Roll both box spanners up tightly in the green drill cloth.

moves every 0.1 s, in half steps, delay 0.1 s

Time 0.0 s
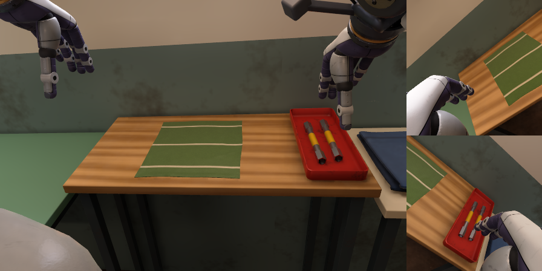C530 R550556361500600500511500599096t515488623i521606624m504606625r487607622l472604602e591552282 L443537366500600500489500401096t515512623i521394624m504394625r487393622l472396602e361512330

hold
Rm500498500
Ri498500500m500481499r500489501l500498501
Ri496500500m500456485r500458494l502476507
Ri495500500m502445462r502437467l506446496
Rm502459456r503449447l507439468
Ri498500500m502482469r502477457l505461455
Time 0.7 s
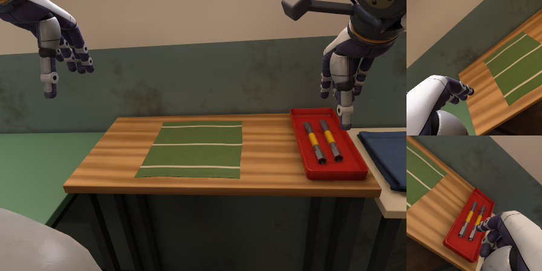C530 R550556361500600500511500599074t515488623i516605624m505548591r489543591l477550598e591552282 L443537366500600500489500401096t515512623i521394624m504394625r487393622l472396602e361512330

Rl501488464
Rm500499494r500500496l500500486
Rt500501500i500499500m500500495r500501495l500501494
R503506512503508501500t500511501i500489501
R508514529504520505500t500514501i500488501
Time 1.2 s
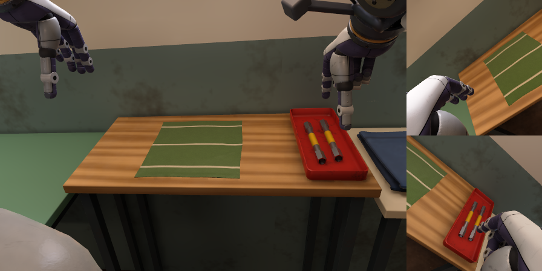C530 R550556362500600501512499599067t515491624i516601625m506544575r490540567l478538561e590552282 L443537366500600500489500401096t515512623i521394624m504394625r487393622l472396602e361512330

R509518531504522505500t500515501i500485501r500500499
R506512519t500513500i500486500
Rt500513500i500487500
Rt500513500i500488500
Rt500512500i500488500
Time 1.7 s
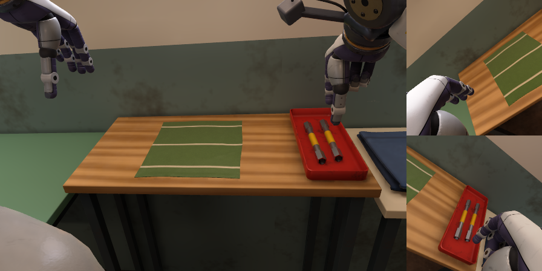C530 R551558366498600502522498598033t515513624i516579625m506544574r490540566l478539560e589553283 L443537366500600500489500401096t515512623i521394624m504394625r487393622l472396602e361512330

Rt500510500i500489500
R498500501t500509500i500495500
R497500503501502502500t500502500i499496500
R492502508503502507500t500503500
R487504516506504513500t500502499i500496499l501501499
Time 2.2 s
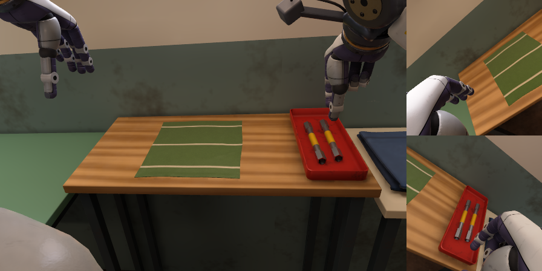C530 R550558367496600503523498597018t515524624i515569625m506543574r490540566l478539560e589554284 L443537366500600500489500401096t515512623i521394624m504394625r487393622l472396602e361512330

R482508523506506519500t500510498i501489498m500500498r500500497l501501498e497504503
R476508530507510525500t500503499i500497499m500501500r500500499l500500499e497504503
R469510535509512531500t501506499i501494499m500500498r500500498l500500499e497504503
R463510540509514537500t500496501i499506501m500500502r500500501l500500501e494510507
R460510543510518544500e492514508
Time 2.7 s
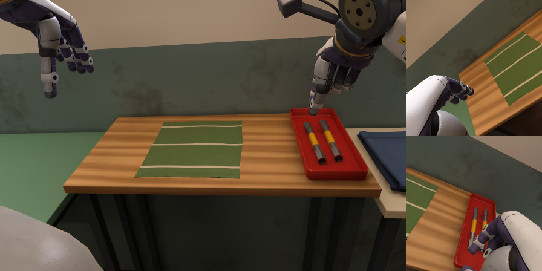C530 R543561374475596511531498595008t516530623i516562624m506543573r490540565l478539559e588555285 L443537366500600500489500401096t515512623i521394624m504394625r487393622l472396602e361513330

R458508549511520550500e492514508
R456506554509522557500e491516508
R455504557509524561500e491518508
R455502558508526569500e489518509
R458500559506528574500e490520507
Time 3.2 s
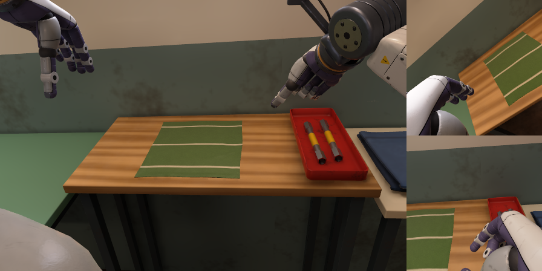C530 R531561388436572526548511587015t515526624i515568625m506544575r490540566l478539559e586559287 L443537366500600500489500401096t515512623i521394624m504394625r487393622l472396602e361513330

R463498560502528582500e488522507
R470498561500530585500e486524508
R479496561498532592500e484526509
R485496561495532596500e484526509
R495496559493532601500e482526510
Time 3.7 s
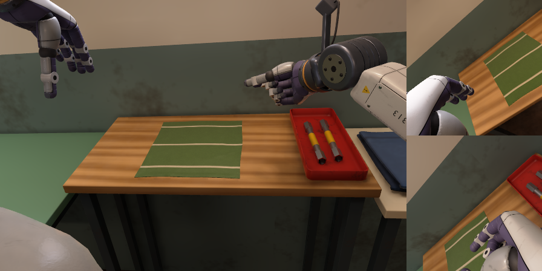C530 R523558404412513546546549574015t515526624i515568625m506544575r490540566l478539559e582565290 L443537366500600500489500401096t515512623i521394624m504394625r487393622l472396602e361513330

R500496555488528610500e479528511
R501498552482526621500e474530516
R500502550474522631500e468532522
R503508553469518640500e464532527
R517508554468516644500e460530528
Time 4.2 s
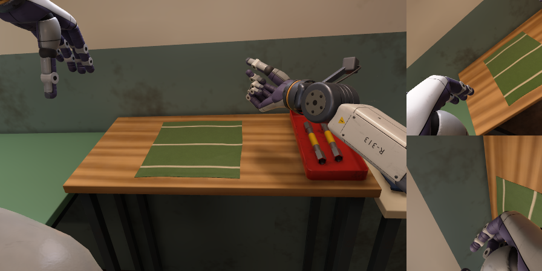C530 R524555418450445567487582556015t515526624i515568625m506544575r490540566l478539559e575572294 L443537366500600500489500401096t515512623i521394624m504394625r487393622l472396602e361513330

R540500557472518652500e460520528
R567478558479522659500e462510534
R594462557487526667500e465498539
R610460553494528674500e464492542
R613480545501528674500e464486542
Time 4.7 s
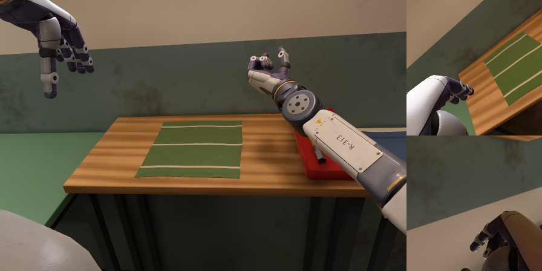C530 R545550432544454577419516556015t515526624i515568625m506544575r490540566l478539559e566574303 L444537366500600500489500401096t515512623i521394624m504394625r487393622l472396602e361512330

R601510533503530664500e465486539
R586532522507532658500e464486537
R569552514510536655500e464484537
R551564507510540646500e463482535
R534568498512544634500e466482532
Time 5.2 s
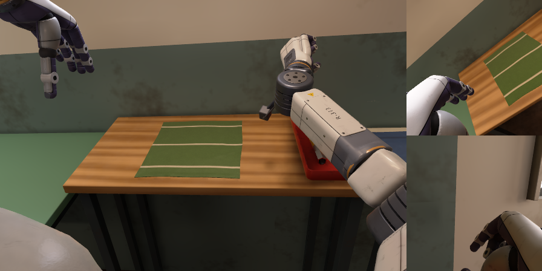C530 R566562437571540558482431570015t515526624i515568625m506544575r490540566l478539559e557571312 L444537366500600500489500401096t515512623i521394624m504394625r487393622l472396602e361512330

R522568491513546621500e469482529
R515568485514548607500e474484524
R514564481513550592500e476486519
R512562477512550578500e477490517
R507558475510550568500e478490516
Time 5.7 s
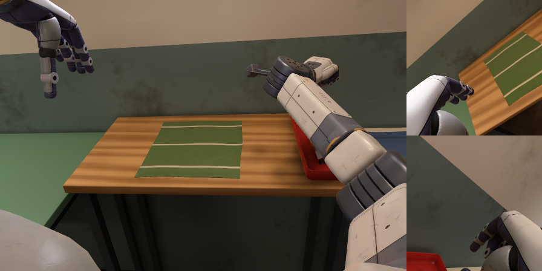C530 R569581433534583544567446551015t515526624i515568625m506544575r490540566l478539559e551568317 L443537366500600500489500401096t515512623i521394624m504394625r487393622l472396602e361512330

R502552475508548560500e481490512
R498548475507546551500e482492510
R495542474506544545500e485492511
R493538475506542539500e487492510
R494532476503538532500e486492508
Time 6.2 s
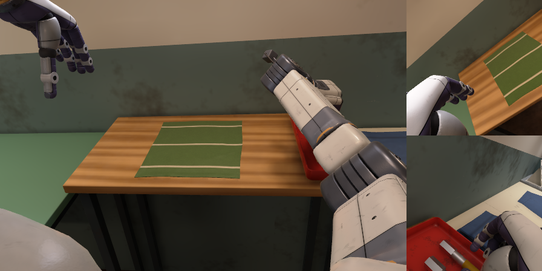C530 R567593426512590541597481515015t515526624i515568625m506544575r490540566l478539559e547566320 L443537366500600500489500401096t515512623i521394624m504394625r487393622l472396602e361513330

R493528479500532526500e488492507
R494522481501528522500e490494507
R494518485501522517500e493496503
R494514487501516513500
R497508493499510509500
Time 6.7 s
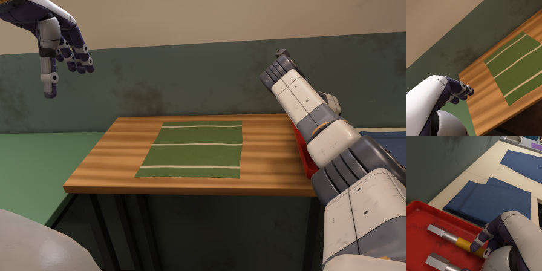C530 R566598422505591541600498493015t515526624i515568625m506544575r490540566l478539559e545565321 L443537366500600500489500401096t515512623i521394624m504394625r487393622l472396602e361512330

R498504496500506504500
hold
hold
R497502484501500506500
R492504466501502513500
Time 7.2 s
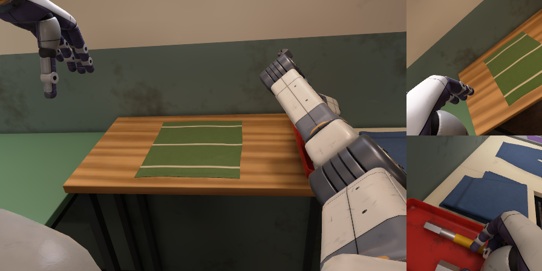C530 R565599421503591541599501490015t515526624i515568625m506544575r490540566l478539559e545566321 L443537366500600500489500401096t515512623i521394624m504394625r487393622l472396602e361512330

R490506452501502517500
R487506449502502519500
R488514453502502519500
R489524464500502515500
R496534480
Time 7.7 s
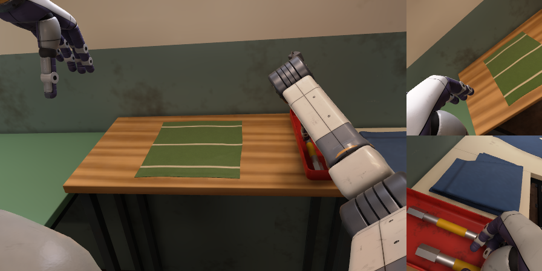C530 R562602410491590542598516488015t515526624i515568625m506544575r490540566l478539559e553575312 L443537366500600500489500401096t515512623i521394624m504394625r487393622l472396602e361513330

R499536494
R504530500
R504524498t500505500i500496500
R502514499500500496500
R500506500500500489500t500499500i500496500e502498499
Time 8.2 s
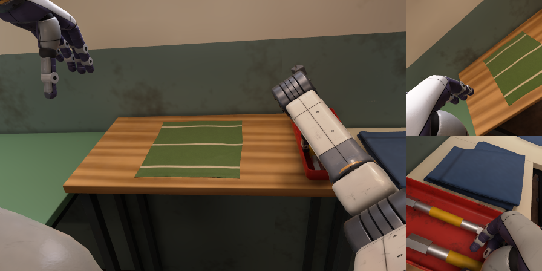C530 R562608408490590542598516488011t515529624i515565625m506543575r490540566l478539559e553578310 L443537366500600500489500401096t515512623i521394624m504394625r487393622l472396602e361512330

R498506501499500487500i500496500
R498504501497500488500t500497500i500496500
R498504501i500496500
Ri500496500
Ri500496500
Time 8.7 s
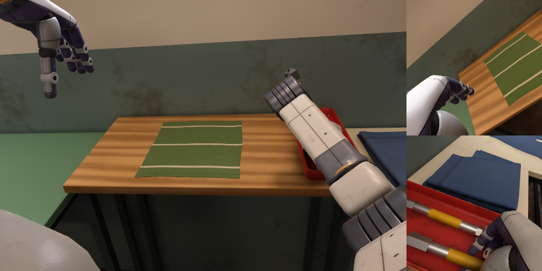C530 R562608408497591541599509488010t516527624i516559625m506543575r490540566l478539559e553577311 L443537366500600500489500401096t515512623i521394624m504394625r487393622l472396602e361512330

Rt500505499i501496499m500500499
Rt500510498i501492497m500500497r500500497l500500498
R501502502501500502500t500514497i502489496l501500497
R504502500501500508500t500510498i501491497m500500497r500500497
R508500499499500509500t500508498i501493497m500500497r500500497l501501498
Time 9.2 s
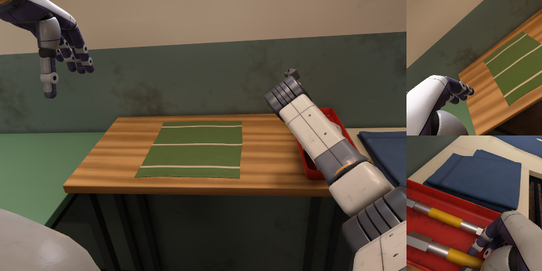C530 R562609409495591541599511488006t515529624i516557625m506544572r490540563l479539557e553577311 L443537366500600500489500401096t515512623i521394624m504394625r487393622l472396602e361512330

R508500499500500504500t500504499i500497499m500500497l501500498
R504488500499500498500m500500497r500500497l500500498
R503468501m500500497r500501497l500500498
R496444502t501506499i501495499m500500497r500501498
R492424501500496500500
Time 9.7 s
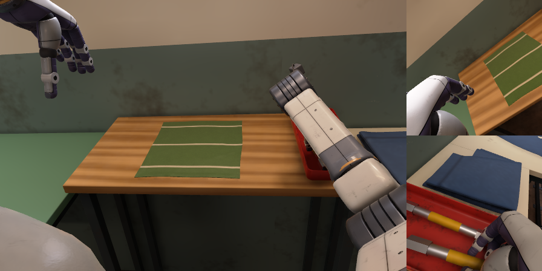C530 R563605408494591541599512488007t515529624i516558625m506544568r490541559l479540554e554576311 L444537366500600500489500401096t515512623i521394624m504394625r487393622l472396602e361513330

R475428507502486499500t501507499i501493498r500501499l500501499
R454450513502474499500t500508498i501493498m500501498
R434480520501464497500t500506498i501495498m500501498r500501498l500501498
R431494523501462497500t499500501i499505502m500499509r500498508l501498507e494500502
R454500515502474499500r500498508
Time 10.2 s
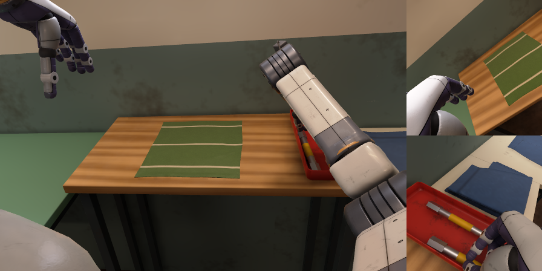C530 R551593412487591540599510510000t516537623i517551623m506544566r490541559l479540554e553573313 L443537366500600500489500401096t515512623i521394624m504394625r487393622l472396602e361512330

R481500506t500499502
Rt500501500i500499500m500501502l500500501
R502502499500500500500t500501500i500501500
R508500503500502500500t500499500
R528502510501508497500t500496501i500505501
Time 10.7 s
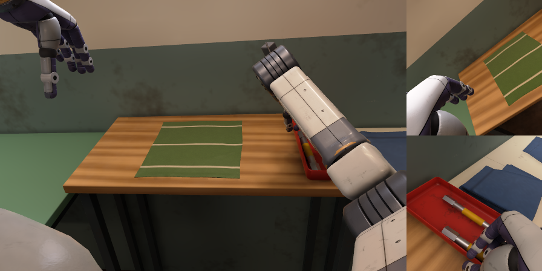C530 R549593413485591540598510514000t515537624i516556625m506544574r490540566l479539559e553573313 L444537366500600500489500401096t515512623i521394624m504394625r487393622l472396602e361512330

R552504519504516494500t500492500i499509500
R575508527505524491500t500491500i499510500
R590508533506528489500t500493500i499508500
R596508535506530489500
R588512532507528491500
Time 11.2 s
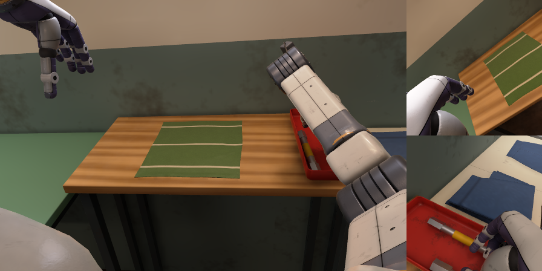C530 R568595419499590544600503496014t515527624i515567626m506544574r490540566l479539559e551567317 L444537366500600500489500401096t515512623i521394624m504394625r487393622l472396602e361512330

R561522521506520493500
R533528512504510494500
R513520505
hold
hold
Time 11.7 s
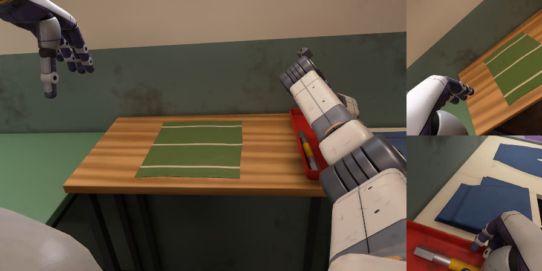C530 R577599423506588547599500487015t515526624i515567626m506544574r490540566l479539559e547564320 L443537366500600500489500401096t515512623i521394624m504394625r487393622l472396602e361512330

hold
R499514498
R499528498500498500500
R500540500
R501540502500498500500
R500536500
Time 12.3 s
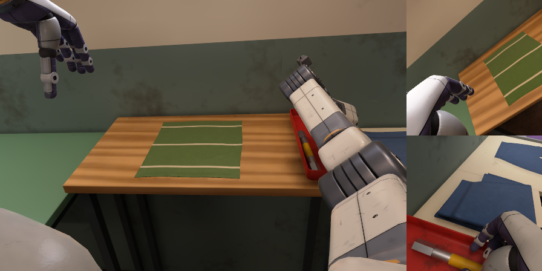C530 R577605423506588547599500487015t515526624i515567626m506544574r490540566l479539559e546566320 L444537366500600500489500401096t515512623i521394624m504394625r487393622l472396602e361512330

R499528498t500506500i500494500
R498516501
R498506501i500494500
Rt500505500i501494500
Rt499505500i501494500
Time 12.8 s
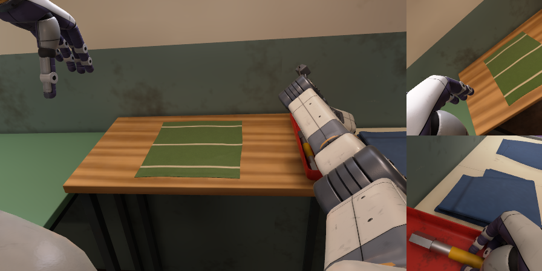C530 R576609423506588547599500488007t516531625i515561626m506544574r490540566l479539559e546568320 L443537365500600500489500401096t515512623i521394624m504394625r487393622l472396602e361512330

Rt500503499i501496499
Rt500508497i501492497m500500498r500501498l500501499
Rt500513496i502487495m500500497r500500497l501500497
Rt500513495m500500497l501500497
Rt500514496i502487496m500500497r500500497l501500497
R500490500m500500497r500500497
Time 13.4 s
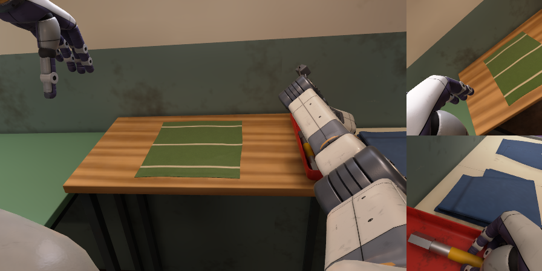C530 R577609423506588547599500488005t516532624i516559626m506544571r490540563l479539556e546568320 L443537366500600500489500401096t515512623i521394624m504394625r487393622l472396602e361512330

R500470500m500500497r500500497l500500498
R499444503500498500500t501512497i502488496m500500497r500500497l500500498e518480501
R494422501500496500500t501507498i501492497m500500497l500500498
R474426500500488500500m500500497r500501498l500501498
R445446504500476500500t502508498m500500497
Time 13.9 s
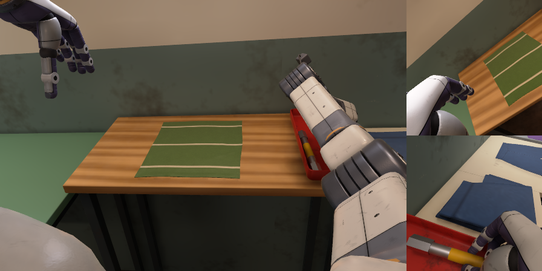C530 R576598423505588547599500489005t515532624i516560626m507544567r491540559l479539553e549564320 L444537366500600500489500401096t515512623i521394624m504394625r487393622l472396602e361513330

R427476507500464500500t502510497i502491497l500501499
R419494509500460500500t502512497i502489497m500501498r499501499l500501499
R419500509501460502500t502513496i502488496
R418502507501460502500t502514496i502487496r499501499l500501499
R418502507500458500500m500500499r500501499
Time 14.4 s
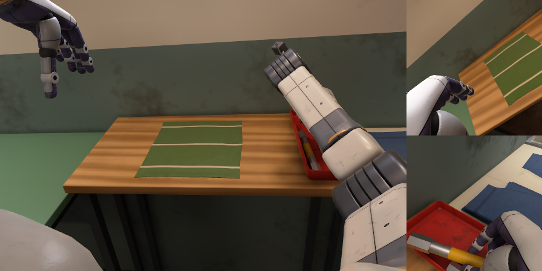C530 R557593424491588546598500519005t516532624i516560626m507545564r490541557l478541552e551570316 L444537366500600500489500401096t515512623i521394624m504394625r487393622l472396602e361513330

R421502508500458500500e501510493
R423502509500460500500r500501499e500504496
R425502508500460500500
R423504507500460500500
R423502509501460502500
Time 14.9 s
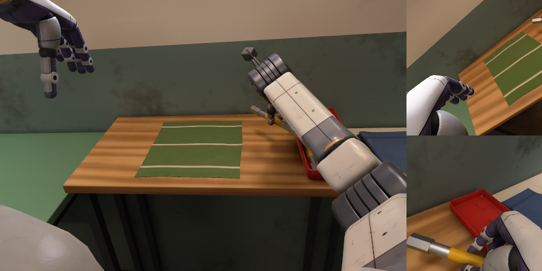C530 R537594426476589540585499552005t516533624i517560626m507545563r490543556l478542551e550572316 L444537366500600500489500401096t515512623i521394624m504394625r487393622l472396602e361512330

R421500510501458502500
R423500509500458500500
R423500509500460500500
R423502507500460500500
R421502508501460502500
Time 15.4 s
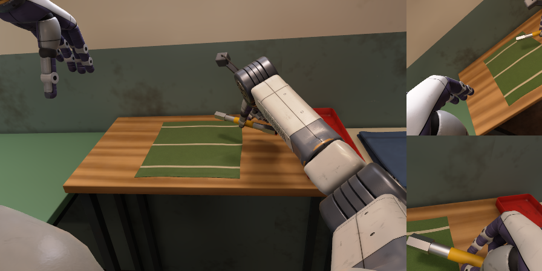C530 R517594428464588529563500578005t516533624i517560626m507545563r490543556l478542551e545572318 L444537366500600500489500401096t515512623i521394624m504394625r487393622l472396602e361512330

R419502509500460500500e477488517
R418502511500460500500
R417502510500460500500
R417508510501460502500
R417518510501462502500
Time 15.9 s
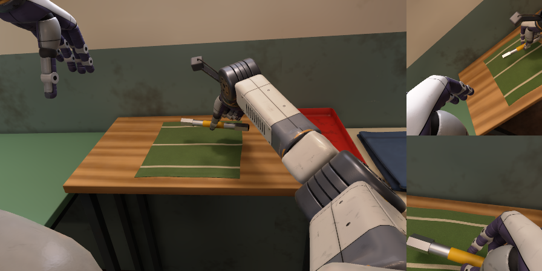C530 R497595430456588515532500595005t516533624i517560626m507545563r490543556l478542551e537569323 L444537366500600500489500401096t515512623i521394624m504394625r487393622l472396602e361513330

R436530508500470500500
R462542503500482500500
R487536501t503513496
R497520499
R500504500
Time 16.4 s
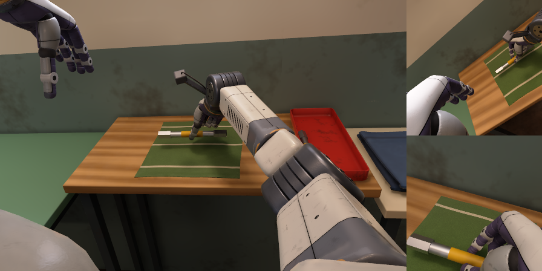C530 R485603431453588507515500599005t516533624i517560626m507545563r490543556l478542551e529569324 L443537366500600500489500401096t515512623i521394624m504394625r487393622l472396602e361513330

hold
hold
R503510503500498500500
R508524503
R510530502500498500500
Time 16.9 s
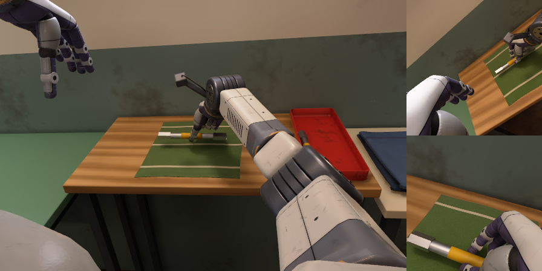C530 R485604431453588507514500599005t517533624i517560626m507545563r490543556l478542551e529569324 L443537366500600500489500401096t515512623i521394624m504394625r487393622l472396602e361513330

R504528500t502510497i501490497
R502516499t500503499i500497499
R500506500t500499500i500501500
R500498500t500497500i500503500
Rt500495500i500505500
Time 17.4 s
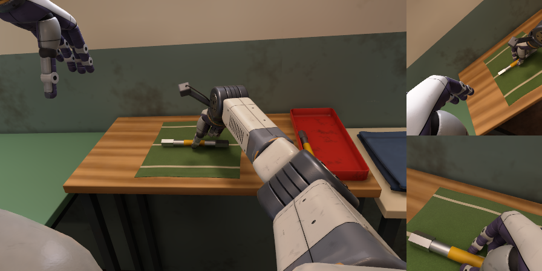C530 R487609431453588506514500599007t517531624i516561626m507545563r490543556l478542551e528570324 L443537366500600500489500401096t515512623i521394624m504394625r487393622l472396602e361513330

Rt499494500i499507499m500498503r500500503l500499504
Rt499497500i499504500m500499506r500499504l500499503
Rt499499500i499502500r500498507l501498506
Rt499501500m500500506l500499503
Ri500499500m499500505r500501503l500500503
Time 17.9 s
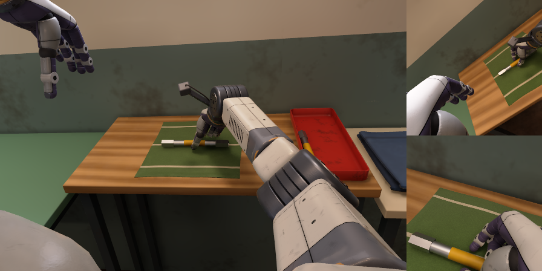C530 R487609431453588506514500599015t516526624i515568626m507544568r490541562l478540556e528570324 L443537366500600500489500401096t515512623i521394624m504394625r487393622l472396602e361513330

Rm499500505r500500502l500500502
Rm500500502r500500502
Rm500500502r500499502
Rl501500501
R500490500
R500470500r500500501
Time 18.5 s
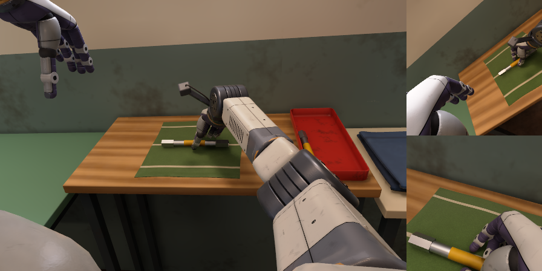C530 R487609431453588506514500599014t516527625i516567626m506543574r490541565l478539559e528570324 L443537366500600500489500401096t515512623i521394624m504394625r487393622l472396602e361513330

R502448499
R506432499500502500500
R521436493498510501500
R544454486496524502500e547498488
R565476479496536502500e559510479
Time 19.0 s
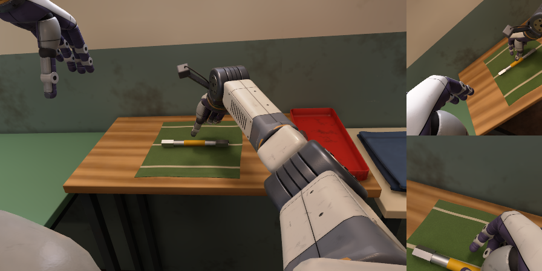C530 R489596430453588508518501598014t516527625i516567626m506543574r490540566l479540559e534567324 L443537366500600500489500401096t515512623i521394624m504394625r487393622l472396602e361513330

R570492476496540502500
R568498475496540502500
R566502476494538502500
R565500479494538502500
R565500479496540502500
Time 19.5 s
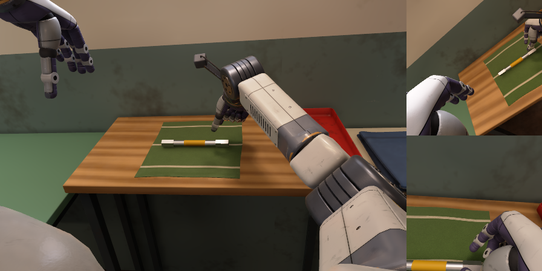C530 R504594426456588519547504588014t515527625i516567626m506543574r490540566l479540559e544571319 L444537366500600500489500401096t515512623i521394624m504394625r487393622l472396602e361512330

R563500479496540502500
R563500479496540502500
R561500480494538502500
R561502480494538502500
R563500479494540502500e518498492
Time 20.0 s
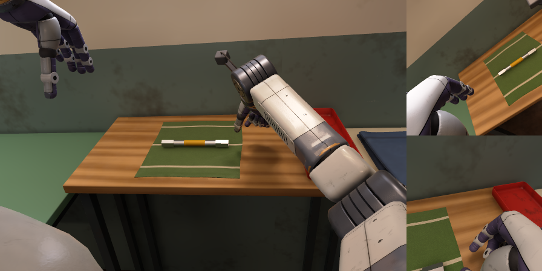C530 R522594420464588531575508565014t515527625i516567626m506543574r490540566l479540559e550574314 L443537366500600500489500401096t515512623i521394624m504394625r487393622l472396602e361512330

R563500479496540500500
R563498479496540500500
R561500480496538502500
R561500480494540502500
R563502479494540502500
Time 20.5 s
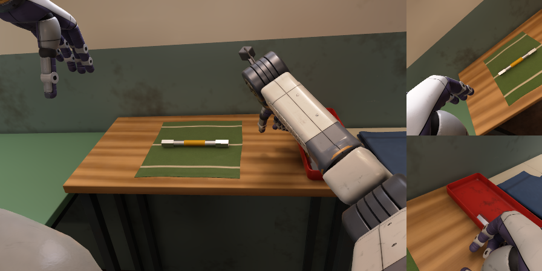C530 R538594416475589539593511536014t515527625i516567626m506543574r490540566l479540559e553574313 L443537366500600500489500401096t515512623i521394624m504394625r487393622l472396602e361512330

R565500479494540502500
R567500478496538502500
R567502480496538502500e511490500
R567510480496538502500e509490501
R556522483496532500500e504496500
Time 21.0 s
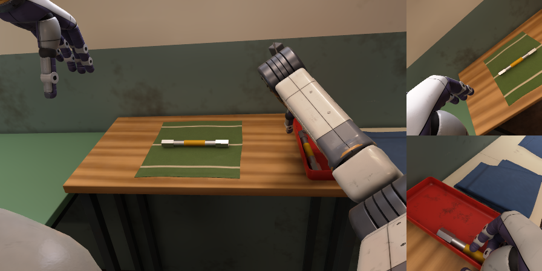C530 R555594411486590542599514503014t515527625i516567626m506543574r490540566l479540559e555572312 L443537366500600500489500401096t515512623i521394624m504394625r487393622l472396602e361512330

R533534490497520499500
R514534496
R504520498500502500500
hold
hold
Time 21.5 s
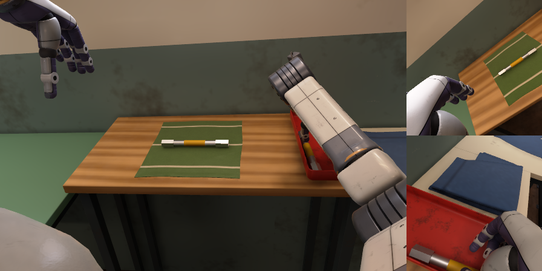C530 R561600409492590542599514490014t515527625i516567626m506543574r490540566l479540559e555574311 L443537366500600500489500401096t515512623i521394624m504394625r487393622l472396602e361512330

hold
R498508501
R498518501
R500524500
R500524500
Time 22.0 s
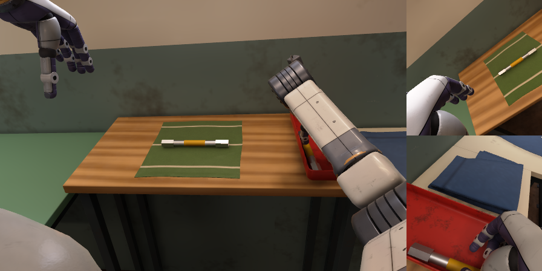C530 R561602409491590542599514490014t515527625i516567626m506543574r490540566l479540559e555575311 L443537366500600500489500401096t515512623i521394624m504394625r487393622l472396602e361512330

R500518500
R500514500
R503508501498500496500
R504508500499500492500t499499500
R506506499498500490500
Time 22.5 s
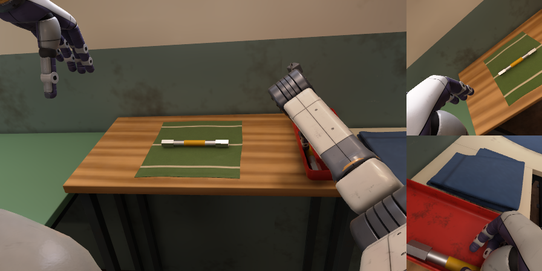C530 R562606409494591542599511490014t516527624i516567626m506543574r490540566l479540559e554576311 L443537366500600500489500401096t515512623i521394624m504394625r487393622l472396602e361512330

R508508499498500490500
R511512500498500490500
R513514499499500487500
R513516499500500489500
R508510499501502491500i500493500
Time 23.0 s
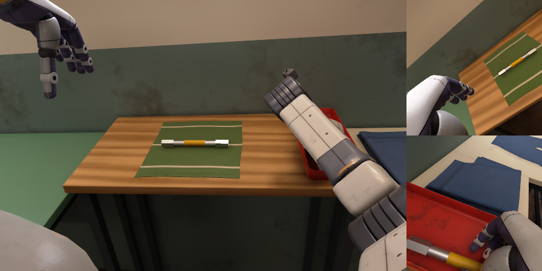C530 R564608408502591541600502490015t515526624i516567626m506543574r490540566l479540559e554577310 L444537366500600500489500401096t515512623i521394624m504394625r487393622l472396602e361513330

R504506498
R500504500499500498500i500493500
Rt500503500i500496499
R500502500t500508499i501493498m500500499r500500499l500500499
Rt501512497i502490496m500500497r500500497l500500497
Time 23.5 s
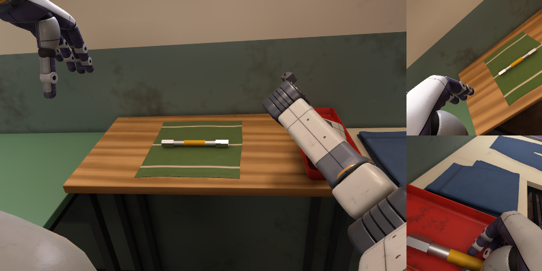C530 R565609408504591541600500490008t515528625i516558625m506544574r490540566l479540559e554577310 L443537366500600500489500401096t515512623i521394624m504394625r487393622l472396602e361512330

Rt501513497i502489496
Rt501513497i502489496m500500497r500500497
Rt500508498i501493498m500500497r500500497l501501498
Rt499505499i500496499m500500497l501501498
Rm500500497r500500497l500501498
Ri501495498m500500497l500500498
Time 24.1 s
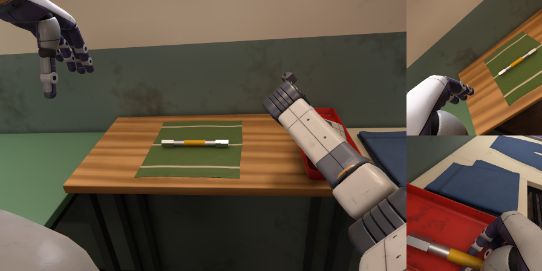C530 R565609408504591541600500490007t516529624i516558625m506544569r490540561l479541555e554577310 L443537366500600500489500401096t515512623i521394624m504394625r487393622l472396602e361512330

R501500502t500507498i501493498m500500497r500501498l500500498
R501498502t500508498i501492498m500500497r500501498l500501498
R500484500t500505499i500496499
R500466500r499501499
R498442501i501495498l500499501
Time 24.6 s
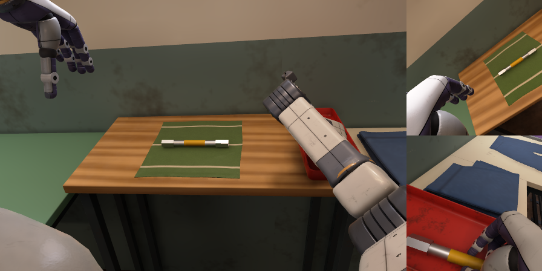C530 R565606408504591540599500490007t515529624i516558625m506544565r490541558l478542552e555576311 L444537366500600500489500401096t515512623i521394624m504394625r487393622l472396602e361512330

R494424501500496500500m500500501e511470510
R477426503500488500500t501507498i501494498e511470510
R453446507499476498500t501508498i501493498m500500499l501500499
R434474509500466500500t501509497i501492497m500501498r500501499l501501499
R426490510500460500500t501510497i501490496r500501498
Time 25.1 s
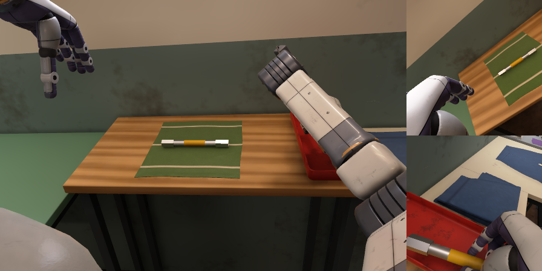C530 R557592409498591541600500504007t515530624i516558625m506544565r490542558l479541552e556572312 L444537366500600500489500401096t515512623i521394624m504394625r487393622l472396602e361512330

R426500510500460500500t501511497i502489496l500501499
R429502511500460500500t501512497i502489496m500500499
R429502511500460500500
R430502510500458500500e501504497
R430504510501460502500e500502500
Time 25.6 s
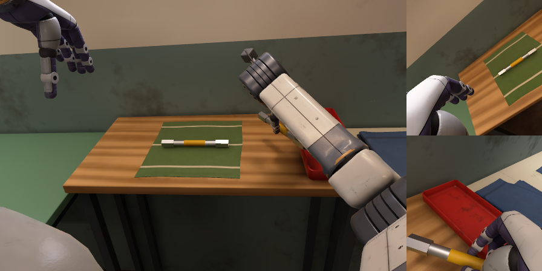C530 R538592412485592537592500538006t515530624i516557625m506545563r490543556l478542551e555574311 L443537366500600500489500401096t515512623i521394624m504394625r487393622l472396602e361512330

R433502511501460502500e498500501
R431502512500460500500
R431502512500460500500
R430502510500460500500
R433502511501460502500
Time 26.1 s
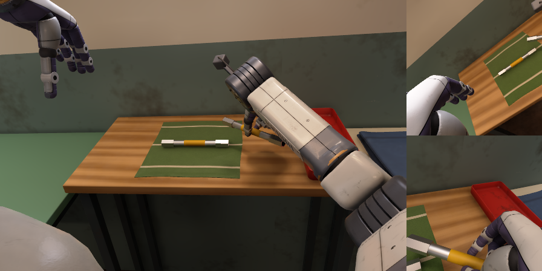C530 R521593414473592530574500567006t515530624i516557625m506545563r490543556l478542551e553574313 L443537366500600500489500401096t515512623i521394624m504394625r487393622l472396602e361512330

R433502511501460502500
R431502512501460502500
R429500511500460500500
R429500511500460500500e481488517
R427502512500460500500
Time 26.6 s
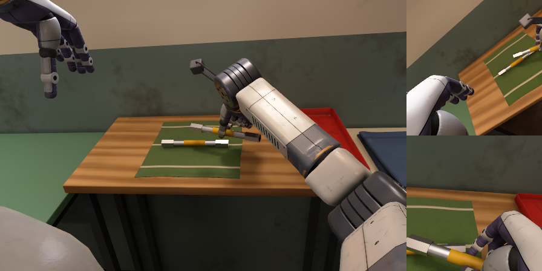C530 R503594417464592519547500588006t515530624i516557625m506545563r490543556l478542551e548573316 L443537366500600500489500401096t515512623i521394624m504394625r487393622l472396602e361512330

R428504514500460500500
R428510514501460502500
R429524513501462502500
R443538509500472500500t503512497
R467544503502484499500
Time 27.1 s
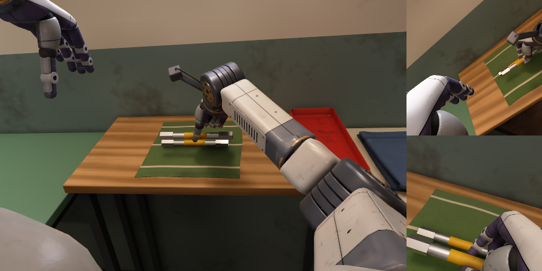C530 R486598420460591506517501599006t515530624i516557625m506545563r490543556l478542551e539572320 L443537366500600500489500401096t515512623i521394624m504394625r487393622l472396602e361512330

R489536500
R500520500
hold
hold
hold
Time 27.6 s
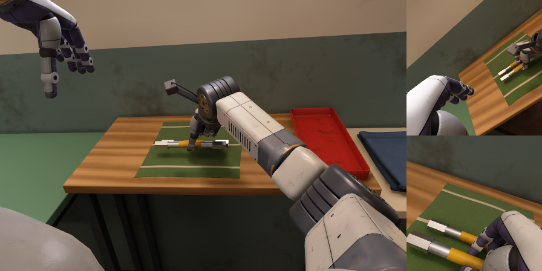C530 R484603420460591506515500599006t516530624i516557625m506545563r490543556l478542551e538574320 L444537366500600500489500401096t515512623i521394624m504394625r487393622l472396602e361512330

R503510503
R507524506
R504532505500502500500
R502528504t500509498i501491497
R500516500t500503499i500497499
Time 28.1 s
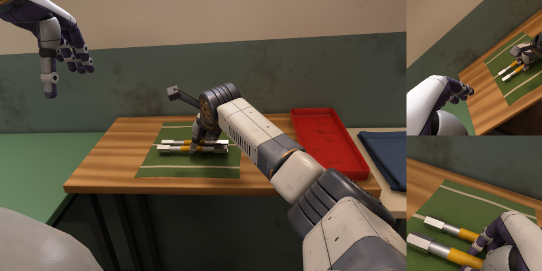C530 R485608421460591507515500599006t516530624i516557625m506545563r490543556l478542551e537575319 L444537366500600500489500401096t515512623i521394624m504394625r487393622l472396602e361512330

Rt500499500i500501500
Rt501497500i500503500
R500498500t501496500i500504500
hold
Rt499500500i499505500m500500502r500499502l500499501
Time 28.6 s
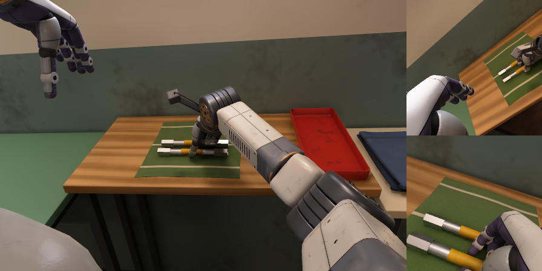C530 R485609421460591507516499599012t517526624i516561625m506545563r490543556l478542551e537576319 L443537366500600500489500401096t515512623i521394624m504394625r487393622l472396602e361512330

Ri499504500m500498504l500498503
R500498500m500497505r500498506l501497504 Lt500497501i500503501m500504500r500504500l500502501
R500484500t499501500i500502500m500497505r500499504l501499505 L504514509500510500500t500489501i500512501m500512500r500512500l500509505
R500464500m500501507 L509532520500524500500t500488501m500512500r500512500l500508504
R504450494501490497500m500502505r500500502l500500503 L512548532501534502500t500488500i500511500m500512500r500512500l501507503
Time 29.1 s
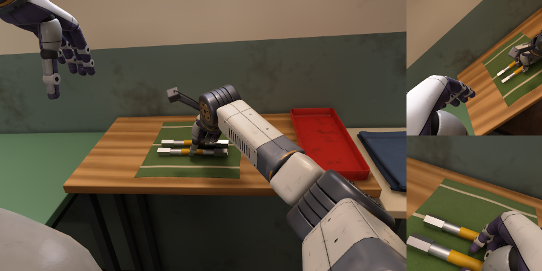C530 R485607421460591507516499599012t515527624i515566625m507542569r490541562l479539556e537575319 L444538367500600500485500401088t515505625i521403626m504402625r488401622l472401605e361513330

R510448487504476494500r500500502e529474503 L511552535503538501500t500489500i500511500m500512500r500512500l501511503
R517460479507466491500m500500502r500500502l500500502 L513552536503540501500t500488500i500512500m500512500r500512500l500513502
R518478477508462488500r500500502 L514552533502540499500t500487500i500511500m500512500r500512500l499511500
R518494477508460488500r500500502l501500501 L514552533502540499500t500489500i500510500m500511500r500511500l499507499
R517498479506460489500 L512550534502540499500t500495500i500503500m500502500r500506500
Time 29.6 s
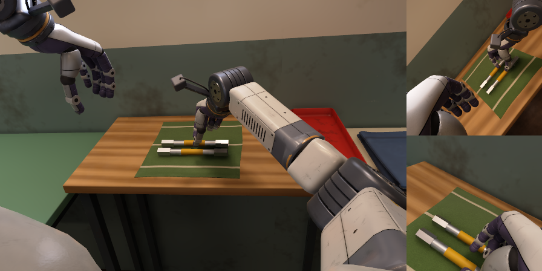C530 R489598416466594502489494599013t515527624i515567625m507543574r490541565l478539559e545571319 L448552376499600501451501413048t515485624i521421626m504422625r488422622l472421609e358525331

R517500478507460491500 L511550535502540499500t500501500i500502500m500502500l500502500
R515500478509460490500 L512548532503538501500t500500499i500502500m500501500r500501500
R517502478509460490500 L513548529503538501500t501486498i500509499m500506499
R517500478508460488500 L513548531503540501500t500498500i500502500m500501500
R517502478508460488500 L512550532502540499500t500488499i500507499m500504500e513528510
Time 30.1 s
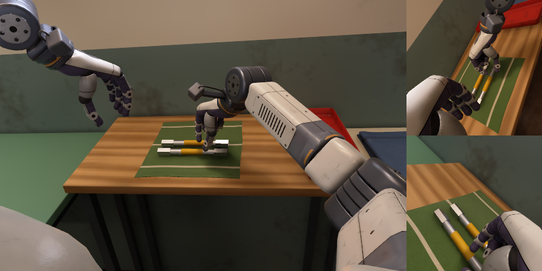C530 R493598411474597499459490591013t515527624i515567625m507543574r490541566l479539560e548570317 L450563383499600503427501432036t516477624i521428625m504426625r488425622l472423609e359532332

R515502478508460488500 L512550534502540499500t499504501i500497500m500499500e517526510
R515502478506460489500 L513548531503540501500
R517500478506460489500 L513550531503540501500
R518502475508460488500 L513550531503540501500t500503500
R516502476509460490500 L512552534500540500500
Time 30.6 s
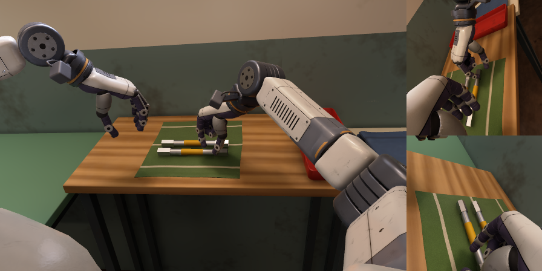C530 R497599405486599498427491568013t515527624i515567625m507543574r490541566l479539560e551569316 L454577392500600504407502464039t515480624i521426625m504425625r488425622l472423609e365541336

R516502476509460490500 L512550534501540502500
R517500478508460488500 L513552536503540501500
R518502475508462488500 L514560533503538501500
R518502475506460489500 L513572531503536501500
R518502475506462489500 L509568522503526501500
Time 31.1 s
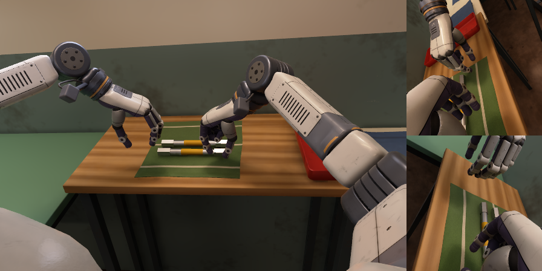C530 R502599399496600503408495540013t515527624i515567625m507543574r490541566l479539560e553568316 L457591400501600505400501496040t515481624i521426625m504425625r488425622l472423609e378550340

R517500478506464489500 L503558512502514499500
R511500484506476493500 L500534504
L500514500500502500500
R499500498
hold
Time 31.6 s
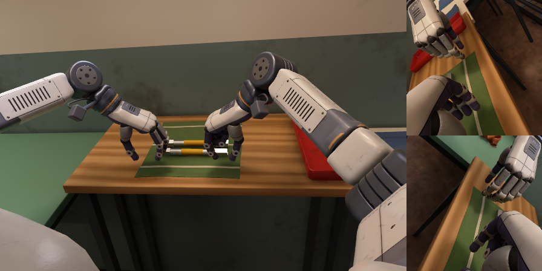C530 R504599396500600506403499523013t515527624i515567625m507543574r490541566l479539560e554567316 L458599402501600505400501503040t515481624i521426625m504425625r488425622l472423609e382554340

hold
Rt500499500i500501500
Rt500493501i500509502m499501505r500499503
Rt500480502i500523502m498506526r500497518l501498510
Rt500471501i503529501m497532546r498517546l500505533
Rt500469498i505526498m497553542r495549553l496534547
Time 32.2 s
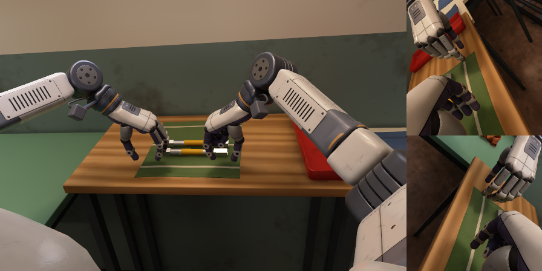C530 R504599396500600506403499523035t515514626i515583628m507545592r490537577l480537566e554567316 L458599402501600505400501503040t515481624i521426625m504425625r488425622l472423609e382554340

Rt500479496i505517496m498553523r496562536l492564532
Rt500489497m502529505r500546510l493558509
Rt500496499m501515500l497533494
Rm501507500r501511498l500510495
Rr500507499l500504498
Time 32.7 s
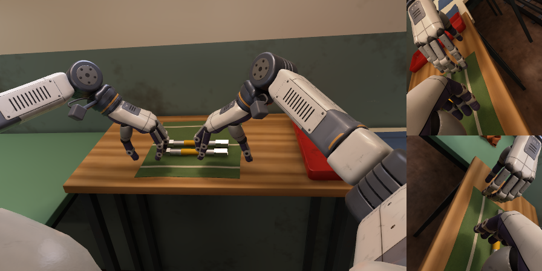C530 R504599396500600506403499523096t515488623i520601626m504601625r487600623l472601604e554567316 L458599402501600505400501503040t515481624i521426625m504425625r488425622l472423609e382554340

hold
Rt500506502i501496500m500493500r500494499l500494503 L500502500
R500508500t500512502i501491500m500488500r500488500l500490505 L498508501e498496501
R500516500t500511501m500489500r500489500l500490505 L498516501
R500522500t500511500i500495498m500489500r500488500l500489503 L498520501
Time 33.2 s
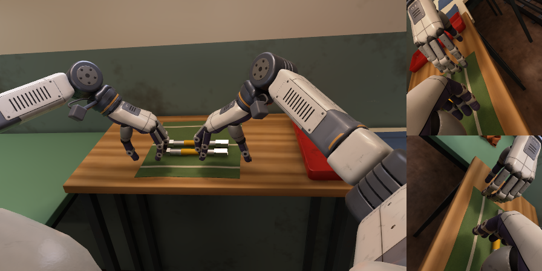C530 R504600396500600506403499523084t515496625i521593627m504597626r487597622l472595607e554568316 L458600402501600505400501503040t515481624i521426625m504425625r488425622l472423609e382553340

R501520502t500509499i500493499m500488500r500489500l500489502 L501520502
R500520500t500510500i500489500m500488500r500489500l500487501 L501520502
R500520500t500511500i500488500m500488500r500488500l500494500e502500499 L500520500
R500522500t500511500i500489500m500493500r500490500l500497500 L500520500
R501520502t500509500i500495500m500495500r500495500l500498500 L500520500
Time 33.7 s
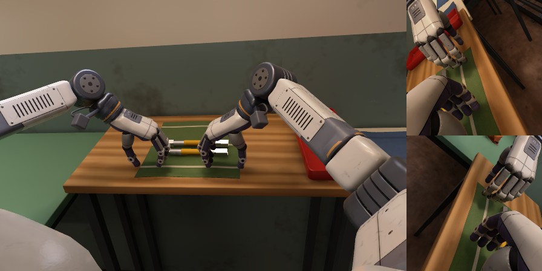C530 R504605396500600506403499523053t515512625i521580626m504579626r487580622l472579610e554569315 L458605402501600505400501503040t515481624i521426625m504425625r488425622l472423609e383556340

R500522500t500503500i500496500m500496500r500497500 L500520500
R500520500t500503500 L500520500
R500518500t500503499i500496499m500498499 L500520500
R500516500t500500499i500499500m500499500 L500518500
R500512500t500501500 L500510500
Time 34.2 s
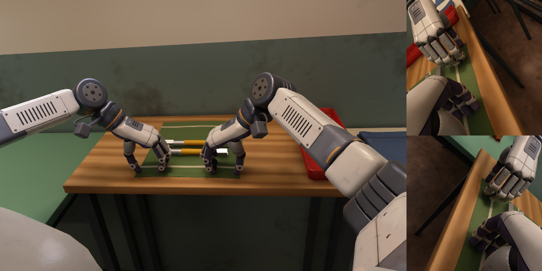C530 R504610396500600506403499523040t515519624i521573625m504574625r488575622l472577610e553570315 L458610402501600505400501503040t515481624i521426625m504425625r488425622l472423609e383558339

Ri500501500
R501510502497500499500 L501510502
Ri500502500
Lt501500500
Rt500502501i500501501m500498500r500498500l500501500 Lt501499500r500501500l500501500
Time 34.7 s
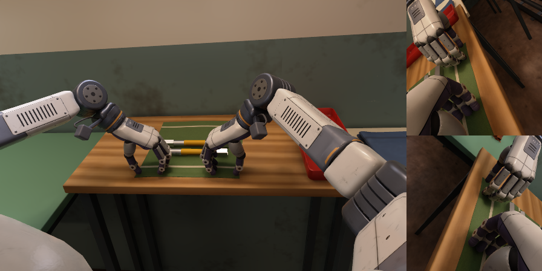C530 R504610396501600506403499523040t515519624i521574625m504574626r488575622l472577610e553570315 L458610402501600505400501503041t514481624i521426625m504425625r488425622l472423609e384558339

Rt501505499i500499500m500498499r500493500l500493500 L501510502t501495500i500501500m500501500r500505500l500505500
R498512501t501513498i500494499m500496499 L503512501t502487498i500505499m500503499
R496512502t502521495i500490498m500494498r500495500l500493500 L505512502t502480496i500509499m500505499r500504500l500504500
R494512502499500503500t502518496i500490498 L507512501499500498500t502481495i500510498m500505499r500503500l500503500
Rt501512496i500490498m500495499r500497500l500497500 Lt501487497i500510499m500505500r500503500l500503500
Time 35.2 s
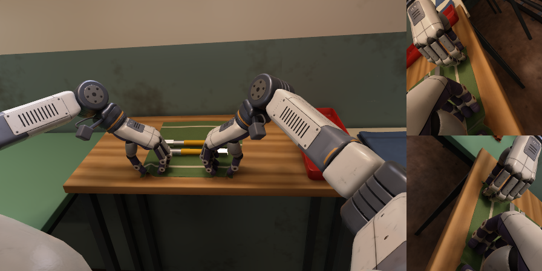C530 R503610396499600506403498523016t516537621i521568624m504568624r488568622l472570610e552571315 L459610402502600505400502503018t516464621i521431624m504430624r488430622l472428609e384558340

R499510503501500502500t500506499i500491499m500496500r500496500l500496500 L501510502499500498500i500509499m500505500r500504500l500504500
R498508501501500502500m500496500r500496500 L501510502499500498500t500496500i500508499r500504500l500504500
R498508501500500504500t500503500i500492499m500496500r500496500l500496500 L501510502499500498500t500496499i500509498m500504499r500505500l500505500
R501510502500500504500t500504499i500492498m500496499r500496500l501496499 L501510502498500496500t500496499i500508498m500504499r500504500l500504500
R501510502500500504500t500504499i500492498m500496500r500496500l501496499 L500510500500500496500t500496499i500508498r500504500l500504500
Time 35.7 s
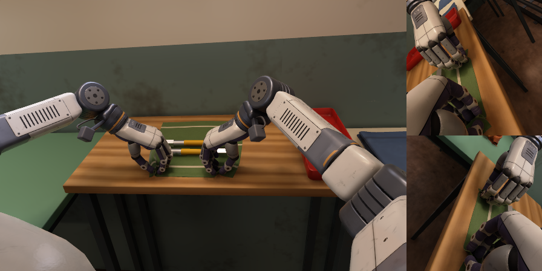C530 R502610396495600507403494523003t517544619i521562624m504561623r488562622l472564609e552572314 L460610402506600505400506503004t516456619i521437624m504436623r488437622l472435609e385560339

R498508501500500504500l500497500 L500510500499500494500m500503500
R498508501501500506500t500503499i499493498m500498500r500498500l500498500 L500510500499500494500i500507499r500502500l500502500
R498508501501500506500i499493499m500497500r500498500l500497500 L501508502499500494500t501497499m500502500r500502500l500502500
R500508500501500508500t500503499r500498500 L501508502499500494500t501496499i499507499m500502500r500502500
Rt501504499i500493499 L500508500499500494500t501495499m500502500r500502500l500502500
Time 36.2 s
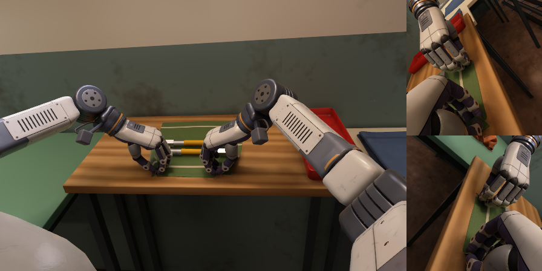C530 R501610397490599508403488523000t516545620i520559624m504559624r488558622l472560609e552573314 L461610402512599505401512502000t516456620i521441624m504440623r488441622l472439609e384562338

R501508502502500504500t501506498i500493498m500497499r500498500l500498500 L500508500t501494498i499506498m500502500r500502500
R501508502500500500500i500493498m500496499r500498500 Lt501493498i500507498m500503500r500502500l501502500
Rt501507498i500493498r500498500l500498500 Li500508498r500502500l501502500
R501502502498500496500 L501502502500500504500
R501492502498500494500t501508498i500492498r500498500 L498492501499500507500t502492497i500509497m500503499r500502500l500502500
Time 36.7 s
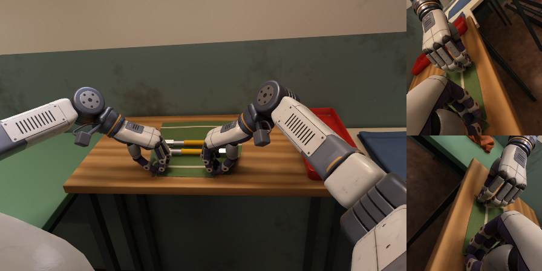C530 R501610397489599509404487523000t516545620i521558624m504557625r488556622l472557609e552574313 L461610402514599505401514502000t515456621i521441625m504442624r488443622l473441609e383562338

R500480500497500493500m501496498l500499500 L498480501499500509500
R500472500499500492500t500509497i499491497r500498500l500498500 L498472501501500508500t501491497i499509497m500503499
R501476497i499490497m500496499 L499476498r500501500l500501500
L499486498
R502498499t501509496r500499500l500499500 L500498500498500501500t502491496i499510497m500503499r500501500l500501500
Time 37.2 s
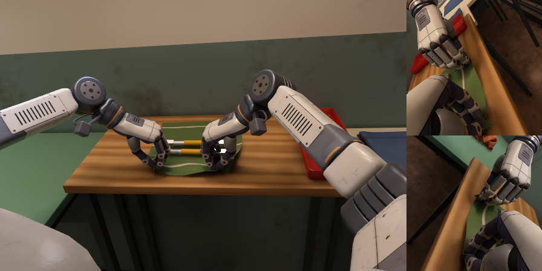C530 R501606397493599508403492523000t516546621i521557625m504554624r488553622l472555609e553571314 L461605402509599506400508502000t515455621i521441625m504443624r488445622l473443609e383559339

Ri499490496m500497499r500498500l500499500 Ll500501500
Rt501510496 Lt502490496r500501500
Rl500499500 Li500511496m500503499
Ll500501500
Lm501504499r500501500
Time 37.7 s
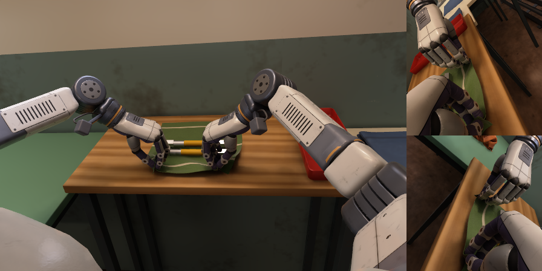C530 R501606397493599507403492523000t515546621i520557625m504552623r488551622l472554609e553571315 L461606402508600505400508502000t516455621i521442625m504443624r488446622l472444609e383559339

R500500504499502498500i500489496 L502498504501500502500
R501492517501506493500 L504490515504494505500
R501482532506512489500 L507480532508486509500e516474511
R500474546509520485500 L509476546514480512500e519464514
R501474554513526484500 L510474554516474513500
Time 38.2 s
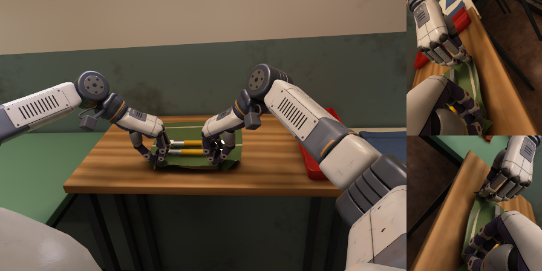C530 R502603402500599510405497530000t515547621i521557625m504552623r488551622l472554609e551568317 L462603407502599510400503495000t516456621i521442625m505444624r488447622l472445609e386554341

R504478555516530487500 L510478553519470509500
R504484550521532489500m500498500l500499500 L511484550523468508500
R503492549523532488500 L507494547525468507500
R503502547522530486500r500499500 L509502546525470507500
R503512547520528487500 L508512544525472507500
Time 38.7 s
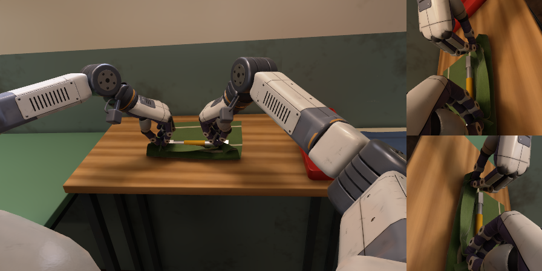C530 R503600415516596524416501554000t515547621i521556625m504552624r488551622l472553609e549565319 L463599420490596527405499469000t516456621i521442625m505444624r488447622l472445609e389549342

R503518542519526488500 L510518544523474508500
R502518536515522489500 L509516537518478507500
R501516528511516491500 L506514528513484505500
R501508517508510494500 L503508516508492503500
R501504506t502508497
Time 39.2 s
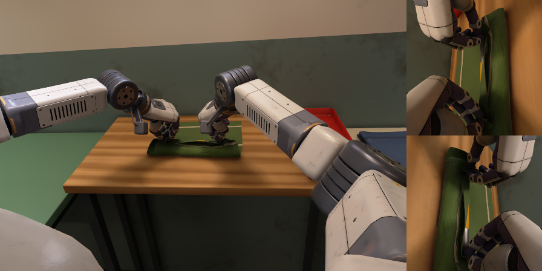C530 R504603424528591531426500567000t514548620i521555625m504552624r488550622l472553609e544566321 L465603429480591537411500454000t515456621i521442625m505444624r488447622l472445609e395550343

hold
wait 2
R500500500t502504498i499493497m501500499r500502500l500502501 Lt501492497i499508497m500502499r500498500l500499500
R500498500t501492502i500501500m500507501r500508500l499508501 Lt500503500i500500499m499496500r500492500l500493500
Rt501480504i500510501m500514502r500515500l500515500 L500498500t500515503i500492500m499490501r500490500l500491500
Rt501477504i500513501m500511501r500512500 Lt500519503i500490501m500489501r500487500l500488500
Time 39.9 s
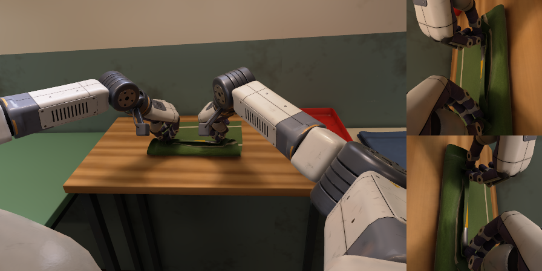C530 R504603424529590531426500568000t515546621i521556625m504556624r488555622l471557610e545566321 L465603429480591538411500454000t515457621i521442625m504441625r488443622l472441609e395550343

Rm500510500r500509500 Lt500516503i500491501
Rm500505500r500506500l501505500 Lt500508501r500494500l500493500
hold
hold
hold
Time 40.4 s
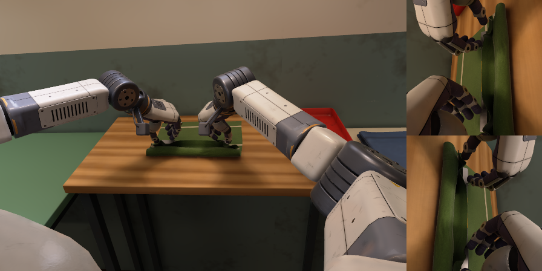C530 R504603424529590531426500568028t515525624i521568626m504568625r488569622l473570609e545566321 L465603429480591538411500454028t515475625i521432626m504432626r488431622l472429609e395549343

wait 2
R500498500 L500498500
R500494500 L500496500
R500492500 L500492500
R500484500499504503500 L499484498498496496500
R499474498497508508500e506484504 L499474498495490493500
R498470496495518513500 L498472496491482489500
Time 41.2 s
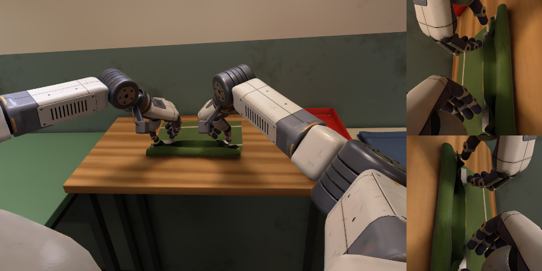C530 R504601424528591531427500569028t515525624i521568626m504568625r488569622l473570609e545565321 L465600429481591537412501453028t515475625i521432626m504432626r488431622l472429609e395548343

R501478493493526518500 L498478494489476485500e492482501
R501488493492532523500 L498488494487470480500
R501492493491534525500 L496492495484468478500
R502496495491534525500 L498496494484466478500
R502498495491534524500 L496498495485468480500
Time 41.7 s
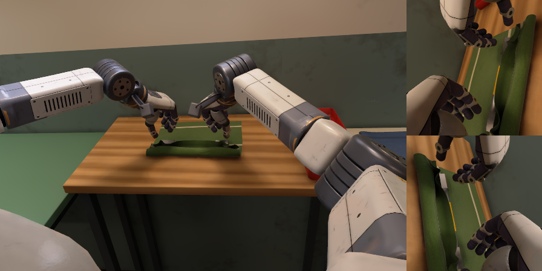C530 R504597422519596520444494582028t515525624i521568626m504568625r488569622l473570609e546564321 L465596427487596525424506436028t515475625i521432626m504432626r488431622l472429609e393546343

R501500493491532524500 L498500494485468480500
R501500491491534524500 L496500495484468478500
R501502491492534523500 L498502494484468478500
R501502493492534523500 L496504495484468478500
R501504493493532525500 L497504493485468480500
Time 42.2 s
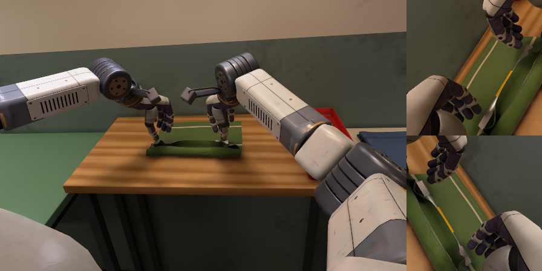C530 R503597420501600509474491596028t515525624i521568626m504568625r488569622l473570609e546568320 L464596425502600508448508415028t515475625i521432626m504432626r488431622l472429609e391548343

R503504492491532525500 L495504493487468480500
R503506492491534524500 L495504493487468480500
R503504492491534524500 L495504493484468478500
R501506491492530523500 L497504493485470480500
R501504493493526520500 L498506494488474483500e490502498
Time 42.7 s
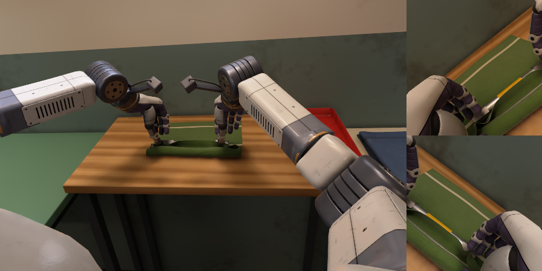C530 R503598417482598504504496600028t515525624i521568626m504568625r488569622l473570609e546572318 L464597423519598499475503403028t515475625i521432626m504432626r488431622l472429609e388551342

R501504493495520513500 L498504496493482488500
hold
hold
hold
L500500500
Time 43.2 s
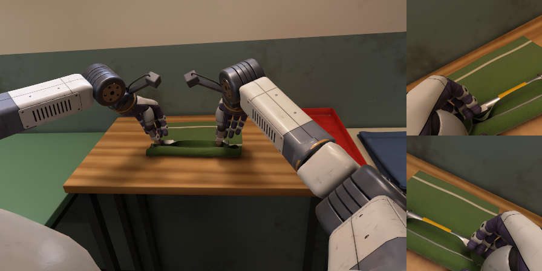C530 R503598416475597504515500599028t515525624i521568626m504568625r488569622l473570609e546573317 L464598423526597497485500401028t515475625i521432626m504432626r488431622l472429609e387551342

Rt500495501i500507501m500495497r500498499
Rt499483502i498519502m501483484r501486491l501495499
Rt500472501i496527500m502478468r502472472l505478487
Rt500471499i495526498m502482459r502475457l507469469
Rt500478497i496519496m501492470r502487457l505477459
Rm500499484l501492468
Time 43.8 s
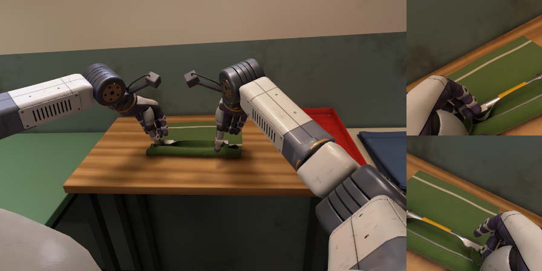C530 R503598416475597504515500599065t515493625i516602625m506543582r490539578l479539579e546573317 L464598423526597497485500401028t515475625i521432626m504432626r488431622l472429609e387551342

Rm500500492l500499484
Ri500503499r500501497
Rr500500498l501500498
Rl501500498 Lt500501500i500498500m500501499
Lt500508501i499489502m500508494r500505497l500501500
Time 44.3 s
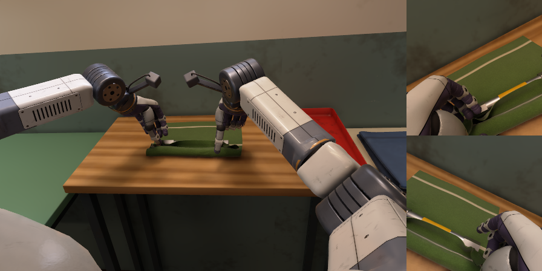C530 R503598416475597504515500599071t515488623i515605624m506543574r490540567l479539563e546573317 L464598423526597497485500401028t515475625i521432626m504432626r488431622l472429609e387551342

Rl500500498 Lt500522502i497476502m501519478r501521485l503514495
Lt500531499i495469498m501521463r502527467l506528480
Lt500528497i495475496m501513461r502522454l506529462
Rl500500499 Li498486496m500504475r501507464l504516459
Lt500508498i499495498m501501488r500501479l501505474
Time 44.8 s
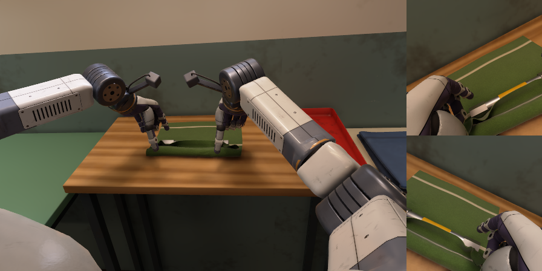C530 R503598416475597504515500599071t515488623i515605624m506543574r490540566l479539561e546573317 L464598423526597497485500401070t515510624i516395624m506455580r490461574l479462573e387551342

Lm501502494
Li499497499r500500498
R500502500t500516501i500488501 L500502500t500489501i499511500m500501498r500500498l500499497
R500506500 L500504500
R500508500t500514501i500486501 L501508497t500486501i500512500
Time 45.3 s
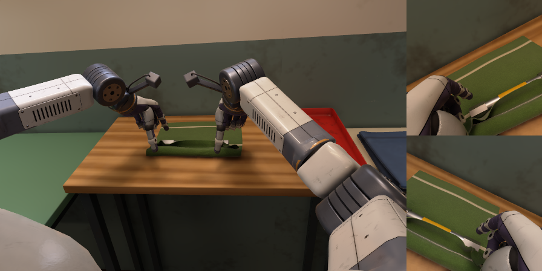C530 R503598416475597504515500599054t515500625i515595625m506543574r490540566l479539560e546573317 L464598423526597497485500401056t515503624i515408626m506457574r490460566l479461561e387551342

R500508500t500512500i500488500 L502508499t500488500i500511500
R502508499t500513500i500487500 L502510499t500488500i500512500
R502510499t500512500i500489500 L502508499t500488500i500512500
R503510501t500506500i500493500 L501510497t500489500i500510500
R503510501t500503500i500495500l500500499 L502510499t500490500i500505500
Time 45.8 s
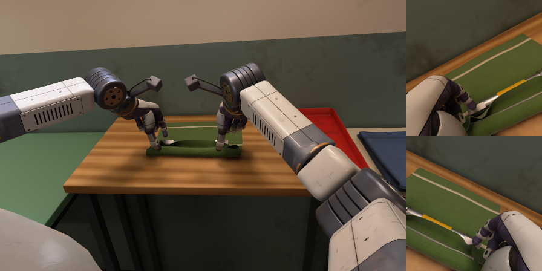C530 R504601416475597504515500599029t515517625i515578625m506543574r490540566l479539560e546574316 L464600422526597497485500401030t515486625i515424625m506457574r490460566l479461560e388552342

R500516500i500496500 L500516500t500500499i500503500
R502526499t500503500i500496500 L500526500t500494499i501510498m500500498r500499499l500500498
R502534499i500496499 L500532500t500499500i500502500m500499500r500499500l500500499
R500532500t501511498i501489498m500500498r500501498l500501498 L500532500t500491499i500508499m500500499r500500499l500500499
R500528500t500503500i500497500m500501500r500501500l500501500 L500528500t500500501i499496501m500500501r500500501l501500501
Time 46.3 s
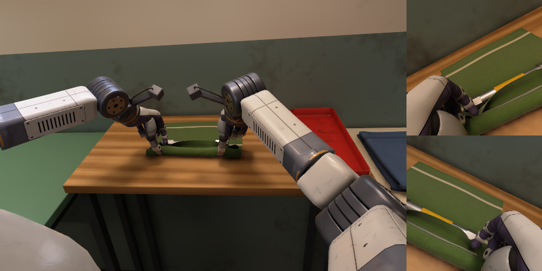C530 R504607416475597504515500599021t515521624i516571625m506543574r490540566l479539559e545576315 L464606422526597497485500401020t515479624i516431625m506456573r490460565l478461559e388555341

R500524500t501508498i501492499m500500498r500500498l500500499 L499526498
R500518500t500496501i499505501m500500501r500500501l500500501 L500520500i500494501
R499512498i499506501 Lt500501500i500497500
Rm500500502
Ri499507501
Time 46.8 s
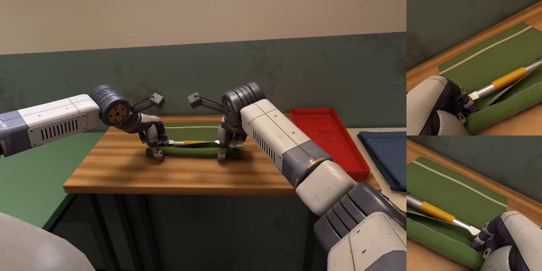C530 R504610416475597505515499599020t515523624i515571625m506543574r490540566l478539559e545578315 L464610422526597497485501401023t515479625i515427625m506457574r490460566l479461560e389557341

Rt500497500
R501506502t499497500 Li499499500
Rt500503500i500499500 Lt500497500i500501500
R502506504t500510499i500492499m500500498r500500499l501500499 L502506504t501489498i501509498m500500499r500500499l500500499
R501506506t501517497i502485497m500500497r500500497l501500497 L502506506t501483496i502516496m500500497r500500497l500500497
R501506508t502523493i503478493m500500497 L503504507t502476493i503523494l501500497
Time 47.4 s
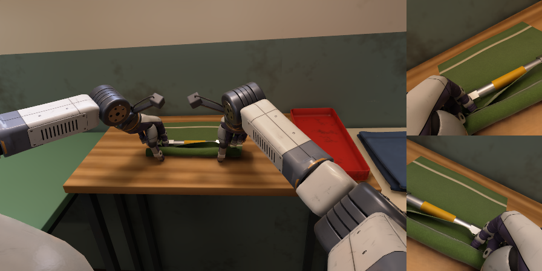C530 R504610416475597505515499599015t515527624i515569625m506543573r490540565l479539559e545578315 L464610422526597497485500401015t516474624i516431624m506457573r490460565l479461559e389557341

Rt502522492i503477492m500500497r500500497 L502502506t501479493i502520494m500500497r500500497
Rm500500497r499500497l500500498 L502502504m500500497r500500497l501499497
Ri503479493m500500497l500500498 Lt501478493i502520493m500500497
R501504502t502522492m500500497r500500497l500501498 Li504521493m500500497r500500497l500500498
Rt502523492i503478493m500500497r500501497l501501498 Lt502477492m500500497r500499497l500500498
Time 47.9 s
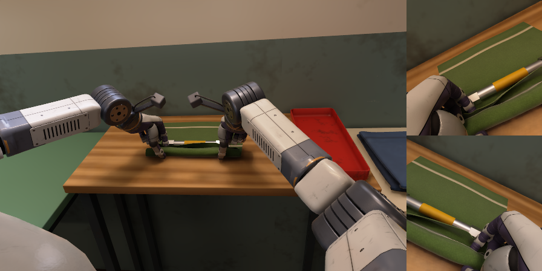C530 R504610417475597504515500599009t515530623i516565624m506543568r490540561l479540555e544577315 L464610423526597496485500401011t516471623i515434624m506457568r490460561l479460555e390557341

Rm500500497l500501498 Li504522493m500500497l500500498
R499504503t502524492m500500497r500501497l500501498 L502502504m500500497r500499497l500499498
Ri504478492 Ll500499498
R501502502t503524491m500501498r500501498l500501498 L501500502t501476492i502522492m500499498r500499498
R501500502 L501498502l500499499
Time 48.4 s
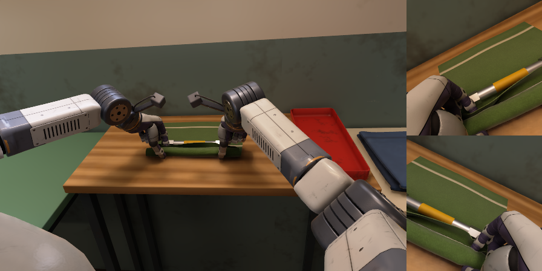C530 R504610417475597504515500599008t515531624i516563624m506543564r490541557l478541552e544577315 L464610423526597497485500401011t516472624i517435625m506457564r490459557l478459552e390557341

R498496501m500501499r499501499 L501494502t501478493i502520493m500499499r500499499
R498492501r499501499 L501492502t501485496i502513497m500499499r499499499
R500488500 L500488500t500489498i501509498
R500488500r500501500 L500488500
R499492498 L500490500t500488497i501510497r500499500
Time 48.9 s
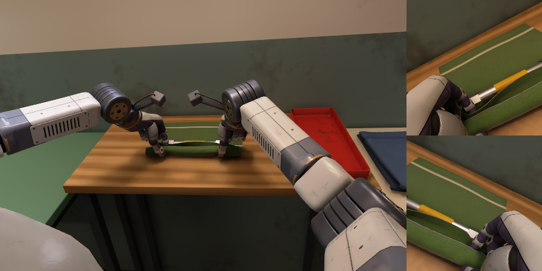C530 R504608417475597504515500599008t516531624i517563624m506545563r490543556l478542551e544577316 L464608423526597497485500401013t515472624i515434625m506455562r490457556l478458551e390556341

R500496500 Lt501487497
R500498500
Li502511498
hold
hold
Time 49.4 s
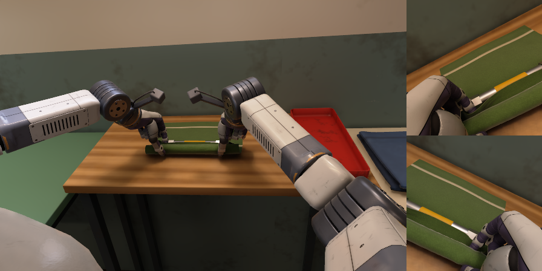C530 R504608417475597504515500599008t516531623i517563624m506545563r490543556l478542551e545576316 L464607423526597497485500401012t515471624i515434625m506455562r490457556l478458551e390556341

hold
Lt501487497i501512497
hold
R499500487e513500494 L499500487
R496500471500498500500 L496500469
R494498455 L493498453500498500500i502513497e455496491
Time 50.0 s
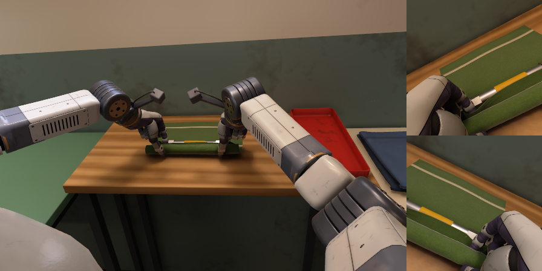C530 R504608416475597504515500599008t516531623i517563624m506545563r490543556l478542551e547577314 L464608422526597496485500401012t515471625i515434626m506455562r490457556l478458551e387556341

R492496447 L492496447
R493496442498498501500 L493496442
R493498444 L492500440t501484495i502516495
R493500444 L493498442t501485496i502515496
R493498442500498500500 L493498442498498501500t502482495i503517495
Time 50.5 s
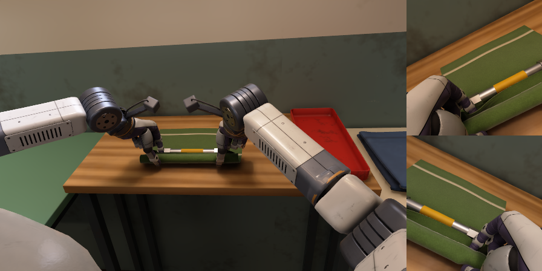C530 R502607403475597504514500599008t516531623i517563624m506545563r490543556l478542551e554582307 L462607409526597497486501401012t515471625i515434626m506455562r490457556l478458551e376556338

R493498444 L493498444t502480494i503519494
R494498450 L495498448t502477493i503522493
R496498465 L495498463500500500500t503475491i504524491e477494492
R497500482498498501500 Lt503473490i505527490e488494497
L498500496
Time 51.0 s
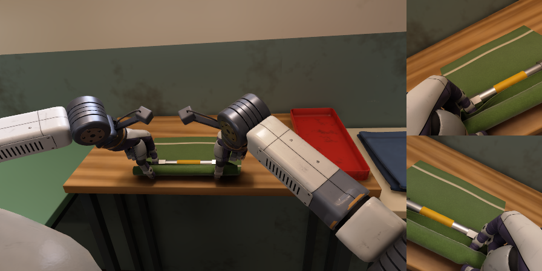C530 R501607392475597504514499599008t516531623i517563624m506545563r490543556l478542551e558585301 L461607397526597497487500401011t515471625i515434626m506455562r490457556l478458551e371556336

hold
Lt502473490
L502498499
hold
R500496500 L503496501
R499484503498498501500 L503484503498500501500
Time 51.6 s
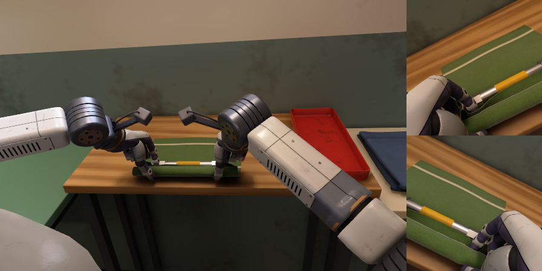C530 R501607391474597503513500599008t515531624i517563624m506545563r490543556l478542551e558585301 L461607397525597496487500401011t516470625i519435626m506455562r490457556l478458551e371556336

R501470506496500500500 L502470506496500500500
R501460513492500501500 L503458512494500501500
R502458519487500501500 L503458518489502500500
R504464529484500503500 L506464528486502502500
R503474538481498502500 L505476537484500503500
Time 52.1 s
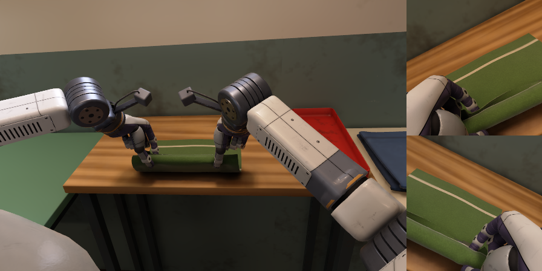C530 R501598395473596496513508599008t515531624i517563624m506545563r490543556l478542551e555579308 L461598400525596489487492401011t516470625i519435626m506455562r490457556l478458551e374552338

R504492544484498503500 L506492543484500503500
R505508546486500502500 L506508545486500502500
R506520545486500502500 L506518545487500501500
R506524543486500502500 L506524545487500501500
R505526541487500501500 L507528541487500501500
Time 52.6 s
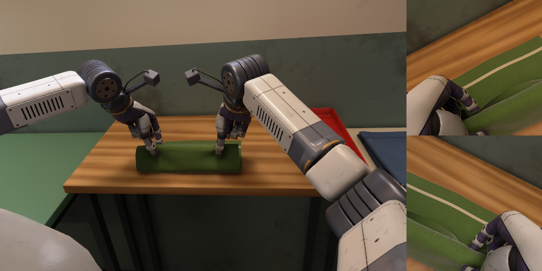C530 R502599404472595484512520597008t515531624i517563624m506545563r490543556l478542551e549574315 L463599409523595478487480403011t516470625i519435626m506455562r490457556l478458551e383550341

R504530535489500500500 L505530537490500502500
R504530529491500499500 L504528531494500501500
R503530523494500501500 L503528523496500502500
R502526514 L502526514
R501522508 L502522510500500500500
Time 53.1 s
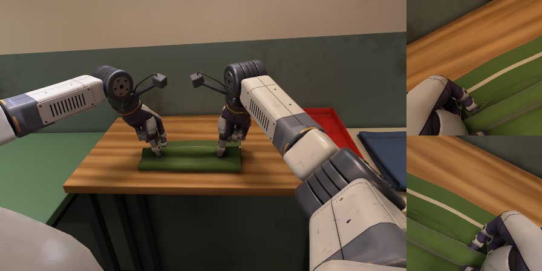C530 R503607412471593477512528595008t515531624i517563624m506545563r490543556l478542551e539569322 L464607417522593470488472405011t516470625i519435626m506455562r490457556l478458551e398552343

R502514504 L501514506
R501506502
hold
hold
R500502500
Rt502522493i501481493m500500501r500500501l500500501 Lt502476491i500523491m500500501r500500501
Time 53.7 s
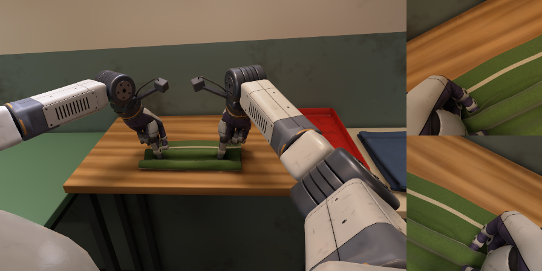C530 R503609413471593477513528595008t515531624i517563624m506545563r490543556l478542551e539569322 L464609418522593470488472405010t516470625i519435626m506455562r490457556l478458551e399553343

R501500502t501511497i500490497m500499505r500499502l501499504 L501498502t501487496i499513496m500501505r500501502l501502502
R502500504t500499500i499501500m500501507r500499505l501498506 L500498504t499500499i497501499m500503508r500501505l501502505
R502498506t500495500i499506501m500499507r500498505l501498507 L500498504t500504500i497497500m500501507r500502505l501502508
R502488504502496499500t500494500i499506501m500500504l500499503 L500488504503502501500t500504500i497496499m500500506
R498472501505492496500t500495501i499505501m500500502r500500502l500500502 L501472502505508502500t500504500m500500503r500500502e493478503
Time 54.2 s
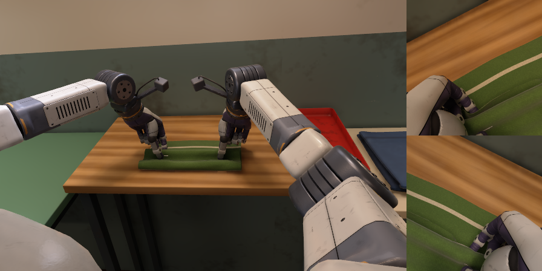C530 R503608413471593477512527595014t515527624i515567625m506544571r490541562l479540558e538568322 L464608418522593471487473405014t515473624i516433626m506457571r490459562l479461558e400553343

R498458501508484494500t500498500i500501500m500500502r500500502l500500502 L501458502509516505500t500502500i499499500m500500502r500500502
R500454504511476491500m500500503 L502454504514524507500m500500502r500500502
R502462510515470489500t500501500i500499500m500500502r500500502 L502462510517530510500r500500502
R503476516516466487500m500500502r500500502 L500476515519532509500t500499500i500501500r500500502
R504490520514466487500l501499500 L500488520519534509500
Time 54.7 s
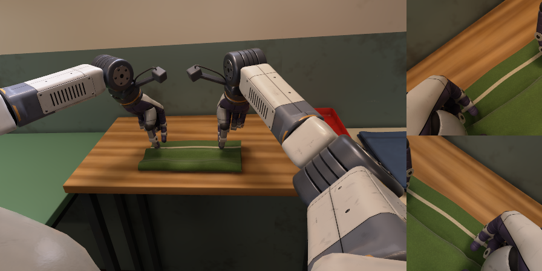C530 R504599415483597482494517598017t515525624i515569625m507544574r490541564l478540560e540564323 L464599421511597479469483406016t515475624i515431626m506457574r490459565l479461559e399548344

R505496522516464487500 L498496520519534509500r500501501
R505498522517464488500r500499501 L500500520520534511500r500501501
R506500519517464488500 L500502520522532510500
R506500519517466488500 L500502520522534510500
R506502519516466487500 L498502520519534509500
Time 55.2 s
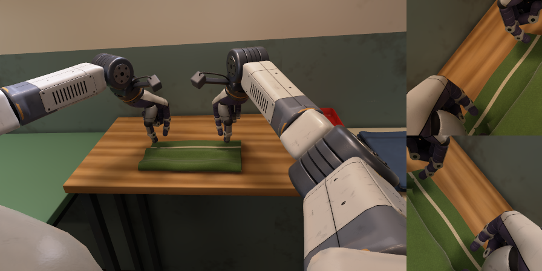C530 R506598420496600491468507594016t515525624i515569625m507544574r490540566l479539560e538562324 L463598426499600493447494416016t515474624i515431626m506457574r490460566l479461559e400548344

R504502520516466487500 L498502520519534509500
R505502522517466488500 L500502520521534508500
R507502521519464488500 L498502520522534510500
R509502520519464488500 L498500520520534511500
R508502518516466487500 L498502520519532509500
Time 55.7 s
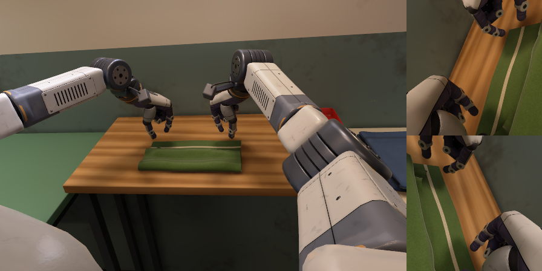C530 R508599426509599508439499579016t515525624i515569625m507544574r490540566l479539559e536560326 L462599432491599513423502436016t515474624i515431626m506457574r490460566l479461559e402549343

R505502517513470490500 L499502518517530508500
R504502514509478492500 L499504513513522505500
L499500507508510503500
hold
hold
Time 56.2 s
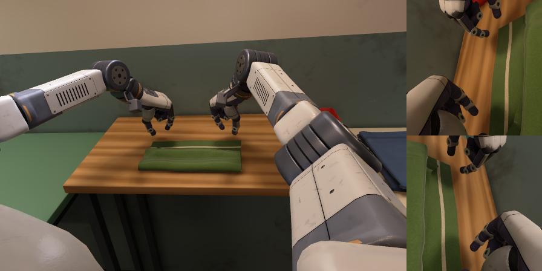C530 R509599430513598517428498569016t515525624i515569625m507544574r490540566l479539559e534558327 L462599435490596524414503449016t515474624i515431626m506457574r490460566l479461559e403550343

R500500500500500500500
R500500500
hold
Rt500496501i500505501m499500504r500500501
Rt500485502i500517502m499501519r500498512l500499504
Rt500472501i501525501m498522542r498512541l500501526
Rt500469498i503529498m498555545r496539553l497524546
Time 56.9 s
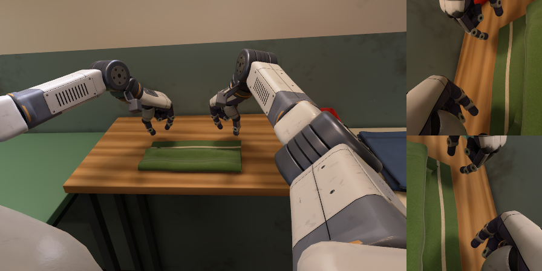C530 R509599429513598517428498569040t515511627i515585627m505546597r490538583l479536568e534558327 L462599435490596524414503449016t515474624i515431626m506457574r490460566l479461559e403550343

Rt500477496i505520497m498553529r497565540l492559539
Ri505511497m500536508r500548517l493558518
Rm500518500r501526501l497537499
Rr501512498l500514495
Rl500508496
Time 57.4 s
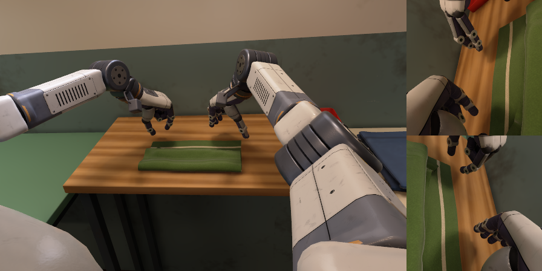C530 R509599429513598517428498569096t515488623i521602626m504605626r488602623l473599605e534558327 L462599435490597524414503449016t515474624i515431626m506457574r490460566l479461559e403550343

Lt500501500i500499500
Lt500508502i501491502m499499509r500500503l500500501
Lt500521502i502480502m498488533r499501521l501503511
Lt500531500i504471500m497459548r497478548l499493536
Lt500529497i503473497m498446539r497441551l495462547
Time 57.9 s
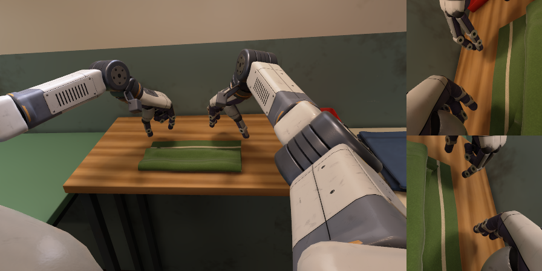C530 R509599429513598517428498569096t515488623i521601626m504606626r488607622l472604602e534558327 L462599435490597524414503449039t515488626i516416628m505453597r490462580l480464567e403550343

Li504483496m500454517r498440532l491435530
Li503493498m501473503l494449509
Lm500487499r501484498l499473495
Lm500494500r500490499l500490495
Ll500493496
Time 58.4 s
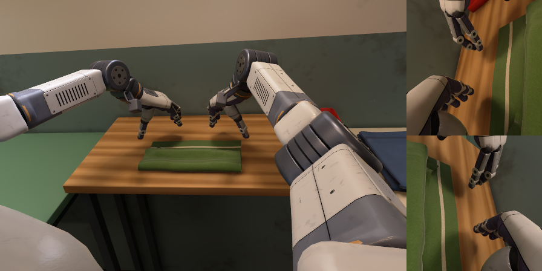C530 R509599429513598517428498569096t515488623i521601626m504606626r488607622l472604602e534558327 L462599435490597524414503449096t515512623i521394624m504395625r488396622l472400605e403550343

Lm500499500
Ll500499499
Ll500499500
hold
hold
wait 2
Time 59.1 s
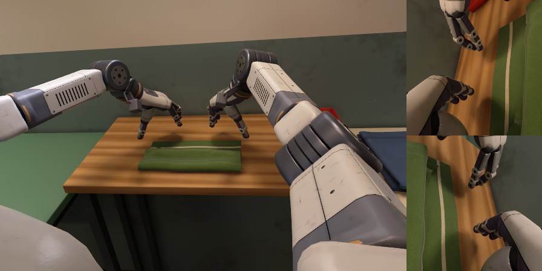C530 R509599429513598517428498569096t515488623i521603625m504606626r488607622l472604602e534558327 L462599435490597524414503449096t515512623i521394624m504394625r487393622l472395602e403550343

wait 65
R500508500504496498500t500504501i500499500m500498499r500498500l500498501 L500508500503506501500t500498501i500502501m500503500r500503500l500502501
R499514503506490498500t500518502i500490500m500488500r500488500l500491505 L501516502503510503500t500489501i500511501m500512500r500513500l501509505
R499520503505488496500l500492504 L501520502505512502500t500488501i500511501m500512500
R500520504505488496500t500514500i500492499m500488500r500490499l500494503 L503520503505512502500t500487501i500512500m500512500r500510499
R499520503507488495500t500511500i500492499m500488500r500490499l501492503 L499520503507512501500i500510499m500512500r500510499l500508503
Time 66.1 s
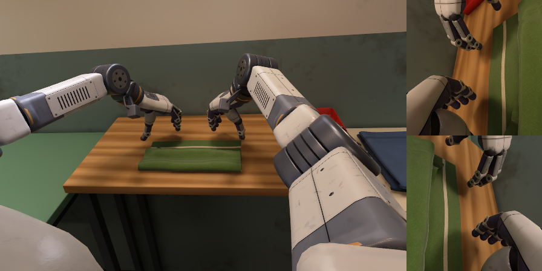C530 R509602430514597521423497564073t515505625i521592626m504594626r488594622l472596607e533560327 L462602436490596528411504455079t515500626i521407626m504406625r487406622l473404607e404552343

R499520503507488497500t500513500i500489500m500488500r500489500l501492503 L501522502505512502500i500511500m500512500r500511500l500509503
R498520501506490498500t500508500i500488500m500488500r500488500l500490502 L501520502505512502500t500498498i500512500m500512500r500512500l500510502
R498522501504492498500t500504500i500489500m500489500r500488500l500487501 L503520503503510503500t500493499i500512500m500511500r500512500l500513501
R500522500t500502500i500495500m500495500r500495500l500489500 L503520501503506501500t500490500i500505500m500505500r500505500l500510500
R500520500t500502500i500496500m500496500r499495500l500498499 L502520499t500489500i500504500m500504500r500505500l500503500
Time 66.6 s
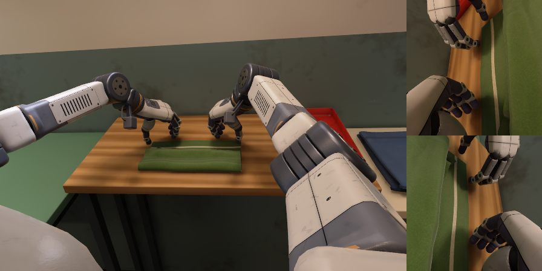C530 R509607431514596526418496557046t515516625i521576625m504577625r488578622l473579610e532562326 L463607436491594532407504464051t515490624i521424625m504424625r487422621l473421610e407555342

R500520500t500503500m500498500l500498499 L498520501t500499500m500501500l500502500
R498518501t500501500l500499500 L498518501t501492499i500507499m500504499
Rt501508499i500495499m500496499r500493500l500492500 L500512500t500496500i500501500m500501500
R503512501t502512498i500493499m500496499r500493500l500493500 Lt501497500i500501500r500504500l500504500
Rt502510498r500494500l500494500 Lt502489499i500505500m500503500r500507500l500507500
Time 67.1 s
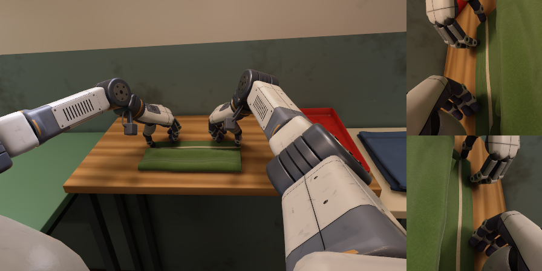C530 R508610430514595526418496557035t514522624i521571625m504572625r487570622l472572609e531562326 L462609436491594533407504464042t514484624i521427625m504426625r487426622l472424610e408556342

Rt502505500m500498500r500496500l500496500 Lt502481497i500510499m500505499
Rt501500500m500498500r500496500l500497500 Lt502484497i500509498m500505499r500505500l500504500
R504510500499500498500t500497501 Lt501493499i500507499m500504500r500505500l500505500
Ri500498500r500498500l500498500 L496510502t499512502i500493501m500495501r500493500l500493500
R504512500t500496501l500498500 L496510502i500490501
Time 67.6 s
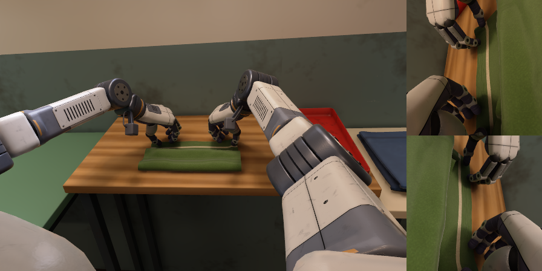C530 R508610431514595527418496557028t515526623i521569625m504569625r487565622l472568609e531563326 L463610436492594533407505464023t516470623i521433625m504431625r487433622l472431610e408556342

R504514500r500499500 Li501489501
Rm500499501 Lt500507501i501492501
Rr500499500l500499500 Lt501507501
R502504504500500500500 L502504504500500500500
Rr500499500 Lt501506501
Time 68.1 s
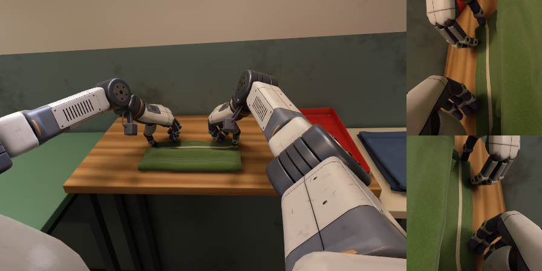C530 R508610431514595527418496557028t515526623i521569625m504569626r487564622l472566609e531563326 L463609436492594533407505464040t514480624i521424626m504426625r487425622l472423610e408556342

Rt500498501l500499500
Rm500499500 Lt501503501i500501500
Rr500499500 Li500503499
Ri500499500 Lt501499500i500505499m500503500r500503500l500502500
R502512499498500501500i500500501r500501500l500501500 L498512501t501498500i500502500m500501500r500505500l500505500
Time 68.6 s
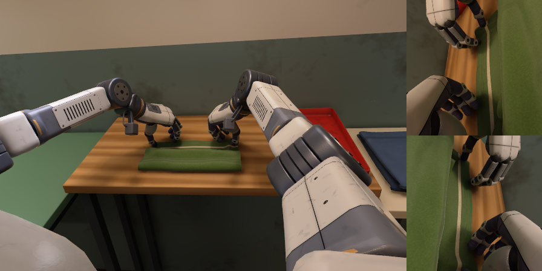C530 R508609431514595527418496557028t515525624i521568625m504568625r487563622l472565609e531563326 L463609436492594533407505464041t515481625i521425625m504426625r487425622l472423610e408556342

R503518497t500499500m500501500r500504500l500504500 L497518499498500501500t501489498i499504499m500502499r500505500
R503520497496500502500t500500501i500501500r500506500l500506500 L498518496497500499500t502482496i499508499m500504499l500504500
R501520497t501503500i501498500m500498500r500502500l500502500 L501518497498500496500t503478495i500510498m500505499r500502500
R499520498499500503500t502505499i501497499r500496500l500496500 L504516498i500509499m500505499r500502500l500502500
R498520496t503512497i500493499m500495499r500494500l501494500 L501516497500500496500i501508499m500504499r500504500l500503500
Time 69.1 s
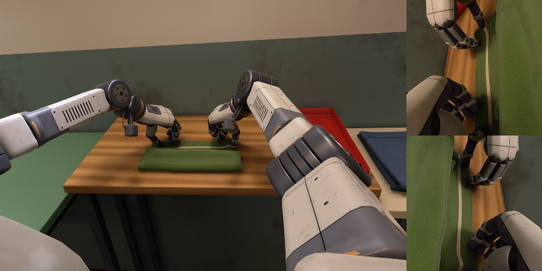C530 R508609430513595527418495557026t513526624i521567625m504567626r487566622l472568609e532563326 L463610436494594533407506464014t517460620i520432624m504432624r487431622l472429610e407557342

R498520494500500504500t504520495i500489498m500495498 L500516496500500496500t500498500m500504500r500504500l500504500
R497520497501500506500t504518495i500490498m500495498 L498514496500500496500t500499500i501506499m500503500r500504500l500504500
R498518496502500506500i500491498m500496499r500498500l500498500 L500514496500500496500t500499500m500503500r500503500l501503500
R500518496502500506500t500505498i500492498m500496499r500497500l500497500 L500514496500500496500t500498500i500506499m500503500r500503500l501503500
R501516493502500506500 L502514495501500493500t500498500
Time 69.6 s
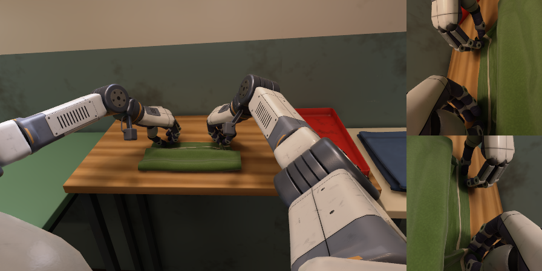C530 R506610430508595531419488557000t517545619i520559624m504560623r487560622l473562609e534567324 L464610435499593535408512464006t517457620i520436623m504437624r487437622l473434610e402560341

R499516494503500507500t500504499m500498500r500497500l500497500 L502514495502500490500t500495499i500506499m500503500r500502500l500502500
R499516494504500509500i501493498m500498500 L500514496502500490500t500495498i501506499r500502500l500502500
R498516494504500509500t500505499r500498500l500498500 L500512496502500490500t500495499m500503500r500502500l500502500
R498516496503500507500m500498500r500498500l500498500 L500512496501500493500i501505499r500502500l500502500
Rt500506498i500492498m500498500 Li500504500m500502500r500502500l500502500
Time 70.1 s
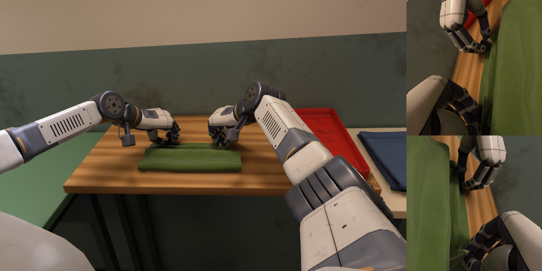C530 R505610429501594535420480556000t516545620i521558624m504557623r487557622l472559609e537571321 L465610434506592538409521464000t517452619i521441623m504441624r487439622l473437610e398563340

Rr500498500 Lt500496499i500505499m500502499r500503500l500503500
Rt501507498m500498499l500499500 Lm500502499
R500506500497498497500i500492498l500499500 L498504501i500506499m500502500r500502500l500502500
R502496499493498494500m500497499r500499500 L498492501496500506500t501496498m500502500
R502484499492500492500t501508497i500491497r500499500l500498500 L498482501497500508500r500502500l500502500
R501474497495500493500t500507497r500498500 L498474501497500508500t500496499i500506498m500502500
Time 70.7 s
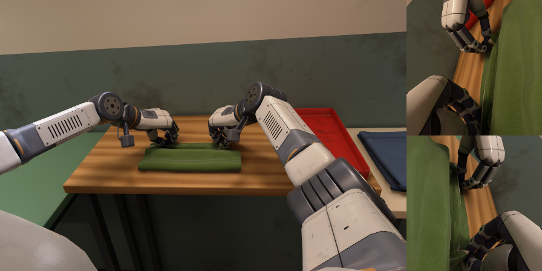C530 R506610429502594533419482556000t517545621i521557625m504556623r487554622l472557609e537571321 L465610434505593537409520464000t516452619i521442624m504444623r487443622l472441610e397562340

R501474497498500494500t500502500i499494499m500499501l500498500 L499478498t500495499i500506498r500502500
Rt499499501i499496499m500500501 L499488498499500503500t499510505i500498501m500499502r500502500l500504500
Lt499507504i500501501m500502501r500505500l500506500
Rt500501500i500495499m500499500r500498500l500499500 Lt499505503m500503501r500504500l500504499
Lt500499501i500503500m500504500
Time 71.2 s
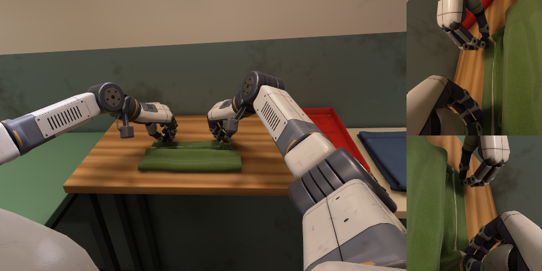C530 R506606428505595532419485556000t516542622i521556625m504555624r487553622l472554609e538569322 L464606434502593536408516464000t515459624i521442625m504445625r487448622l472447610e397560341

Rt500503499 Li500504500m500503500
Rm500498500l500499500 Li500504500
Rt500504499i500496499 L498500501499500503500t500513500i500491500m500488500r500487500l500487500
L497500503496500506500t500522500i500484500m500478501r500474501l500480501
Rr500499500l501499500 L496498506493500509500t500521500i500484500m500481500r500478500l500482501
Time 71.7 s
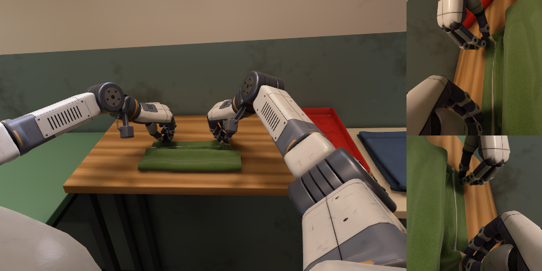C530 R506606428505595532419485556000t516542623i521555625m504554625r487551622l472553609e538569322 L464606434501593536408515464007t515463625i521442625m504443625r487442622l472441609e398560341

Rt500505498i499495498 L495498509493500509500i500488500m500488500l500489500
Rm501498499l500499500 L495500509493500509500l501493499
Rl500499500 L494504507491500510500
L496508506493500509500
Rt500505499 L497514503
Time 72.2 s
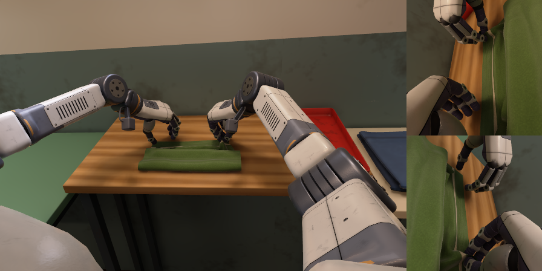C530 R506606428505595532419485556000t516542623i520555625m504554625r487550622l472552609e538569322 L463607435494595530407505463040t515481625i521426625m504426625r487425622l473423609e406555342

L498518501
L497522499
L500518500
Rr500499500
hold
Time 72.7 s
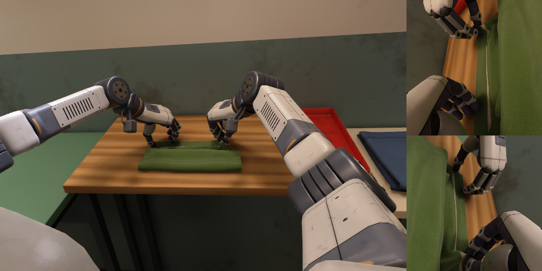C530 R506606428505595532419485556000t515542623i520555625m504554625r487550622l472551609e538569322 L462609435492595529407504463040t514481624i521426625m504426625r487425622l473423609e408556342

hold
hold
hold
L500510500t501495500i500501500m500501500r500506500l500506500
L502512499t502488498i500504499m500503499
L503512497501500497500t502480496i500508499m500505499
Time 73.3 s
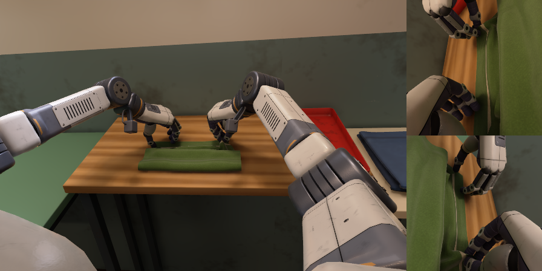C530 R506606428505595532419485556000t515542623i520555625m504554625r487549622l472551609e538569322 L463610435492595529407504463038t513479624i521427625m504427625r487429622l473427609e408556342

L505512496t503478495i500510499m500505499r500502500l500502500
L504510494500502496500i500509499m500504499r500502500l500502500
L502510495500502496500t501491498i500508499m500505500r500504500l500504500
L499510494500500496500i500507499m500505500r500505500l500505500
L499510494502500495500t500496500i500506499m500505500r500505500l500505500
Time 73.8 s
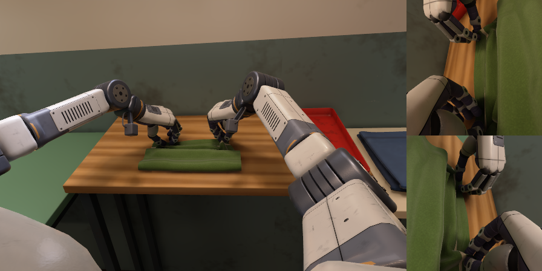C530 R506606428505595532419485556000t515542623i520555625m504554625r487549622l472551609e538569322 L464610434496595531407508464006t517457619i520437624m504435624r487434622l473432609e405558341

L502508495502500495500t500496499i500506499m500504499r500504500l500504500
L502508495501500493500t500496499i500505499m500504499r500504500l500504500
L500508496503500492500t500496499i500505499m500503499r500504500l500504500
L501508493502500490500m500503500
L501508493504500489500i500504499r500502500l500502500
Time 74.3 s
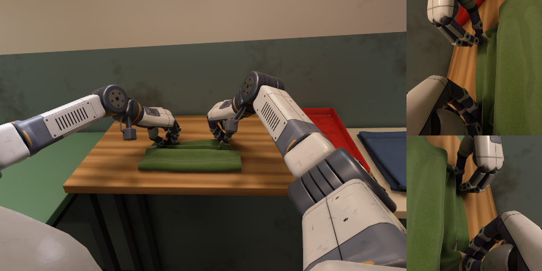C530 R506606428505595532419485556000t515542623i520555625m504554625r487549622l472551609e538569322 L465610433501594534408514464000t516453619i520442623m504440623r487440622l472438609e401561341

L502508495503500488500t500496499i500505499m500502500r500502500l500502500
Lm500502500r500502500
L501506497t501495498l500502500
Lt501494498i501505499m500502500r500502500
Li500506499l500502500
Lt501494498m500502500r500502500
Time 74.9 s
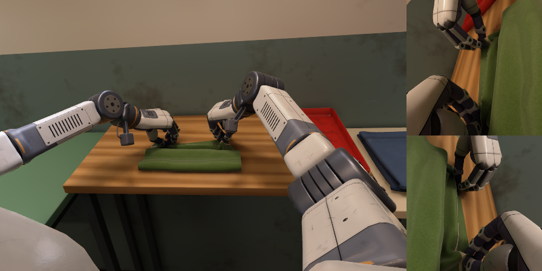C530 R506606428505595532419485556000t515542623i520555625m504554625r487549622l472551609e538569322 L466610433508593535409521464000t516453620i520444624m504444623r487444622l472442609e398564340

Lt501493498i500507498l500502500
L499502498499500503500t501493497m500502500r500502500
L499496498t501492497i500507498l500502500
L499490498498500505500i500508498m500502500r500502500
L499484498498500505500t501495498i500507498m500501500
L501480497498500505500t501496499l500501500
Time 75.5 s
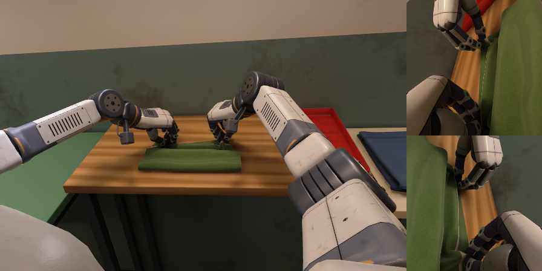C530 R506606428505595532419485556000t515542623i520555625m504554625r487549622l472551609e538569322 L465609432505594534409519464000t516452620i521444625m504446624r487446622l472445609e397562340

L499482498498500505500t501494498i499508498m500502500r500501500
Lt499505504i500503501m500502502r500505500l500505500
Li500504500m500502501r500505500
Lt499502503i500506500m500504501r500505500l501505500
L500500500500496500500t500508501i500496500m500491500r501491500l500493501
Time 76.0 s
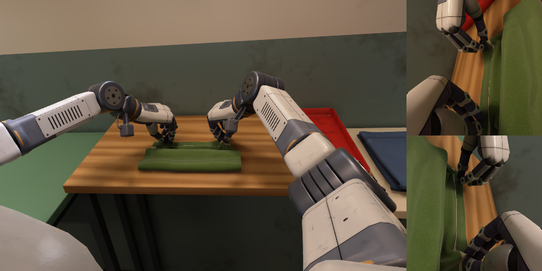C530 R506606428505595532419485556000t515542623i520555625m504554625r487549622l472551609e538569322 L465606432503594533408516464000t515458625i521446626m504448625r487451622l472449609e397561341

L504498500495486498500t500516500i500487501m500487500r499480500l500481501
L507498501492476497500t500515499i500486500r500482500
L512496502489468496500i500490499m500491500l501490499
L512496503488464497500r501496500l501495499
L512496503488464497500t500502500
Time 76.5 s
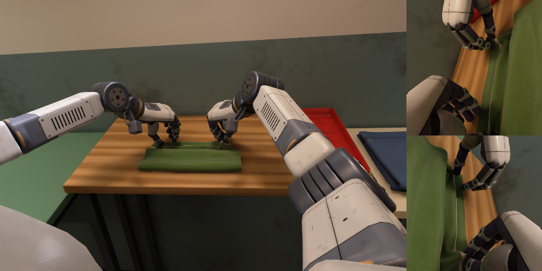C530 R506606428505595532419485556000t515542623i520555625m504554625r487549622l472551609e538569322 L467606432500596528416515448025t515473624i521433626m504434625r487433622l472432609e399559341

L512498502486462497500l500498500
L512498502488462497500
L512496502488462497500
L510498502488462497500
L512498502486462497500
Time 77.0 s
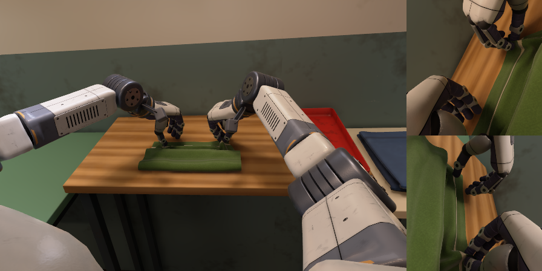C530 R506606428505595532419485556000t515542623i520555625m504554625r487549622l472551609e538569322 L469605432495599516437510423027t515474625i521432625m504432625r488432622l472430609e405556342

L512496502488464497500
L512498502488466498500
L507506501493476499500
L504514500495486498500
L501520502497494499500
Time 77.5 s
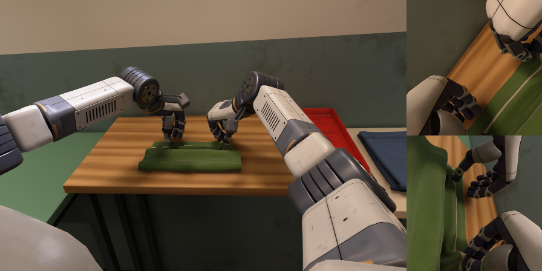C530 R506606428505595532419485556000t515542623i520555625m504554625r487549622l472551609e538569322 L471606432494600506460503408027t515474625i521432625m504432625r488432622l472430609e414554342

L501522502
L500524500
L500522500
hold
hold
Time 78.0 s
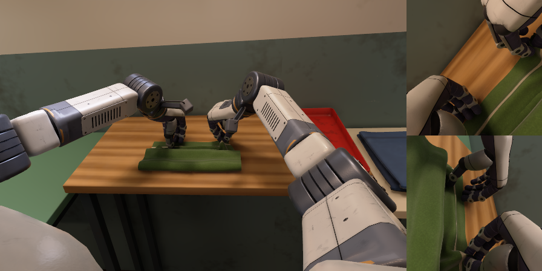C530 R506606428505595532419485556000t515542623i520555625m504554625r487549622l472551609e538569322 L472610432495600505462503408027t514474624i521432625m504432625r488432622l472430609e416555341

Lt501500500
hold
hold
L498514501496500502500t502500500
L501514502493500503500t502498500i500502500m500502500r500502500l500502500e527486497
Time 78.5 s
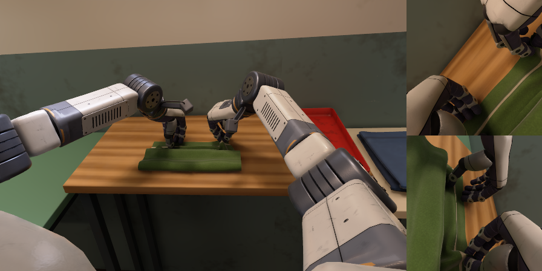C530 R506606428505595532419485556000t515542623i520555625m504554625r487549622l472551609e538569322 L472610432494600504462502408027t514474624i521432625m504432625r488432622l472430609e417555341

L500514500493500503500t501495499r500506500l500506500
L498514496t501488497i500506499m500503499
L499514492498500501500t501481495i500510498m500505498l500504500
L499514492500500500500t501484495r500502500l500502500
L499512492502500499500i500506499m500504499r500502500l500502500
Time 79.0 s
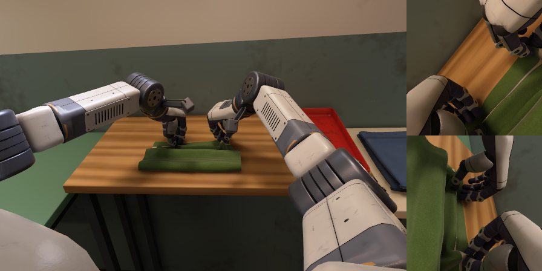C530 R506606428505595532419485556000t515542623i520555625m504554625r487549622l472551609e538569322 L472610431494600502462500408003t516457620i521442623m504437624r488438622l472436609e417554341

L497510493504500500500t500494498i500504499m500504499r500503500l500503500
L499510492504500500500m500503500r500503500
L499510492504500498500i500503499m500502500r500503500l500503500
L499510492504500498500t501497499i499504499m500502500
L498510490504500498500t501496499m500502500r500502500l500502500
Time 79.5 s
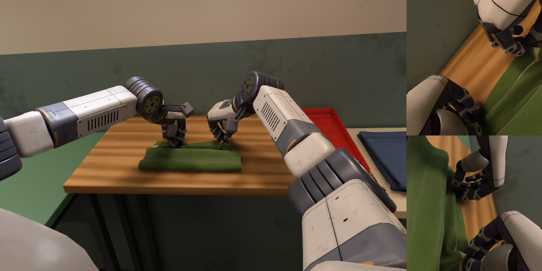C530 R506606428505595532419485556000t515542623i520555625m504554625r487549622l472551609e538569322 L472610430495600506462504408000t516454619i521443623m504441623r488441622l472439609e412555342

L498510490504500498500i500505499
L499510492506500498500t501495499m500502500r500502500l501502500
L499510494i500506499
Lm500502500r500502500l500502500
Lt501494498i499507498m500502500l500502500
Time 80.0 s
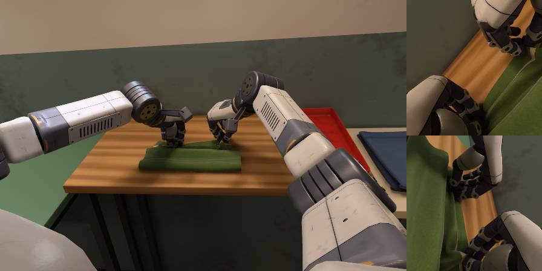C530 R506606428505595532419485556000t515542623i520555625m504554625r487549622l472551609e538569322 L472610429497599511462509408000t516453620i521444624m504444623r488444622l473442609e407557342

Lr500502500l500502500
Li500508498m500502500
Lt501493498l500501500
Lr500501500l500501500
Lt501492497i500509497m500502499r500502500l500502500
hold
L499506498t501498498i500505498m500498500r499498500l499498500
L497498499t500512502i500494500m500490501r500492500l499490501
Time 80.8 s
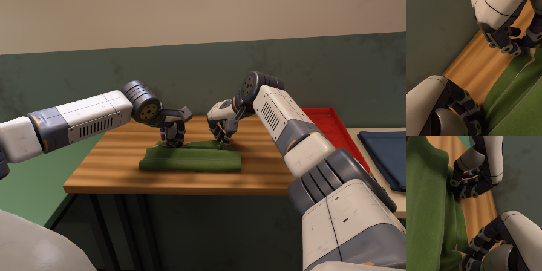C530 R506606428505595532419485556000t515542623i520555625m504554625r487549622l472551609e538569322 L472610429497599511462509408000t516453621i521444624m504447623r488448622l472446609e407557342

L498490501t499523504i500486501m500488501r500481500l500483500
L499482503t499524503i500484501m500485501r500486500
L500478504496500502500t499516502m500489501r500491499
L499480509493500503500r500495499l501494500
L499482513491500504500t500502500r500496500
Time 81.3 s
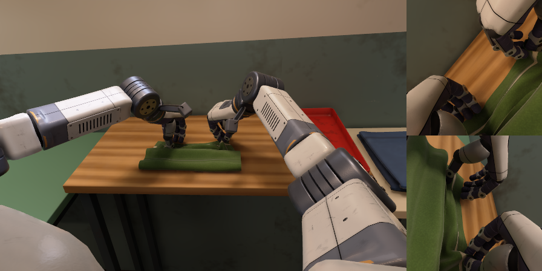C530 R506606428505595532419485556000t515542623i520555625m504554625r487549622l472551609e538569322 L472607429496600509462507408034t515477624i521428625m504429625r488431621l472429609e408555342

L501486513491500504500l500497500
L499490509493500503500
hold
hold
hold
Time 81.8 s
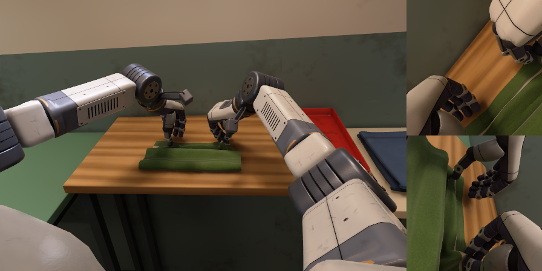C530 R506606428505595532419485556000t515542623i520555625m504554625r487549622l472551609e538569322 L472604431494600503462501407036t515478624i521428625m504428625r487427622l472425609e414552342

L498508501t500499500r500503500l500503500
L496514502t501492499i499503500m500502500
L496520500t500497500i500501500m500501500
L497518499t501491498i500505499m500503499
L498520496t500499500i500501500m500501500
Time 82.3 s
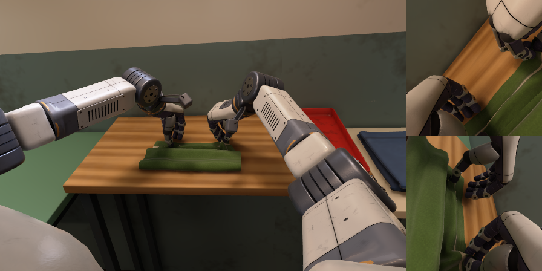C530 R506606428505595532419485556000t515542623i520555625m504554625r487549622l472551609e538569322 L471607431494600503462501407028t515473624i521430625m504429625r488430622l472428609e414553342

L499518498t500493499i500504500m500502500r500504500l500504500
L499518498t500502501i500499501m500499501
L500514500t499505501m500501500r500499500l500499500
L500512500500500500500
L500512500t500505501
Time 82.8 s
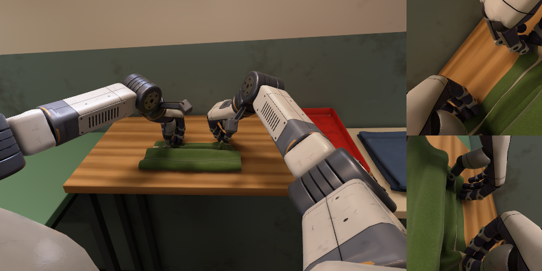C530 R506606428505595532419485556000t515542623i520555625m504554625r487549622l472551609e538569322 L471610431494600504462502407026t515473624i521433625m504431625r488431622l472429610e414555342

Lt500504501i500497501
Lt500504501
Lt500505501i500496501
L499514498500500500500
L499514498502500499500t501505501
L498516496502500499500t501499500i500501500r500507500l500507500
L498516494502500499500t501492499i500506499m500502500
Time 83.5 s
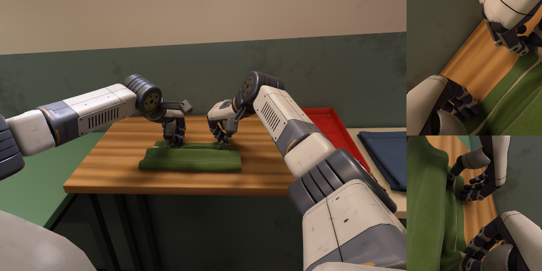C530 R506606428505595532419485556000t515542623i520555625m504554625r487549622l472551609e538569322 L471610431495600506462503408028t514474624i521431626m504431625r487430622l472428610e412555342

L498516494t502485496i500510497m500504499e485504500
L498516494502500499500t503482495i500511497m500505499e484502503
L500514496504500498500t503485496i500508498m500504499r500502500l501502500
L499510494504500498500m500503499
L499510492504500498500t501496499i500503500m500503500r500503500l500503500
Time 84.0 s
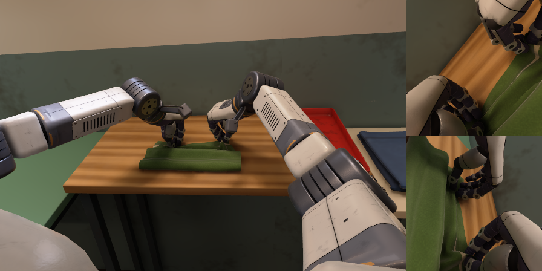C530 R506606428505595532419485556000t515542623i520555625m504554625r487549622l472551609e538569322 L471610430496600508462506408002t516456620i521442623m504436624r488438622l472436610e408556342

L501510491504500498500t501496499i500504500m500503500r500503500l500503500
L501510491506500498500t501495499i500505499m500503500r500503500
L499510492506500498500i500506499m500503500l500502500
L499512492506500498500t501494498i500507498m500503500r500503500l500503500
L499512492506500498500t501494498
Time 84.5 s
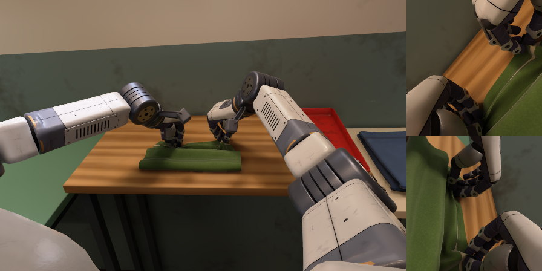C530 R506606428505595532419485556000t515542623i520555625m504554625r487549622l472551609e538569322 L471610428498599514462512408000t516455620i521442624m504441624r488441622l472439610e403557342

L501512491504500498500t501494498i500508498m500502500r500503500l500502500
L500512496t501493498l500502500
Li499509497m500502499
Lt501492497i499509497m500503499r500502500l500502500
Li499510497
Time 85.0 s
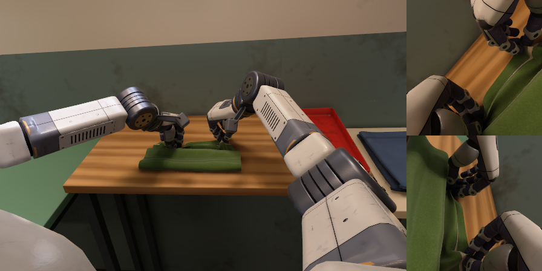C530 R506606428505595532419485556000t515542623i520555625m504554625r487549622l472551609e538569322 L472610427500599517462515409000t516454621i521443624m504443624r488445622l472443610e401558342

L497512499
Lr500501500l500501500
Lm500501500l500501500
Lt502493497i500509497m500501500r500501500
L498508501492500506500t501496498i500508497r500500499
R501504502 L499504503480500509500t501504502i500502499m500498501r500496500l500496500
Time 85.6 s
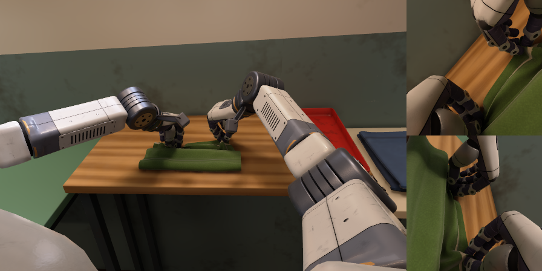C530 R506606428505595532419485556000t515542623i520555625m504554625r487549622l472551609e538569322 L472610427500599516462515409000t515452620i521444625m504445623r488447622l472445610e402558342

R501506502 L500502504474498511500t500514504i500495501m500494502r500492500l501493500
R501506502 L501502502474500511500m500495502l500494500
R499504503 L500502500482500508500t500516502i500488501m500491501r500491500l500491500
R499504503 L500504500489500505500t500505501i500492501m500498500r500498500l500497500
R499504503 L500504500494500502500t500510500i500483500m500491500r500491500l501492500
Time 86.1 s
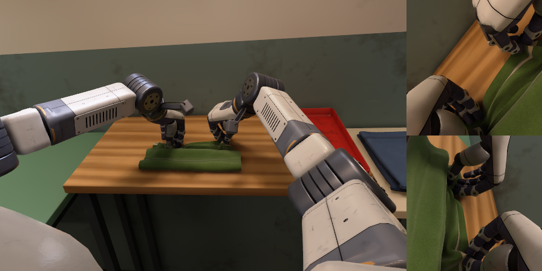C530 R506607428505595532419485556000t515542623i520555625m504554625r487549622l472551609e537569322 L472610427493600499462497408015t515468624i521440625m504437625r488437622l472435610e413554342

R501506502 Lt500503500i500489501m500498500r500497500l500497500
R501506502 Lt500511500i499481500m500490500r500490500l500490500
R501506502 Lt500506500i499489500m500497500r500497500l500496500
Lt500512500i500482499m500490500r500491500l500490499
L497504499t500509500
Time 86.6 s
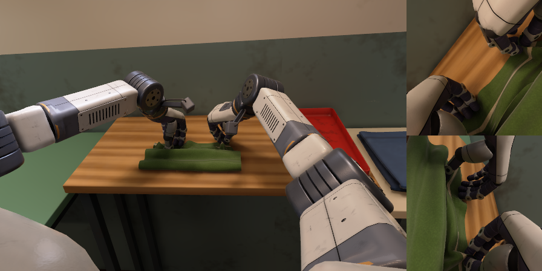C530 R506608429505595532419485556000t515542623i520555625m504554625r487549622l472551609e537569322 L472609427492600498462495408037t515477624i520423624m504429625r487428622l472426610e414553342

R501502502 Li501490500
Li501495500m500496500r500496500l500497500
L500504500t500504500i501495500m500494500r500495500l500497500
Li501497501m500494500l500497500
Li500499501
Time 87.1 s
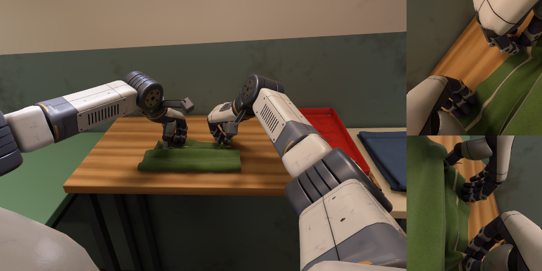C530 R506608429505595532419485556000t515542623i520555625m504554625r487549622l472551609e537569322 L471609427492600498462495408056t515486624i521411624m504419625r487419622l472418609e413553342

Li500502502l500498500
Lt500497500i500501501r500503500l500502500
Lt500492500i500505501m500502500
L500496500t501486499i500509500m500504500
L499480503t501481497i500513499m500506499
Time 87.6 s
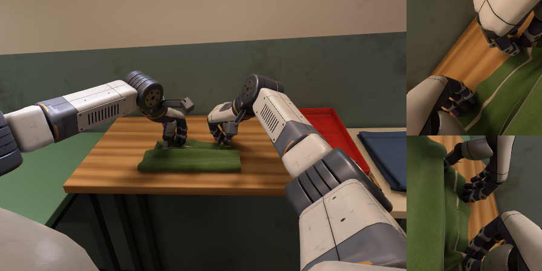C530 R506608429505595532419485556000t515542623i520555625m504554625r487549622l472551609e537569322 L472609427492600499462496408053t515483624i521412626m504417625r487421622l472419609e413553342

L498468505501506502500t501483497i500512499m500507499r500502500l500502500
L497464508503514503500t499510501i500503500m500503500l500501500
L495474509508524503500m500500501r500501500
L495486509508522503500t499515502
hold
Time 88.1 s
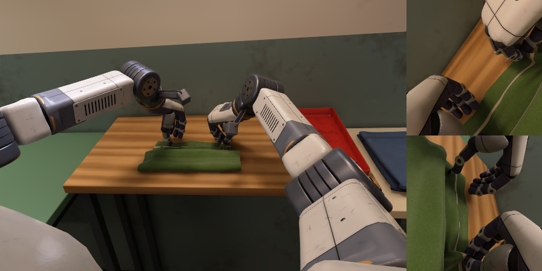C530 R506608429505595532419485556000t515542623i520555625m504554625r487549622l472551609e537569322 L471603429490599503452498412043t515481624i521424625m504423625r487422622l472420609e411551343

hold
L500500500
L500500500500502500500
L497500503503510501500
R500500500 L495500504506520504500
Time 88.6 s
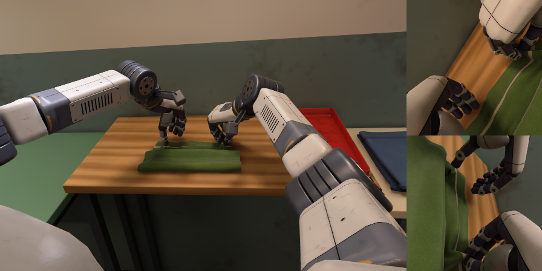C530 R506608429505595532419485556000t515542623i520555625m504554625r487549622l472551609e537569322 L470603429490599504449498414046t515483624i521423625m504423625r487422622l472420609e411551343

L492498508509526505500
L494498507509528505500
L491500508511530504500
L491502508511534504500
L489502509513538505500
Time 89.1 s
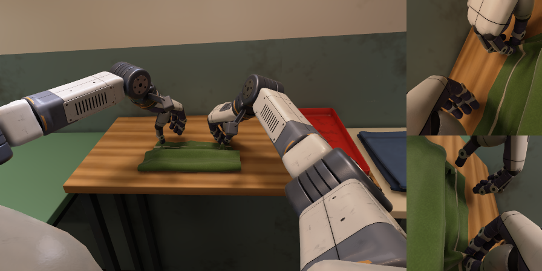C530 R506608429505595532419485556000t515542623i520555625m504554625r487549622l472551609e537569322 L469602432488598514430502428046t515483624i521423625m504423625r487422622l472420609e407552343

L491502510513538505500
L490502511513538505500
L490502511511538506500
L489502509511538506500
L491502508511538506500
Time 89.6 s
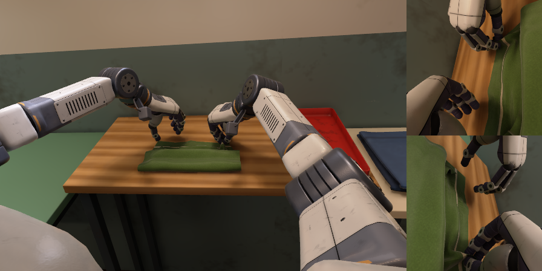C530 R506608429505595532419485556000t515542623i520555625m504554625r487549622l472551609e537569322 L466603435490596528411504455046t515483624i521423625m504423625r487422622l472420609e407554342

L491502508511534506500
L491502508511532504500
L494500507508520503500
L497500503
hold
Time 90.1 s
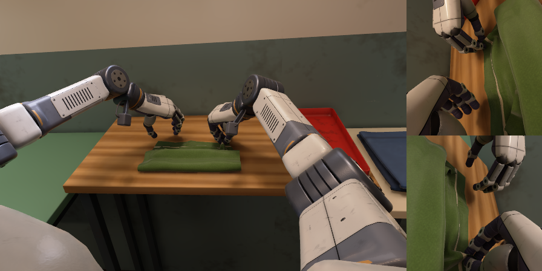C530 R506608429505595532419485556000t515542623i520555625m504554625r487549622l472551609e537569322 L464603437495593537403504478046t515483624i521423625m504423625r487422622l472420609e410554342

hold
L501508497503506501500
L505516496504510500500
L506524493507512501500
L507524495507510501500
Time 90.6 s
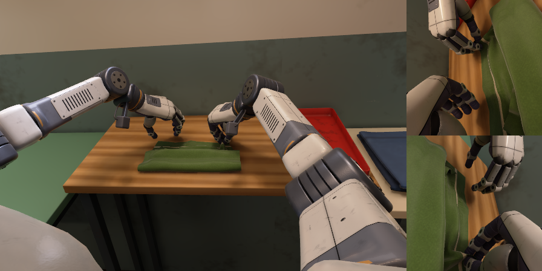C530 R506608429505595532419485556000t515542623i520555625m504554625r487549622l472551609e537569322 L465605436496592540402504482046t515483624i521423625m504423625r487422622l472420609e409555342

L503524497504508500500
L502522499
L500520500
L502516499
L500512500
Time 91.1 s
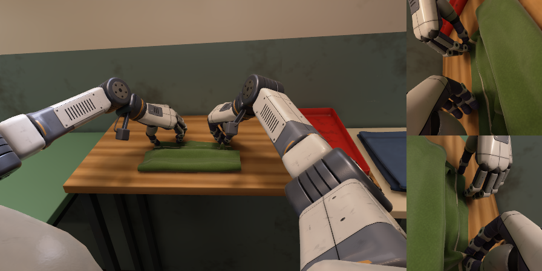C530 R506608429505595532419485556000t515542623i520555625m504554625r487549622l472551609e537569322 L466609436498591542401504487046t515484624i521424625m504423625r487422622l472420609e410558341

Li501499500
L498512501
Li501498500
Lt501500501
L500512500t501496500i501501500m500501500r500506500l500506500
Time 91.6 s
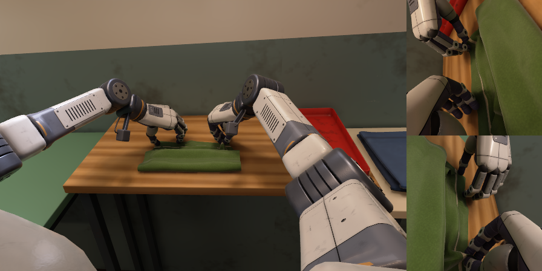C530 R506608429505595532419485556000t515542623i520555625m504554625r487549622l472551609e537569322 L466610436498590543401504487046t514484624i520423625m504423625r487422622l472420609e411558341

L502512499t502489499i500505500m500503500
L504514498499500498500t502481497i500510499m500505499
L504514498t502480496i500511499m500506499r500503500l501503500
L501512497t502485497i501511499m500506499r500504500l501504500
L500512496498500501500t501491497i501511498m500506499r500505500l500505500
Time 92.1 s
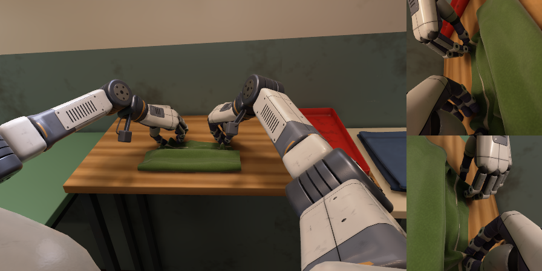C530 R506608429505595532419485556000t515542623i520555625m504554625r487549622l472551609e537569322 L467610436500590543401506487018t516463621i520431624m504429624r487430622l473428609e411558341

L500512496500500500500t501494498i501510498m500506499r500505500l500506500
L500512496499500498500t500496499m500505500r500505500l500505500
L501512497t500497500i500506499
L501510497499500498500t500497500i500505500m500503500r500503500l500503500
L501510497499500498500t500497500i500505500m500503500r500503500l500503500
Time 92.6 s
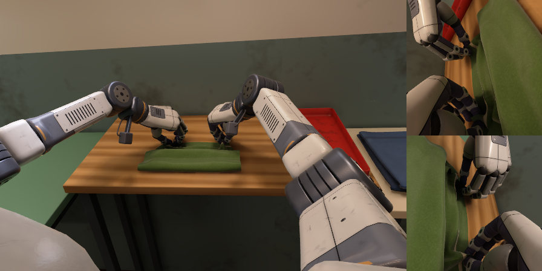C530 R506608429505595532419485556000t515542623i520555625m504554625r487549622l472551609e537569322 L469610435501590544401508487004t517457619i520440623m504436624r487437622l472434609e409560341

L500510496498500496500t500496499i501505499m500504499r500503500l500504500
Lt500495499i501505499r500503500
Lm500503500r500503500l500503500
Lt500497500
L499512498t500499500i500503500m500501501r500502500l500502500
Lt499501501r500502500l500502500
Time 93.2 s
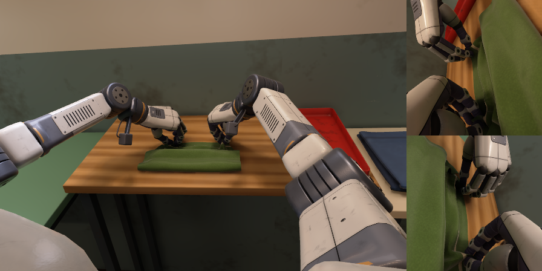C530 R506608429505595532419485556000t515542623i520555625m504554625r487549622l472551609e537569322 L469610435504590544401510487001t516458621i520443624m504441624r487442622l472440609e408561341

L499512498r500502500l500502500
L499512498500500496500t500495498i500505499m500502499r500502500l500502500
L497510499501500491500t501493498i500505499r500502500
L497508499500500489500t501492497i500505499
L500506500500500489500t501492497m500502500l500501500
L500504500501500491500t501491497i500506498r500501500
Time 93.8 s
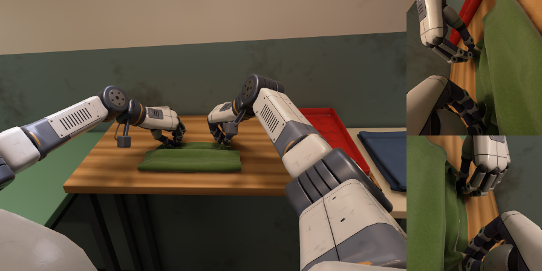C530 R506608429505595532419485556000t515542623i520555625m504554625r487549622l472551609e537569322 L469610434510589544402517487000t515458622i520444624m504443623r488445622l472443609e406563340

L502502499l500501500
L502500499m500501500r500501500l500501500
L502498499i500507498r500501500l500502500
L499494498t501491497m500502500r500501500e491492504
L497490497499500503500t501496499i500505499m500500501
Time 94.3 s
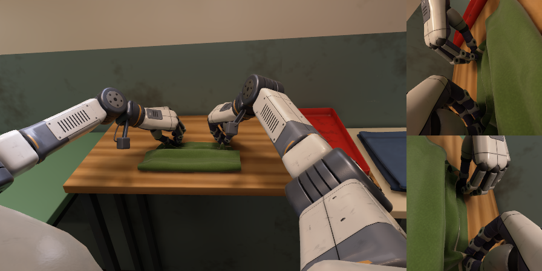C530 R506608429505595532419485556000t515542623i520555625m504554625r487549622l472551609e537569322 L470609434512589544403519487000t515457622i521444625m504444624r488446622l472445609e405564340

L494486496500500504500t500499500i500503500r500501500
L495486498500500504500r500502500l501501500
Li500504499
Lt500497499m500501500l500501500
Ll500501500
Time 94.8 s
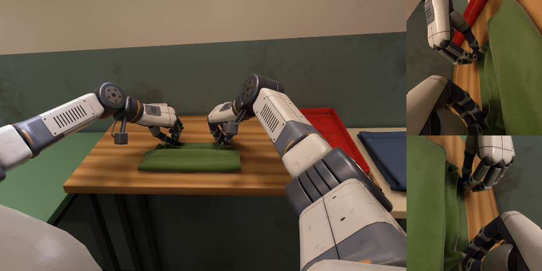C530 R506608429505595532419485556000t515542623i520555625m504554625r487549622l472551609e537569322 L468607434509589544402517487000t515458623i521444625m504445625r488448622l472447609e403562340

hold
Lr500501500
R499494494 L499492494t501496499i499504499
R498482486501502497500 L500480485501498502500
R496470476504502494500 L498470475502496504500m500501500
R494464470504502494500 L497466468502494506500t501495499l500501500
R495464467504502494500 L497464467504492505500i500505498
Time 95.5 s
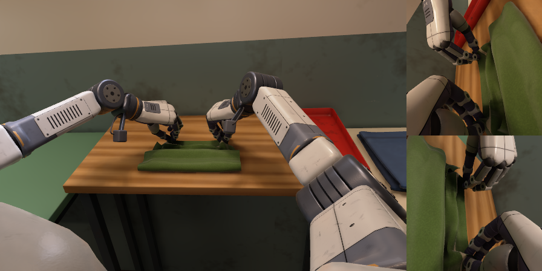C530 R505603425508594534419487557000t515542623i520555625m504554625r487549622l472551609e542572319 L468602430506589545402515484000t515458623i521445625m504445625r488449622l472447609e395562340

R494468466505504491500 L498468464504490505500m500501499r500501500
R492472460509504490500 L498472460505488507500t501495498l500501500
R491474458508504488500 L496476456506486508500t501494498i500506498m500502499
R492480456508504488500t501507498i500493498 L497480453508486508500t501492497i499507498
R491486454509506485500t501509497m500497499 L497490451506484508500t501490496i499508497m500502499
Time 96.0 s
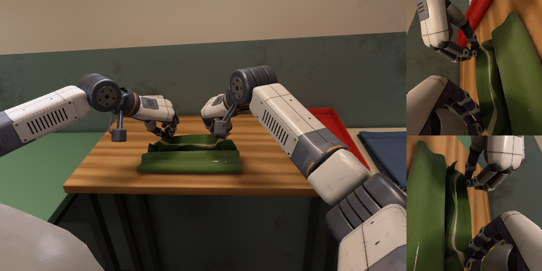C530 R504596416517590539420490559000t515542623i521555626m504554625r487549622l472551609e550575314 L467595420496586550404510475000t515458623i521444625m504446624r488450622l472448609e383560339

R493496453509506485500t501507498m500498499 L497498451506484508500t501488495i499509496m500502499
R493502453509506485500t501509497i500492497m500497499l500499500 L497504451506484508500t502486494i500510496m500503499e478500494
R491510454508504488500t501512495i499491496m500496498 L497510453506486508500t502484494i500511496e483510492
R492518456508504488500t501513494i499489496m500495498r500499500 L496518456505488507500e488514492
R493522459507504491500t501515494i499488496 L496524460504490505500t502485494
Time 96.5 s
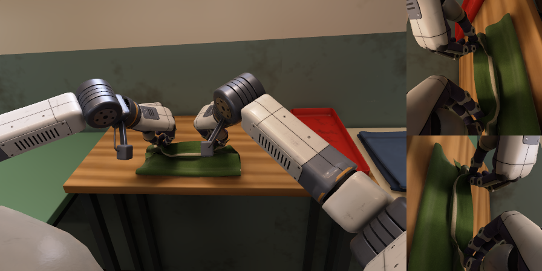C530 R502597404529584545422494562000t516543623i521555626m504553625r487549622l472551609e555580307 L466596408484583553407505464000t515456623i522444626m504448624r488450622l472448609e378562337

R495528463505504491500t501509497i500491497m500497499 L496526465504492505500t502487494r500501500
R496528469504502494500t500505498i500494498m500498499 L496530471502494506500t501489496i498511497l500501500
R496530476t500506498 L498530475502496504500t501495498i498507497m500500501
R497526482501500497500 L498528481501496502500t501496499i499507498
R498524486 L498526486
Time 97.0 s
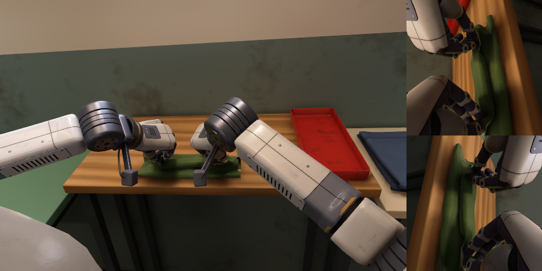C530 R502603397534581547423496563000t516542623i522555626m504553625r487548622l472550609e557585302 L465603401479581555409504459000t514456623i521444626m504448625r488451622l472449609e377567334

R497518488 L498518490
Rt500508497i499493497 L499510494t501495498r500501500
Rt500510497i499492497m500497499 Lt501494498i499507497m500501499l500501500
Rt501512496i499491497
R501506502t501513495
Rt501515494i499489496m501496498l500499500
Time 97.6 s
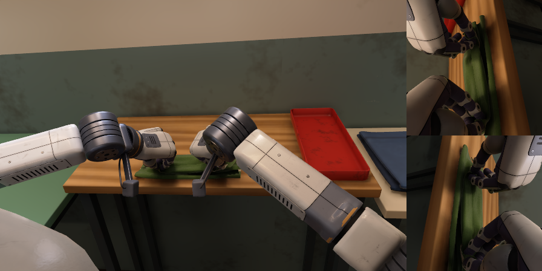C530 R501605395535581548423496563000t516542624i521555626m504552625r487548622l472550609e557587300 L464605400478581555409504459000t515456623i522444626m504448624r488452622l472450609e376568334

Rt502517493i499488495m501495498 Li499508498
hold
L502502504
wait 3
R503504501t501515494i500490496m500497498r500501500l500502500 L498500501t501495498i499506497m500499500r500499500l500498501
R504500500t500504497i500498498m500503499r500508501l498508501 L496498500t501503500i499499499m500494501r499492500l499493501
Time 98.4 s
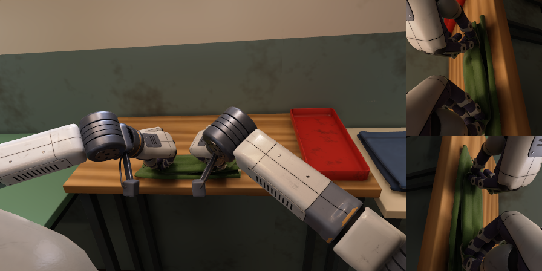C530 R501605395535581548423496563000t516542624i521555626m504552625r487548622l472550609e557587300 L464606400478581555409504459000t514457623i522445626m504448624r488452622l472450609e376568334

R508500499t499491500i500507499m500510500r500512500l499516501 L493498499t501512501i499492499m500489501r500488500l499487501
R509500496t499486501i500510500m500512501r500516501l501512500 L492498497t501515501i500491499m500488501r500484501l499485500
R507498491t499484502i500511500m500510501r500510499l501510499 L492500492i500491500r501489500l501489499
R504498485t500492501i500509500r500506500l501505499 L492500486i500496500
R502500480i500505500 L492500482r500498499
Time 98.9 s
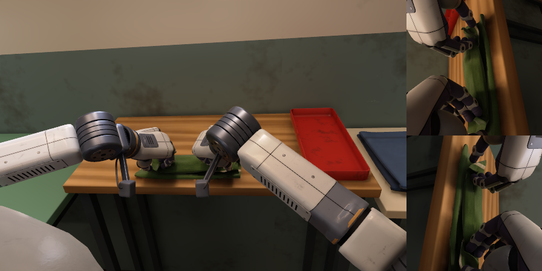C530 R503604394534581547422496563022t515529624i521565625m504565625r487564622l472565609e559586299 L463605399478581555409503459021t515471624i521435625m504435625r488435622l472434609e375568333

R499500478i500500501 L495498478
R496498476t500501500i500498501 L496498476
R495492474 L497494473
R497478473 L497480473
R499462477 L497462477
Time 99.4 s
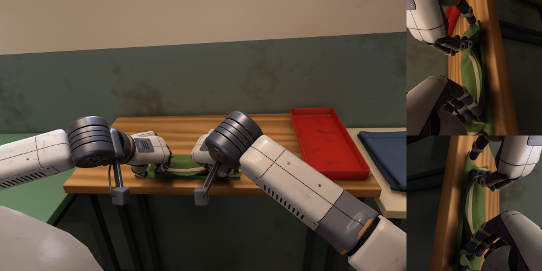C530 R502603387535581547423496563023t515528624i521566626m504566625r487565622l472568609e561587296 L462604392478581555409504459022t515472624i521435625m504435625r488434621l472433609e371569332

R503448481 L493446483
R511438484 L486440487
R530434483 L466434491e468460501
R550434479 L444434491e450456491
R568436475 L428434494
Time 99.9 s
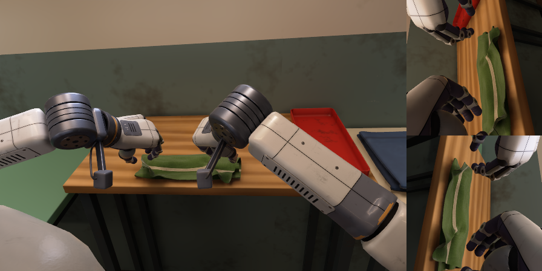C530 R506590383535581547423496563023t515528624i521566626m504566625r487565622l472568609e564583297 L457590389478581555409504459022t515472624i521435625m504435625r488434621l472433609e368563332

R574438475 L423440494
R565450479 L433452496
R548464486 L451464497
R525482493 L474480500
hold
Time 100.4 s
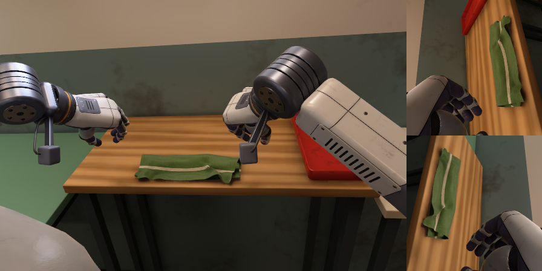C530 R521577378534581547422496563023t515528624i521566626m504566625r487565622l472568609e576574291 L441578388479581555409504459022t515472624i521435625m504435625r487434621l472433609e353555326

hold
hold
hold
R493508509497510508500t500488500i500511500m500511500r500510500l500512500 L508506508495490493500t500512500i500487500m500487500r500489500l500487500
R486516519494520516500t500481500i500518500m500518500r500517500l499519500 L516514517489480485500t500519500i500481500m500485500r500485501l500484501
R481522528490526522500l500516500 L523520523485474480500m500484500
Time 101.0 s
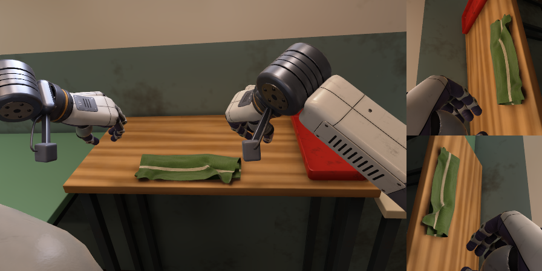C530 R520578379534583545425495566034t515523625i521571626m504572626r487571622l472574609e574576293 L442578389478583552411505455035t515478624i521428625m504428625r487428622l472426609e355556327

R481522532489526524500r500511499 L524522525482474479500r500490500l501494500
R480520530490528526500l501502500 L524522525482474479500l501496499
R480520528490528526500m500501500 L523522523484472478500
R481522528489528524500 L523520523484472478500
R482522529489528524500 L523520523484472478500
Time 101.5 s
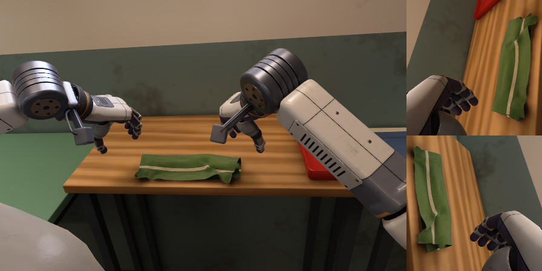C530 R516583385525592531442488581059t515510624i521584626m504584625r487585621l472587609e567579298 L447584394483592536423511437060t515491624i521416625m504416625r487415622l473414609e362560330

R481520528489528524500 L521520524482472479500
R483520527491528525500 L521520524482472477500
R483520527491528525500 L523520523483472477500e530514509
R483522527489528524500 L523522523484472478500
R481522528489528524500 L521522524484472478500
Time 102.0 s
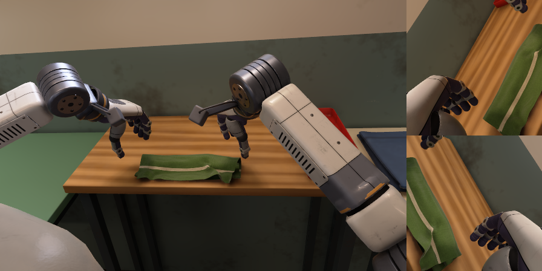C530 R510589392508598517469487594060t515509624i521584626m504584625r487585621l472587609e556584303 L454589399496598518446513417060t515491624i521416625m504416625r487415622l473414609e371565333

R484522529489528524500 L521520524484472478500
R483522527490526526500 L520522522484474478500
R483522527490526526500 L520520522484474478500
R483522527491528524500 L520522522482472479500
R481524528491528524500 L521524524482472479500
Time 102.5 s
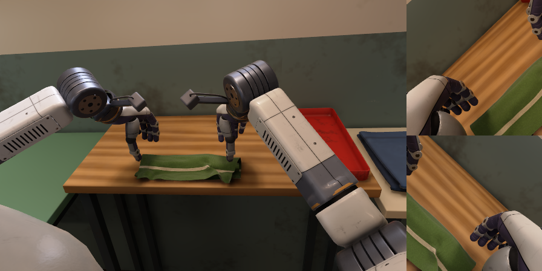C530 R505595398489599507494493600060t515509624i521584626m504584625r487585621l472587609e547587307 L459595404512599504469508405060t515491624i521416625m504416625r487415622l473414609e379569334

R483522527491526524500 L520522522484474478500
R486520523492524521500 L519520520488478481500
R491514515495516513500 L512512512493484488500
R496506506498506505500
R500500500
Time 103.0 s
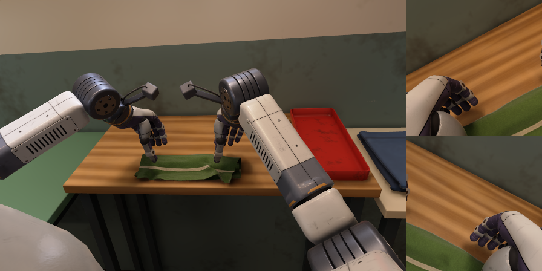C530 R501599403474597503513500599060t515509624i521584626m504584625r487585621l472587609e541588309 L464599409526597497487500401060t515491624i521416625m504416625r487415622l473414609e385572334

hold
hold
hold
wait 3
R500510500t500506500i500496500m500495500r500495500l500496500 L500510500t500494500i500506500m500505500r500505500l500506500
R501520502 L500520500
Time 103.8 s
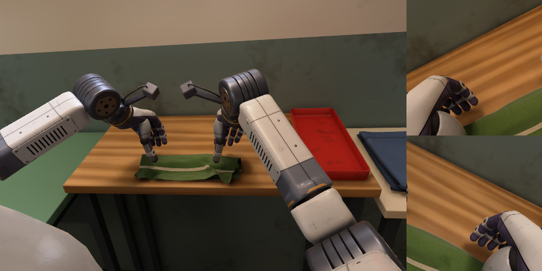C530 R501599403474597504513500599058t515510624i521583626m504583626r487584621l473586609e541588308 L464599409526597497487501401058t515490624i521417625m504417625r487416622l473415609e385572334

R501530502i500496500m500495500r500495500l500496500 L500530500t500497500i500501500m501500500r500505500
R501532502t500503500m500499500l500498500 L501530502t500492500i500503500m500501500
R500530500t501509499i500495499m500497499 L500528500t499500500i500500501
R500524500t500502500i500498500m500499500r500498500l500498500 L500524500t500495500i500504500m500503500r500502500l500501500
R498518501t500505499i500496499m500497499r500495500l500494500 L500520500t500501500i500501500m500503500r500501500
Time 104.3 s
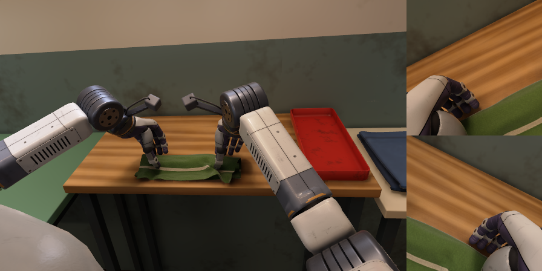C530 R502606404474597503513500599043t515519624i521577625m504578625r487579621l472581609e541591306 L464606409526597497487500401048t515484624i521422626m504421625r487421622l473420609e385575333

R500516500t500501500i500497500m500496500l500496500 L500516500t500494500i500503500m500501500r500505500l500504500
R500512500t500505500m500499500r500494500l500495500 L500510500t500497500i500504500m500505500l500504500
R500512500t501514498i500493499m500497500l500497500 L501508502t500494500m500502500r500506500l500505500
Rt501524495i500489498m500495499r500497500l500497500 Lt501484497i500508499m500505499l500504500
Ri499489498m500494499r500498500l500498500 L501506502498500501500t502475494i500512497m500507498r500506500l500504500
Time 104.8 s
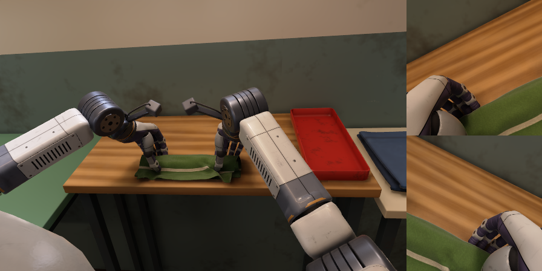C530 R501607403474597504513499599040t516521624i521574625m504576625r487573621l472574609e541591306 L464608408526597498487501401042t515482624i521426625m504424625r487425622l473426609e385576332

Rt501521495r500497500l500498500 Lt501477495i500510498r500504499
Rt501522495i499488498m500493499l500498500 L501508502t501476494i499512497m500507498r501505499l500502500
Rt501523494i500487498 L501512502t501476494i499512498
Rr501497500l500499500 Lm501507499
Rt501524493m500492498l500499500
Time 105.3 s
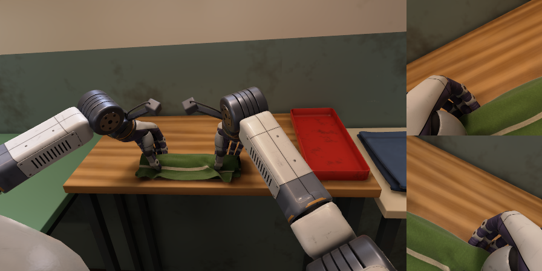C530 R501607403474597504513499599037t516522624i521573625m504575625r487571622l472572609e541591306 L464607408526597497487501401038t516478624i521427625m504425625r488425622l473429609e385576333

Ri500487497 Li500513498m501508499l500501500
Rl500499500 L501512502i500513497m500508498
Rt501523494r500498500 Lt501476494m500508498l500501500
Rt501518496i499490498m500494499 Li499514497l500501500
Rt500513498i499493499m500495499r500498500l500499500 Lm500508498
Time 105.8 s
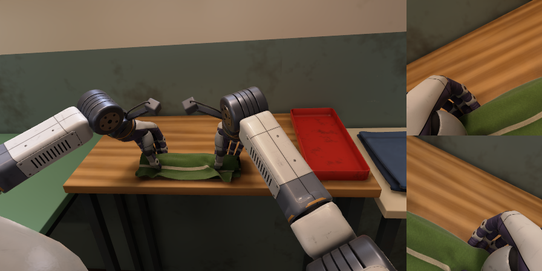C530 R501607403474597504513499599036t516523624i521572625m504575625r488570622l472571609e541591306 L464607408526597497487501401036t516477624i521427625m504425625r488425622l472430609e385576333

Rt500512498 Ll500501500
Rt500514497 Lt501477494i500513497
Ri500493499 Lt501478494
R501514502t500509498i500496499m500497499r500501500l500502500 L501514502t501484496i500508498m500505498r500502499l500498500
Rt499500500i500502500m500501500r500506500l500507500 L500512500t500497500i500501500m500500499r500499499l500492500
Rt499494500i500506500m500504500r500509500l500510500 Lt499506500i500495500m500497500r500496499l500490500
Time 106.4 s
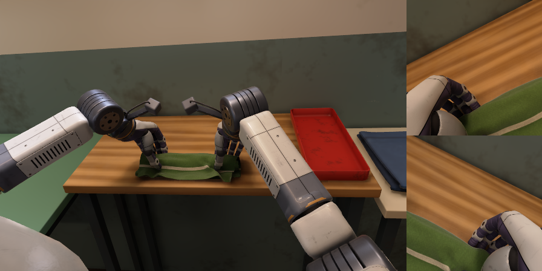C530 R501607403474597504513499599037t516522624i521573625m504575625r488571622l472572610e541591306 L464607408526597497487500401037t516478624i521427625m504425625r488425622l472428609e385576333

R501514502t499493500i500506500r500508499l501509500 L501512502t499507500i500495500m500496500l500492500
Rt499494500i500505500m500503500 L501510502t499507500i500495500l500496500e496496502
R500504500t500496500i500502500 Lt499505500i500498500l500498500
Rm501500500 Lt499502500
Rt500500501i500499500 L500500500t500499500
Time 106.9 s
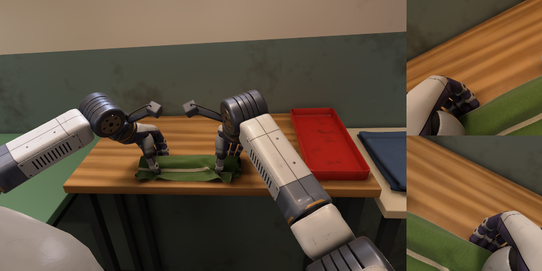C530 R501609403474597503513500599051t515514624i521579625m504579625r488579621l473581610e541592306 L464609408525597497487500401051t515487624i521421625m504421625r488421621l472419609e385576333

Rt500501500m500499500 Lm500501500
Rt500502500
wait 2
R499502498504500500500t500501500r500495500l500495500 L500502500504500498500t500499500i500501500r500505500l500504500
R499504498506500499500t500506500i500497500m500498500r500494500l500494500 L499504498508500499500t500494500i500503500m500501500l500505500
Rt500505500i500495500m500495500r500496500l500498500 Lt500495500i500505500m500504500
R500502500502500499500r500496500l500497500 Lt500495500i500505500m500505500r500504500l500505500
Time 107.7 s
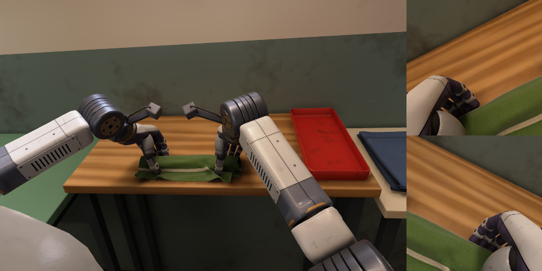C530 R501609403474597506513498599047t515516624i521578625m504578625r488576621l473577610e541593305 L464609408526597499487502401047t515484624i521422625m504422625r488425621l472422609e384576332

Rt500505500i500495500m500495500r500496500l500497500 L501502502t500495500i500505500r500505500
Rt500501500i500495500m500494500 Lt500499500i500505500m500505500
Rt500501500i500495500l500498500 Lt500499500i500505500m500505500
Rt500508499i500496499m500497499r500498500l500497500 Lt500496500i500502500m500501500r500504500l500502500
Rt501519497i500492498m500495498 Lt501485498i499506499m500503499r500504500l500503500
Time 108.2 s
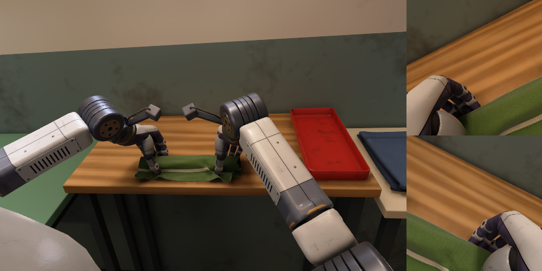C530 R501609403475597506513497599045t515514625i521573626m504574626r488570621l473573610e541593304 L464609408526597500487504401044t515486625i521427626m504427626r487428622l472427609e384576332

Rt502528494i499488497m500493497r500498500 Lt501475495i499511497m500505498
Rt502528493i499487497 Lt502471493i499514496m500507498
Rm501493498l500499500 Lt502475494i500513497r500504500l501502500
Lt502473494i500515497
Ri500486497r500499500
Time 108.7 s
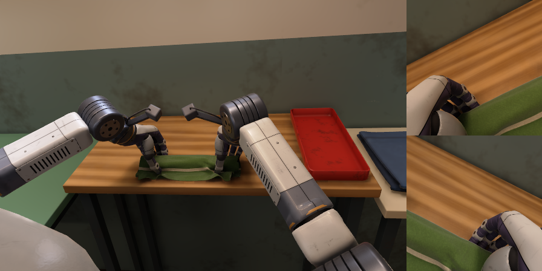C530 R501609403475597506513497599040t515520624i521574625m504575625r488569621l473571610e541593304 L464609408526597500487504401040t515482624i521427625m504427625r487429622l472430609e384576332

Rt502524494m500491498 Lm500507498
Rl500499500 Lt501473493m500508498r501506498
Rt502525494r500499500
Lt501474493
Lt501474494r500504499
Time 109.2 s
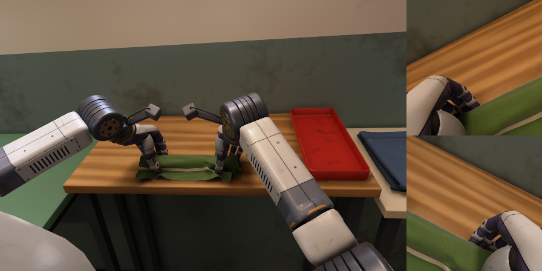C530 R501609403475597506513497599039t515520624i521574625m504575625r488568621l472570610e541593304 L464609408526597500487504401040t516482624i521428626m504428625r487430622l473432609e384576332

Rr500499500 Ll500501500
Lt501475494i499514497
Lr501504499
Lt501476495m500507499
Li500513497
hold
Lt501477495
Lm501506498
Lt501478495
Li499512497
hold
Lt501477495i499513497
Lt501475494m500507498
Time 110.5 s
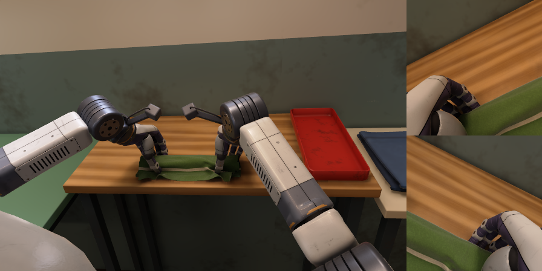C530 R501609403475597506513497599039t515520624i521574625m504575625r488568622l472570610e541593304 L464609408526597500487504401040t516482624i521428625m504428625r487430622l473433609e384576332

Lt501474494i500514497
hold
hold
Lt501475494i499514497
hold
hold
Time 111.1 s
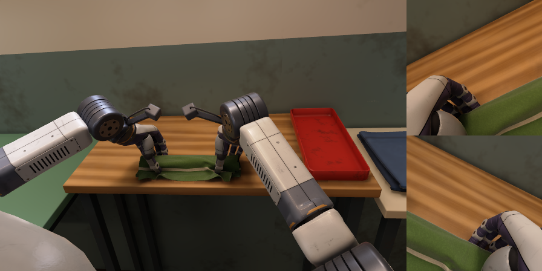C530 R501609403475597506513497599039t515520624i521574625m504575625r487568622l472570610e541593304 L464609408526597500487504401040t516482624i521428626m504428625r487430622l473433609e384576332

hold
hold
hold
hold
hold
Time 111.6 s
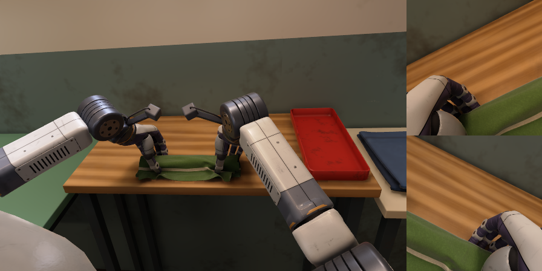C530 R501609403475597506513497599039t515520624i521574625m504575626r487568622l472570610e541593304 L464609408526597500487504401040t516482624i521428626m504428625r487430622l473433609e384576332

hold
hold
hold
Lt501476495
hold
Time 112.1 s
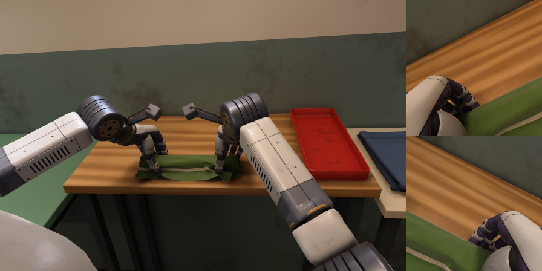C530 R501609403475597506513497599039t515520624i521574625m504575626r487568622l472570610e541593304 L464609408526597500487504401040t516482624i521428626m504428625r487430622l473433609e384576332

hold
Li500513497
Lm500506498
hold
hold
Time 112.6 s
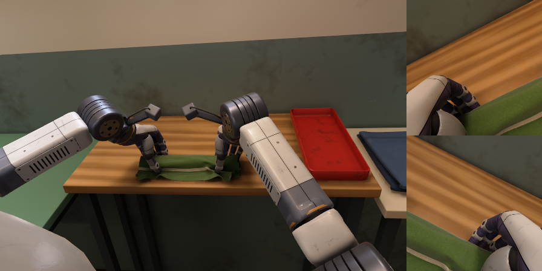C530 R501609403475597506513497599039t515520624i521574625m504575626r487568622l472570610e541593304 L464609408526597500487504401040t516482625i521428626m504428625r487431622l473433609e384576332

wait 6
Li499513497
R499504503502500499500
R500500504508500499500e509504492 L500500504508500499500
R501494506519500498500e513508484 L501494506519500498500
R501488506529500496500 L501488506529500496500
R501482506537500495500 L501482508537500495500
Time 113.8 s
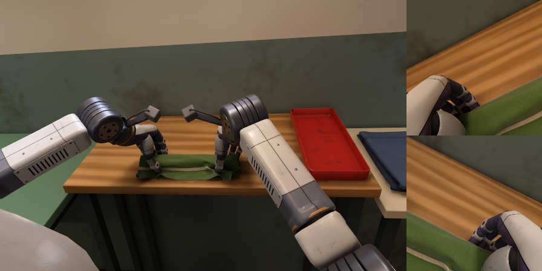C530 R501608404476596514513489599039t515520624i521573625m504575626r487568622l472569610e543594301 L464608409527596507487511401040t516483625i521428626m504428625r487431622l473433609e382578330

R501478506541500495500i499486497r500499500 L501478506541500493500
R501480506541500495500i499486498m500490498r500498500l500499500 L501480506543500494500t501478495
R501494508541500495500t500510498m500493499r500496500l500496500 L501492508541500495500t499489498i500507499m500504500l500502500
R500490511541500495500t499498502i500498501r500495500l500495500 L502492510543500494500t499501501m500502501l500504500
R501486506543500494500t499494503i500500501m500498501r500495500l500494499 L501486506543500493500t499507503i500498502l500504500
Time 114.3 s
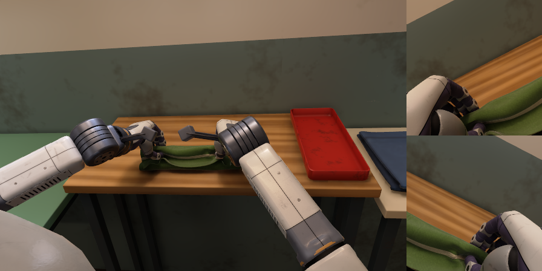C530 R502603407480586546511455589006t517542620i520560623m504565624r488565622l472567610e544601292 L464603412531587539488544411010t517461621i521440623m504434624r488434621l473434609e378586323

R499484503543500494500t499494503r500495500l500495499 L499486503543500493500t499507502l500504500
R502488504543500494500t499495502m500498501r500496500l500496500 L500486504543500494500i500499501m500501501r500499500l500503500e510544463
R501490506541500495500t499496501r500497500 L503490507541498495500i500501500m500502500l500503500e518548462
R501492508541502495500t499491502i501507501m500504501r500506500l500505500 L503490507543500494500t499508501i500492500m500495500r500496500l500491500
R500490504541500495500t500489501i501510501m500507500r500508500l499511500 L501490506541500493500l500492500
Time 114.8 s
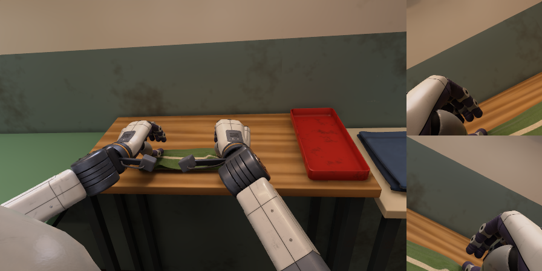C530 R502599410483565574508426567013t515534623i520560624m504562625r488559622l472561609e536610283 L465599414535566567491573433017t515469623i521438625m504436625r488433621l472439609e381598314

R499494503529500496500t500491501m500507500r500508500l500511500 L499494503529500496500t500506501l501492500
Ri500504500r500507500 Ll500495500
Ll500497500
hold
hold
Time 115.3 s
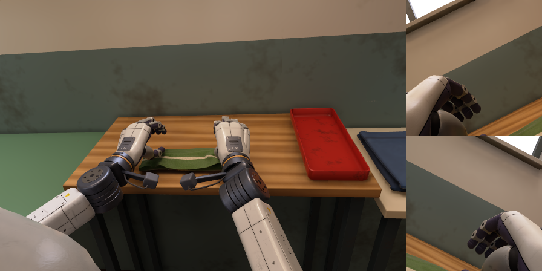C530 R502598410485553583507416554031t515524624i521570625m504570625r487570622l472572609e529613280 L465597415536553577493584446031t515476624i521430625m504430625r488430621l473428609e385603309

R500498500492500501500t500489500i500511500m500511500r500511500l500511500 L500498500492500501500t500512500i500488500m500488500r500487500l500488500
R501496502484500503500t500483500i500517500m500517500r500517500l501514500 L501496502484500503500t500517500i500483500m500483500r500486501l500485500
R502494504473500503500r500513500 L500492504473500503500r500486500
R502496504465500504500r500507500 L500494504465500504500m500493500r500492500
R502494504461500506500l500502500 L499494503461500506500r500496500l500498500
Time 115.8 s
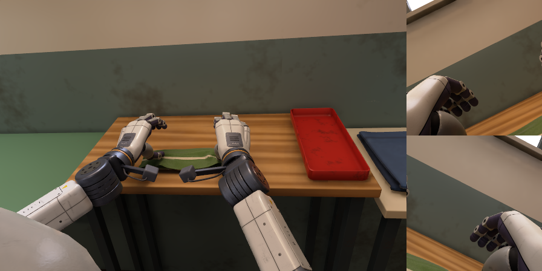C530 R502597411484561578508422562060t515510625i521585625m504585625r487585622l473586609e535610283 L465597415535560571492578438060t515491624i521415625m504415625r488417622l472414609e382599313

R499496503461500506500 L499496503461500506500
R499496503460500504500r500501500l500502500 L499498503461500506500l500498500
R500496504460500504500 L500498504460500504500e495444544
R502498504461500506500 L502500504460500504500
R502504504463500505500 L502504504461500506500
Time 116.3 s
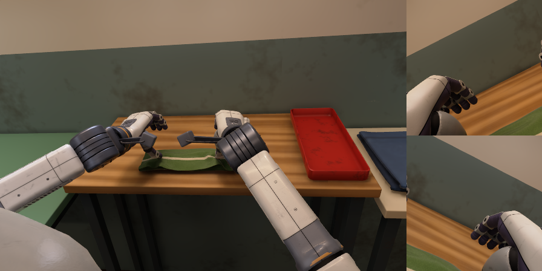C530 R502597411481584551512450586065t515507624i521587625m504587625r487587622l473589609e544598297 L465597415532583545489551414065t515493624i521413625m504413625r488413622l472410609e379583327

R502506504463500505500e504460544 L502506504461500506500
R501508506461498506500 L502508504461500506500
R501510506460500504500 L500510504460500504500
R500512504462500503500 L501512506460500504500
R500514504465500504500 L501516506463500505500
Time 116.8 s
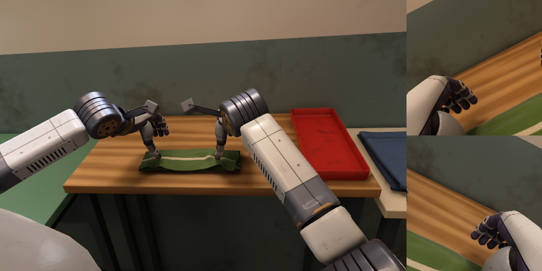C530 R502600410477595522513481597065t515507624i521587625m504587625r487587622l473589609e543589307 L465600415528595515488519403065t515493624i521413625m504413625r488413622l472411609e384574334

R502520504467500505500 L502520504469500504500
R501526502479500502500 L503526501479500502500
R501530502489500500500 L500530500
R500530500 L498530501e501506497
R500528500 L498528501e497504497
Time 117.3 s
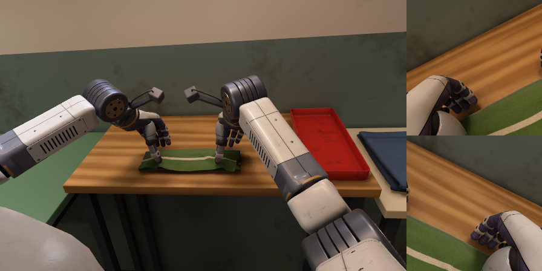C530 R502605410474597503513500599065t515507624i521587625m504587625r487587622l473589609e540586311 L465606415526597497487500401065t515494624i521413625m504413625r488413622l472411609e389572335

R500520500 L498518501500500500500e500502500
L500508500
hold
Lt500499500
hold
R499502498503500501500t500503500i500498500m500499500r500494500l500494500 L499502498t500496500i500502500m500501500r500507500l500507500
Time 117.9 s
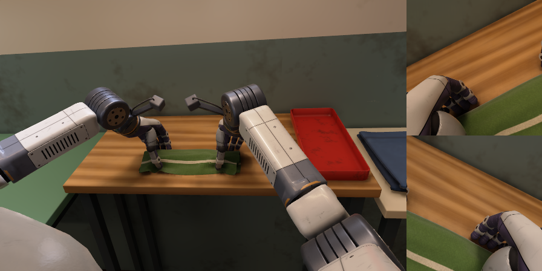C530 R502609410475597503513500599066t515506624i521587625m504587625r487587622l473589609e540587310 L465608415526597497487500401065t515494624i521413625m504413625r488413622l472411609e389572335

R499504494t501511500i500494500m500497500 L499506494503500501500t500489500i500506500m500503500
R498506490504500500500t500505500m500495500l500497499 L499508492504500500500t500495500m500505500r500505500l500503500
R498506490502500499500t500503500m500495500 L499506492t500499500i500501500m500501500r500502500l500501500
R499508492t500503500i500496500m500495500r500496500l500497500 L499508492t500493500i500504500m500503500r500505500l500504500
R499508494t499500500i500499500m500500501r500494500l500495500 L499508492t501482497i500510499m500505499
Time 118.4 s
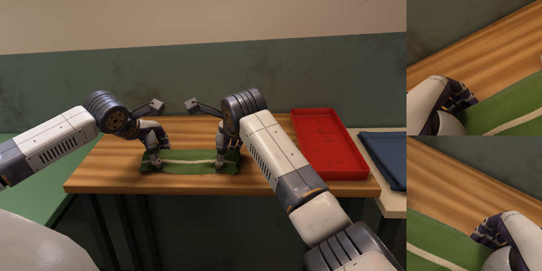C530 R502609409475597506513498599054t515513624i521581625m504582625r487583622l473584609e541589308 L464609414526597499487502401056t515488624i521418625m504417625r488418622l472417610e387574334

R501508493t500511499i500494500m500498500r500493500l500495500 L499508492t502472494i500516498m500508499
R501508493t501522496i500488499m500494499r500493500l500496500 L499508494t502473493i500516498m500509499r500507500l500504500
R499508494t502529493i500484498m500491498 L500508496m500509499l500504500
Rt502526493i499484497m500490498r500493500l500496500 Li500517497m500509498r499507500l500505500
Rt501522494i499484497l500496500 L499508498t501482496i499515498m500507499r499506500l500504500
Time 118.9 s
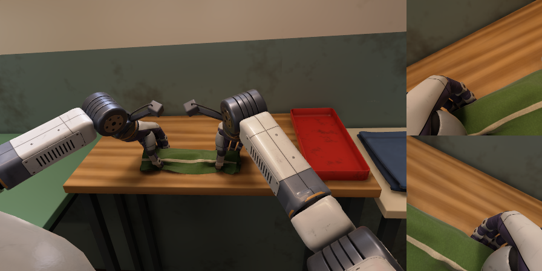C530 R502609407475597506513497599042t516521624i521578625m504579625r488577622l473577609e542589307 L464609412526597499487503401038t516475623i521422625m504423625r488423622l472424609e386574334

Rt500507499i500491499m500494500r500490500l500493500 Lt500496500m500504500r500509500l500506500
Rt500504500i500492499m500497501r499495500 Lt499498500i500507499r500505500
Rt500498502i500496500m500499501l500499500 Lt499504502i500503500m500501501l500501500
Rt499494502i500500501m500501501r500496500l500497500 L499508498t499506502i500498501m500498501r500503500l500501500
Rt500500501i500498499m500500501 Lt499500500i500500501m500500501r500504500l500501500
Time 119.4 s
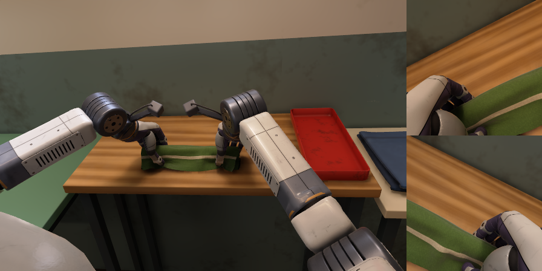C530 R502609407475597506513497599022t516532623i521568625m504569625r487570622l473570609e542589307 L464609412526597499487503401023t516468623i521432625m504430625r488430622l472430609e386574334

R501508497t500508499i500495499m500498500r500495500l500496500 Lt500492498i500504499m500502499l500502500
Rm500497499 Lt501487497i500507498m500504499
Rt500506498r500496500l500498500 L500508500r500503500l500502500
R500508500t500503499r500496500 Lt500492498i500505499r500504500
Rt500502500i500497500m500498500 Lt500496499i500503500m500502500
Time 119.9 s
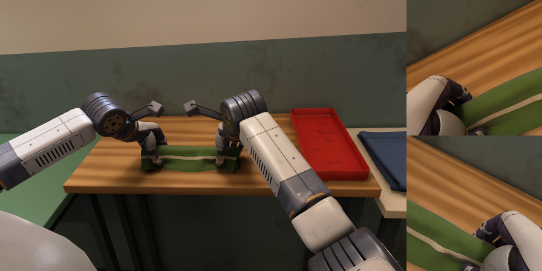C530 R502609407475597506513497599021t516533623i521568625m504569625r488566622l472566609e542590307 L464609412526597499487503401021t516467623i521432625m504431625r488431622l472432610e386574334

Rt500501500m500499500l500499500 Lt500498500i500502500m500501500
Rt499500500i500498500 Lt500501500i500501500
Rr500497500l500499500 Lr500504499l501501500
hold
Rt500499500i500499500 Lt500500501
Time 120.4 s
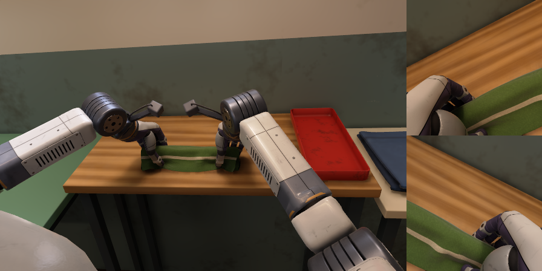C530 R502609407475597506513497599022t515531624i521567625m504568625r488565622l472565609e542589307 L464609412526597499487503401023t516469623i521432625m504431625r488433622l472433610e386574334

Lt500499500
hold
Lr500503500
Lt500499500
hold
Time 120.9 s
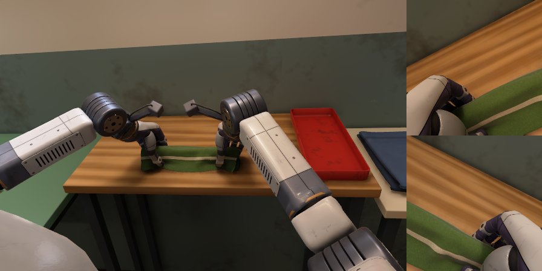C530 R502609407475597506513497599023t515530624i521567626m504568625r488564622l472565609e542589307 L464609412526597499487503401023t515470624i521432625m504431625r488433622l473434610e386574334

Lt499500500i500499500
R499502498506500499500 L499502498506500499500
R499496498517500499500 L499494498516500497500
R499492498525500498500 L500490496524500496500
R500488496529500496500 L500488496528500494500t500499500
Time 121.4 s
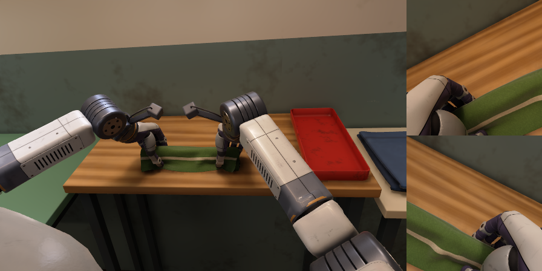C530 R502609407476596513513490599023t515529624i521567625m504568625r488563622l472565609e543592304 L464609412526596506487510401024t515471624i521432625m504431625r488435622l473434610e383576332

R501486491529500496500 L501488491528500494500i500501500
R499488487527500497500 L499488487526500495500
R497492484523500499500t500499500i500501500r500501500l500501500 L497492484523500497500t501500500r499500500l500499500
R497496482521500498500t500496500i500503500m500502500r500506500l500506500 L497496482521500498500t500504500i500498500m500498500r500496500l500495500
R498498479518500497500t500493500i500504500m500503500r500509500l500509500 L498498479519500498500t500507500i500497500m500497500r500493500l500493500
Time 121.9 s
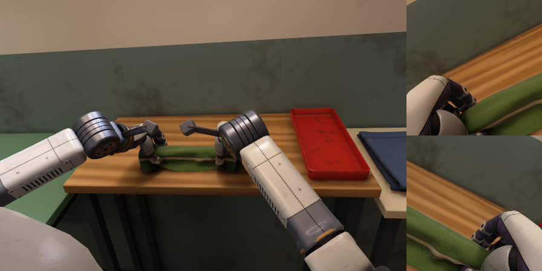C530 R502606405478591534512468594024t515529624i521567626m504568625r488563622l472565609e546599295 L464606410530592527488531406024t515471624i521432625m504431625r487436622l473433610e378582326

R497498477516500497500i500504500m500503500r500508500l500508500 L497498477516500497500t500507500i500496500r500493500l500493500
R497498477t500495500i500504500m500504500r500506500l500506500 L497498477510500498500t500506500i500496500m500497500r500494500l500495500e485512485
R498500479t500497500 L498500479e487504490
R499502483 L497502484e491500495
R499502487498500501500 L499502487496500502500
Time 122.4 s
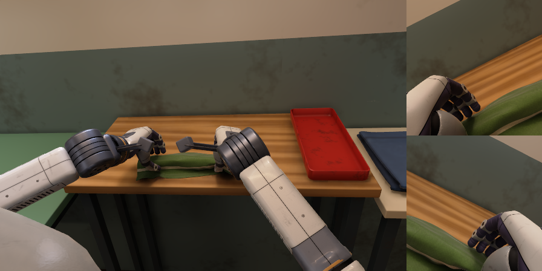C530 R501605401479588542512459591037t515521624i521573626m504573625r488573622l472575609e547602290 L463605406531588536488541409037t515479624i521427625m504427625r488427622l473425610e375585323

hold
R499500498498500501500 L501500497
hold
hold
R501492502492500501500t500497500i500503500m500502500r500503500l500503500 L501492502491500499500t500503500i500498500m500497500r500498500l500497500
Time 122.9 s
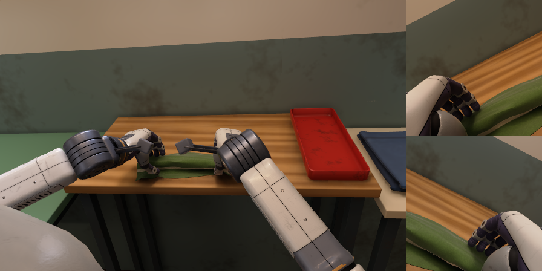C530 R501605399479589541512461591038t515520624i521573626m504573625r488574622l472576609e547602289 L463605404530589534488539409038t515479624i521427625m504427625r488426622l473425610e374585323

R500484504483500501500t500494500i500506500m500505500r500506500l500506500 L501484506483500501500t500506500i500495500m500494500r500495500l500494500
R502474514475500502500 L502476514477500503500r500495500
R502476521471500504500t500495500i500505500m500505500r500505500l500505500 L502476521474500505500t500505500i500495500m500495500r500495500l500495500
R504480531473500503500t500496500i500504500m500504500r500504500l500504500 L504478529471500504500t500504500i500496500m500496500r500496500l500496500
R503488533476500504500t500495500i500505500m500505500r500505500l500505500 L504486535473500503500t500505500i500495500m500495500r500495500l500495500
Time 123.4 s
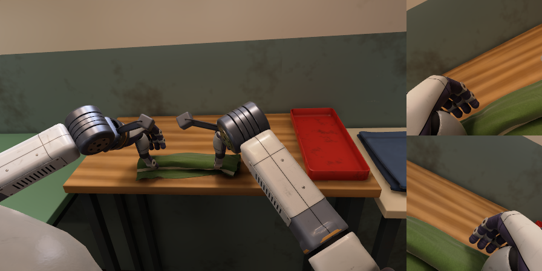C530 R501601402477594523512479597052t515513624i521580626m504580625r488581622l472583609e545595300 L464601407528594517487521403052t515486624i521420625m504419625r488420622l472417610e378577330

R504496535479500502500t500495500i500504500m500505500r500505500l501503500 L504496535477500503500t500505500i500495500m500496500r500495500l500496500
R504506531482500503500t500495500i500504500m500505500r500505500l501503500 L504506531484500503500t500505500i500495500m500496500r500495500l500496500
R502516521487500501500t501495500i500504500m500505500r500504500l500504500 L502516521490500502500t500505500i500495500m500496500r500495500l500496499
R503522512494500501500t501495500i500505500m500505500r500504500l500505499e498492510 L501522513494500501500t501505500i500495500m500495500r500495500l500496499
R499526503t500495500i500505500m500505500r500505500l500504499e502502499 L500526504t501505500i500495500m500495500r500495500l500496499
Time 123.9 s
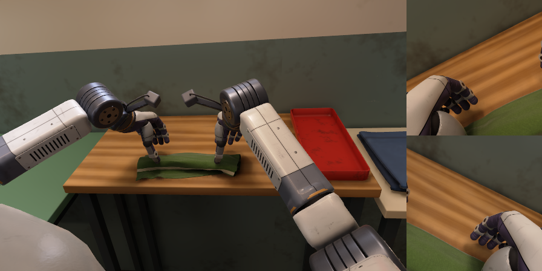C530 R502603408475596510513493599067t515506624i521587626m504588625r488588622l472590609e542589308 L464603413527596504487507401066t515494624i521412625m504413625r488412622l473411609e385573334

R500526500t500495500i500505500m500505500r500505500l500504499 L499526498t500505500i500496500m500495500r500496500l500495498
R498528496 L500528496i500497500r500497500
R499524494 L499526494t500502500
R499518487 L498520490
R499510483 L499512487
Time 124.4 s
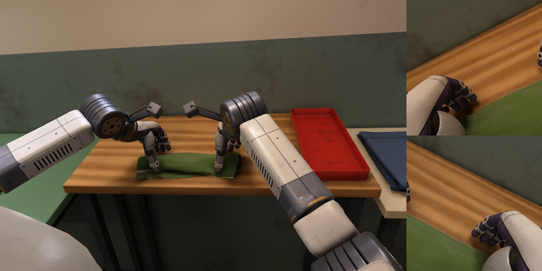C530 R502608407475596511513492599076t515502624i521592626m504593625r487593622l472593608e542590306 L464609412527596503487507401076t515499624i521408625m504408625r487407622l473409608e385576333

R498506479 L498506486e488500498
R498504479 L498504486
R499504483t499499500 L498504490l499497499
R500504489 L499504492
R499504494t499498500
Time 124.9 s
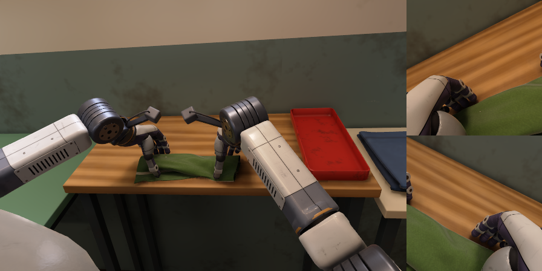C530 R501609403475596511513492599074t516503624i521592626m504593625r487593622l473593608e544593303 L464609409527596504487507401075t516498624i521408625m504408625r487407622l473407608e383576332

Rt498497500 Lt499502500
Rt498496500
hold
hold
R502490499497500493500t499501500i499500500m500499500r500495500l500497501 L497490499501500508500t499497500i500502500m500501500r500507500l500506502
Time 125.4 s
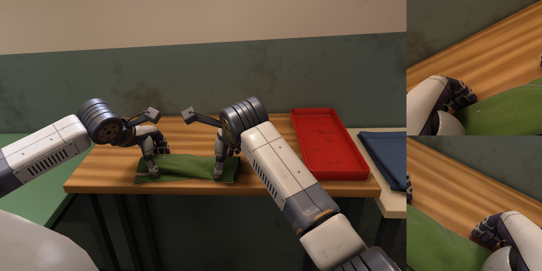C530 R501609402475596511513492599076t516502625i521592626m504593625r487593622l472593608e544593303 L464609409527596504487507401076t516498625i521408625m504408625r487407622l472406608e382576332

R504478500497502488500t499508500i499496500m500497500 L495474498501498513500t500492500i500505500m500503500
R505466507500500489500t500503500i500496500m500495501r500497500l500499501 L497464503502500510500t500483500i500509500m500505500r500505500
R503470512t500502500i500496500m500495501r500497500l500499500 L500466511t501481499i500510500m500506500r500503500l500503500
R503478518t500502500i500496500m500496500 L502480519t499500500i500502500m500501500r500504500l500504500
R502494521t500505500i500498500m500499500r500496500l500497500 L503494523t499506500i500501500m500504500r500502500l500501500
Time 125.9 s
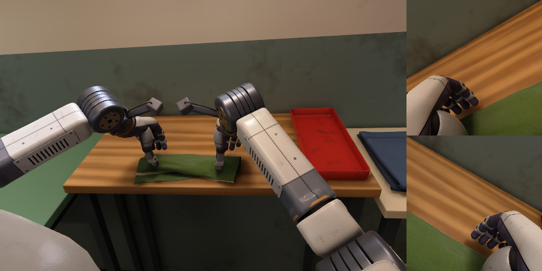C530 R502603404481598509512493599066t515506625i521587626m504587626r488587622l473588609e543589307 L463603410521598504487507401051t516482624i521418625m504414625r488415622l472414609e384572334

R503510516t500502500i500497500m500496500 L502512514i500499500
R500522504t500502500i500497500m500497500 L502522504t500503500
R500530496t500507500i500496500 L500528496
R499528492t500502500i500496500m500497500r500497500l500498500 L499528494r500504500l500504500
R499524494t500499500i500499500m500499500r500494500l500494500 L499524494498500501500t500494500i500503500m500501500r500506500l500506500
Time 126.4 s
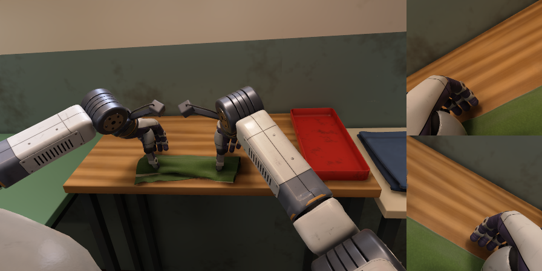C530 R502607405481598509512493599055t515512625i521582626m504583626r488584622l473585609e543590306 L463607411521598504487507401058t515490625i521417625m504416625r488417622l472415610e385574334

R500522496497502499500t500506499i500495499m500496499r500493500l500493500 L498520494t500496500i500505500m500504500r500504500l500503500
R500516496t500503500i500496500m500496500r500497500l500497500 L498514496t500496500i500505500m500505500r500502500l500502500
R500514496496500500500t499503500 L498510496498498501500t500500499i500501500m500501500r500502500l500502500
Rt500509499i500495500m500497500r500496500l500497500 Lt500492499i500504500m500501500r500504500l500505500
Rt499500500i500499500m500499500r500499500l500499500 L501510502498500501500t499500500i500501500r500501500l500501500
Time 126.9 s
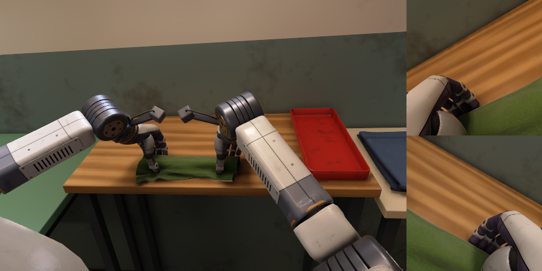C530 R502609404481598507513495599047t516516624i521577625m504578625r488578622l473579609e543591306 L463609410521598503487506401049t516484624i521422625m504420625r488423622l472421610e385575333

Ri500501500r500501500l500501500 L501508502t500493500i500504500m500503500r500504500l500503500
Ri500499500r500498499l500498500 Lt500489499i500506499m500504500l500503500
Rt499508499i500495499m500498499r500495500l500495500 Lt501480496i500511498m500506499r500504500
Rt500517498i500490499m500495499 Lt501476495i500514498m500507499r500503500l500503500
Rt501523495i500488498m500494499r500497500l500497500 Lt501479496i499512498
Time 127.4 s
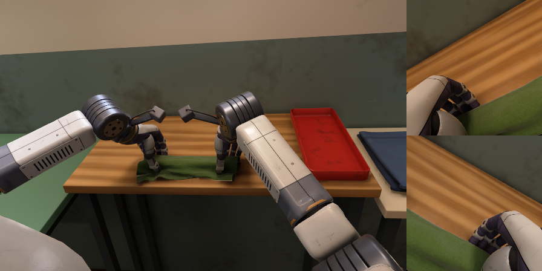C530 R502609404481598507513495599043t516517624i521575625m504576625r488573622l473574609e543591306 L463609410521598502487505401042t516480624i521424625m504424625r488427622l472425610e385575333

Rt501525495i500487498m500494499r500498500l500498500 Lt501477495i499514498m500506499r500502500l500502500
R500512504t501527493i500484497m500494499r500498500l500498500 L501508506t502474493i499516497m501508498r500502500l501502500
R501512506t501527493m500493499r500498500 L501508508
R501512508r500498500l500498500 L501508508t502473493
R501512508t501527493i499483497m500492498 L502508510
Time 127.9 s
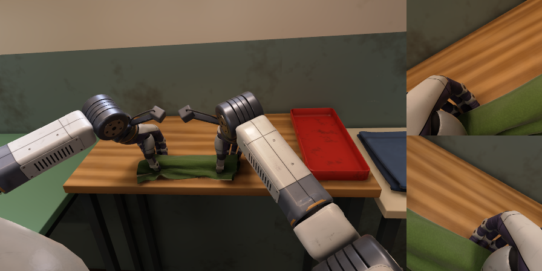C530 R502609404481598507513495599041t516519624i521576625m504575625r488570622l472572609e542591306 L463609410521598503487505401041t516480624i521424625m504424625r488430622l473428610e385575333

R499512509t501528493r500498500 L500508511i500517497r500501500l500501500
R499512509l500499500 Lm500508499
Ri500482496 L501508506t502473493m500508499r500502500
Rm501491498l500499500 Ll500501500
Lt502472492m500509498
hold
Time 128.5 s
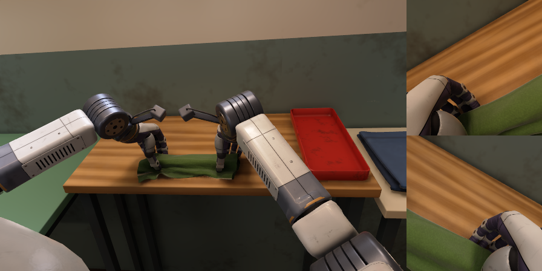C530 R503609405481598507513495599041t517519624i521575625m504575625r488569622l472570609e542590306 L463609411521598503487505401040t515480624i521425625m505425625r488431622l473429610e386575333

R500510504t501529492
L500506504
R500508504
L500504504i499517496
R499506503r500499500
L501504502
Ll500501500
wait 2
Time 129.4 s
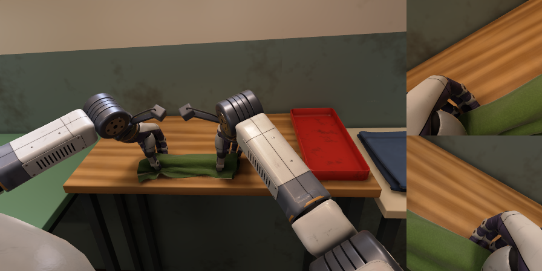C530 R503609405481598507513495599041t516519624i522575625m504575625r488568622l472570609e542590307 L463609411520598503487505401040t515480624i520425625m504425625r488432622l473430610e386575333

hold
R500496500514500498500 L498494501513500499500
R499484498529500496500 L499482498529500496500
R500474496545500494500 L498470496545500494500
R501464497558500493500 L498462496555500492500t502472492i500516497r500501500e461530471
R499464498564500492500 L499464498561500491500e467538464
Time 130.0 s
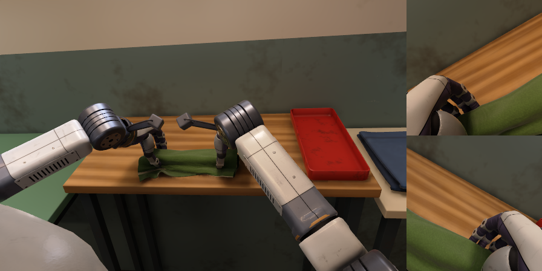C530 R503604406484593533512469594041t516520624i522575626m504575625r488568622l472570609e545596299 L463604412524593528488532406039t515480624i520427625m504425625r488432622l473430610e380579329

R501466502566500491500l500499500 L500468500563500490500
R502472504566500491500 L501472502564500492500t502471492m500509498
R500474504567500493500i499482496 L501474502564500492500
R499478503564500492500 L501478502562498493500m500510498r500501500l500501499e518566445
R498482501560500492500 L498484501560498492500i500517497e527562447
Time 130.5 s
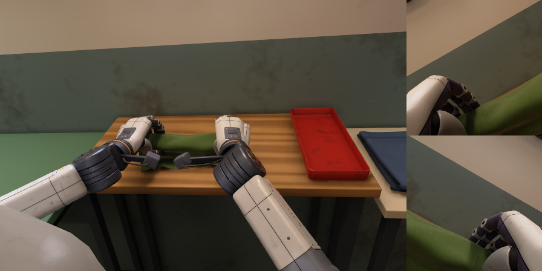C530 R503596409490563577509424564040t516520624i522575626m504575625r488568622l472569609e539609284 L464596414529563572492576436039t515479624i521426625m504425625r488432622l473431609e379594317

R500488500555500492500 L498492501553500492500l500501500
R499500498547500493500 L498502496548500495500i500517496
R498512494533500495500 L499510492533500497500r500501500
R497520488r500499500 L499516487t502471492l500501500
R500518489492500501500 L500518489490500502500i499517496m500510497
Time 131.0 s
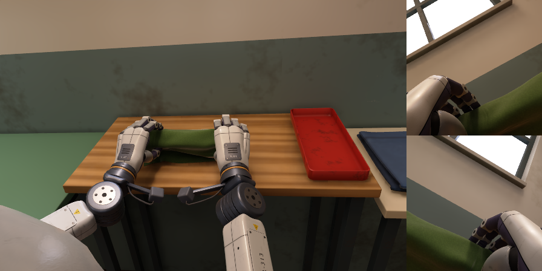C530 R503596408492536593504407536040t515520624i521575625m504575625r488568622l472569609e508616275 L463596414532535588496593464039t515480624i521427626m504425626r488434622l473432609e384603309

R500516489471500504500e620498501 L500520489469500504500e489500496
R501514491457500506500t502529492e668478521 L501516491455500506500e479484511
R498520490450500506500e656458538 L499516492449500507500e470466532
R499522492445500508500i499482496 L499518494445500508500e470450548
R499522494438500507500 L498520494439500509500t503470491e474438561
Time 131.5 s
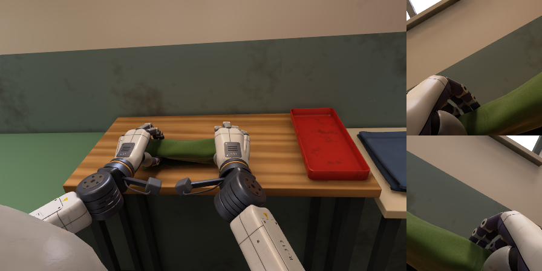C530 R503601406490561579508422561040t515520624i522575626m504575625r488567622l472569609e534613278 L463601411530561574493578438039t515480625i521427626m504426625r488434622l472432609e381600310

R502518499431500508500 L499518498430500510500e485428567
R501518502430500508500 L501518502428500509500e501426567
R502514506430500508500 L500516504428500509500
R501514506434500509500 L501514506431500508500
R501510506442498507500 L501508506440502506500
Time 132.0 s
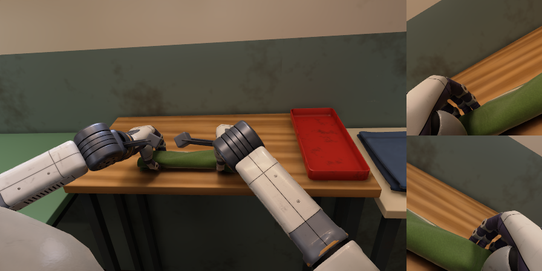C530 R502607404484595528513474596040t515520624i522575626m504575626r488567622l472569609e547595299 L463607410522595523488527404039t515480625i521427626m504426625r488434622l472432609e381581328

R501508506455500506500 L502506506454500505500
R502508504469500504500 L503504501471500504500
L503504501486500502500
hold
L500500500
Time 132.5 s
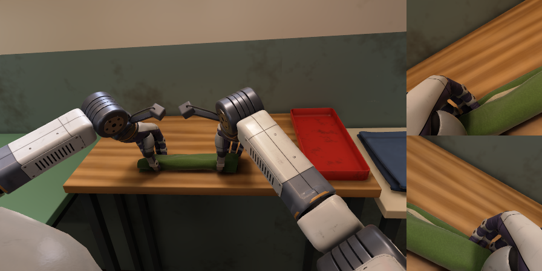C530 R503608404481598506513497599040t515520624i522575626m504575626r488567622l472569609e544589307 L463608409520598500487503401039t515480624i521427626m504425625r488434622l472432609e386576333

hold
hold
R498508501 L500506500
R498510501 L500510500
Rt502520496i499488498m500494499r500504500l500503500 Lt502479495i500511498m500506499r500496500l500496500
Rt500504499i499498499m500501499r500510500l500509500 Lt500495499i500500499m500499500r500489500l500490500
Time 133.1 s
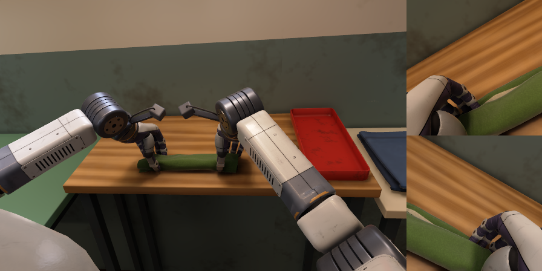C530 R503608404481598506513497599040t515521624i522575626m504575626r488567622l472569609e544589307 L463609409520598501487504401039t515480624i521427626m504425625r488434622l472432609e386576332

Rt500493501i500506500m500506500r500514500l501511500 Lt500507500i500492500m500494500r500486500l500485500
Rt500490501i500506500m500507500r500511500l500512500 Lt500509500i500492500m500493500r500489500l500488500
Rt500489500i500506500m500507500l500507500 Lt500510500i500492500m500494500r500493499
Rt500495500i500502500 Lt500505500i500497500
Rt500499500m499504500 Lt500501500m499497500
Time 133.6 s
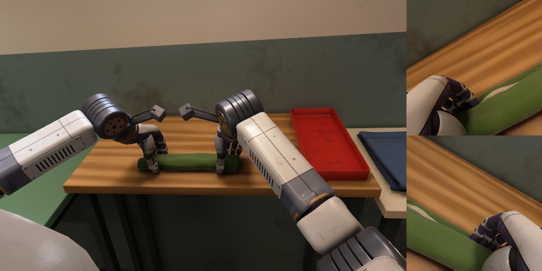C530 R502609404481598506513496599056t515511625i521582625m504581625r488582622l472584610e544589306 L463609409520598501487504401055t515488624i521417625m504419625r488418622l472416609e386577332

Rt500501500 Li500501500
R500500500
R500498500 L499498503m500498500
R500496500m500498500r500501499
R501494502 L501496502
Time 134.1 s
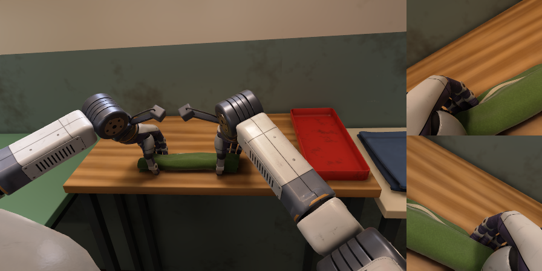C530 R502609404481598506513496599057t515511625i521582626m503584625r488582622l472584610e544589306 L463609410520598501487503401056t515488624i521418625m504417625r488417621l472416609e386576332

R501492502 L500492500m500501500
R500488500 L502486499
R500474500 L500474500
R500458500 L500460500
R503444497 L495442498
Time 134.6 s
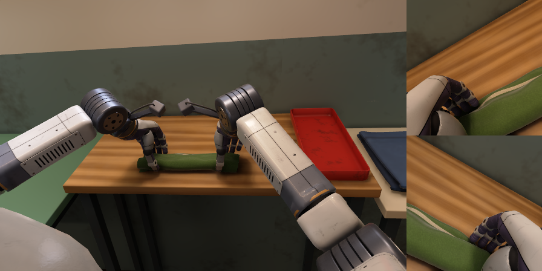C530 R502604404481598506513496599056t515511625i521582626m503582625r488583621l472584610e545587308 L463604409520598501487503401056t515488624i521418625m504418625r488417621l472416609e386575333

R509434490 L488434492
R523428473 L470428480e465472504
R541424454 L449426467e445472498
R555426440 L431426456
R559428435 L427428451
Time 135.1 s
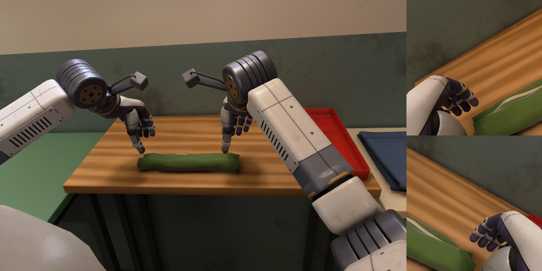C530 R510586396481598507513496599056t515511625i521582626m503582625r488583621l472584610e552583307 L454587404520598501487504401056t515488624i521418625m504418625r488417621l472416609e376569334

R552440443 L436440458
R540454457 L452454469
R522476475 L472474481
hold
R502500499
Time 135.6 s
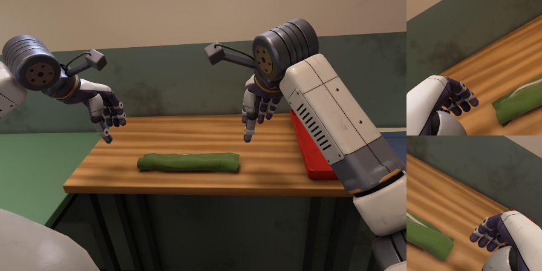C530 R518576387481598507513496599056t515511625i521582626m503582625r488583621l472584610e559581304 L444577397520598501487504401056t515488624i521418625m504418625r488417621l472416609e367566331

hold
hold
hold
hold
hold
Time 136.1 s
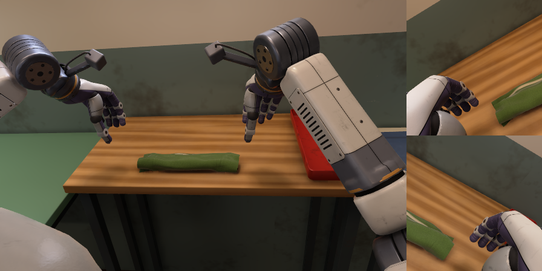C530 R518576387481598506513496599056t515511625i521582626m503582625r488583621l472584610e559581304 L444577397520598501487503401056t515488624i521418625m504418625r488417621l472416609e367566331

hold
hold
hold
hold
hold
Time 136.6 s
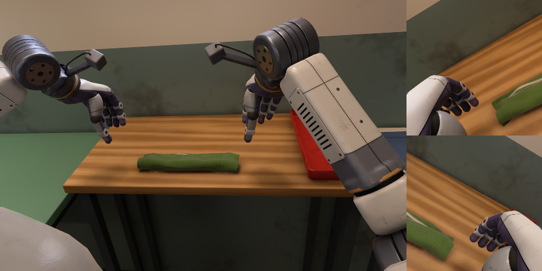C530 R518576387481598506513496599056t515511625i521582626m503582625r488583621l472584610e559581304 L444577397520598501487503401056t515488624i521418625m504418625r488417621l472416609e367566331

done
